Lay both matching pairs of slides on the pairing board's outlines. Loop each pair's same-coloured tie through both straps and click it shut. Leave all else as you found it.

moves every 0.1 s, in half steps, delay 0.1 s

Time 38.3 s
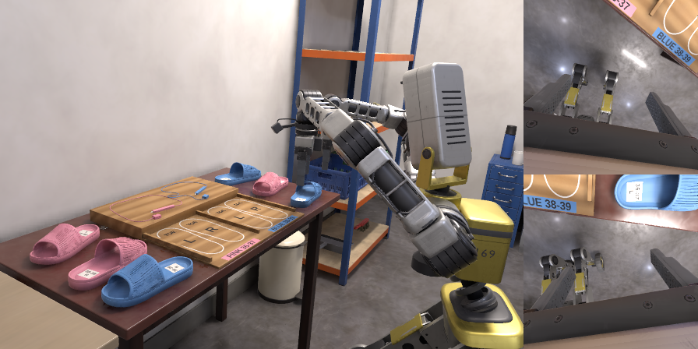C516 R563602635500600500521500598110e633561639 L534591554500600500521500598110e554550486

hold
R500496500 L500496500
R500486500e500486500 L500486500e500486500
R500470500e500470500 L500470500e500468500
R500458500e500458500 L500458500e500458500
R500450500e499454498 L500450500e501456502
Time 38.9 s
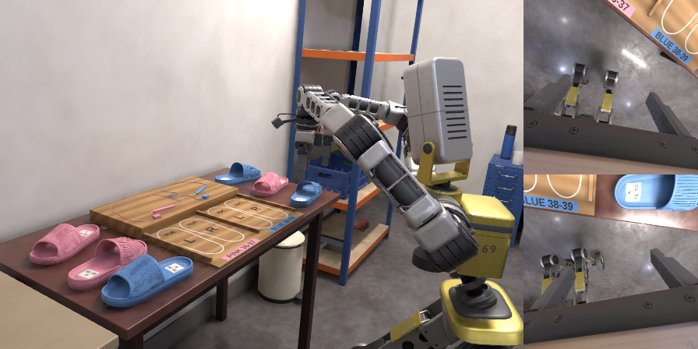C516 R563597635500600500520500598110e633558639 L534586554500600500521500598110e554546486

R500448500e498452497 L500448500e502456503
R500454500e499456498 L500454500e501458502
R500460500e500460500 L500460500e500460500
R500462500e500462500 L500462500e500460500
R500462500e500462500 L500462500e500460500
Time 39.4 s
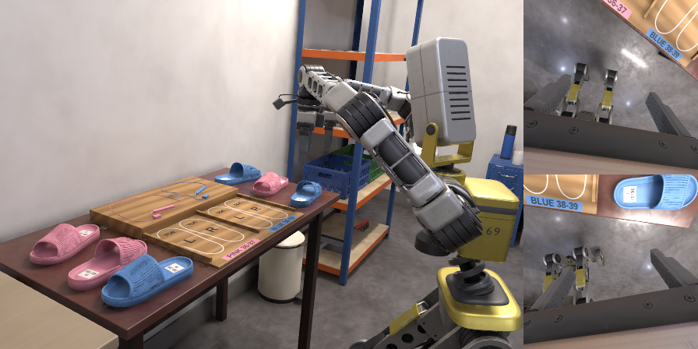C516 R563584635500600500521500598110e633546639 L534574554500600500521500598110e554535487

R500462500e501462502 L500462500e499460498
R500460500e500460500 L500460500e499460498
R500460500e500460500 L500460500e500460500
R500462500e500460500 L500462500e500460500
R500470500e501464502 L500468500e498460497
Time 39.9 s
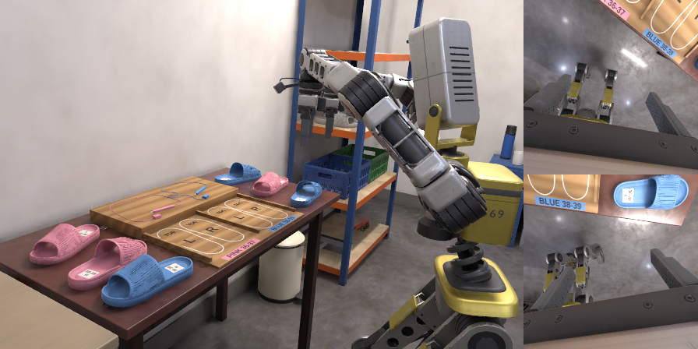C516 R563573635500600500521500598110e633535639 L534563554500600500521500598110e554524487

R500482500e502474503 L500482500e495470496
hold
hold
hold
hold
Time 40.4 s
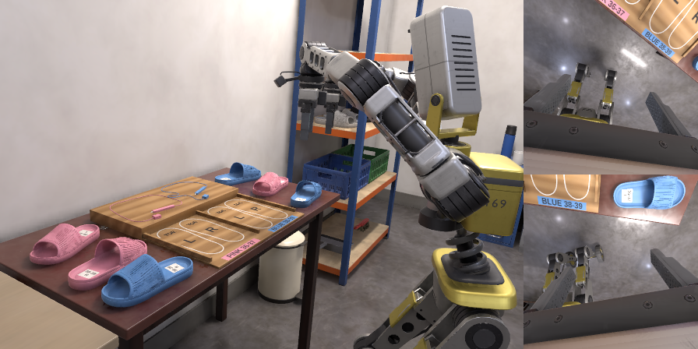C516 R563570635500600500521500598110e633529639 L534560554500600500521500598110e554518486

hold
R516506513498512504500 L506496508508492494500
R531514525494522506500 L511494517515484490500
R529520519492522506500 L512494518515484490500
R520522508492518503500 L510496515512486492500
R514522503492516503500 L505498511509488492500
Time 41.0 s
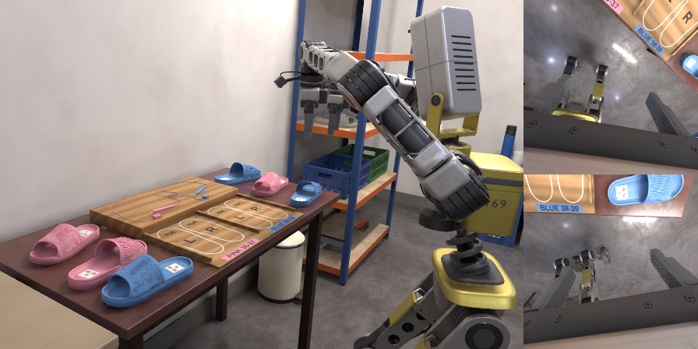C516 R567573639496600497532504595110e639537643 L536559557505600508512491599110e553518485

R513522506493516504500 L507496510509490492500
R513522506493514504500 L508496512510490493500
R515522504492514503500 L508496512510488493500
R513520501492514503500 L506496513510488493500
R508520497494510502500e525490491 L506496513510488493500
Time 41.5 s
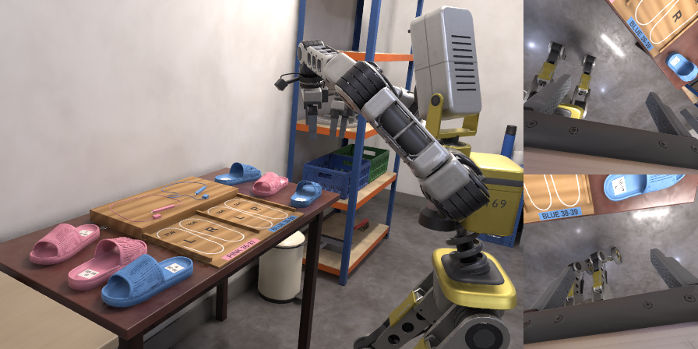C516 R571579640492599490545512588110e643550647 L538558560511598518500482598110e551519482

R501532487491514504500e544426466 L510490515516482487500
R478562438478522507500e527456480 L519476528527464472500
R453578397472520509500e487516509 L522466541535452462500
R451552401484508505500e463530520 L514470536529458464500
R461516420501500504500e457512514 L509474521522470471500
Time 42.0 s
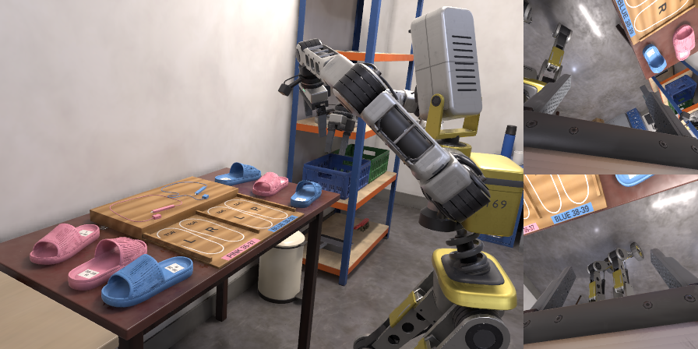C516 R566594625484596476558529577110e645548646 L542552568522587545465464586110e548521475

R467500428507496503500e453476502 L507474514518474476500
R465500429507496503500 L505474516516474477500
R469492432522498505500 L503466519520468468500
R477478433546504508500 L500450522526456452500e497502463
R487472448553508511500 L496438519531448441500
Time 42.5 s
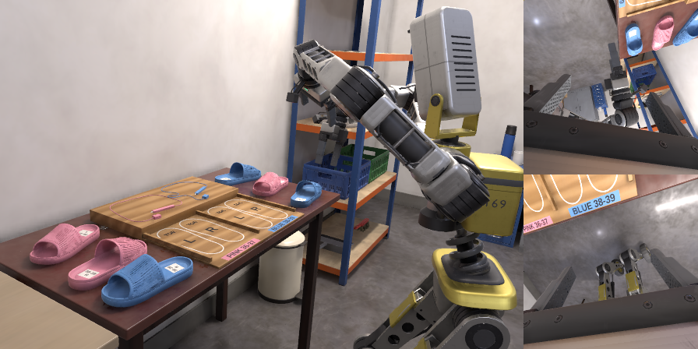C516 R557593606482598490556519581110e632527638 L543544574528569566432466565110e547521468

R498478479542510508500e477424441 L487432513530446437500
R502486503524508508500e491472472 L479434512527448432500
L468436507526450430500
R501498502503500501500 L461440495527452429500
R500498500 L452444486526454427500
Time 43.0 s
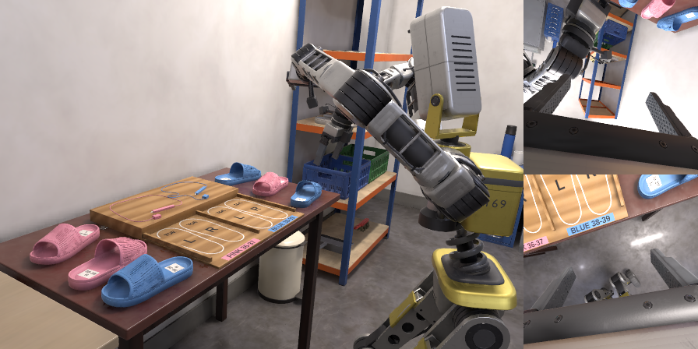C516 R557589602476596517560500580110e629517630 L539528576521536591402504522110e547522458

L446450480526456427500
L442456474526456427500
L439464466527458425500
L435472459527460425500
L430484453527460425500
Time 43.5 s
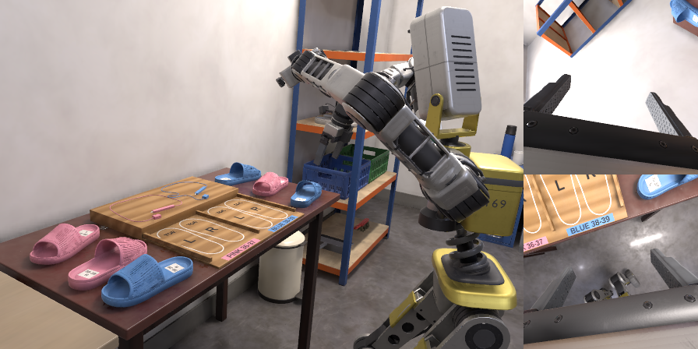C516 R557589602477596518560500580110e628517630 L524515570494505600426566492110e550522447

L431494447530462425500
L433506442530462425500
L434516436530460425500
L439524433530460425500
R500500500 L443536428531460427500e521500470
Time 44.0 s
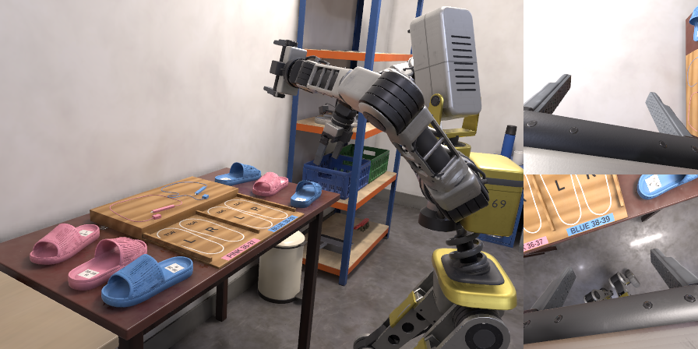C516 R557589602477596518560500580110e628517630 L506515555457496590491600500110e556521438

L448548422532460429500
L456560419531458427500
L465568418529456428500
L475574416530454430500e517506472
L485584412531452431500e516510470
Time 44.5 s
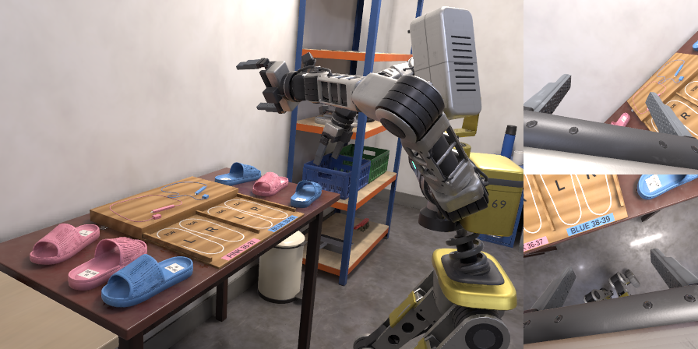C516 R557589602476596518560500580110e628517630 L493529533428513568549579537110e561522430

L498590410530450432500e513514470
L512596410527448432500e505526468
L527600410523446434500e504532466
L540602409521444433500e509526470
L555602409517442436500e516518473
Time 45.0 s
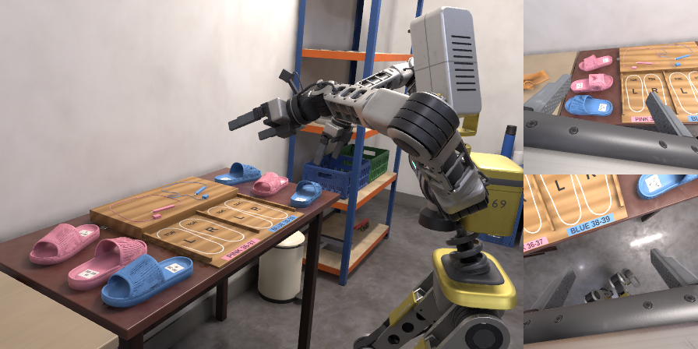C516 R557589602477596518560500580110e628517630 L494554509422549538555526579110e563528421

L572598409514438438500e511528469
L587596407510436438500e509534470
L596588410504438440500
L600572419498442446500
L588554434496452457500
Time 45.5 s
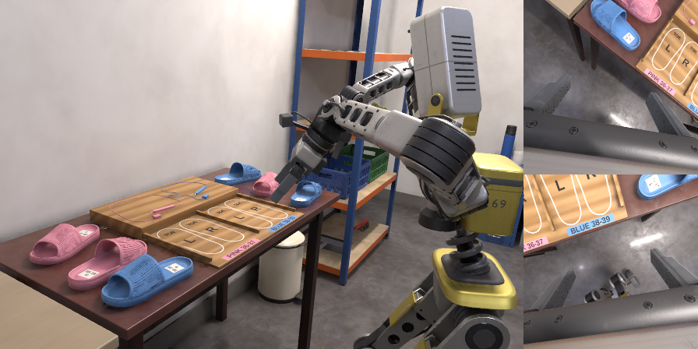C516 R557589602477596518560500580110e628517630 L514580484449586507506495600110e567536412

L563536454495466470500e503526483
L536520474497480481500
L513508491
hold
L500500500
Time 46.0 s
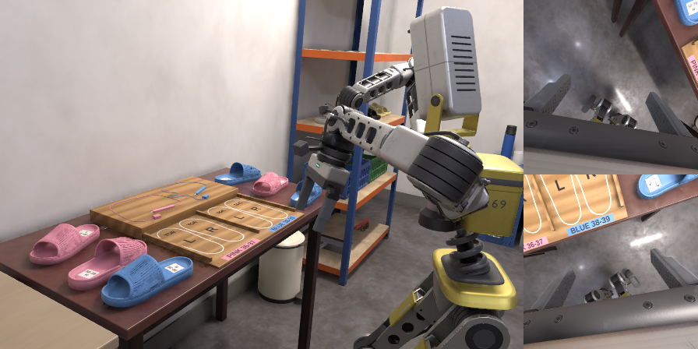C516 R557589602477596518560500580110e628517630 L529589473472596494478500597110e569541408

hold
hold
R501498504498502501500
R504496509498504501500
R505494516499506503500
R507494522499508503500
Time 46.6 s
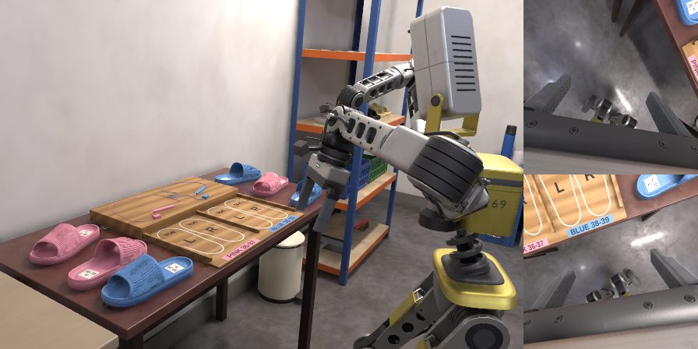C516 R557588604476595518562501579110e630518630 L529589473472596494478500598110e569541408

R510492527498512504500
R513492530496514505500
R517492532496514505500e537520512
R518494534493516504500e538522511
R518494534493516504500
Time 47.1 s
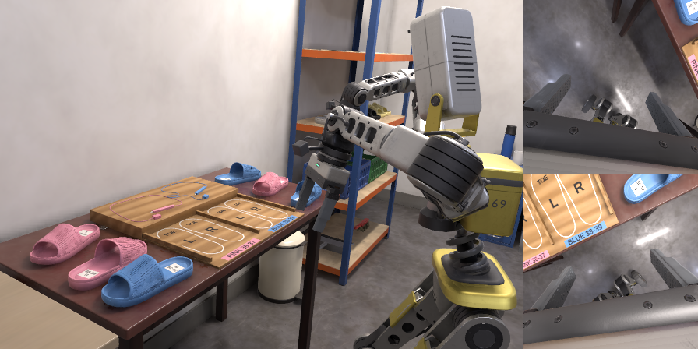C516 R561586611474595518570506571110e637522634 L529589473472596494478500598110e569541408

R520498534492516506500
R521502532490516507500
R522506526489516505500e533552521
R519508521488514503500e526556521
R514514514487510502500e520560523
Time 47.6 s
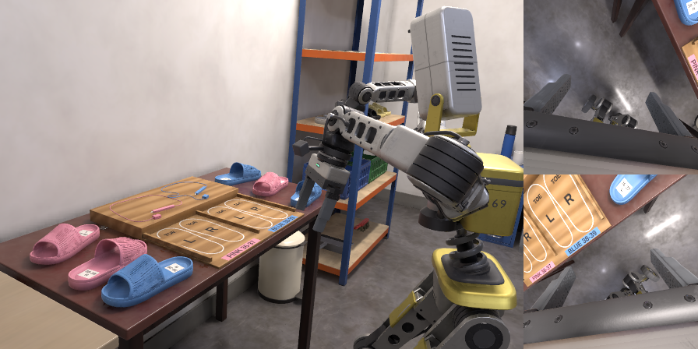C516 R566587620471595512580516558110e648534639 L529589473472596494478500598110e569541408

R513516508487508502500e514562522
R508518502487504502500e506562520
R503520493486502500500e497562521
R498520487487498499500e486564522
R493518483490496499500e474560519
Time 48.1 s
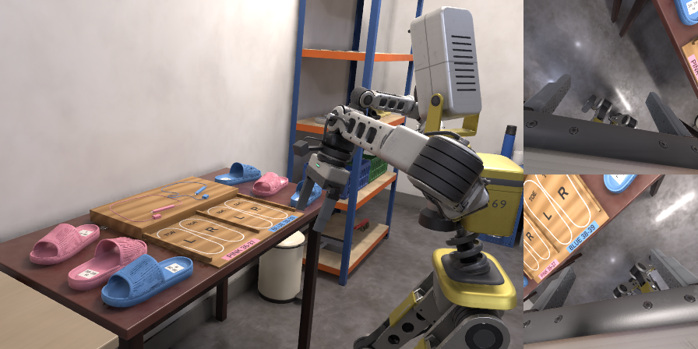C516 R568591620471596500582525551110e651551645 L529589473472596494478500598110e569541408

R489516476492492498500e467556519
R487514473493490497500e457550519
R485510469498488497500e452542515
R482506469501486497500e447530511
R482504469503484498500e446522509
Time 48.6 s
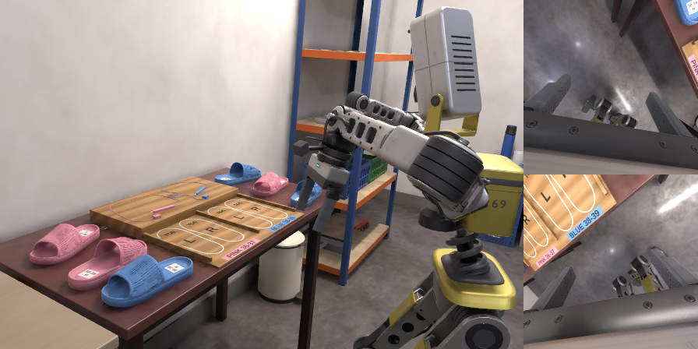C516 R565595613473596493577527557110e641565649 L529589473472596494478500598110e569541408

R483500471508484497500e446512505 Le500496500
R484496472511486498500e445502503 Le501500502
R483492475512486497500e445494500 Le503502501
R487492480515486497500e448490498
R489490483516488499500e455488497
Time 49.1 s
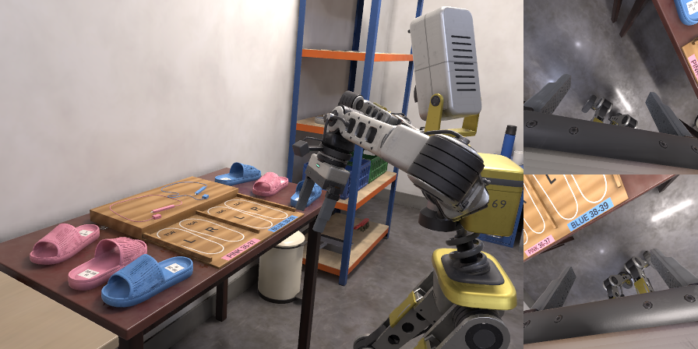C516 R560594606476597497569519570110e626568651 L529589473472596494478500598110e569540408

R490488485516490499500e458478494
R489488488516490499500e463478495
R490488492514492500500e470478494
R492490496513494498500e474478493
R495490496513494498500e477480494
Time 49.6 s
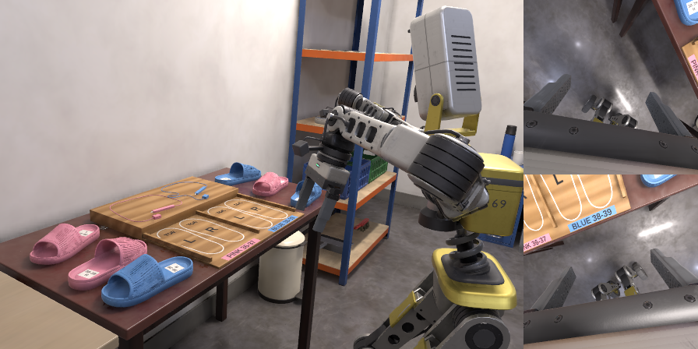C516 R558591603477597510563507578110e615562649 L529589473472596494478500598110e569540408

R496492498512496499500e482484495
R497492499508498502500e489486495
R499494498506498501500
R499496498504498499500
hold
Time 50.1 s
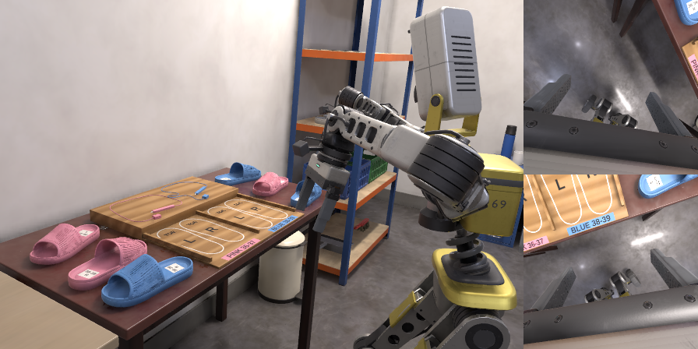C516 R557589602476596517560500580110e611558648 L529589473472596494478500598110e569540408

hold
hold
B502500499
B509500494
B520500487
B532499480
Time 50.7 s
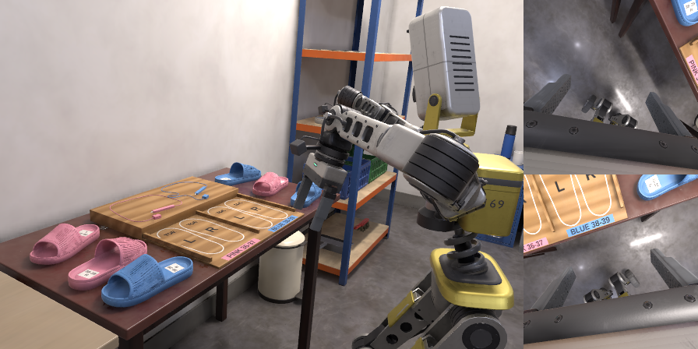C516 R556589603477596518561500579110e610558648 L527589474471596494479500598110e567540409

B542499474
R499502503 B551499469
B557498465
B562498462
L499500503 B565498460
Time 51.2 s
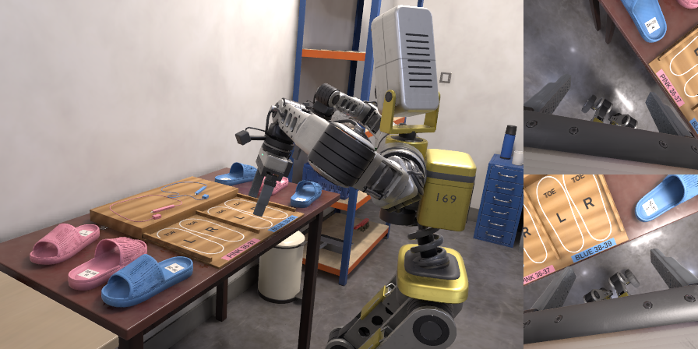C516 R540589618479596521569500572110e601558656 L497589493471596497490500600110e533540422

B566498459
B565497459
B562497461
B557498465
B550499469
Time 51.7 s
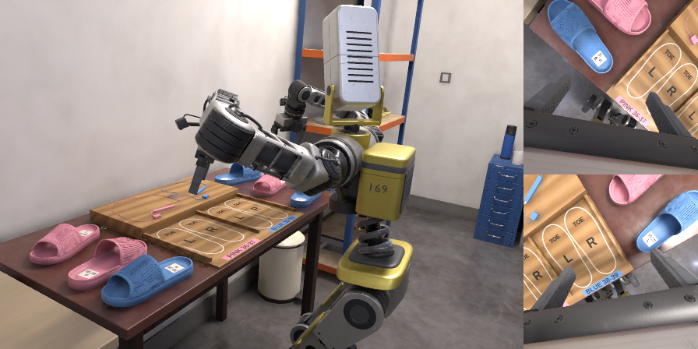C516 R522589640482596523580500561110e588558668 L460589524471596501505500600110e485540448

B541499474
B532499480
B521499486
L501500497 B510500493
R501498497
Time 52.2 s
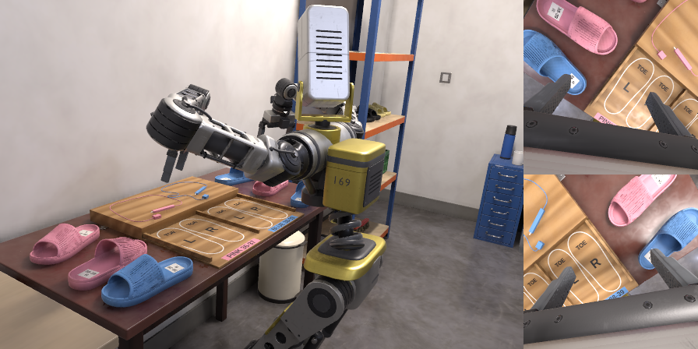C516 R515590653485596525584500554110e581558677 L443589542471596504513500599110e459540467

hold
hold
hold
hold
R497506517500498500500 L499510488501490497500
R489514538498496501500 L500524474503480493500
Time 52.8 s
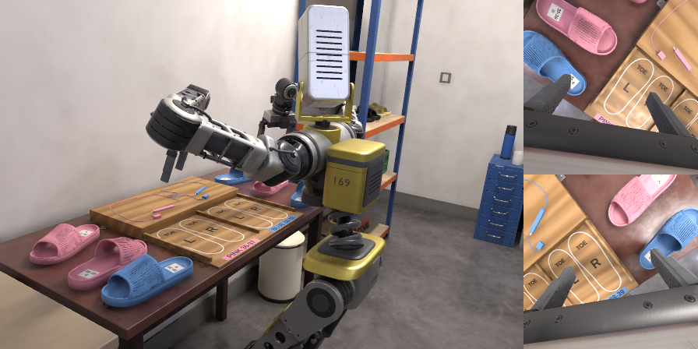C516 R515589653484596525584500554110e581558677 L444589541471596504513500599110e459540467

R483526564496494501500 L502540456503466491500
R476532583496492501500 L502550441506454487500
R474538599496490501500 L501560432506444484500
R471540605495490503500 L500564428506440484500
R471542608495490503500 L503564428506440484500
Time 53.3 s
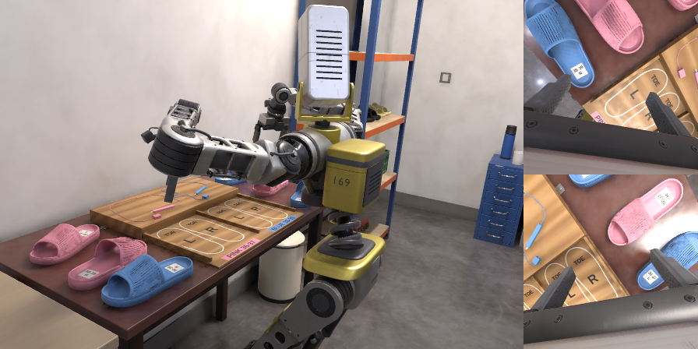C516 R510596671483596520581502559110e586563676 L444600528481598500478496597110e462554457

R471542608495490503500 L503564428506442484500
R471540608494488502500 L501562432506444484500e553572460
R471540608496488501500 L502556438504448485500e554552469
R471542608497490502500 L502542453502460489500
R470540606497490502500 L499526469503474493500
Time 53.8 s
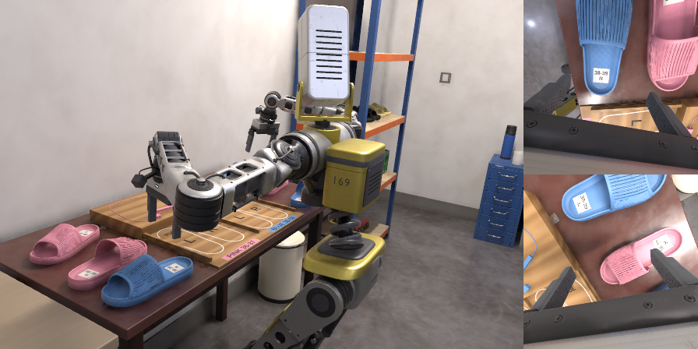C516 R502608700480597512574507567110e582567677 L444617509497600499430498572110e475575445

R473538600497490502500e435504503 L497512485501488497500e514510493
R473534590497490502500e426504501 L499504496
R478526572497492502500e431504498
R484518549 L501500502500500500500
R490508525501498502500
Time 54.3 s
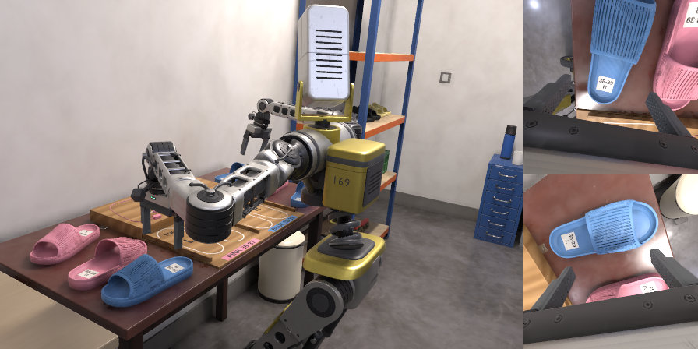C516 R496618725478597506568511572110e564569678 L444621505500600500422500563110e479578443

L500500500
hold
hold
R488514511 L499518498500504500500
R480534520 L498540497500506500500
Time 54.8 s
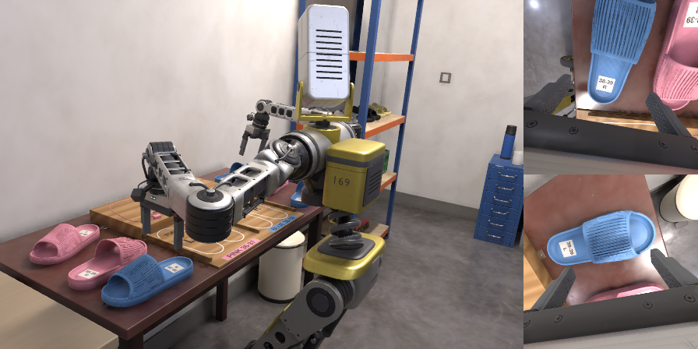C516 R494619729477597506567512573110e561569677 L444621505500600500422500563110e479577443

R477558515 L498564497
R481568508 L499578498e502484496
R486558504 L502578499500500500500
R491540504 L500570500
R496520501 L500552500
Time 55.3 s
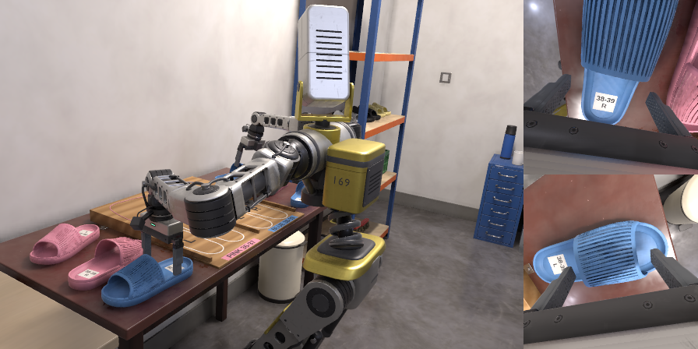C516 R489633732477597506567512573110e549575674 L444640505500600500424500564110e480575443

L500534500
R501498502 L500518500
hold
hold
R500500500500500500460 L500498500500500500460
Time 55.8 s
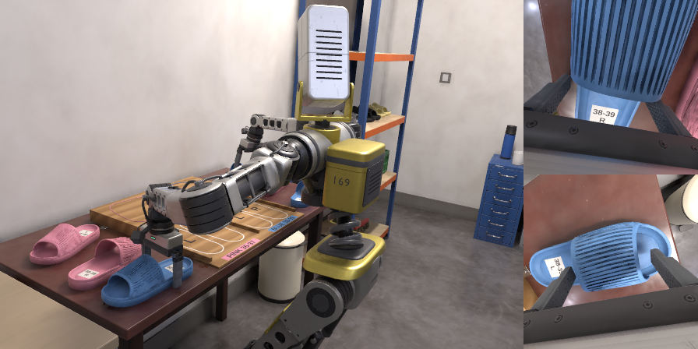C516 R489635732477597506567512573110e548576674 L444647505500600500424500564110e478574444

R500500500500500500460 L500498500500500500460
R500500500500500500460 L500500500500500500460
R500500500500500500477 L500500500500500500490
L500500500500500500490
L500500500500500500490
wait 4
R500478500 L500480500
R500452500 L500454500
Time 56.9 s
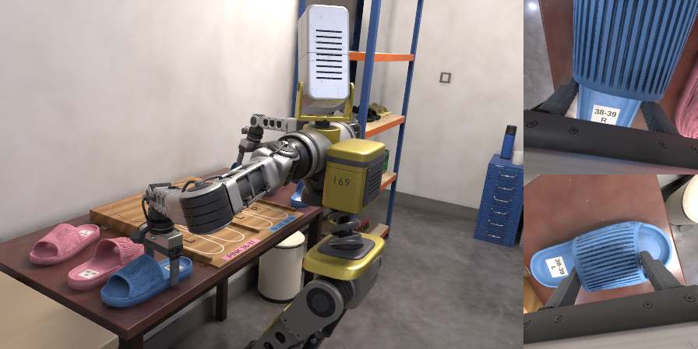C516 R489635732477597506567512573082e548576674 L444646505500600500424500564086e478574444

R500418500 L500422500
R502394499 L501398502
R505380497498496501500 L501384504500502500500
R513386491498488501500 L506386513500504500500
R534428475500468500500e554468512 L524426544499516498500
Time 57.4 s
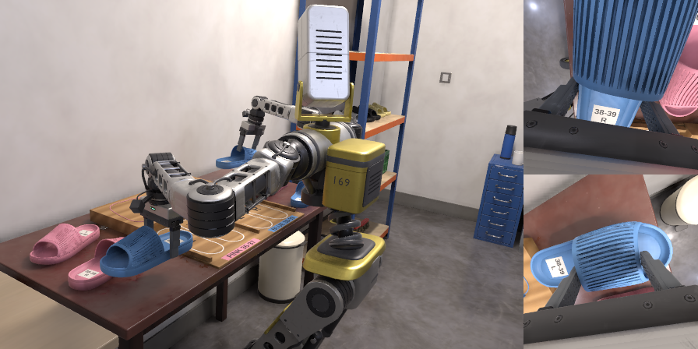C516 R490609732476597505565512575082e549564674 L444621505500600501424500565086e479574443

R557472460500448500500 L542470578499526498500
R575498450498436501500 L552492600500532500500
R580500447498432501500 L557500608500536500500
R581498444500428500500 L558504610500536500500
R581498444499428498500 L560504612502536499500e413440611
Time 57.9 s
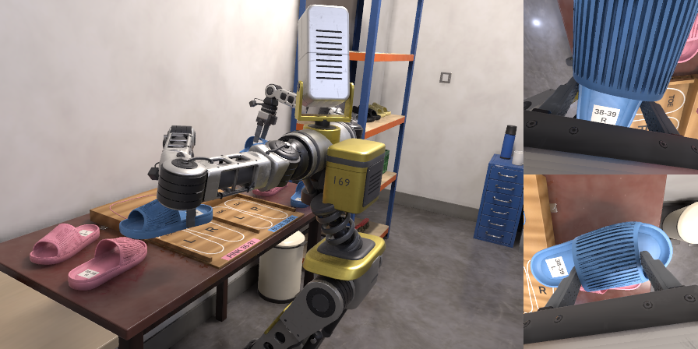C516 R505602721476597495525512596082e571564678 L455614526500600499441501581086e462564454

R583498445499428498500 L561504613502536499500e421442627
R585500444497428499500 L560504612503536501500e436448643
R583500445498426501500 L561504613503536501500
R583498445498426501500 L561504613502538499500
R583498448499430498500 L559504614502538499500
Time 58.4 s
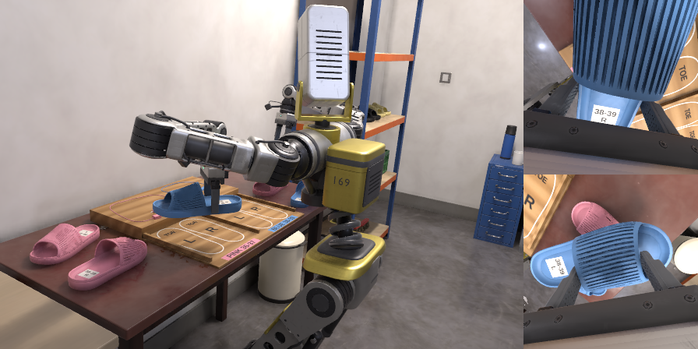C516 R527601707485597482459511591082e591566675 L471615556500600500472500596086e443550490

R579498450499432498500 L558502613502536499500
R566498459497444499500 L558502613503536501500e517490642
R548498471498460501500 L559504614503536501500
R525500483498476501500 L559504614500536500500
L559504614502538499500
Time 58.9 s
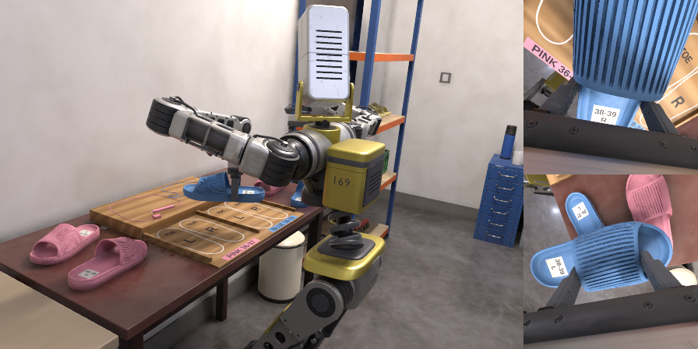C516 R546601695497597477418511556082e605567670 L487616586500600500506500600086e444547530

R502500499 L557504616503538501500
L557504616503536501500
L557502611503534501500e572514594
L553502606503534501500e577514583
L543502587503528501500e566516564
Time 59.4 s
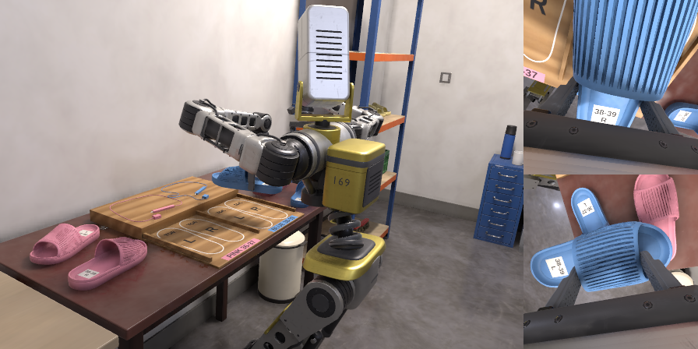C516 R547601694498597476416511553082e606567670 L505617619500600499542501591086e464553564

L529502562503520501500e551512545
L514500536503512501500
L503500515
hold
hold
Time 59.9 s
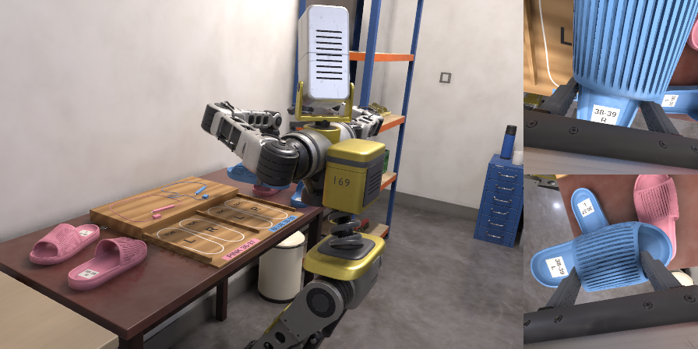C516 R547601694498597476416511553082e606567670 L511618630500600500554500584086e471555570

L501516497
L502534496
L502556496
L502570496
R500500500 L502574499
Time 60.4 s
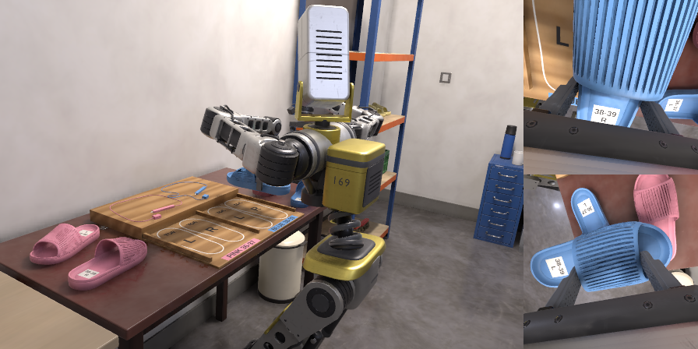C516 R547601694498597476416511553082e606567670 L511625629500600500554500584086e471558571

L500570500
L497556502
L495538503e506516506
L495526503
L497520502500500500513
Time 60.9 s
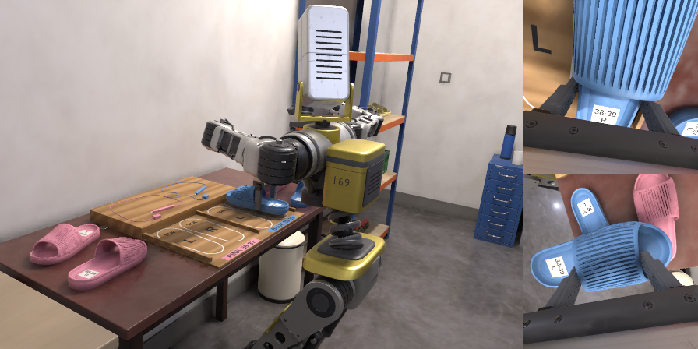C516 R547601694498597476416511553082e606567670 L511642630500600500554500584086e472567572

L498512501
L498502501
hold
hold
hold
R487500484 L500478500
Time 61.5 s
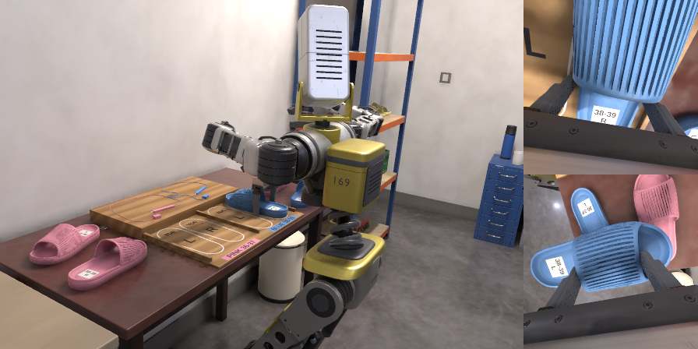C516 R547601694498597476416511553082e606567670 L510644630500600500554500584099e472569572

R471502467 L500450500
R451504444 L500418500
R436506425 L495396496e492438488
R425506413499500498500 L475400481501498502500e475438473
R422506410 L451420463501496502500e453454454
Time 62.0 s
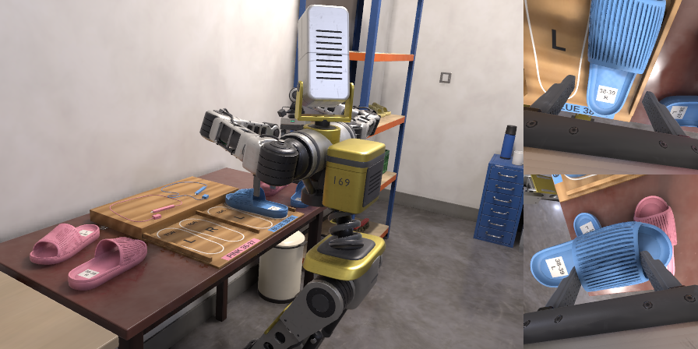C516 R535602680498597476416511553082e603567671 L509625629500600500554500584099e471560571

R419506407e444490520 L422458444501494502500e431472433
R419506407500500500500 L401488431504494502503e422482415
R419504407 L394502424505494504500e423488402
R419506407 L393504422502494503500
R419508407 L393502422502494503500
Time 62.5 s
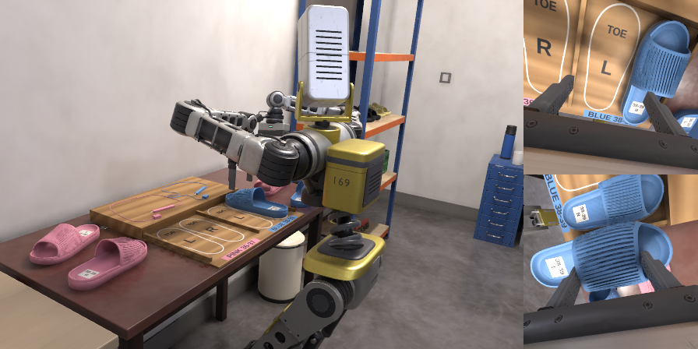C516 R513604655499597476416512553082e586566677 L486617612497600504549498587102e453552551

R419508407 L392504423504494502500
R419506407e394490496 L394504424504494502500e462502388
R420506409e393488487 L394502424502492503503e474500392
R425506413e395490479 L394500424503492505500e483506394
R431506421 L393502425503494505500e490510394
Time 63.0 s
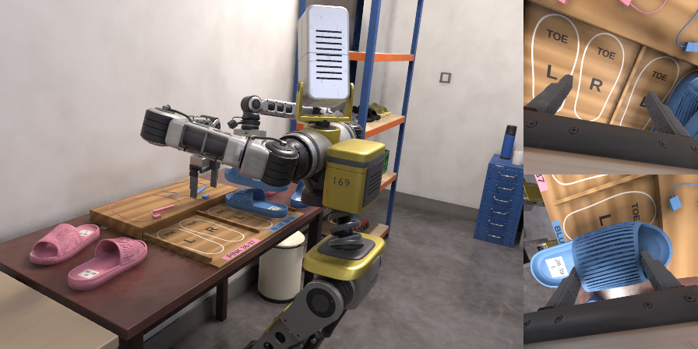C516 R491606630499597476416512553082e558564677 L456618591494600508544496590105e441553521

R447504439500502500500 L394504424502494503500e497516401
R464502459 L394502424504492502500e505514406
R482500481 L394502424504492502500e510514417
L393502425503494505503e514512426
L394502424503494505500
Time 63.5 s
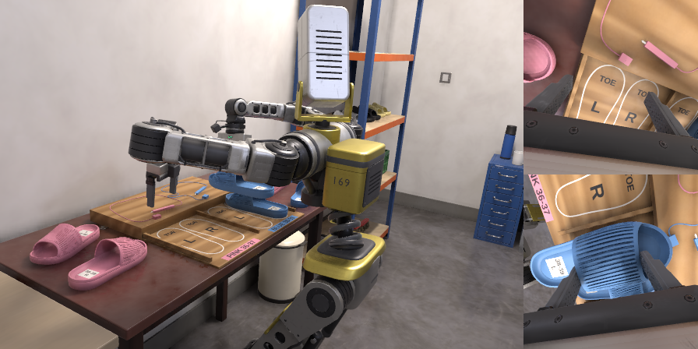C516 R481607618499597476417512554082e540563671 L424619568490599512538493592106e441557491

R500498500 L394502424505494504500
L394504424504494502500
L393502425503492505500
L393500425503492505500e507508481
L394502424505494504500e503502491
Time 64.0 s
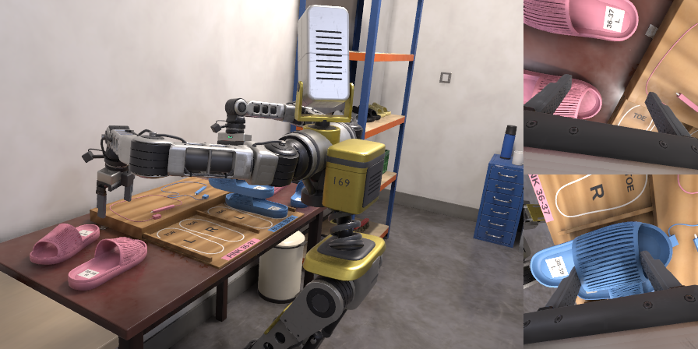C516 R481607618499597476416512554082e540563671 L398619549487598514533490594108e444561481

L398502426505494504500
L404502431502494503500
L425502449502496503500
L451500465
L476498485501498502500
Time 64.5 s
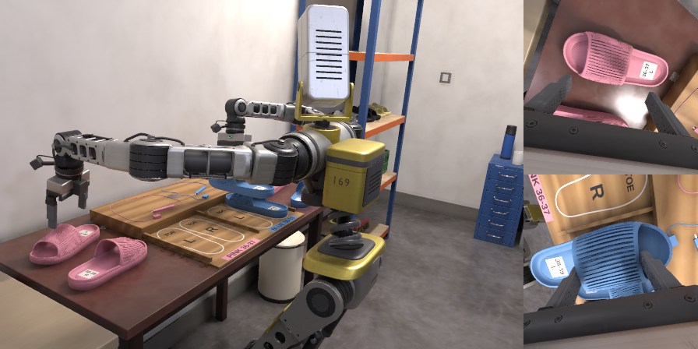C516 R481607618499597476416512554082e540563671 L374620531484597517528488595108e443563482

hold
hold
hold
R504514499 L489518502498502501500
R508532497 L480540506498504501500
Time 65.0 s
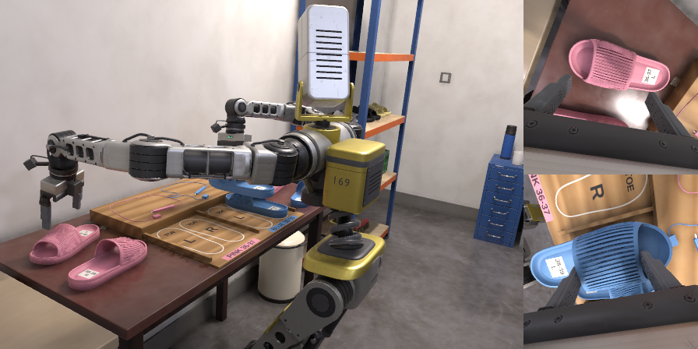C516 R481607618499597476416512554082e540563671 L372620530483597517528488595108e443563484

R506554498 L482560512
R503568501 L486566512
R503574501 L489556509
R500570500 L493538507
R498552501 L498518504
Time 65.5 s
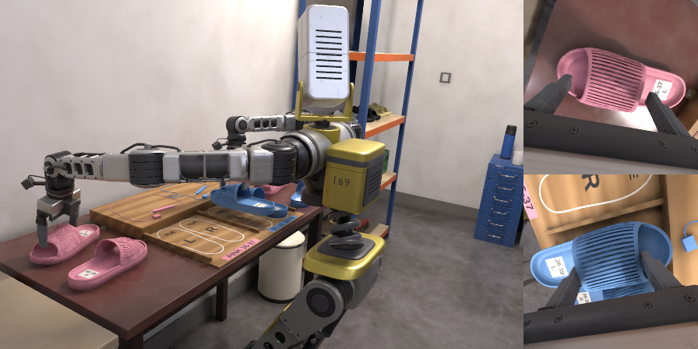C516 R482624617499597476416512554082e542570672 L367635533484597517529488595108e440570491

R497536502 L500506500500500500460
R495524503 L500500500500500500460
R497520502500500500522 L500500500500500500463
R497510502
hold
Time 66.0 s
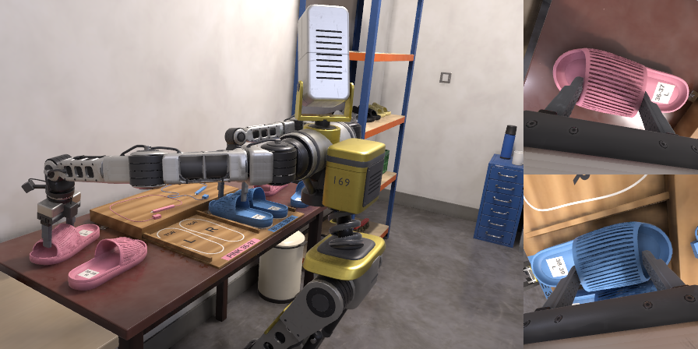C516 R481633618499597476416512554102e541576671 L367637533484597517529488595077e440571492

R500500500
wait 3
R500478500e502480503 L500476500e499484496
R502454503 L500448500e501472494
R509428518501498502500 L501414502e504460492
R518422538503496501500 L502388503
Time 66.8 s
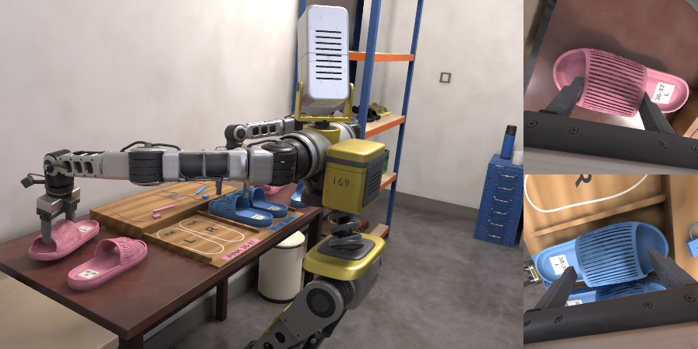C516 R481628618499597477417512554104e542572672 L367631533484597517529488595077e440568491

R536450572506496501500 L508376504500506500500
R550488604507494500500 L522384512500514500500
R558506620509494499500 L559430528500538500500
R559508622509494499503 L593480542500562500500e517490450
R558506620512494499500 L608506544500572500500e517500450
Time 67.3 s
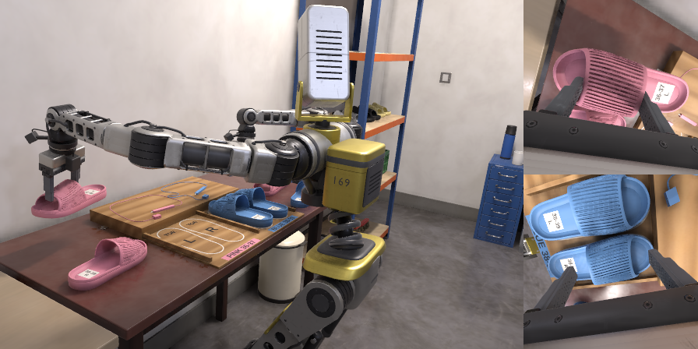C516 R491618640499598482414508551104e559568677 L374604537486597519543489590077e442558488

R558506620512494499500 L613510547499574498500e513504465
R558506620510492501500 L613510547499576498500e509504477
R556508621510492501500 L613510547501576497500
R555506619512494499500 L613510547501576497500
R555506619512494499500 L613510547501576497500
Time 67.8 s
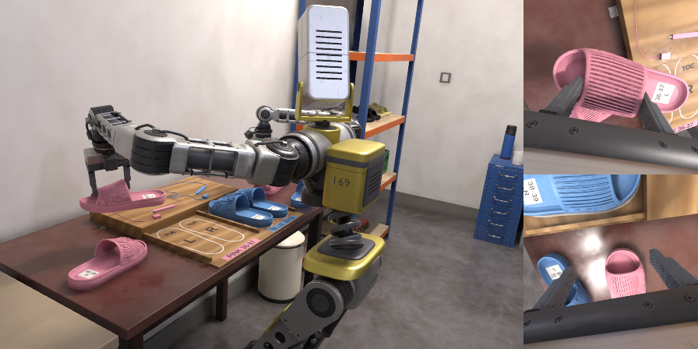C516 R507620673499600491411504545107e580569678 L403605549500597523590490542077e446558478

R556506617509494499500 L612510546501574497500
R552506607509494499500e526494495 L611510544501574497500e492496520
R539504584509494499500 L608510544499572498500
R526502557 L600508539500568500500
R512502528503498501500 L579506529500554500500
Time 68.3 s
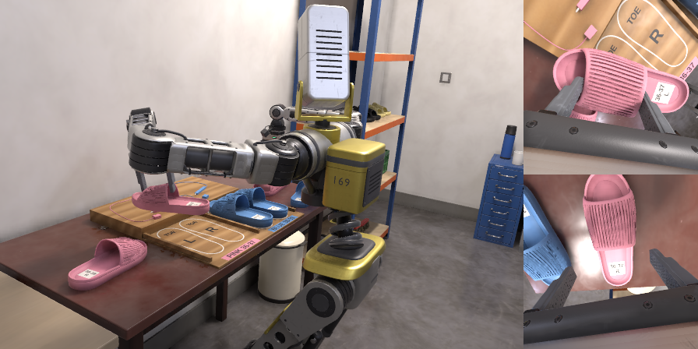C516 R521621702500600499409501541107e588568676 L433608561516597516596489474077e444558483

R503500508503500501500 L554502520501536497500
L527502511501518497500
hold
hold
L500498500
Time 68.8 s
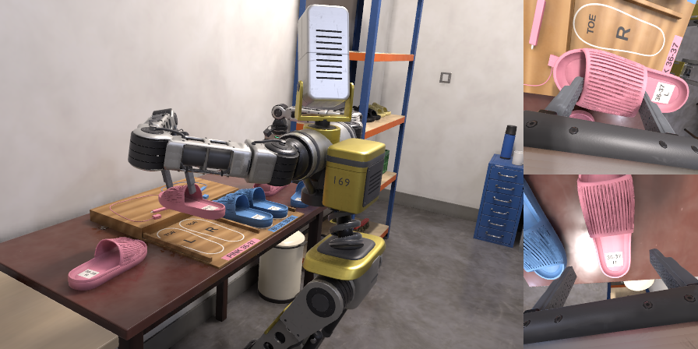C516 R523621706500600500408500540107e589568676 L446609566520597511584489446077e442559488

R500502500500502500500 L500502500
R498512504500510500500 L502522496
R496530508498516501500 L504546495499498498500
R496556505498514501500 L502572496e499520498
R497578502 L499586498
R498584501 L498578501
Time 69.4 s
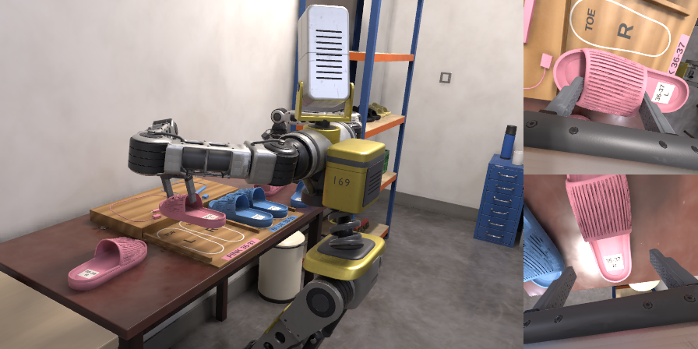C516 R522628707500600500412500548107e588570676 L447618565521597511584488447077e442562487

R500574500e489508502 L498560501
R500556500e491506501 L497542502
R500536500 L495528503
R500520500 L497516502
hold
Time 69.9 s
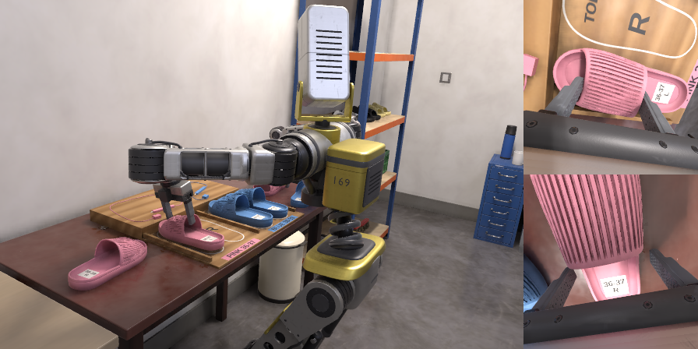C516 R522646707500600499413500549107e585574677 L446634566521597511584488447077e441567489

hold
R500498500502500499460 L500500500500500500522
R500498500500500500460
R500500500500500500460
R500500500500500500490
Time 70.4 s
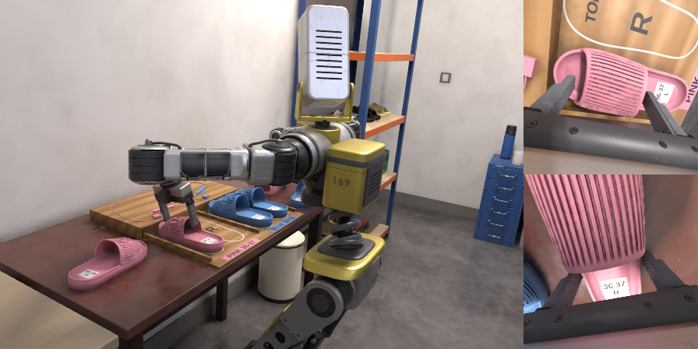C516 R522646707500600500413500548080e585574677 L446634566521597511584488447099e441568489

R500500500500500500490
R500500500500500500490
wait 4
R500478500 L500476500
R500452500 L499450498500498500500
R500416500 L497422492498492501500
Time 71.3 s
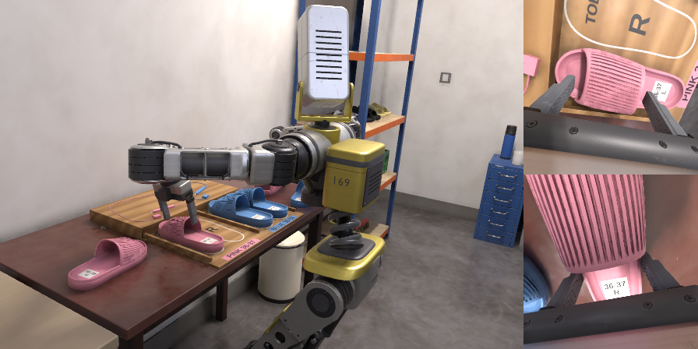C516 R522643707500600500413500548080e586574677 L446631566521597511584488448099e441567489

R499390498 L495410482498482501500
R496378491500504500500 L489436454494460502500
R491388472500510500500 L485476431489438502500e527488436
R476430434499524498500 L480496420488428503500e535494429
R460478397499538498500 L480498420488428503500
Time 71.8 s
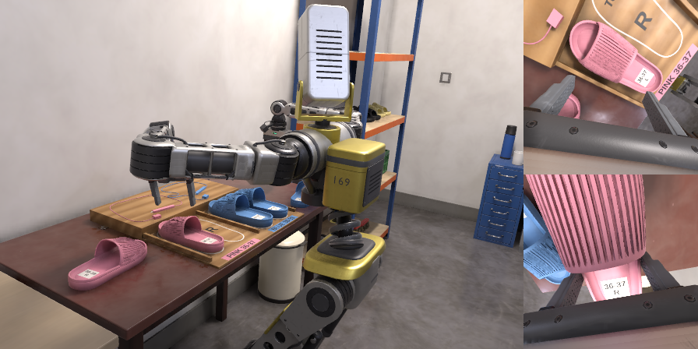C516 R521615702500600501416499554080e588568676 L443616554514598512598488482099e445561479

R454502379500544500500e482496502 L482498418488428503500
R454504377498546501500e472490504 L482498418488426503500
R455504374497546502500 L482498418488426503500
R453506375497544499500 L482498418488428503500
R454506377497544499500 L481496421488430503500
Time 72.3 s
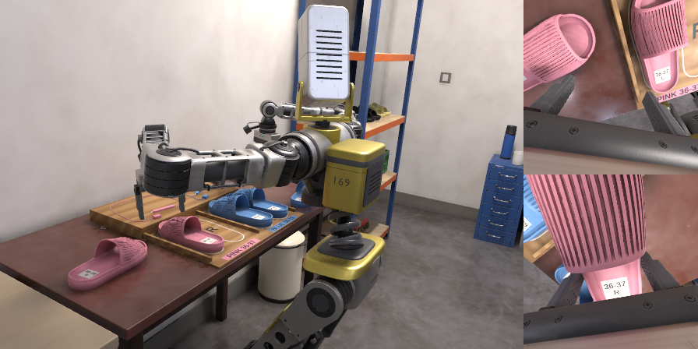C516 R509615670500600501444499583080e581566677 L438615532504600508587493550099e456563461

R453504375498546501500 L482496426488434503500
R454504377498546501500e413490495 L487498441489448502500
R454504377498546501500 L492498459493464500500
R454504377498546501500 L497500481496482501500
R454504377498546501500 L498500494
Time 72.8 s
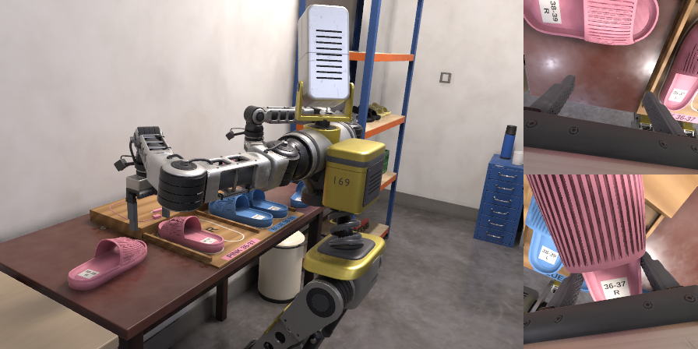C516 R496616636500600500483500599080e559565677 L434615516500600500553500585099e465567452

R454502377498546501500 L500500500500500500500
R453502378498546501500e389488444
R453504378498546501500
R455504378500546500500
R458502382498546501500 L500500500
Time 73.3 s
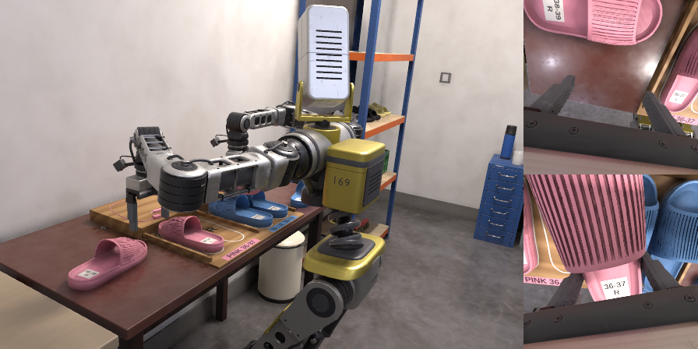C516 R483617602500600500526500597080e528563663 L434615516500600500553500585099e466567452

R459502391498542501500
R467502414498532501500
R479502442498522501500
R488500472
R496498493500504500500
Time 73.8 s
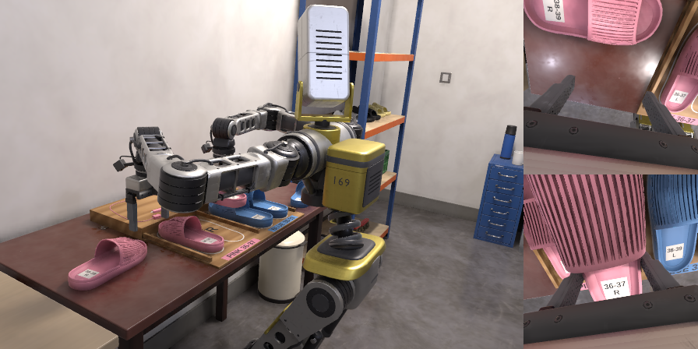C516 R475618579500600499553500585080e509563644 L434615516500600500553500585099e466567452

R498498501
R498500501501500502500
R500500500
hold
R501502502
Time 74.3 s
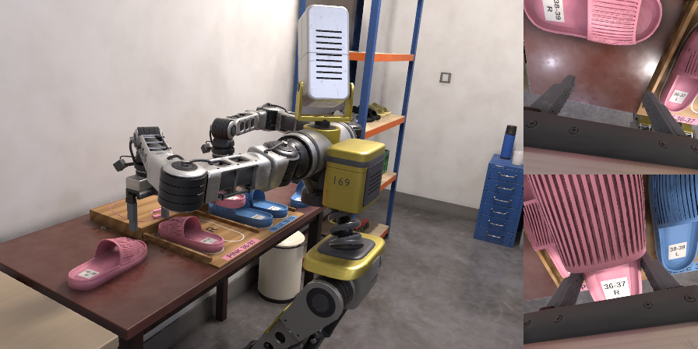C516 R475618579500600500554500584080e509563643 L434615516500600500553500585099e466567452

R503514501
R505532497500498500500e499508498
R507554496
R505570497500498500500
R502574499
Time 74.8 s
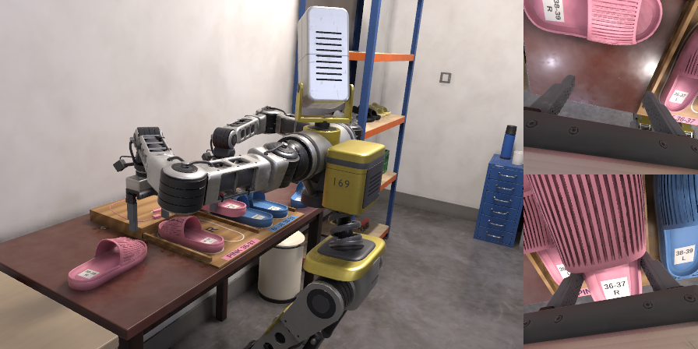C516 R476627578500600500553500585080e509566643 L434615516500600500553500585099e466568452

R500570500
R497556502
R495538503
R495526503
R497520502500500500513
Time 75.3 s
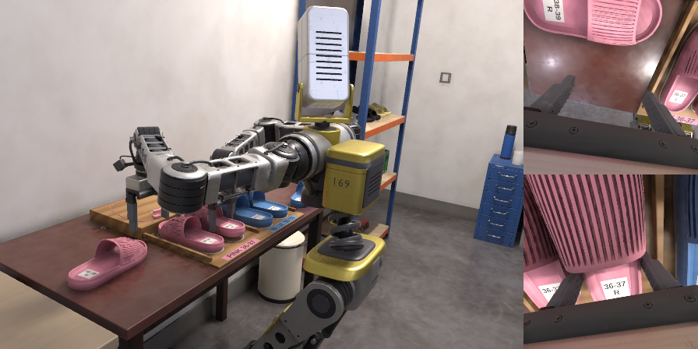C516 R475642579500600500553500585080e508575642 L434615516500600500553500585099e466568452

R497510502
hold
hold
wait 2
R500478500 L509500518501502502495
R500450500 L518502538502506503482
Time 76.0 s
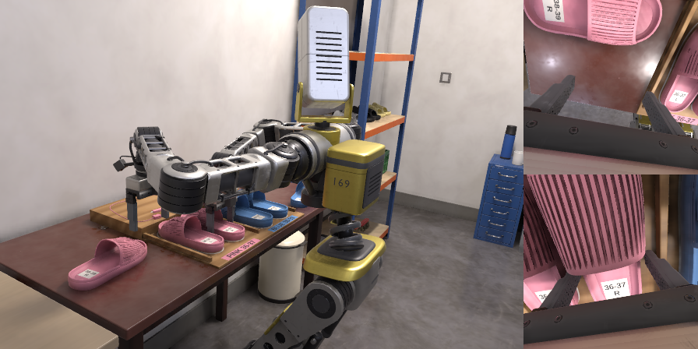C516 R475644579500600500553500585093e508577642 L434615516500600500553500585099e466568452

R501416502e502450506 L531502566504510507500e472480526
R499396506500498500493e504442509 L543502587508512509485
R488402529500486500500e515448519 L550502601509512511500
R478426560500472500483e524464532 L552504607508514509486e442480572
R465462593499456498500e535486546 L552502612508514509500e439476589
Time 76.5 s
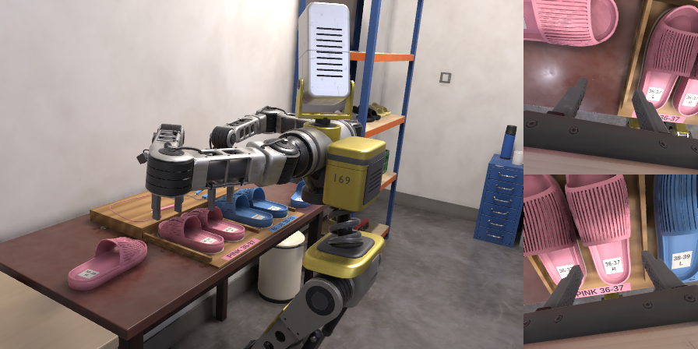C516 R474622582499600500549500587086e510565644 L444615535494600505560500580066e456563461

R458490614500444500489 L554500611509514511486e444468600
R456508625502440499500 L556504609511516509500e452474609
R454510626502440499488 L553502609511516509487
R453508625500440500500 L551502606510514508500
R455508624501438502489 L547502596508512509494
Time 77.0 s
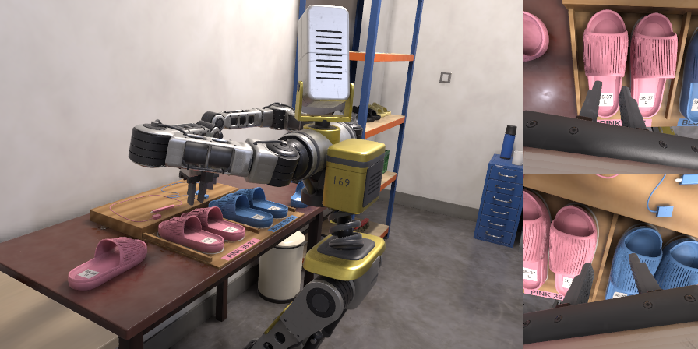C516 R463618612500600500502500600051e519564656 L458616565486598515571500571025e442556489

R455506621501440502500 L537502574507510507500
R459506611501444502495 L525500548505508504500
R468504586501456502500 L511500524
R478504558503470501500 L503500508
R487502528503484501500
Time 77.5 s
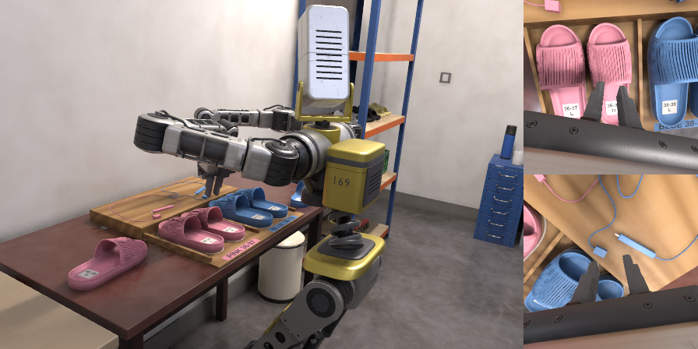C516 R452620642500600499453501588035e522567659 L467616582482596520576501565019e439554510

hold
hold
hold
hold
B499500501
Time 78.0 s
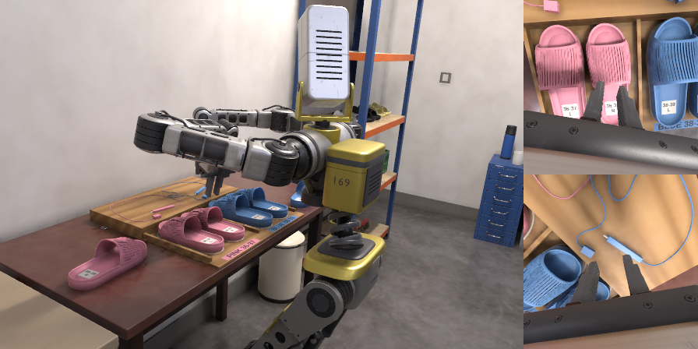C516 R451620646500600500447500585035e521567658 L467616582482596521576500565019e439554510

B498500510
B496500526
B495500544
R498498497 B493500556
L501500497 B492499562
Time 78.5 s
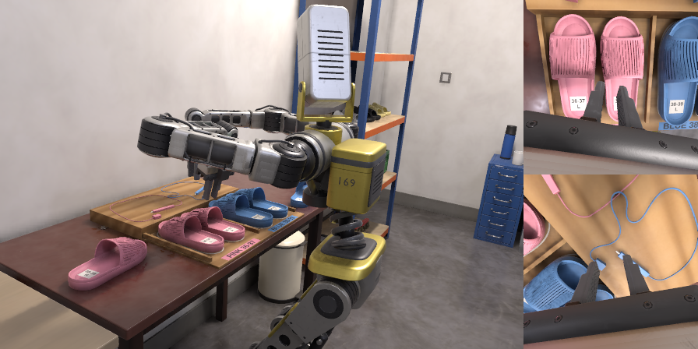C516 R443620635500600500439500579035e515567655 L466616573480596519570500572019e444554501

R501500497 B492499561
B493500554
L498500501 B495500541
R499500503 B497500524
Re500490500 L499500503
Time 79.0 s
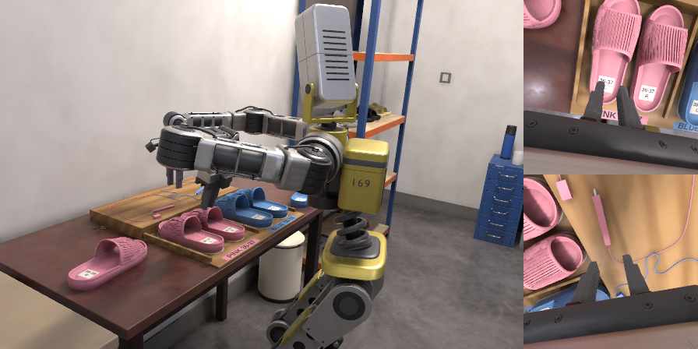C516 R432620609500600500425500566035e497567643 L466616554477596515555500584019e460554477

R501500504 Le501490502
hold
hold
hold
hold
L501500502
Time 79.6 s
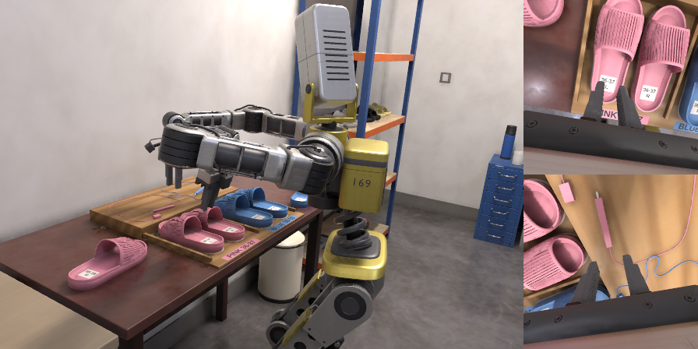C516 R432620609500600500425500566035e496566642 L466616554477596515554500584019e461553476

hold
hold
hold
R499516498 L495512503506500508500
R501532497500502500500 L489524505511500517500
R499550496 L487532506515500523500
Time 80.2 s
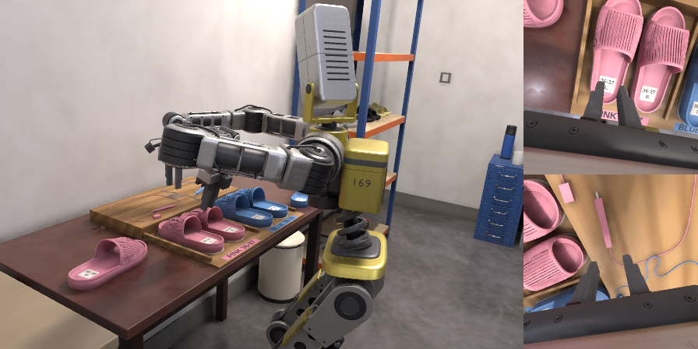C516 R432621609500600500425500566035e496566642 L466617554475595516554500584019e461554476

R499558496500502500500 L486534507518500527500
R501550497 L487536509519500528500
R499536498 L487534509519500528500
R500528500 L487534509519500528500
R500524500500500500464 L485534510519500528500e496546508
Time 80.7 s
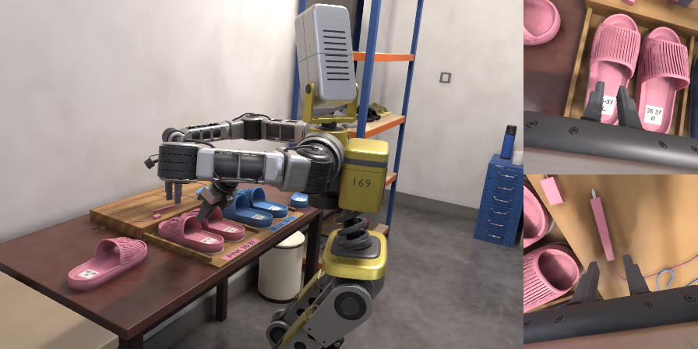C516 R432634609500600500426500567035e496573641 L462627556453583530554500584019e460563475

R500514500 L487528509517500525500
L490522507514500522500
L495512503
hold
R500500500 L498498501501500502500
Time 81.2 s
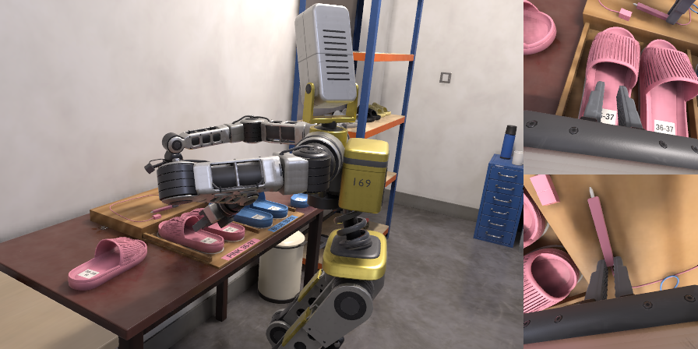C516 R432637609500600500426500567011e496575641 L460634558438567540554500584019e460574477

hold
hold
hold
R500480500
R499462498500496500500
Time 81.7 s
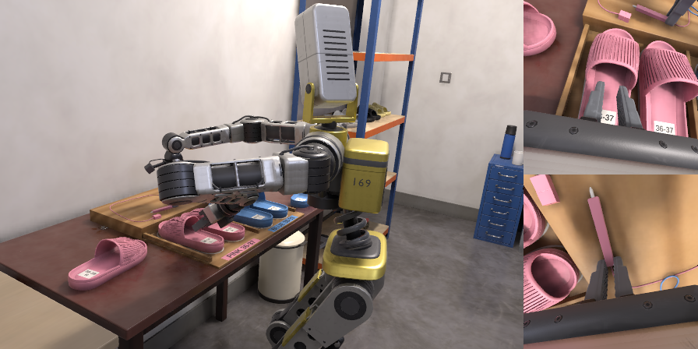C516 R432637609500600500426500567011e496575641 L459634558437567540554500584019e460574476

R491464489502476499500
R481480479504452499500e486484471
R475492473506438501500e479486461
R474500472506432501500
R474504472507432503500
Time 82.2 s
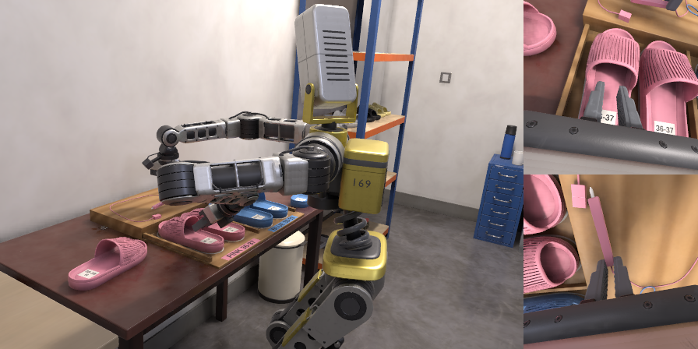C516 R428631604500600503406498535011e493570636 L459634558437567540554500584019e460574476

R474504472507432503500
R472504473506430501500
R472504473506430501500
R473504470506430501500
R473504470507430503500
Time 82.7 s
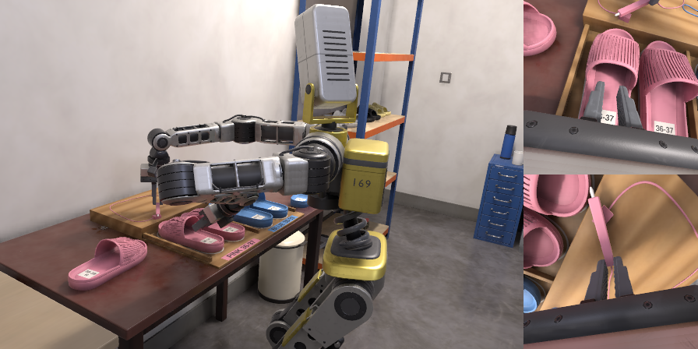C516 R421632596495600507404497471011e489572624 L459633558437567540554500584019e460574476

R473504470507430503500
R474504472506432501500e492498455
R480502470506438501500
R490502471506448501500
R518504469503468501500
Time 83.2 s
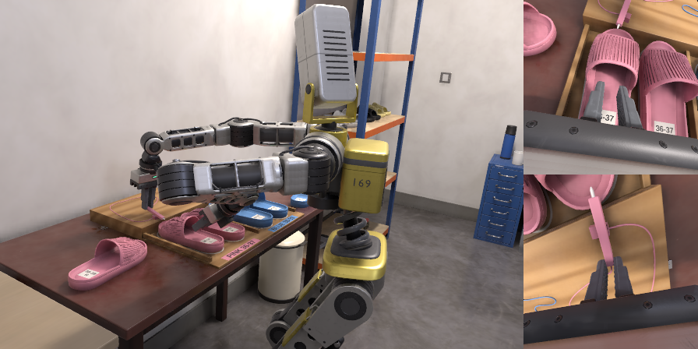C516 R414633588489599507439499421011e486572613 L459633558437567540554500584019e460574476

R543504467
R554502466
R556504465
R553508467496500493500e504496521
R546510472494500487500
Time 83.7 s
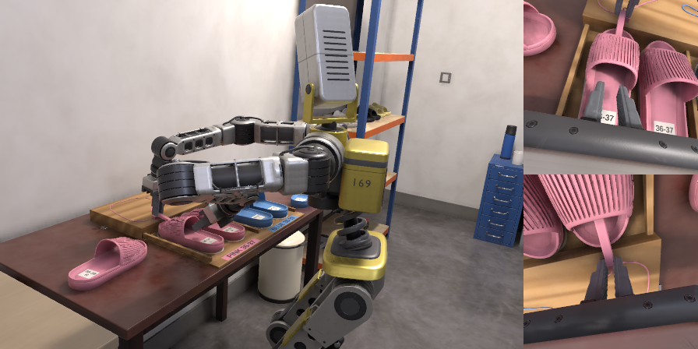C516 R426634579488599507447499415011e488572620 L459633558437567540554500584019e460574476

R541512475492500484500
R535512477489500483500
R520506487
R507502496498500497500
R502500499499500498500
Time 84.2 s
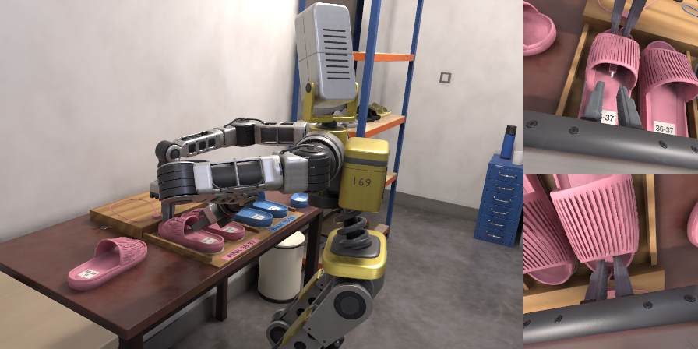C516 R435636574499600500446500416011e488574622 L459634558437567540554500584019e460574477

hold
L498502501
L488506508501500502500
L477512515501500504500
L472514519501500504500
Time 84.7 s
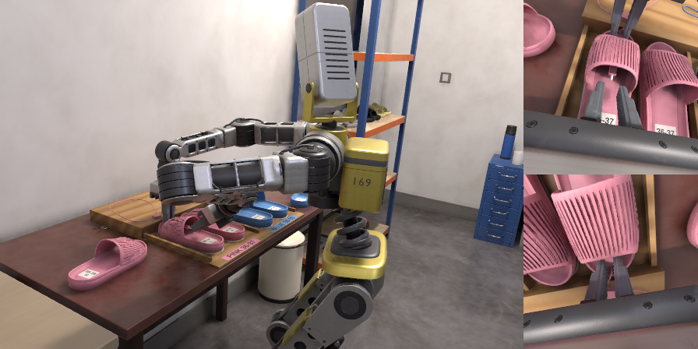C516 R435636573500600500446500416011e488574622 L458634559437566540554500584019e460574477

L473514518502500503500
L475512517
L479508512e497494509
L488504508e497494507
hold
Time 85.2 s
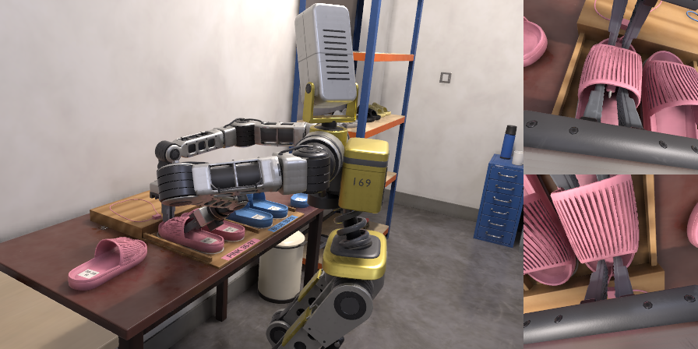C516 R435636573500600500446500416011e488574622 L451638563435564541554500584019e459575479

hold
L502500499500500500480
hold
L500500500
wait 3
R500500500500500500515
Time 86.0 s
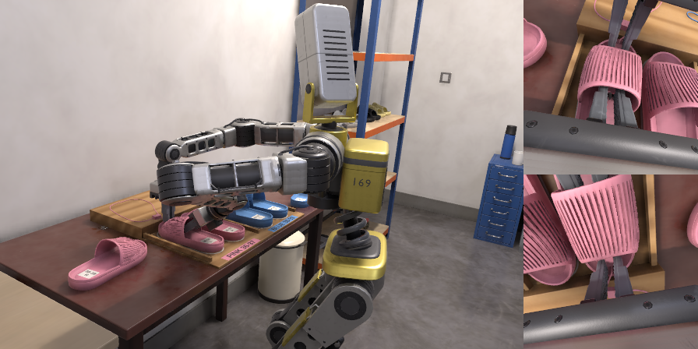C516 R435636574500600500446500416011e488574622 L451638563435564541554500584011e459575480

hold
hold
hold
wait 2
L510498493498500497500
L528492481493500490500
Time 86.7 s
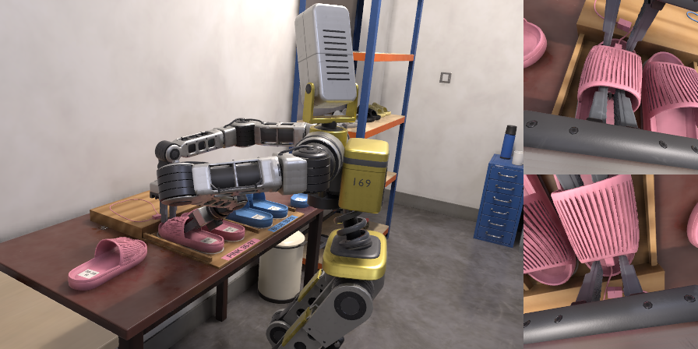C516 R435636574500600500446500416026e488574622 L451638563435565541554500584011e459575480

L547484469489500483500
L561476462483500475500e501462487
R498490501e500502500 L566470459478500467500e502444489
R493474504e499484498 L563462458472498458500
R493462507e498472501 L562458459469498453500
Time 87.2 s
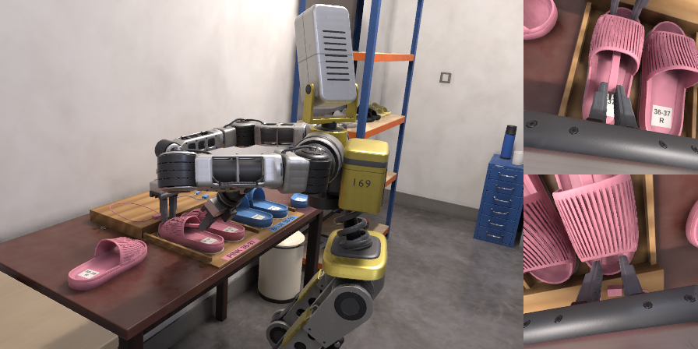C516 R434635574500600500446500416026e488574622 L466632554452583530554500584011e459567476

R494454513499500498500 L563458461470500451500
R503462527499500496500 L552442477475500459500
R514480543497500495500 L532412508485500477500
R523500552494500492500 L513392534496500493500
R526506554494500492500 L500384550502500503500
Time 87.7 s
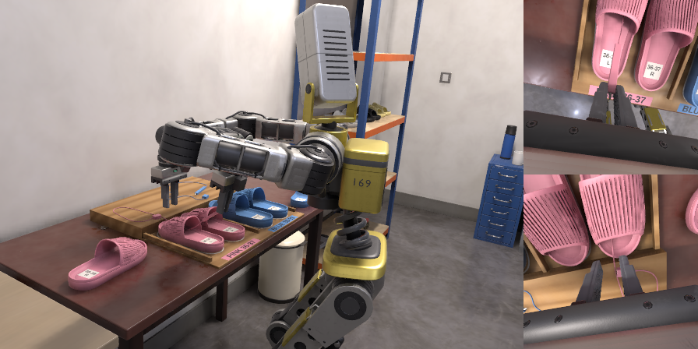C516 R436626581503600498446500416026e489569626 L478614550482598511554500584011e462552476

R525504553494498492500 L497380557506500508500e516428542
R526504554494498492500 L498380562507500510500
R526504550497500492500e520498542 L516432554
R522504543497500492500 L545524540498498497500
R514502529 L563590526493498490500
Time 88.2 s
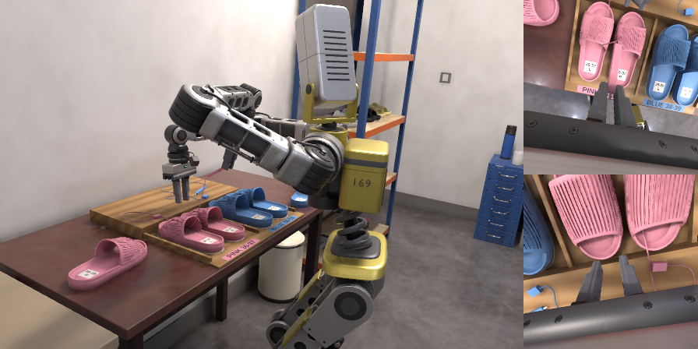C516 R443628595511599494447500415026e495571640 L481589564476596514553501584011e465535488

R506502513 L567612518493498486500
L553612511495500489500e483542562
L528604506498500494500e487542545
L497590509506500508500
L465572523518500527500
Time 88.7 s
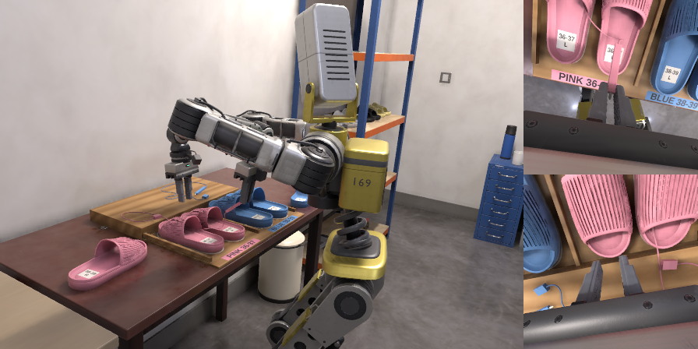C516 R444628598512599493447500415026e497570643 L493618568484598510552500585011e461544506

L447556533525500541500
L439548535528500546500
L438540536528500546500
L439534538528500542500
L442526536523500535500
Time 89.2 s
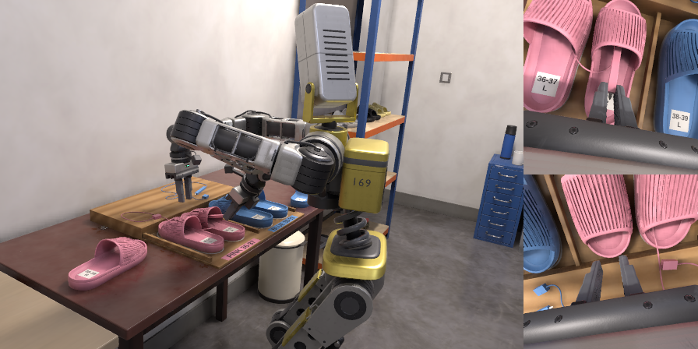C516 R444628598512599493447500415026e497570643 L479633577450581530552501585011e460552515

L447516533516500528500e502522521
L452512529512500521500e501512516
L457510526511500517500e502516511
L471508517508500512500e500510507
L486504507e499504503
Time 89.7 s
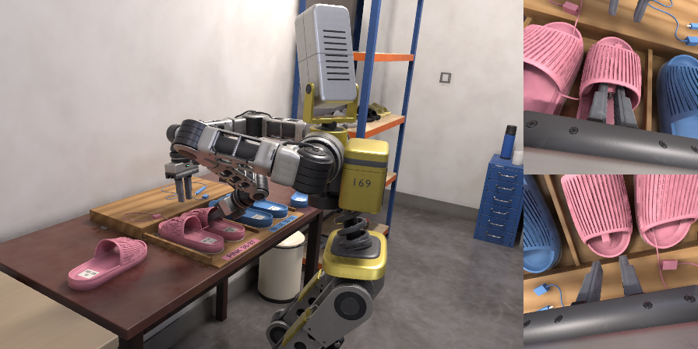C516 R444628598512599493447500415026e497571643 L466638585434563540552500585011e461559521

Le499500498
hold
L500498500
hold
hold
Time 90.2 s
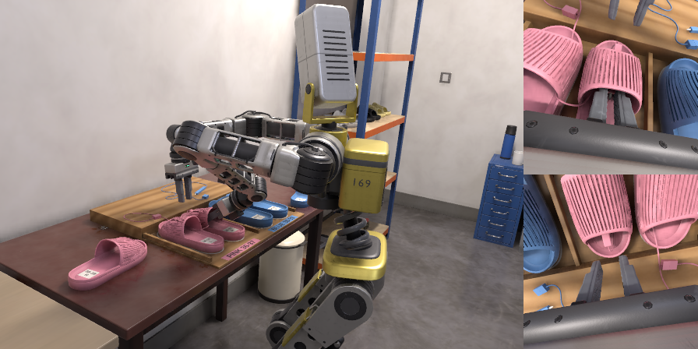C516 R444628598512599493447500415026e497571643 L465637585433562541552500585011e461560521

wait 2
R513510494506500508500
R523522487509498518500
R524528486508498516500
R518530491505500511500
R508530494503500505500
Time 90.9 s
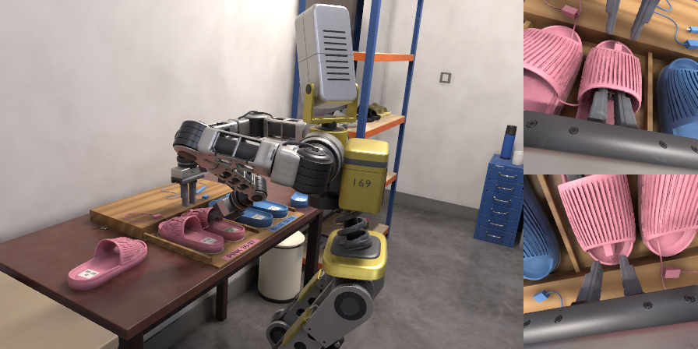C516 R448632596503600498448500415026e499571646 L465637585433562541552500585011e461560521

R503528498
R502516499
hold
hold
R500500500501500502474
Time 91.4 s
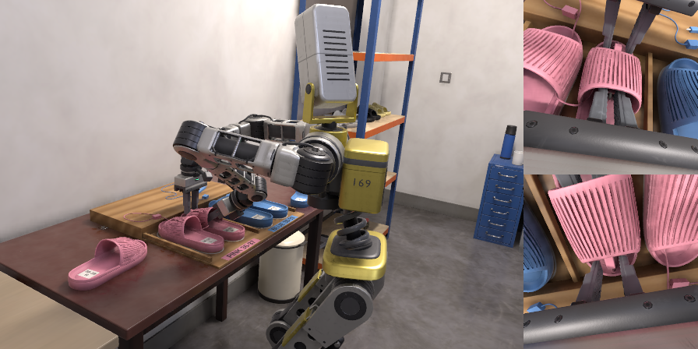C516 R449637595501600499448500415026e499574646 L465637585433562541552500585011e461560521

hold
R500500500500500500500
hold
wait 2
L500500500500500500510
L500500500500500500506
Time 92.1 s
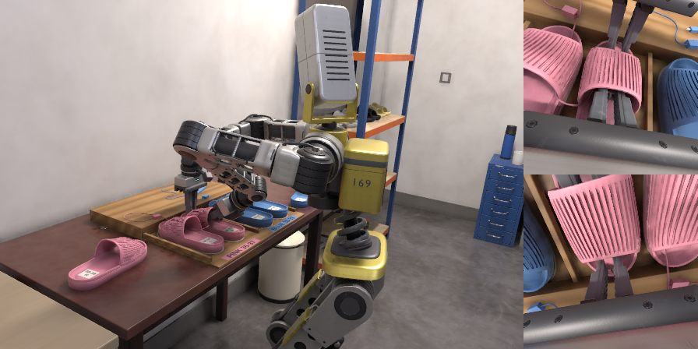C516 R449637595500600500448500415011e499574646 L465637585433563541552500585011e461560521

hold
hold
hold
hold
R495496503503500505500 L508496494499500498500
R484490508507500514500 L523486485497500495500
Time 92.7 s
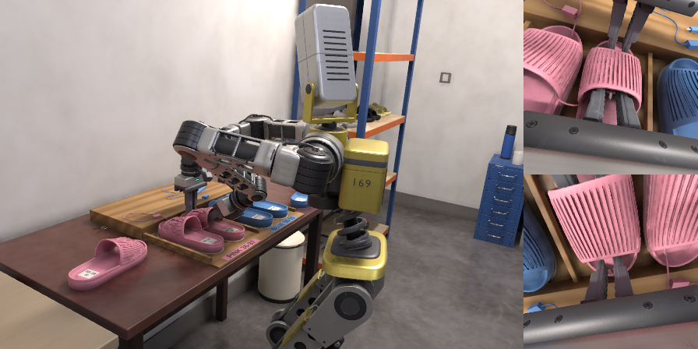C516 R449637595500600500448500415011e499574646 L465637585434563541552500585017e461560521

R469486518509500518500 L538472475493500490500
R456488527509500513500 L551458469489500483500e501458483
R446490534506500508500 L548444471485500477500e503442472
R437492539502500503500 L538430477481500472500e505436456
R442496539499508498500 L516428485481508472503e504440433
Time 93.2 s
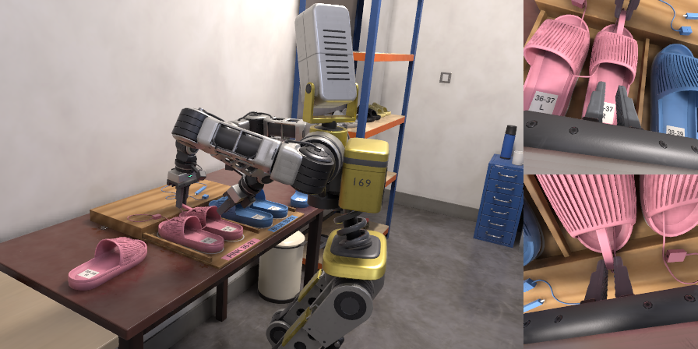C516 R438634602489599507448500415011e498571646 L476626578444576534553501585017e461552517

R458496535496524498500 L489434491486526476500e502452405
R483498525494542499500 L457452500493546483503
R507496517494558499500 L432478509500560493500
R519496514494564499500e507494514 L420498513506564498503
R520496513494560499500e510492515 L426502511508560502500e505514432
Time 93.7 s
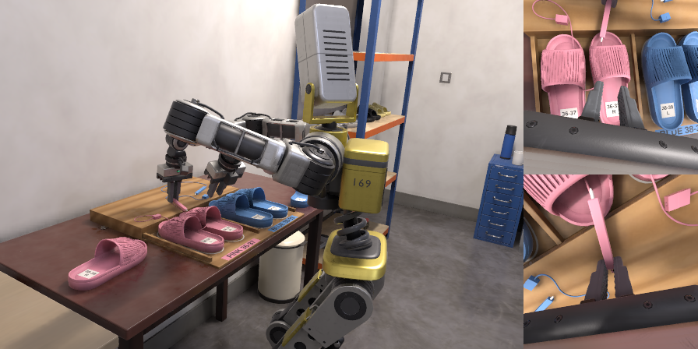C516 R432633609493600506421498438011e497572643 L467614578470585543580497561026e461543492

R519496511493556497500e511494517 L432500509507556503503
R520498508493552497500e510498515 L436498509505554504500
R517498508496550498500e513502516 L438502508507550503500
R516496509496550498500e510502515 L441500508507550503504e486574486
R518496509493554497500 L438500508507554503500e483600499
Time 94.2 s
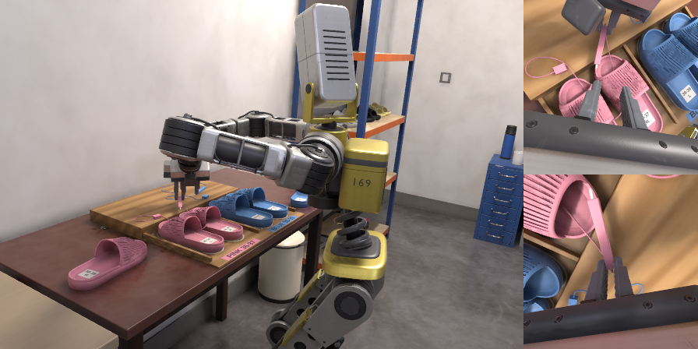C516 R437632612496600503401497485011e500571648 L448614580494582557599496515033e461550479

R518498509493558497500 L433502504506558501503e484598523
R518496509494556499500 L431502505507558503500e488576544
R518496509494552499500 L436502504507554503500e489546563
R514496507494548499500 L437504503507552503500e491524580
R512498507496540498500 L445518503507544503500
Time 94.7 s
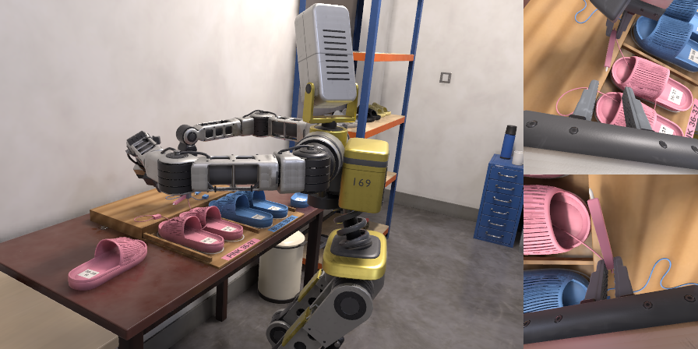C516 R442631615498600499407499536011e504571653 L431614581524578557593497464036e457571487

R509498506496530498500 L452536500504536502500
R507500503497518499500 L466546499502526503503
R503500501500508500500 L486550500
L494538499
L496518498
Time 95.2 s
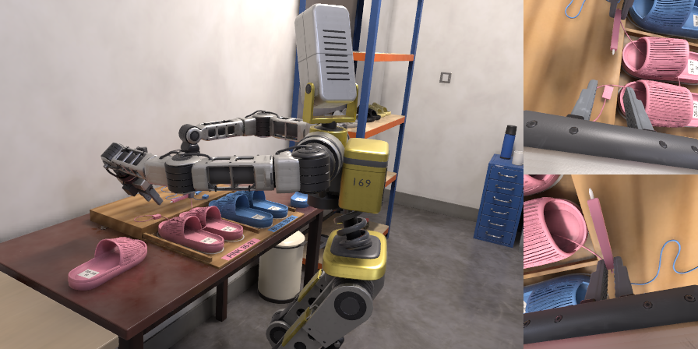C516 R444631615499600497416501553011e506572655 L423625582537577552582499442039e458577507

hold
L500500500500500500500
hold
hold
hold
L504514502500494500500
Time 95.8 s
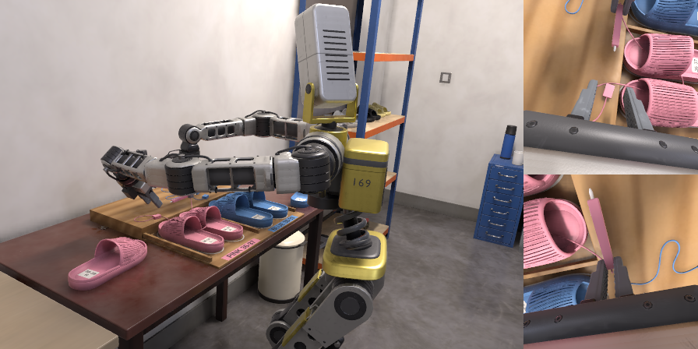C516 R444631615499600497415500553011e505572655 L422626581537577552582500443039e458579507

L508526504500490500500
L507532503500490500500
L505532504501492502500
L503530501
L501524502500498500500
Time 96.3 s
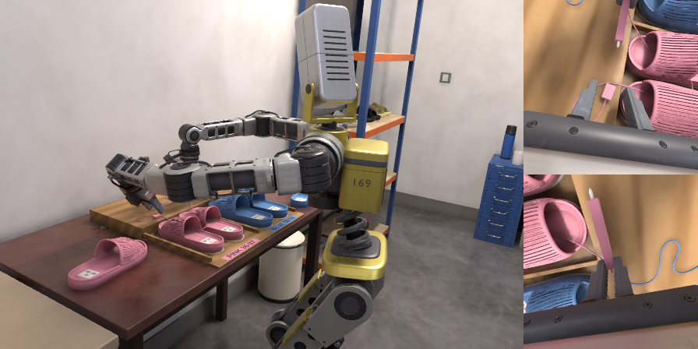C516 R444631615499600497415500553011e505572655 L424632582533577555586500448039e458582503

L500514500
hold
hold
L500498500500500500461
hold
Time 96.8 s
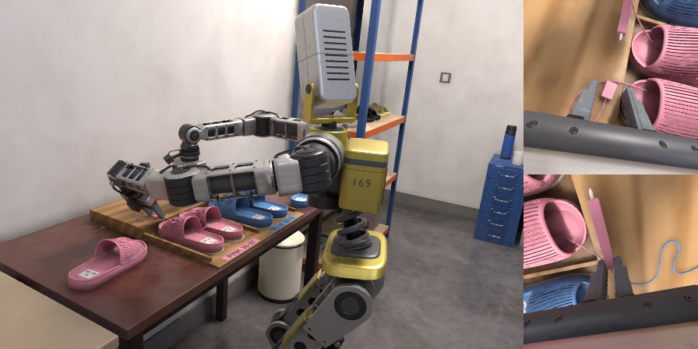C516 R444631615499600497415500553011e505572655 L424636582532577555586500449039e458584503

hold
hold
hold
hold
L500486500
L501470504e496480498
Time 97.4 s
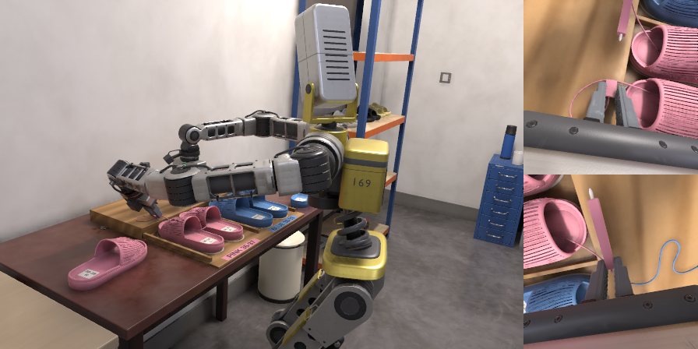C516 R444631615499600497415500553011e505572655 L424635582533577555586500449015e458584503

L507466517500504500500e498478511
L513472530500506500500e497482528
L515484533
L513494527500502500500
L509500513
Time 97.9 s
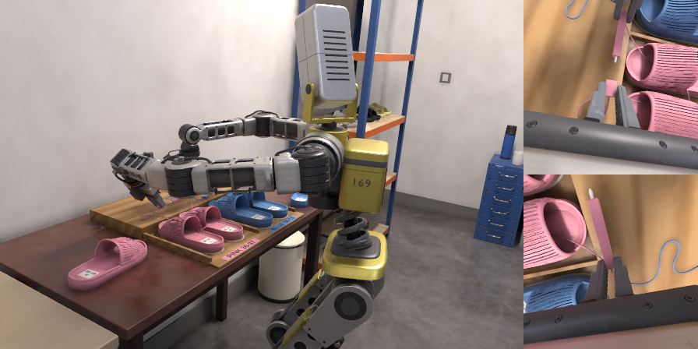C516 R444631615499600497415500553011e505572655 L426628588534577554585500447015e458580507

hold
L500500500
hold
L502500503
L507498510502500499500
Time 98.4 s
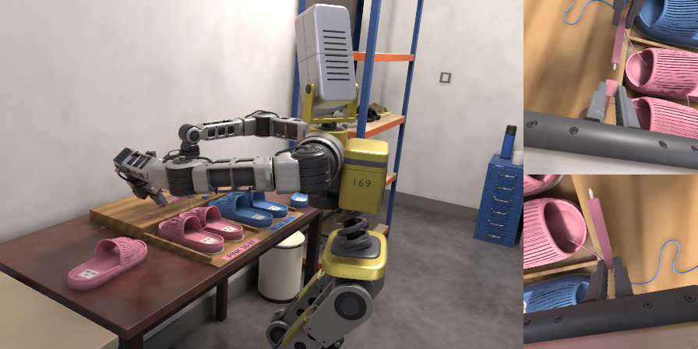C516 R444631615499600497415500553011e505572655 L427628589534577554584500446015e458580508

L512498518
L513500523502500499500
L512500521
L509502518
L512500518
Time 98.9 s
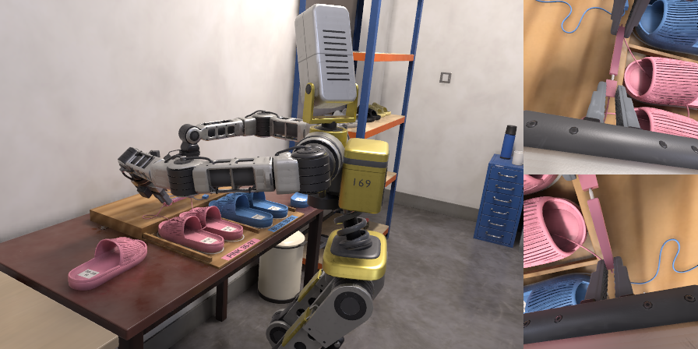C516 R444631616499600498416500554011e506572655 L430628594535576555585500447015e458580510

hold
hold
hold
L504498502
L497498492
L492504484
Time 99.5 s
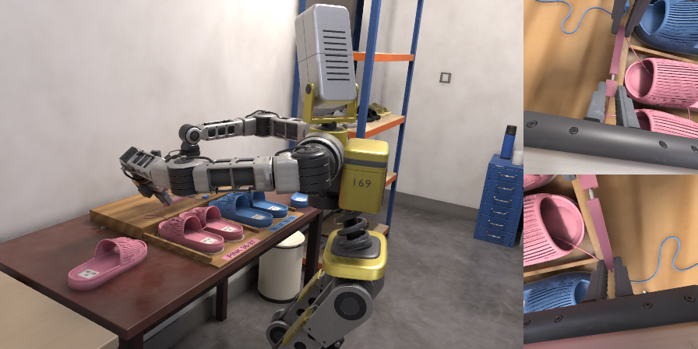C516 R444631616499600498416500554011e506572655 L430629594534577554585500447015e458580510

L487512480502500499500
L489518483
L494524492
L498526497
L500524500500500500515
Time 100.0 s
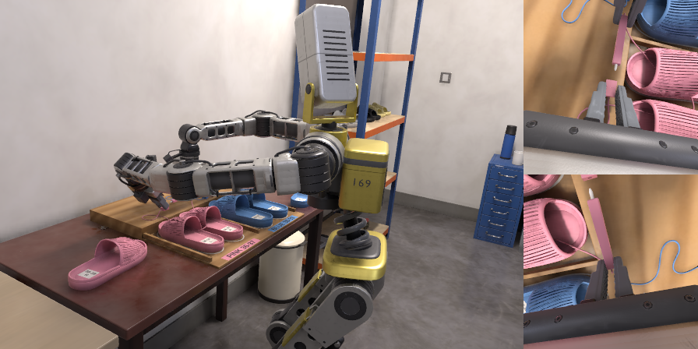C516 R444631615499600497415500553011e505572655 L428632590535575555584500446015e459583509

L500514500
hold
hold
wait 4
L502502503
L506502506498500501500
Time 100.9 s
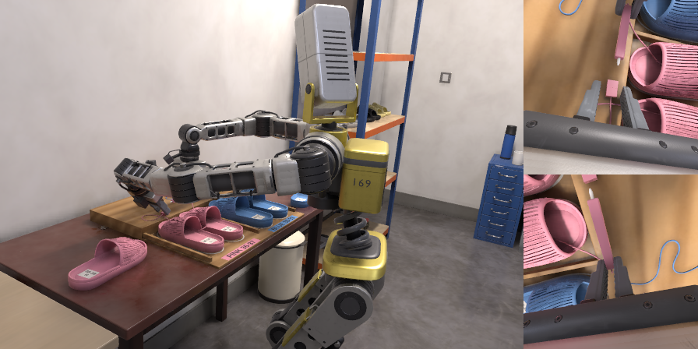C516 R444631615499600497415500553011e505572655 L428635590535575555584500446030e459585510

L508504509
L507502507498500501500
L505502504
hold
hold
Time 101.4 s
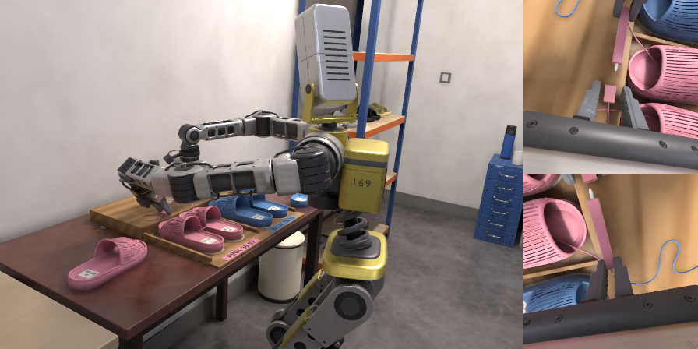C516 R444631615499600497415500553011e505572655 L429636592535576554584500446030e459585510

L500500500500500500470
hold
hold
hold
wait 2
L499484498e497484495
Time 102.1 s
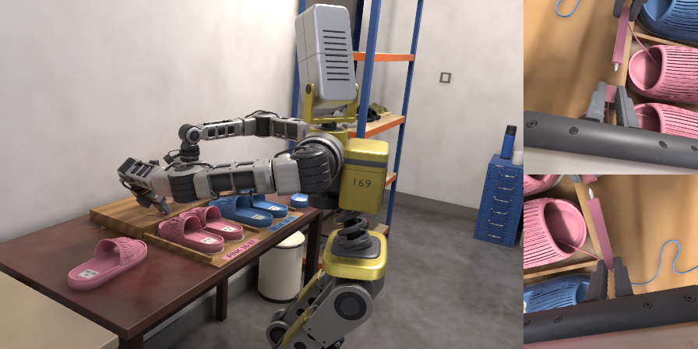C516 R444631615499600497415500553011e505572655 L429636592535576554584500446015e459585510

L495468496
L493464493
L493468493500500500500
L494480494
hold
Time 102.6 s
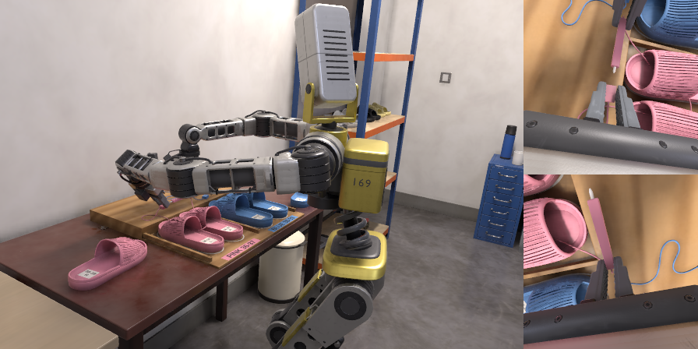C516 R444631615499600497415500553011e505572655 L428629591535576554584500446015e458580509

hold
hold
L507498507498500501500
L513496516497500502500
L513496520
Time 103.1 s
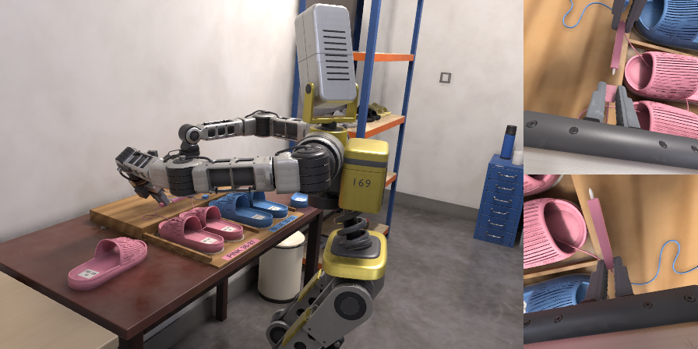C516 R444631615499600497415500553011e505572655 L429628591534577554584500446015e458580508

L511502517
L509504513
L509502513
hold
L502500503
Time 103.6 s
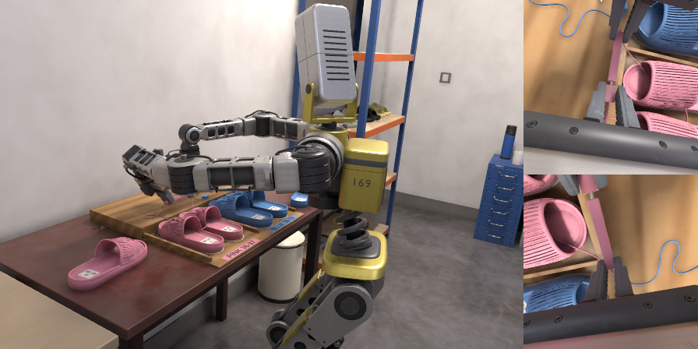C516 R444631615499600497415500553011e505572655 L431628596534578553584500446015e459580511

hold
hold
R498500497498500501500 L504500507
R497498492 L509498513502500499500
R497498488497498502500 L513496516502502499500
R492496481493496504500 L518494519505502497500
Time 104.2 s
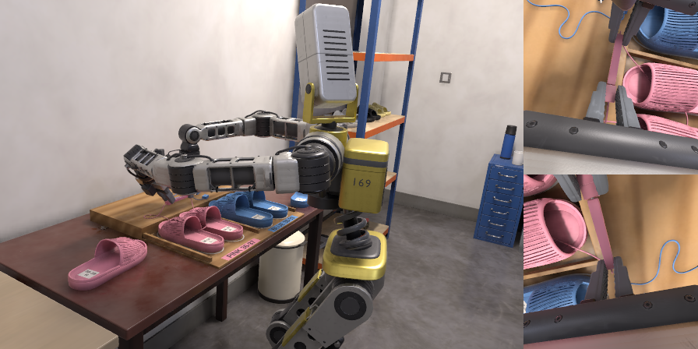C516 R444631615499600497416500554011e505572655 L432628596533578553585500447015e459580511

R491496475 L521492524507504496500
R487494470492498506500 L524492529508504494500
R488494467 L528492532
R487494466491496508500 L529492533508504494500
L530492535
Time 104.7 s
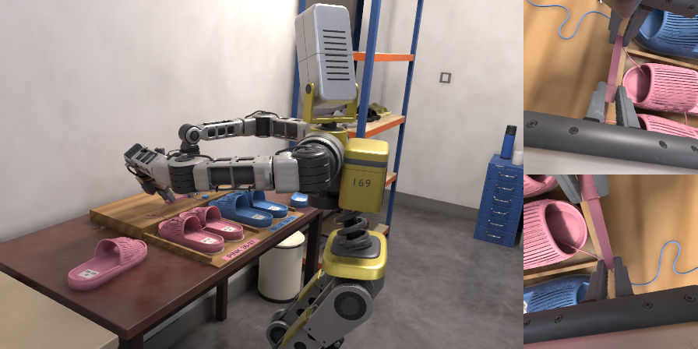C516 R444631615499600497415500553011e505572655 L432627596533578552585500447015e459579512

L530494535
hold
hold
R490494473493496504500 L525498527
R492494481495498503500 L519500521509504496500
R494496487497498502500 L513502516506502498500
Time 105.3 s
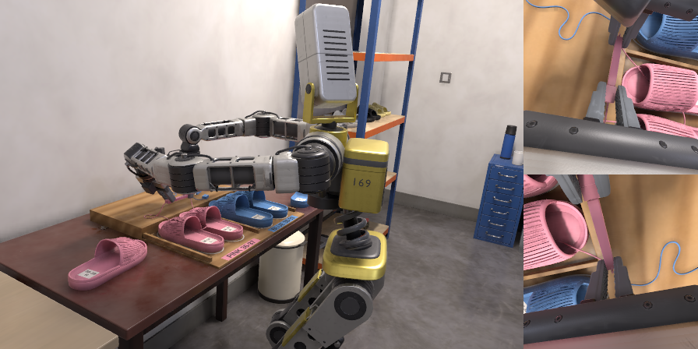C516 R444631615498600497415500553011e506572655 L432627596534578552584500446015e459579512

R496498493497498502500 L509504511503500498521
R497498495 L508504509
R499498496497500499500
R500500500 L497500499
hold
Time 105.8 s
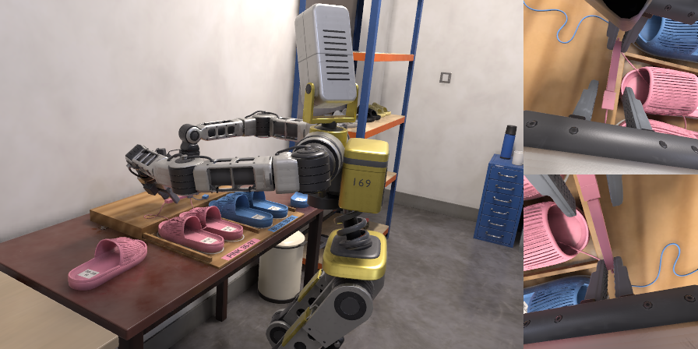C516 R443631614498600496415501553011e505572655 L433628598534577554584500446036e459580512

hold
L500496500
R502500503502500499500 L497480495e497482492
R503502508 L495462489497496502506
R503502508502502499500 L496466486488476503500
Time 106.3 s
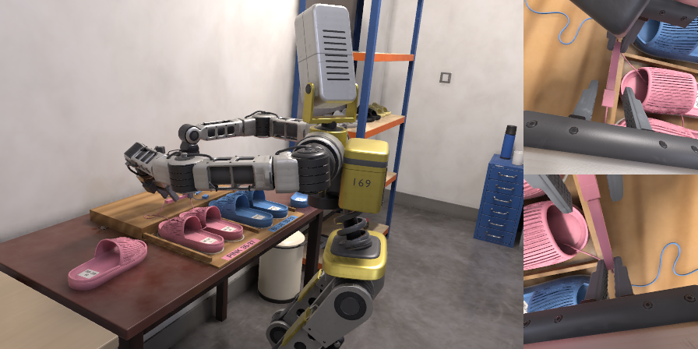C516 R443631615499600496415501553011e505572655 L432625597534577554585500447036e459579512

R502500503 L498482487478454503512
L499492484472440504500
L503496483467434505507e499438477
R500500500 L505498482469432504500e502430496
L503498483472436504503e504442514
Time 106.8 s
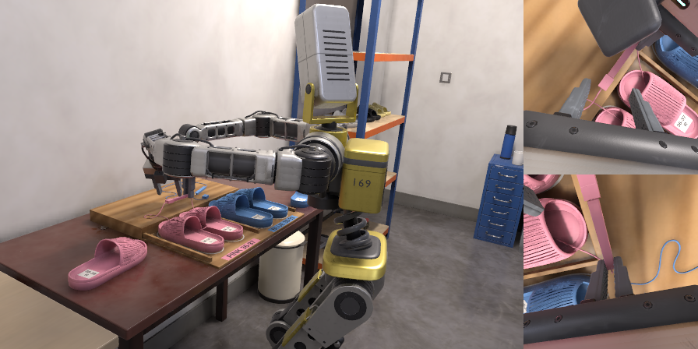C516 R444631615499600497416501554011e506572655 L432621593507590543600496492057e457567503

L503496486476450504500e507454522
L503498491482466502500
L501498494491482501500
hold
hold
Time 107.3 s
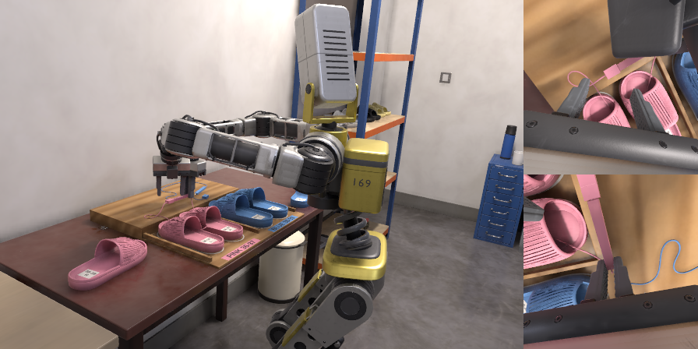C516 R444631615499600497416501554011e506572655 L433620590491596528596501526060e458556506

hold
L517500496500488500497
L534498490499474498489
L558494483500460500500
R501500497 L579492479502446499491
R501504480 L592494473501438497500e516444499
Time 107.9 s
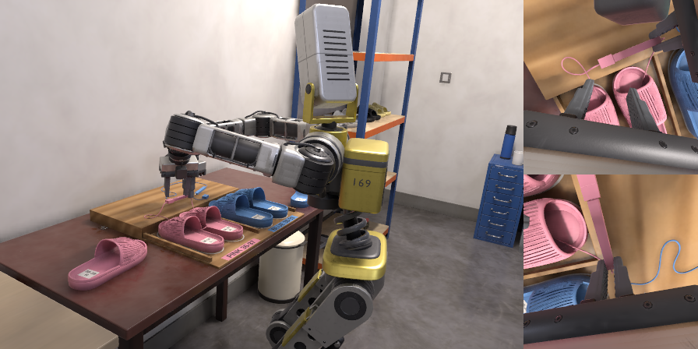C516 R444631615499600497416501554011e506572655 L440620588487596526590501543049e459552504

R503506457 L595492470499434498491
R504510440 L597492469499432498500
R504512430e473502467 L597494469499430498492
R504516437 L595494470499432498500
R503518455 L589494475499438498497
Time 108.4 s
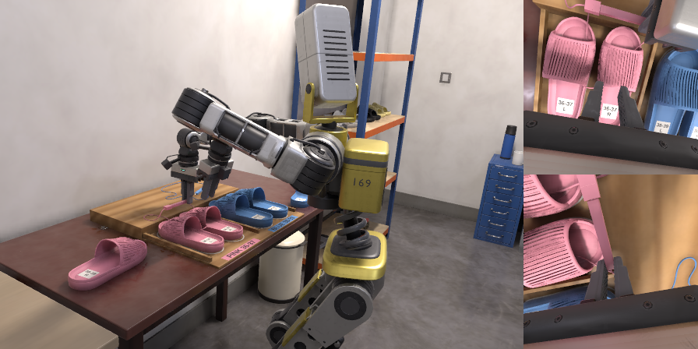C516 R444633603499600497416501554011e501573649 L466618580475596514549500587023e464537508

R502522477500500500500 L569496481501452497500e522474533
R500520493 L546496486502468499500
R500512500 L523498492500484500500
R500504500500500500511
hold
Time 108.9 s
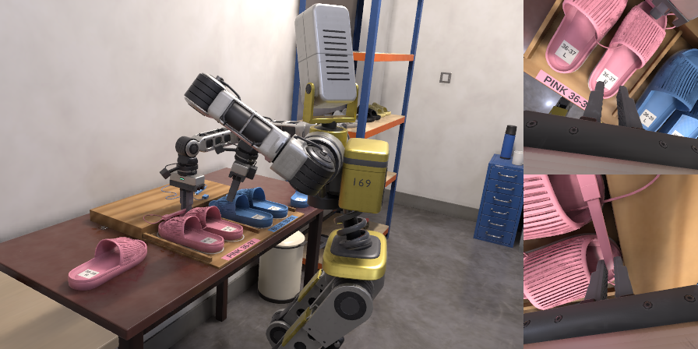C516 R445638597499600497416501554011e499575646 L482617575472596504513500599020e469531515

hold
hold
hold
hold
R500480500 L501500502
R500458500 L502500503
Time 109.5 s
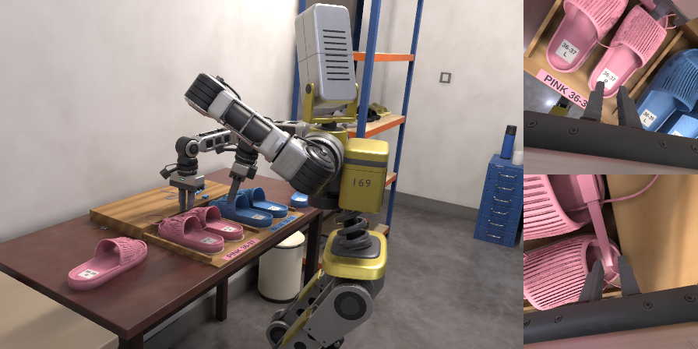C516 R445637597499600497416501554022e499575646 L482617575472596504513500599020e469531516

R499428503 L502500503
R501410509500498500503
R505426544500494500500e520458527
R510458584502488499506
R512484609502486499500
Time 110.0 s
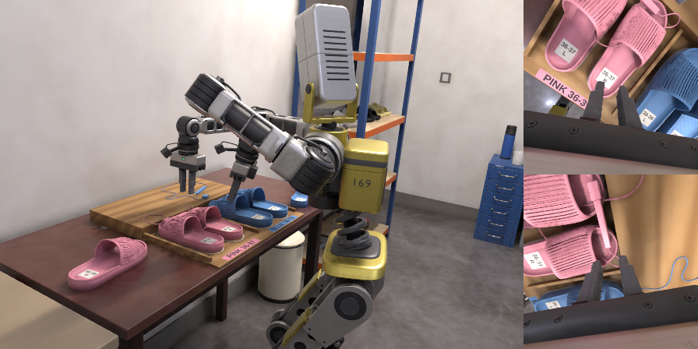C516 R445620601499600497415500552025e501567649 L483617576472596504513500599020e469532516

R512500617502484499503
R513508621502482499500
R514508623502484499503e554502546
R515508620503484501500e550500539
R514508618503484501500e542500530
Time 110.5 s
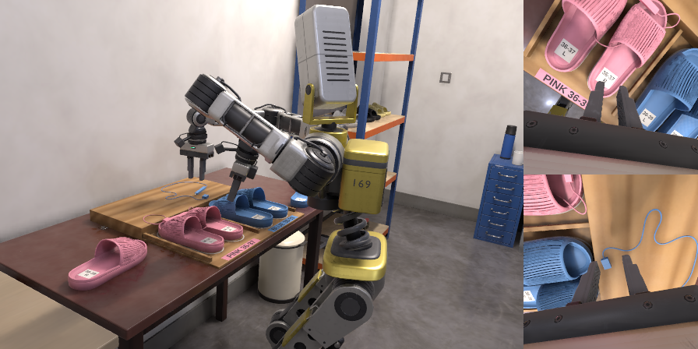C516 R449619633500600498408501539034e515567663 L483617576472596504513500599020e469532516

R513512614502484499500e538506525
R511514603500486500500e529508519
R510522573e521508510
R504528543503496501503e509510506
R502520518e504506502
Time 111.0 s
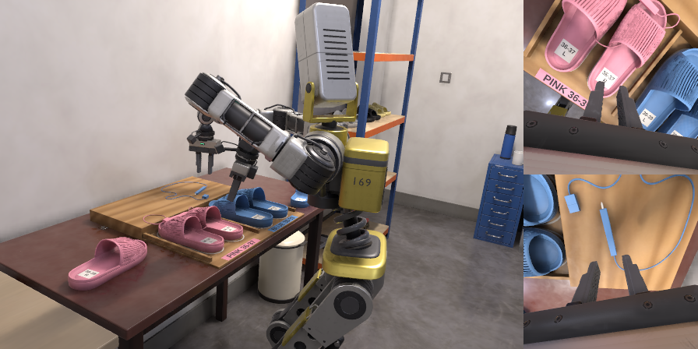C516 R452623661500600499404500527034e524568669 L483617576472596504513500599020e469531516

hold
hold
R499500498
hold
hold
hold
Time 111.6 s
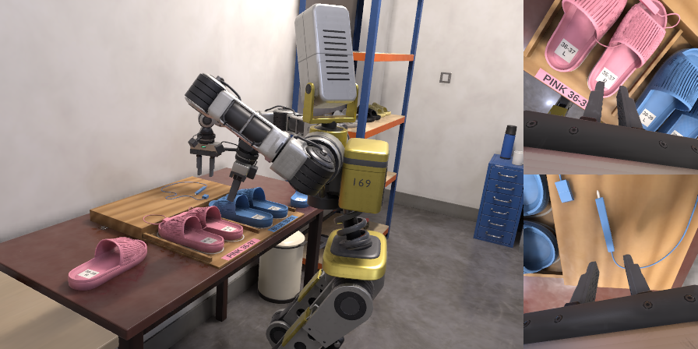C516 R453625663500600500403500526037e524569670 L483617576472596504513500599020e469531516

R499518498499502498500
R496538498
R496544498500502500500
R499540498
R499534498
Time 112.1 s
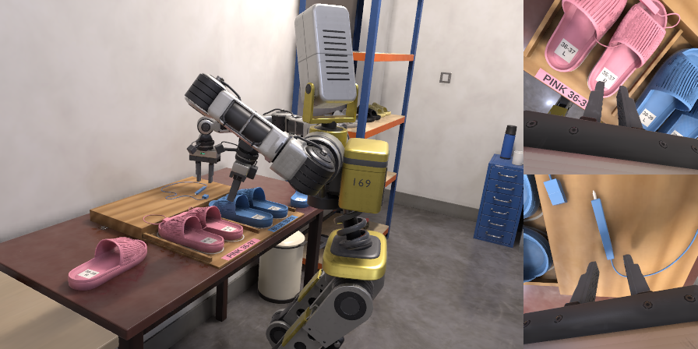C516 R452633663500600500404500527037e523572669 L483617576472596504513500599020e469531516

R500530500
R500516500
hold
R500500500
R500500500500500500463
hold
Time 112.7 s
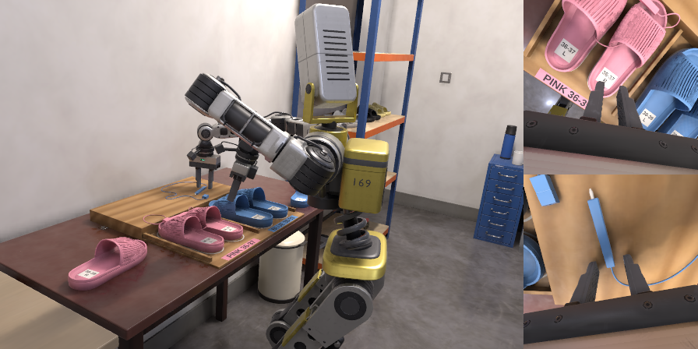C516 R452638662500600500404500527037e523574669 L483617576472596504513500599020e469531516

hold
hold
hold
hold
R500480500
R499462498500498500500
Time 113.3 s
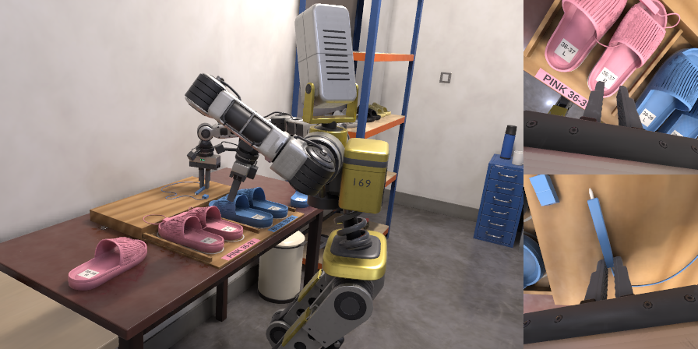C516 R452638663500600500404500527011e523574669 L483617576472596504513500599020e469531516

R497458488501480502500
R492464477504460502500
R489478469506444501500e489482495
R485492462508436502500
R486498461507434503500
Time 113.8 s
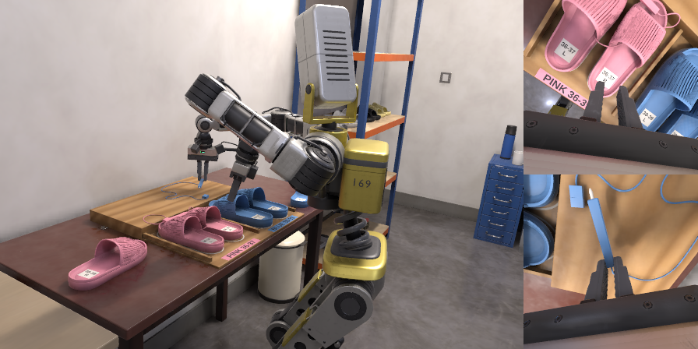C516 R450629657498600503400499495011e522570668 L483617576472596504513500599020e469532516

R486500461507434503500
R486500461507434503500
R485498459507434503500
R485498462507436503500
R486500464505440504500
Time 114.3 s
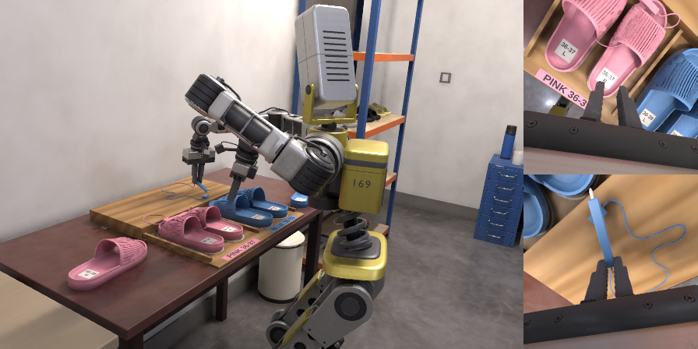C516 R446628646493599507422499437011e519570666 L483617576472596504513500599020e469532516

R490500473505454504500e492494496
R495500482504468502500
R496498491501484502500
hold
hold
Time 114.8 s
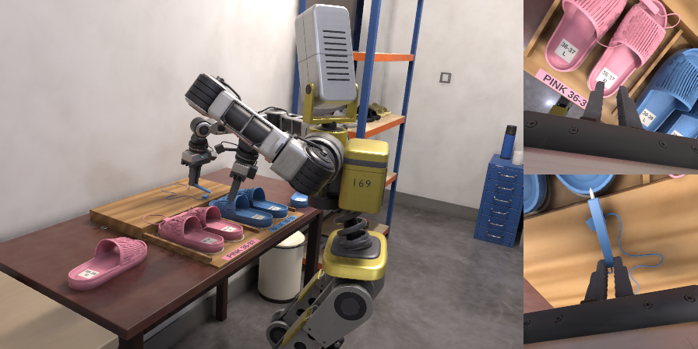C516 R444628641488599507446499416011e517569665 L483617576472596504513500599020e469531516

hold
R500500500
R499500498 B500500498
R498500497500498500500 L501500502500502500500 B500500496
R497500495 L501500504 B500500494
R494500494500498500500 L502500506 B500500492
R492500491 L503500505500502500500 B500500490
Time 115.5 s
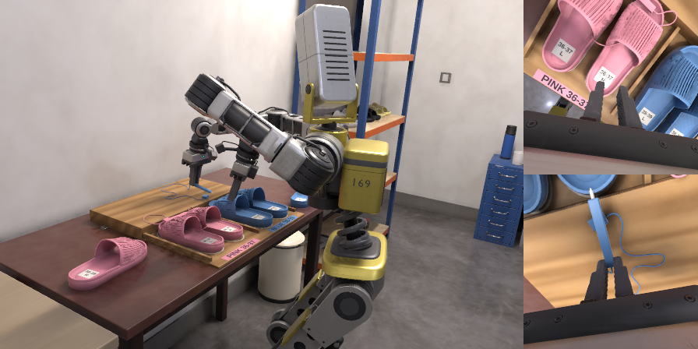C516 R445628642488599507445499416011e518569665 L483617577472596504516500599020e469532517

R491500489500498500500 L503500505 B500500488
R488500486500496500500 L502500503500502500500 B500500487
R486500483500494500500 L501500504 B500500485
R483500478500494500500 L501500504500502500500 B500500484
R480500477500494500500 L502500503 B500500482
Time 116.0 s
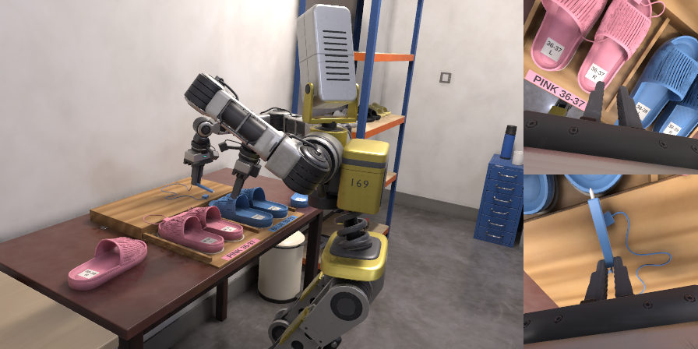C516 R446628643488599507444500417011e520570664 L485617582472596506522500598020e468532522

R479500476500494500500 B500500481
R478500474500494500500 L502500503500502500500 B500500480
R476500471500492500500 B500500479
R475500469500492500500 L501500502 B500500477
R473500467500492500500 L501500502 B500500477
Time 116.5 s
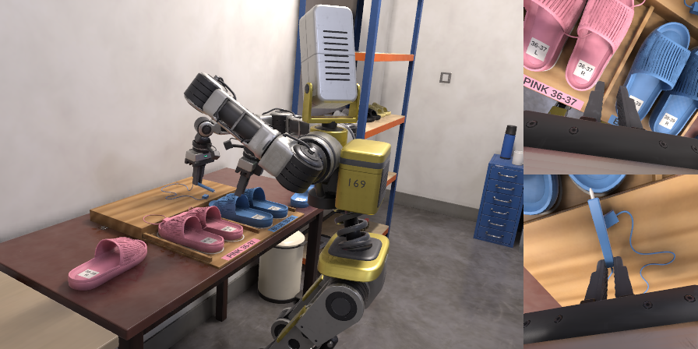C516 R447628645489599507443500418011e522570662 L489617588473596509531500595020e467532530

R471500467500492500500 L502500503 B500500477
R470500465500492500500 B500500476
R470500465501490502500e468492473 B500500476
R468500463501490502500e470494472 B500500476
R468498463500490500500 B500500476
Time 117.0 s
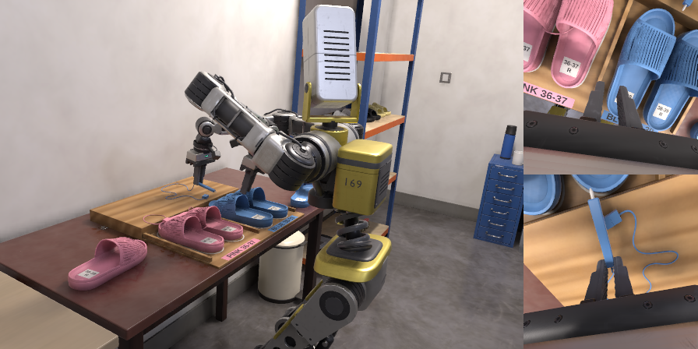C516 R448628645489599508443500418011e524570658 L493616596474596511540500592020e465532540

R470500462500490500500 B500500476
R468500463500492500500 B500500477
R468500463500492500500 L499500498 B500500478
R470500465500490500500 B500500479
R472500466500490500500 B500500480
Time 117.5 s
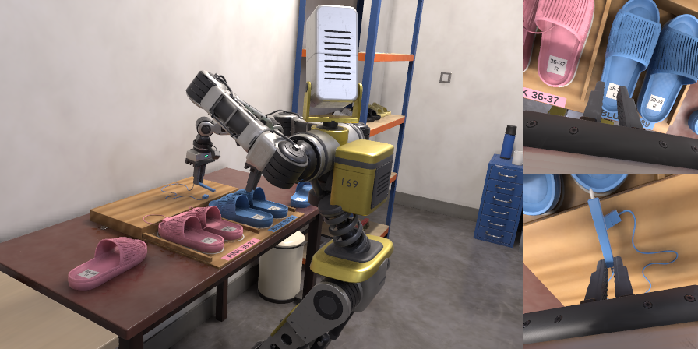C516 R448628645489599508443500418011e525570653 L497617600475596513547500588020e465532547

R472500466500492500500 L499500498 B500500481
R473500467500492500500 B500500482
R474500472500492500500 L496500498 B500500483
R475500473501494502500 L496500498499498498500 B500500485
R478500474499494503500 L498500497 B500500487
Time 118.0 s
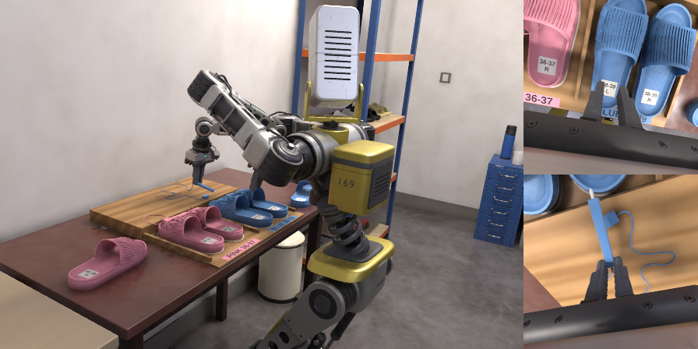C516 R447628645489599508443500418011e525571648 L500617604476596515553500585020e465532553

R482500476500494500500 L498500497500498500500 B500500489
R484500479500494500500 L498500497 B500500490
R483500482500496500500 L496500498 B500500492
R486500486500496500500 L496500498500498500500 B500500494
R488500486500496500500 L497500495 B500500496
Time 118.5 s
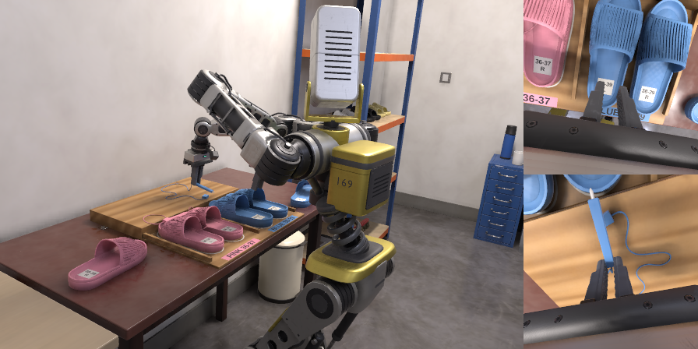C516 R446628643489599507444500417011e524572643 L502617605477596515555500583020e464532556

R493500490 L497500495500498500500
R494500492500498500500 L496500498
R494500494 L496500498500498500500
hold
hold
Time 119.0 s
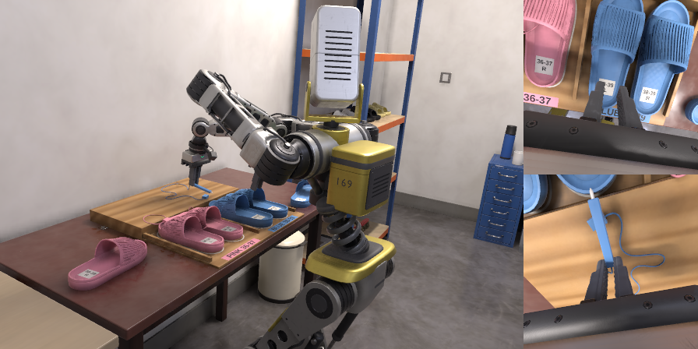C516 R444628641488599507446500416011e523572640 L501617605477596515554500584020e464532556

hold
R511518491500498500500 L495510503506500508500
R520532480 L490522507511500517500
R537528473 L487532509515500523500
R552516466 L484536508518500527500
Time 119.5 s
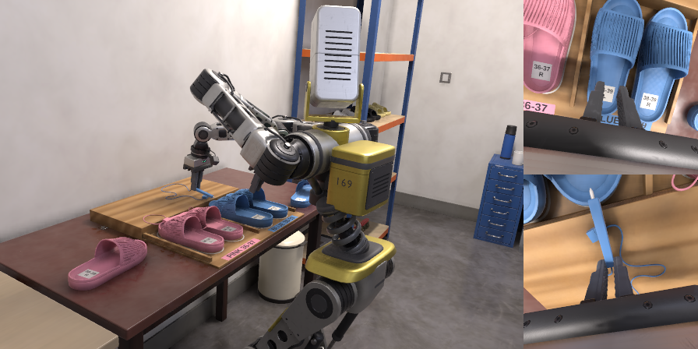C516 R447633638488599507447500416011e524574642 L500620606469593520554500584020e466531558

R559508463 L484536508517500529500
R559506463 L484534508517498529500e537522545
R554506466496498493500 L485534510518498527500e527542544
R548510468492498488500 L487534509518500527500e519552543
R543512471490500485500 L487528509517500525500e515558538
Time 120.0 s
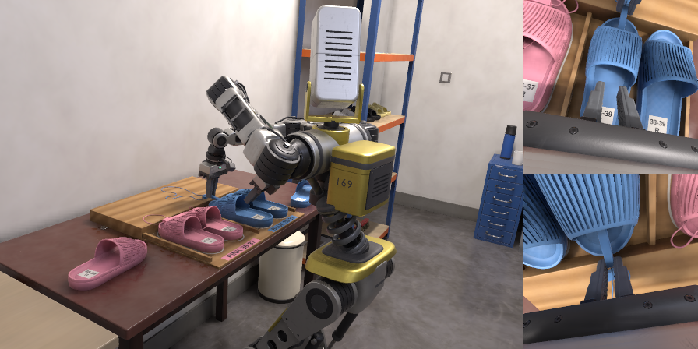C516 R464635628492600505447500415011e534576653 L495631608444575535553500585020e477539572

R537512476489500483500 L490522507513500520500e509550528
R522506486492500488500 L495514503508500512500e505530516
hold
hold
hold
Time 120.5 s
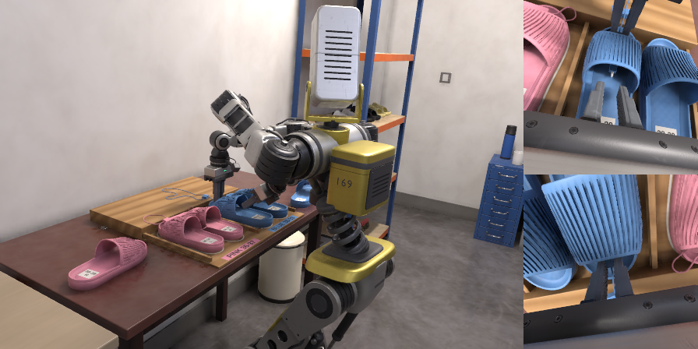C516 R469637625500600500447499415011e535577654 L494634609437567540553500585020e478547576

L486506507501500502500e482514495
L474512515502500503500e471530493
L469516518502500503500e465536490
L473514518e469536489
L477512515501502502500e473528489
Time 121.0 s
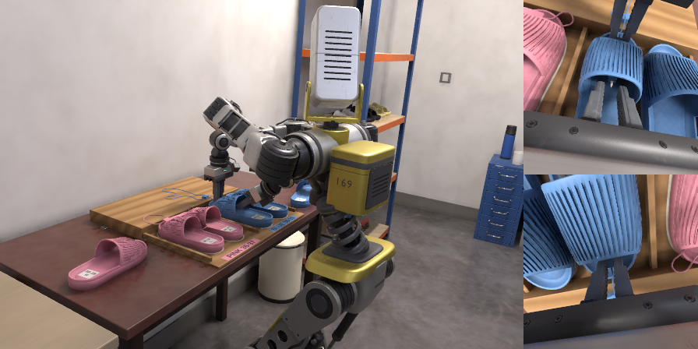C516 R469637625500600500447499415011e535577654 L488636612436565540553500585020e473552574

L479510512e479520490
L486506507e488512493
hold
hold
L502498499500500500480
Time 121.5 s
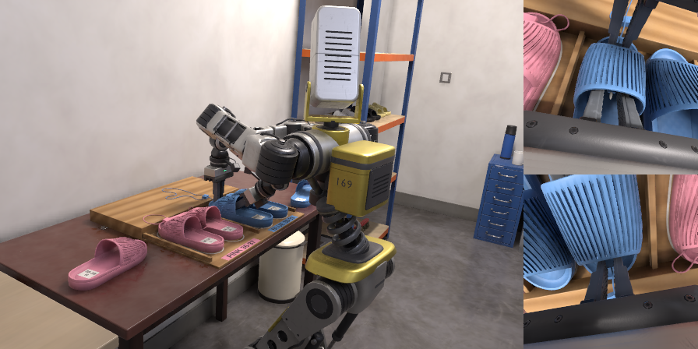C516 R469637625500600500447499415011e535577654 L485638615436564541554500584020e469557572

hold
L500500500
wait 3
R500500500502500499515
hold
hold
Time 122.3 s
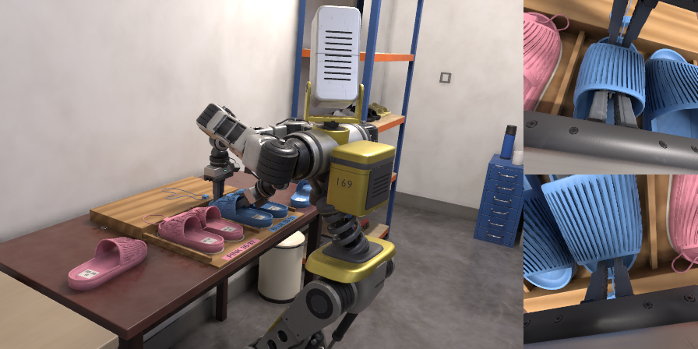C516 R469637625500600500447500415024e535577653 L485638614436564541554500584011e469556572

hold
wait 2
L510496493498500497500e492504496
L528490481493500490500e487514492
L547484469489500483500e480512487
L561478462483500475500
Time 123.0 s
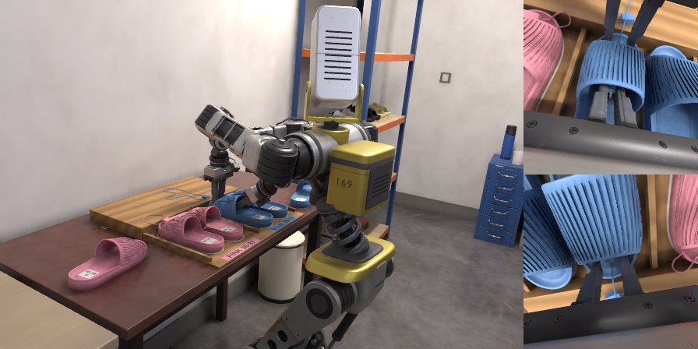C516 R469637625500600500447500415026e534577653 L488637613438567540554500584011e467557571

R498492501 L566470459478500467500
R495474503 L564464460473498460500
R494458509 L561458462472498454500
R497452517499500498500 L563456461470500451500
R503462529498500497500e506474508 L552442477476500461500e479490476
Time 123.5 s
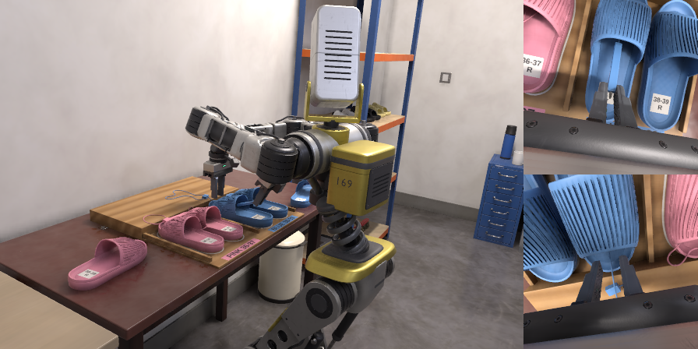C516 R468632625500600500447500415026e534574653 L505628602464590523553500585011e460557565

R514484543496500493500 L532418505486500478500e502456489
R524500554497500492500 L515396531e518436498
R526504557496500493500 L505384547502500503500e528434503
R525504556494500492500 L500380555506500508500e536436507
R525504556494500492500 L500380558507500510500
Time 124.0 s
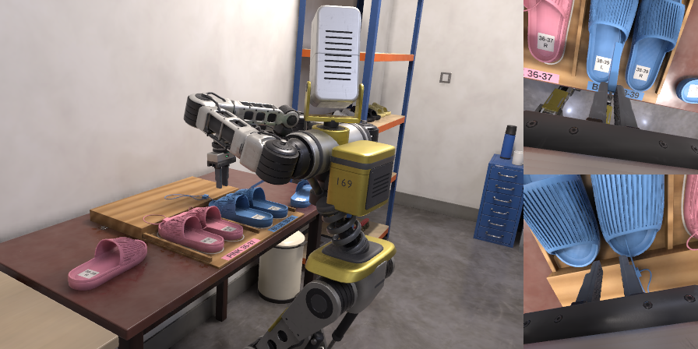C516 R472627637505600497447500415026e539571657 L512604605481597512553500585011e461546562

R524504551496500493500 L516432554
R521504546497500492500 L545524542498500497500
R515502533 L560592532493500490500
R507500514499500498500 L560616522491500487500
R501500502 L546612515495500489500
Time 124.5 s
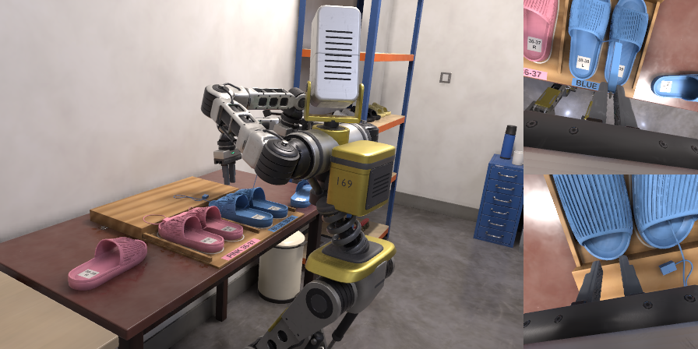C516 R478628650512599493447501415026e543572660 L520598617480597512553501585011e472543570

L524606508
L495590511507500507500
L467570522518500527500
L447556533525500541500
L439548538528500546500e531508518
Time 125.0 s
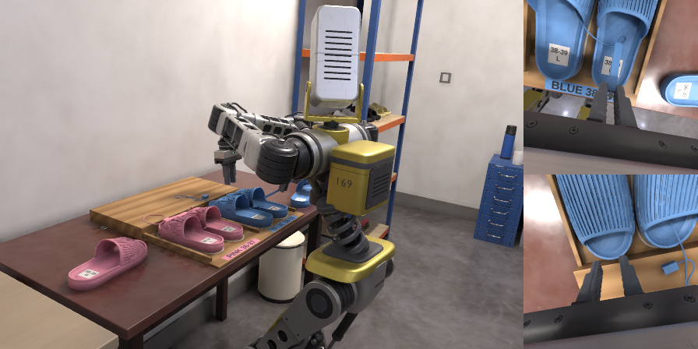C516 R478628650512599493447500415026e543572660 L523624622476596515553500585011e476556577

L437540539530500545500e523528516
L441534537527500540500e513544513
L446526534522500533500e502550506
L451520530517500525500e493544500
L454514528512500518500e492538498
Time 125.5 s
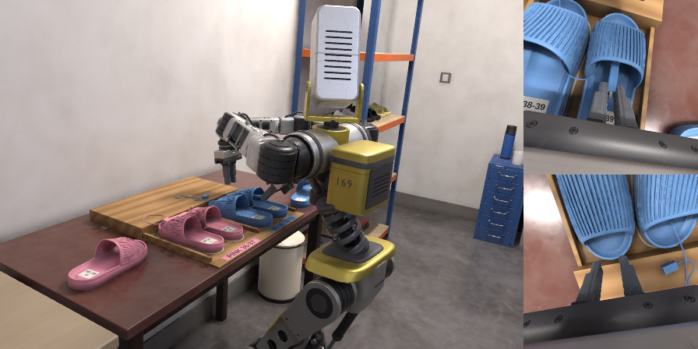C516 R478628650512599493447500415026e543572660 L507635632443574536553500585011e481564581

Re500502500 L460510527510500515500e489534495
L472508519505500511500e492528496
hold
L497500499501500502500
L500500500
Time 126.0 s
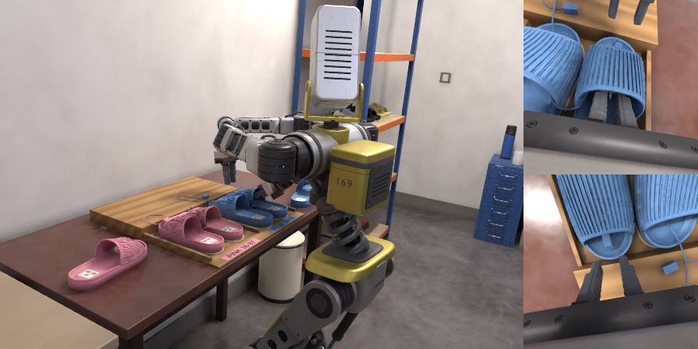C516 R478628650512599493447500415026e543572660 L499638637434563541553500585011e480572580

hold
hold
hold
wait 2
R513512494506500508500
R523524487511500517500
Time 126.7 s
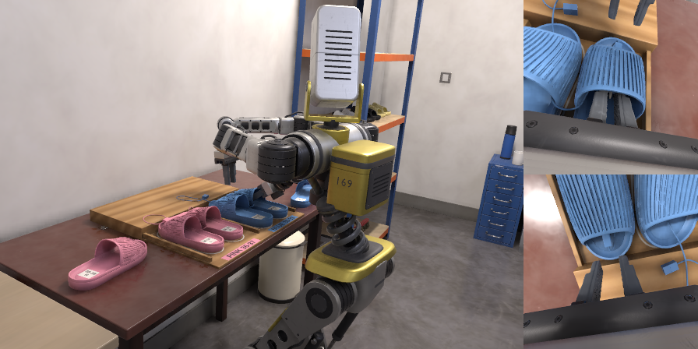C516 R478628650511599493447500415026e543572660 L499638637434563541553500585011e480572580

R523530485509500518500
R516530487506500513500
R510530493
R505526497
R502516499
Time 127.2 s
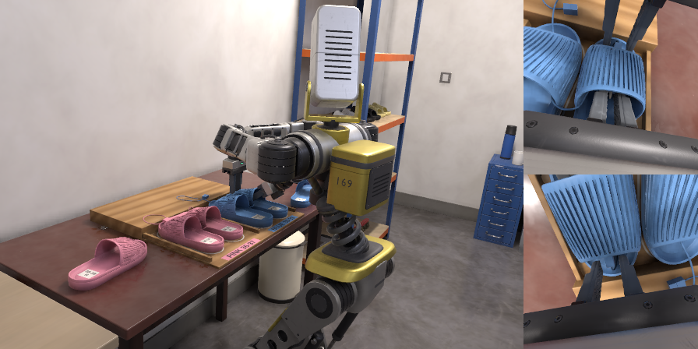C516 R483636647500600500447500415026e552576665 L499638637434563541553500585011e480572580

R500506500
hold
R500500500500500500474
hold
hold
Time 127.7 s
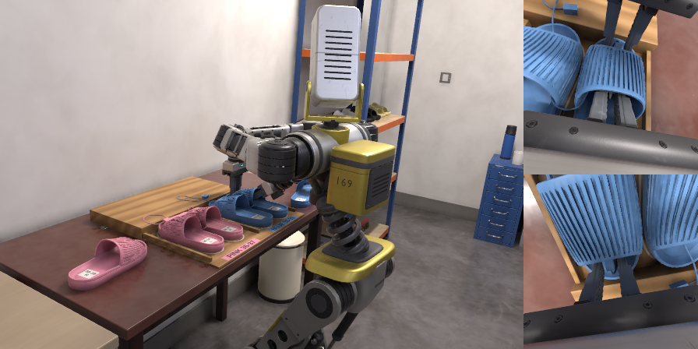C516 R483638647500600500447500415011e552577665 L499638637434563541553500585011e480572580

hold
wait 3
L500500500500500500510
L500500500500500500506
hold
hold
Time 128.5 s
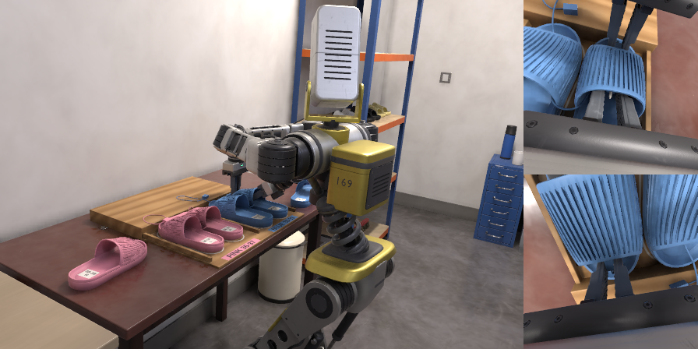C516 R483638647500600500447500415011e552577665 L499638637434563541553500585017e480572580

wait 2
R495496503503500505500 L508496494499500498500
R485490510509500513500 L523488485497500495500
R470486520512500518500 L538474475493500490500
R457488529510500515500e491488497 L549458470489500483500
R446490534 L548444471486500478500
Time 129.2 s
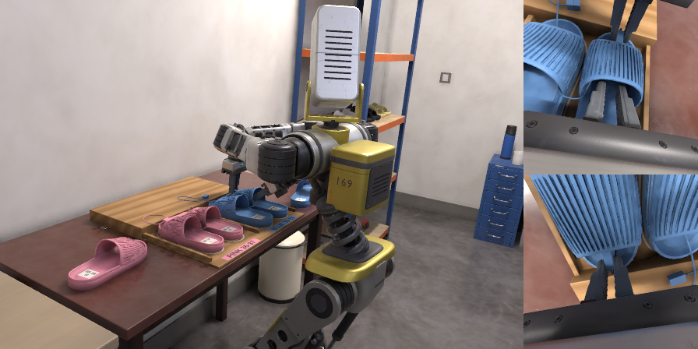C516 R479636649492600505447500415011e553576666 L503635634437567539553500585017e480571580

R437492539 L537430476482500473500
R442496539500508500500 L513428484482510473503e460462476
R458498535497522499500 L482434491486526476500
R482496527494540499500 L447452499493542486505
R505496518494558499500 L415478509502556496500
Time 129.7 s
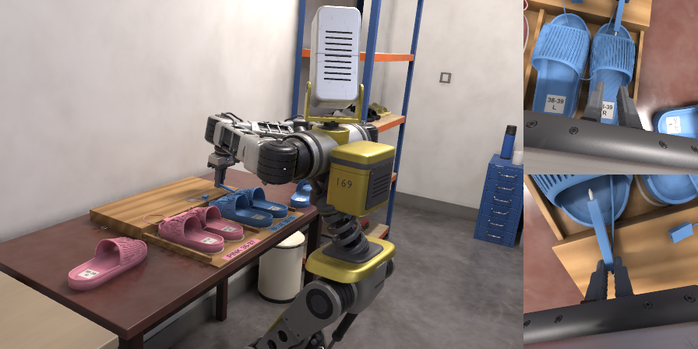C516 R465634659490599507441500420011e542575660 L509617628457584533561499579020e470563574

R519498514494568499500 L398498512507566500505
R523498513494572499500e510496508 L395504512509568503500
R522496512493572497500e512494507 L395504512508568504504
R524496511493570497500e507496507 L397504511508570504500
R522498512493566497500e513500508 L402504507507566503504e464496409
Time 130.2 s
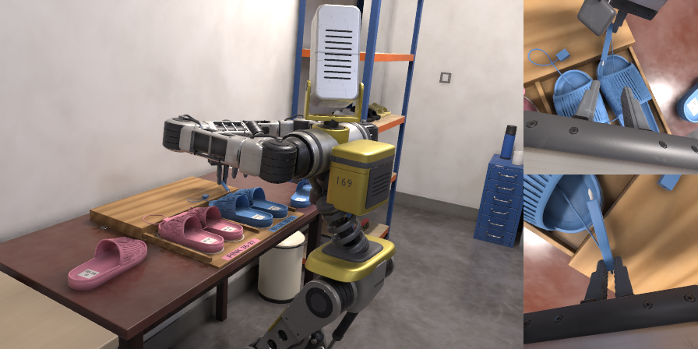C516 R469633663495600505405497469011e544575660 L483614631484582555595497532032e446563546

R518496509494558499500 L413500507508556502500e479490432
R517496508494552499500 L423498508509550503500e487508456
R517498508494556499500 L431518505508546504500e492534469
R517496511494562499500 L440538504507542503500e496546486
R516498509494554499500 L463552503504528502500
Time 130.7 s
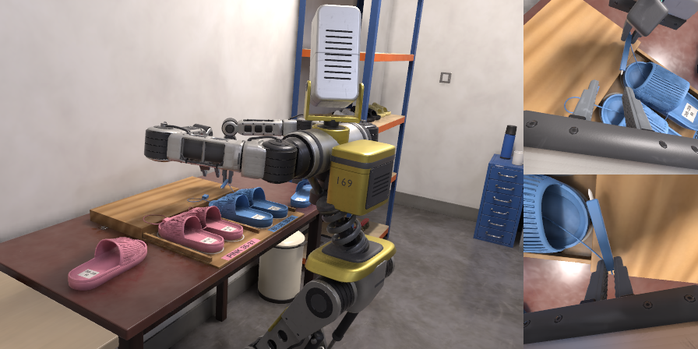C516 R474632666499600502403498525011e547575663 L460616633513578562598498481036e440566529

R512498507494538499500 L487548502503512501503
R507498503497522499500 L500532500
L502514499
hold
hold
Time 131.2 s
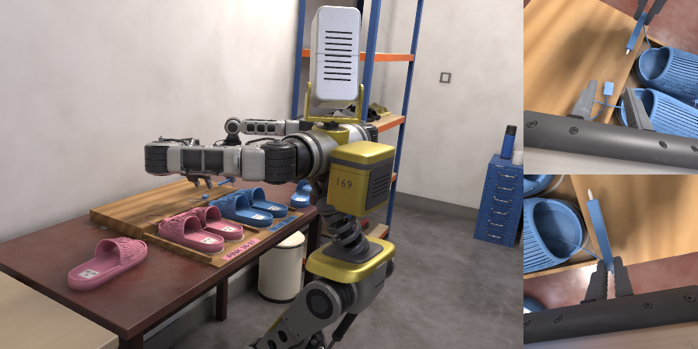C516 R477632667499600498416500554011e549575664 L455626633521576561595499469039e440574528

L500500500
R500500500
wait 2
L503512508501498502500
L505526516499496503500
L507534517498494501500
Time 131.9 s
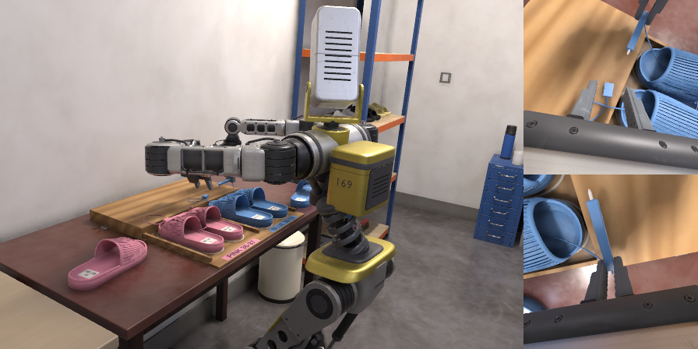C516 R477632667499600499415500553011e549575664 L456628634520577561595500469039e440574529

L504534514
L502532506
L501526502
L500514500
hold
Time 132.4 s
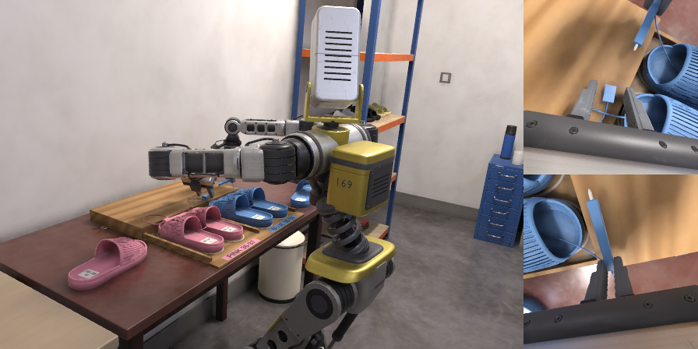C516 R477632668499600499415500553011e549575664 L456636637518577561596500472039e441578533

hold
L500500500501498502461
hold
L500500500500500500500
hold
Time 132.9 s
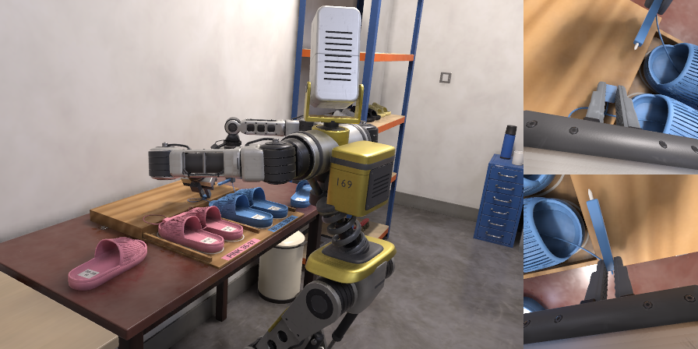C516 R477632668499600499415500553011e549575664 L456636637517577562596501472015e441579533

hold
hold
L500484500e498484501
L501470502500504500500
L505468504500516500500
L507474507500530500500
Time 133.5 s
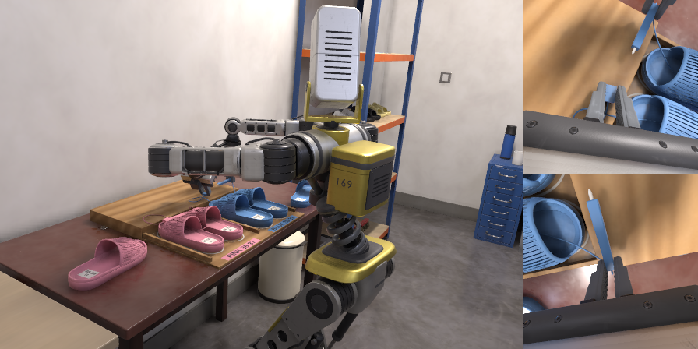C516 R477632668499600499415500553011e549575664 L457633637518577561596501471015e441576533

L508484509500536500500
L512492511500534500500
L515498516500520500500
L513498520500508500500
L509500513
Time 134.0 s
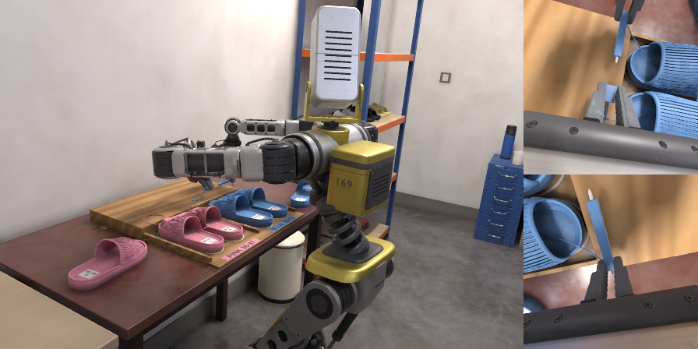C516 R477632668499600499415500553011e549575664 L459629640534577555585500447015e443579538

hold
hold
hold
hold
hold
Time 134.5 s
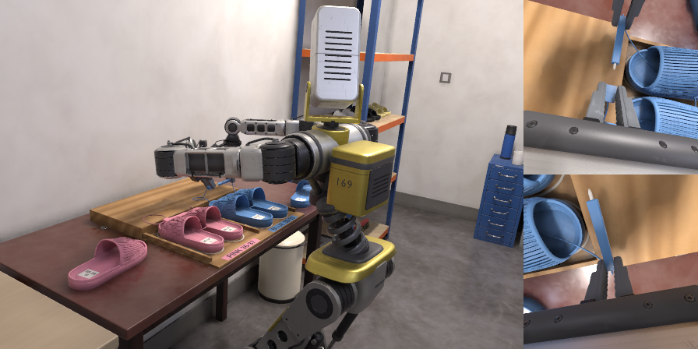C516 R477632667499600499415500553011e549575664 L460629641534577554584500446015e444579540

L507498510498500501500
L513494520
L515496523498498501500
L510500519
L509502518
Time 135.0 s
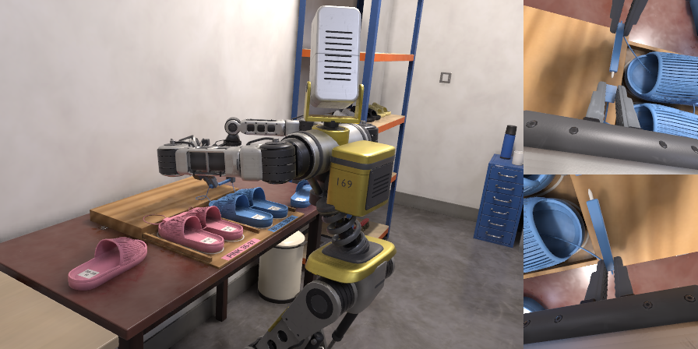C516 R477632668499600499415500553011e549575664 L463628645533578553585500447015e445579544

L507502514
L506502508
L502500503
hold
hold
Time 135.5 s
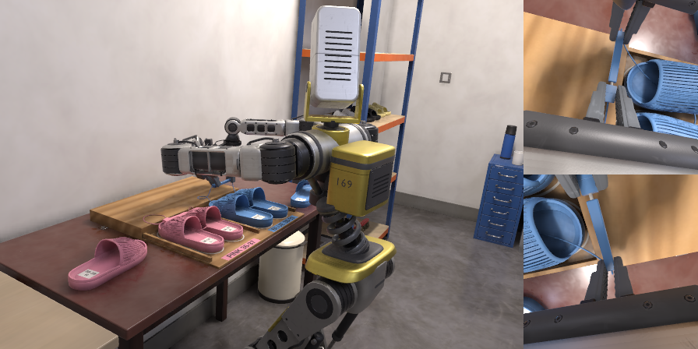C516 R477632667499600499415500553011e549575664 L464629648533578554585500447015e447579547

R498500497498500501500 L504498507e503492508
R494500492 L511496512502502499500
R492500488497498502500 L513494513503502498500
R488498479495496503500 L516492513505502497500
R484498472493496504500 L520490516507502496500
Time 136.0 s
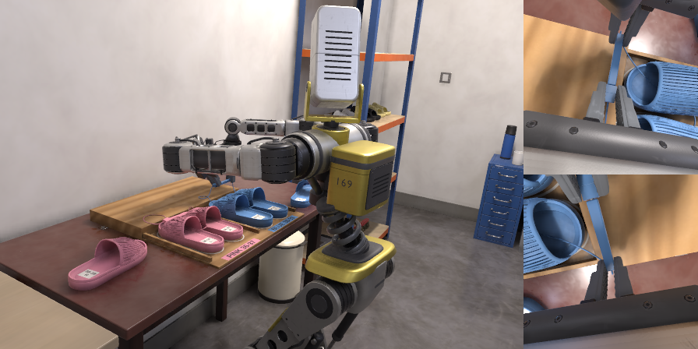C516 R477632667499600498415500553011e549576664 L465629649533578553585500447015e447578548

R481498467494496506500 L524490518
R480498466494494506500 L528488520
R478498464492494506500 L530488523508504494500
hold
hold
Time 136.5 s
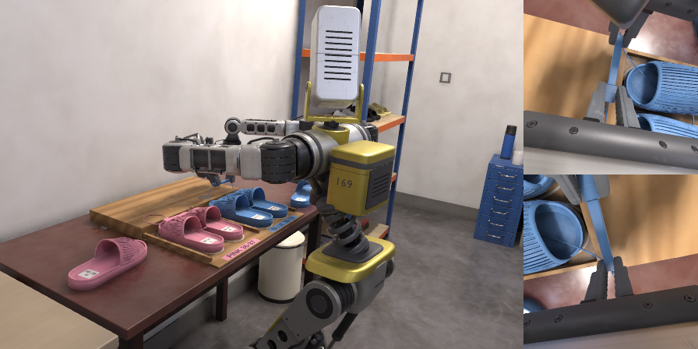C516 R476632667499600498415500553011e549576664 L465628649533579552585500447015e447578548

hold
R484498472493496504500 L526494521511502495500
R488498479497498502500 L521496517509502496500
R494500487 L513500513505502497500
R497500492498500501500 L508502509503502498521
R498500494 L507502507503500498500
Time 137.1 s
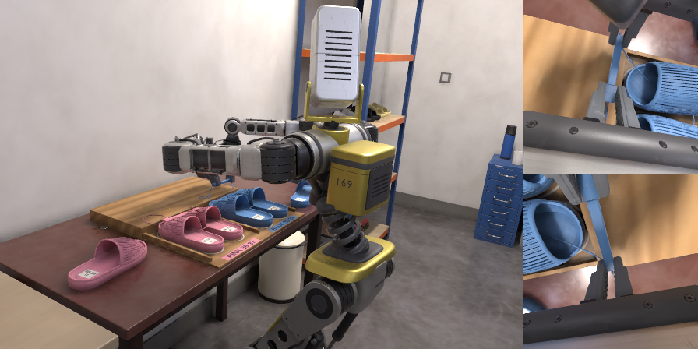C516 R476632667499600498415500553011e549576664 L465628649533578553585500447015e447578548

R501500502
hold
hold
hold
L499496498
R503500505502500499500 L497480495
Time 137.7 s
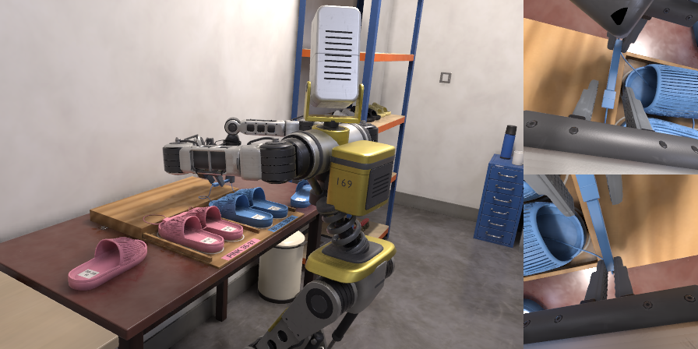C516 R476632666498600497415500553011e549576664 L466628650534577554585500447036e447579548

R506500508 L495462489498496501506
R504500507502502499500 L496466486488476503500e491448489
Re503492501 L498482487476454504509
L500490486471440503500
L504494485469434504507
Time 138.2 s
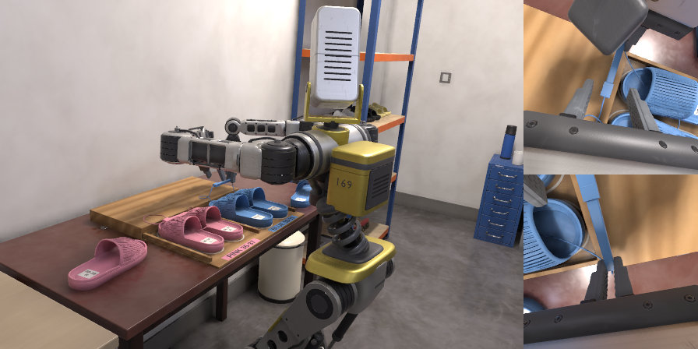C516 R477632667499600498416500554011e549575664 L465622647523582552593498463049e446569547

L503498483467432505500
L503496483470436505503
L504496485476450504500
L503498491482466502500
L501500494491482501500
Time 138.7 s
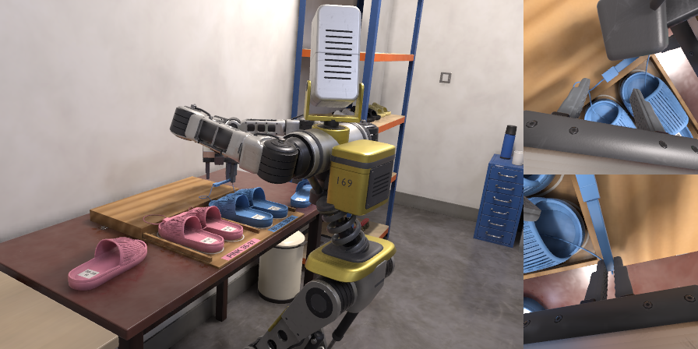C516 R477632667499600499416500554011e549575664 L466621643494594533598499519059e453555556

hold
hold
hold
L494486487
R501500497 L486470468
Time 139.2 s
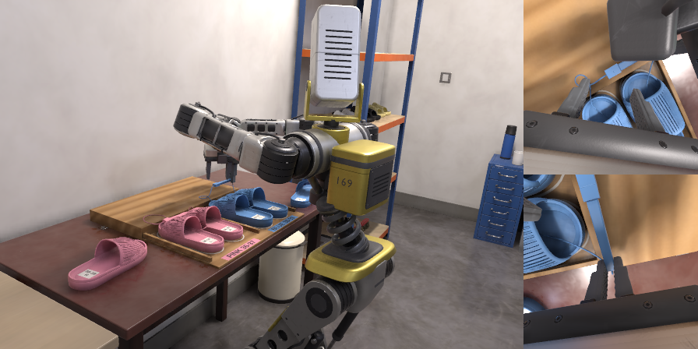C516 R477632667499600499416500554011e549575664 L466621642491596528596501527059e454554558

R500502478 L477452443
R503504457 L470444422499498498503e468460423
R504506440 L462450403497492499500e467462407
R506508433502500499500 L459464391496488498500e468474397
R505512439 L457476384496486498500e472484389
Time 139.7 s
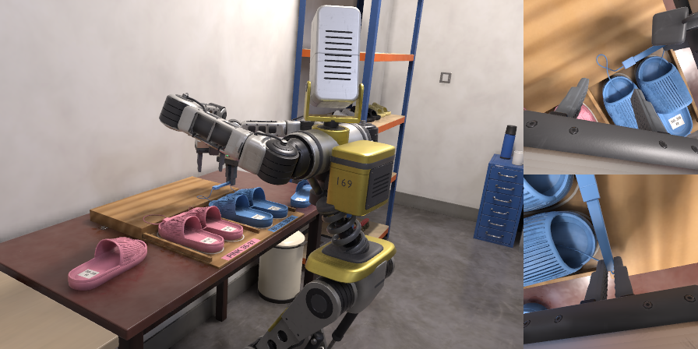C516 R477633659499600499416500554011e550576664 L459609625491596528596501529062e447546540

R503518455 L457482380496484498500e480492386
R502520477 L457486380496484498500e489498385
R502520492 L458486382496484498504
R499512498 L457486380493484497500
R500504500500500500511 L457486380493484497500
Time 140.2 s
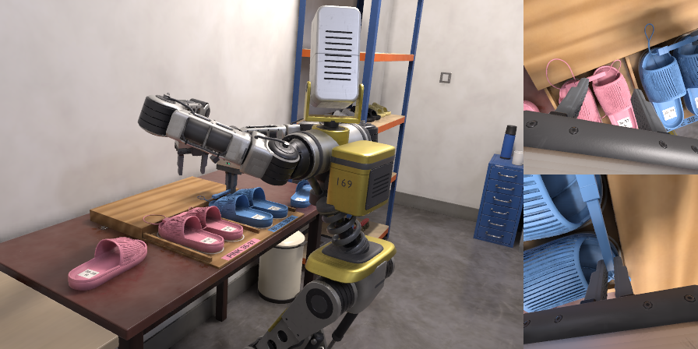C516 R478637649500600499416500554011e549578663 L448603593489596524591500543067e442545509

L457486380496482498500
L457486380496482498503e529528392
L457486384494484499500e534530403
L461486394494486499500e534538417
L470490419496488498500e528532441
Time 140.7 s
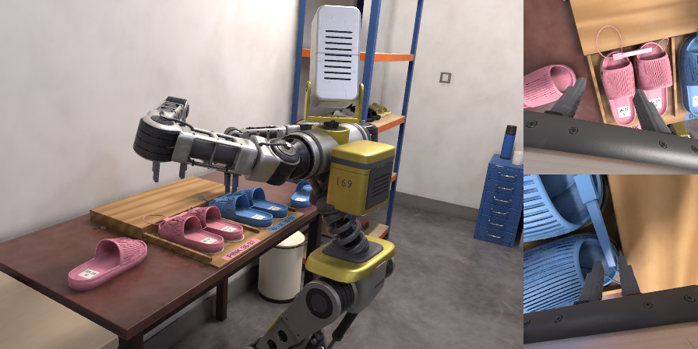C516 R478638649500600499416500554022e549578663 L436599561487597519583500556069e448552479

L478494445496492498500
L488498472497496499500
L496500491
hold
hold
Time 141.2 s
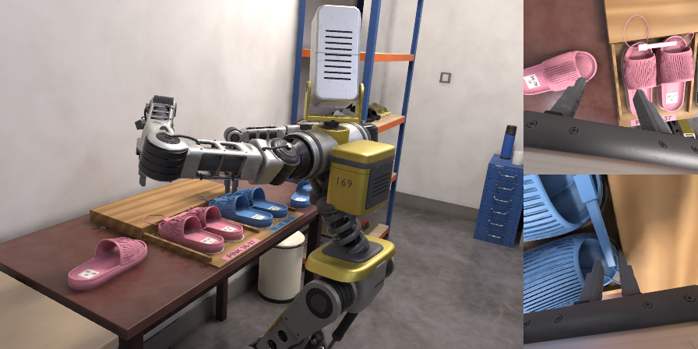C516 R478638649500600499416500554022e549578663 L431597548487598517579500561069e453558470

R498482501
R500462500
R501442502
R510428508500500500514
R529422522
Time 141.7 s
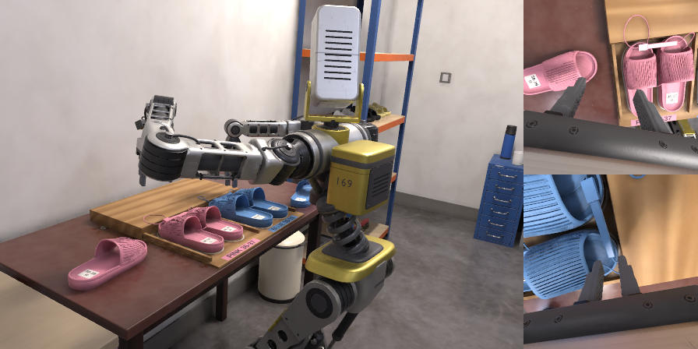C516 R479628650500600499416500554024e549575664 L431597548487598516579500561069e453557470

R548424540500500500515
R563428552e563464526 Le500502500
R568432556499500498513e570464523
R567438554
R562444550500500500506
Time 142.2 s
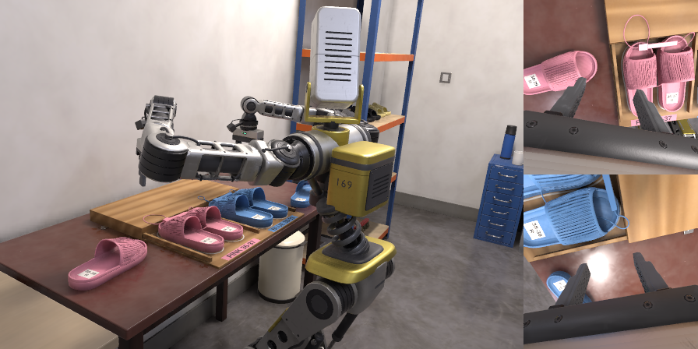C516 R495607663500600499416500554064e566565670 L431598548487598516579500561069e453558470

R547458538
R531472525
R515486512
hold
hold
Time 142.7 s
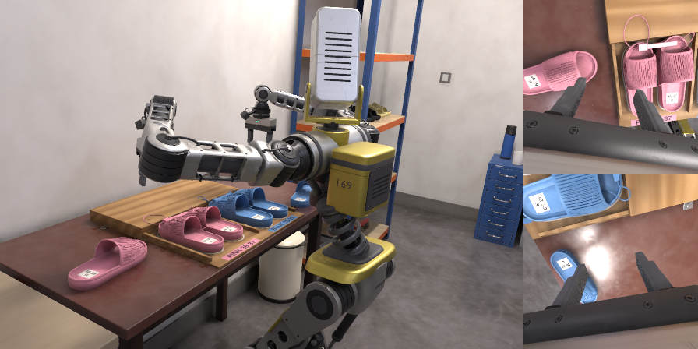C516 R503600669499600499416500554070e573563672 L431597548487598516579500561069e453558470

hold
hold
hold
hold
hold
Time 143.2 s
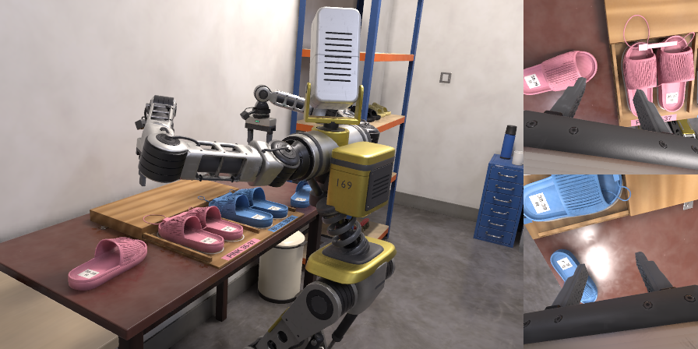C516 R503600669499600499416500554070e573563672 L431598548487598516579500561069e453558470

hold
hold
hold
hold
hold
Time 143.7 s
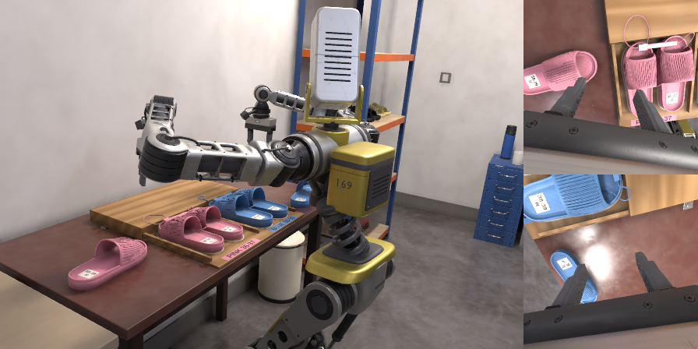C516 R503600669499600499416500554070e573563672 L431598548487598516579500561069e453558470

done
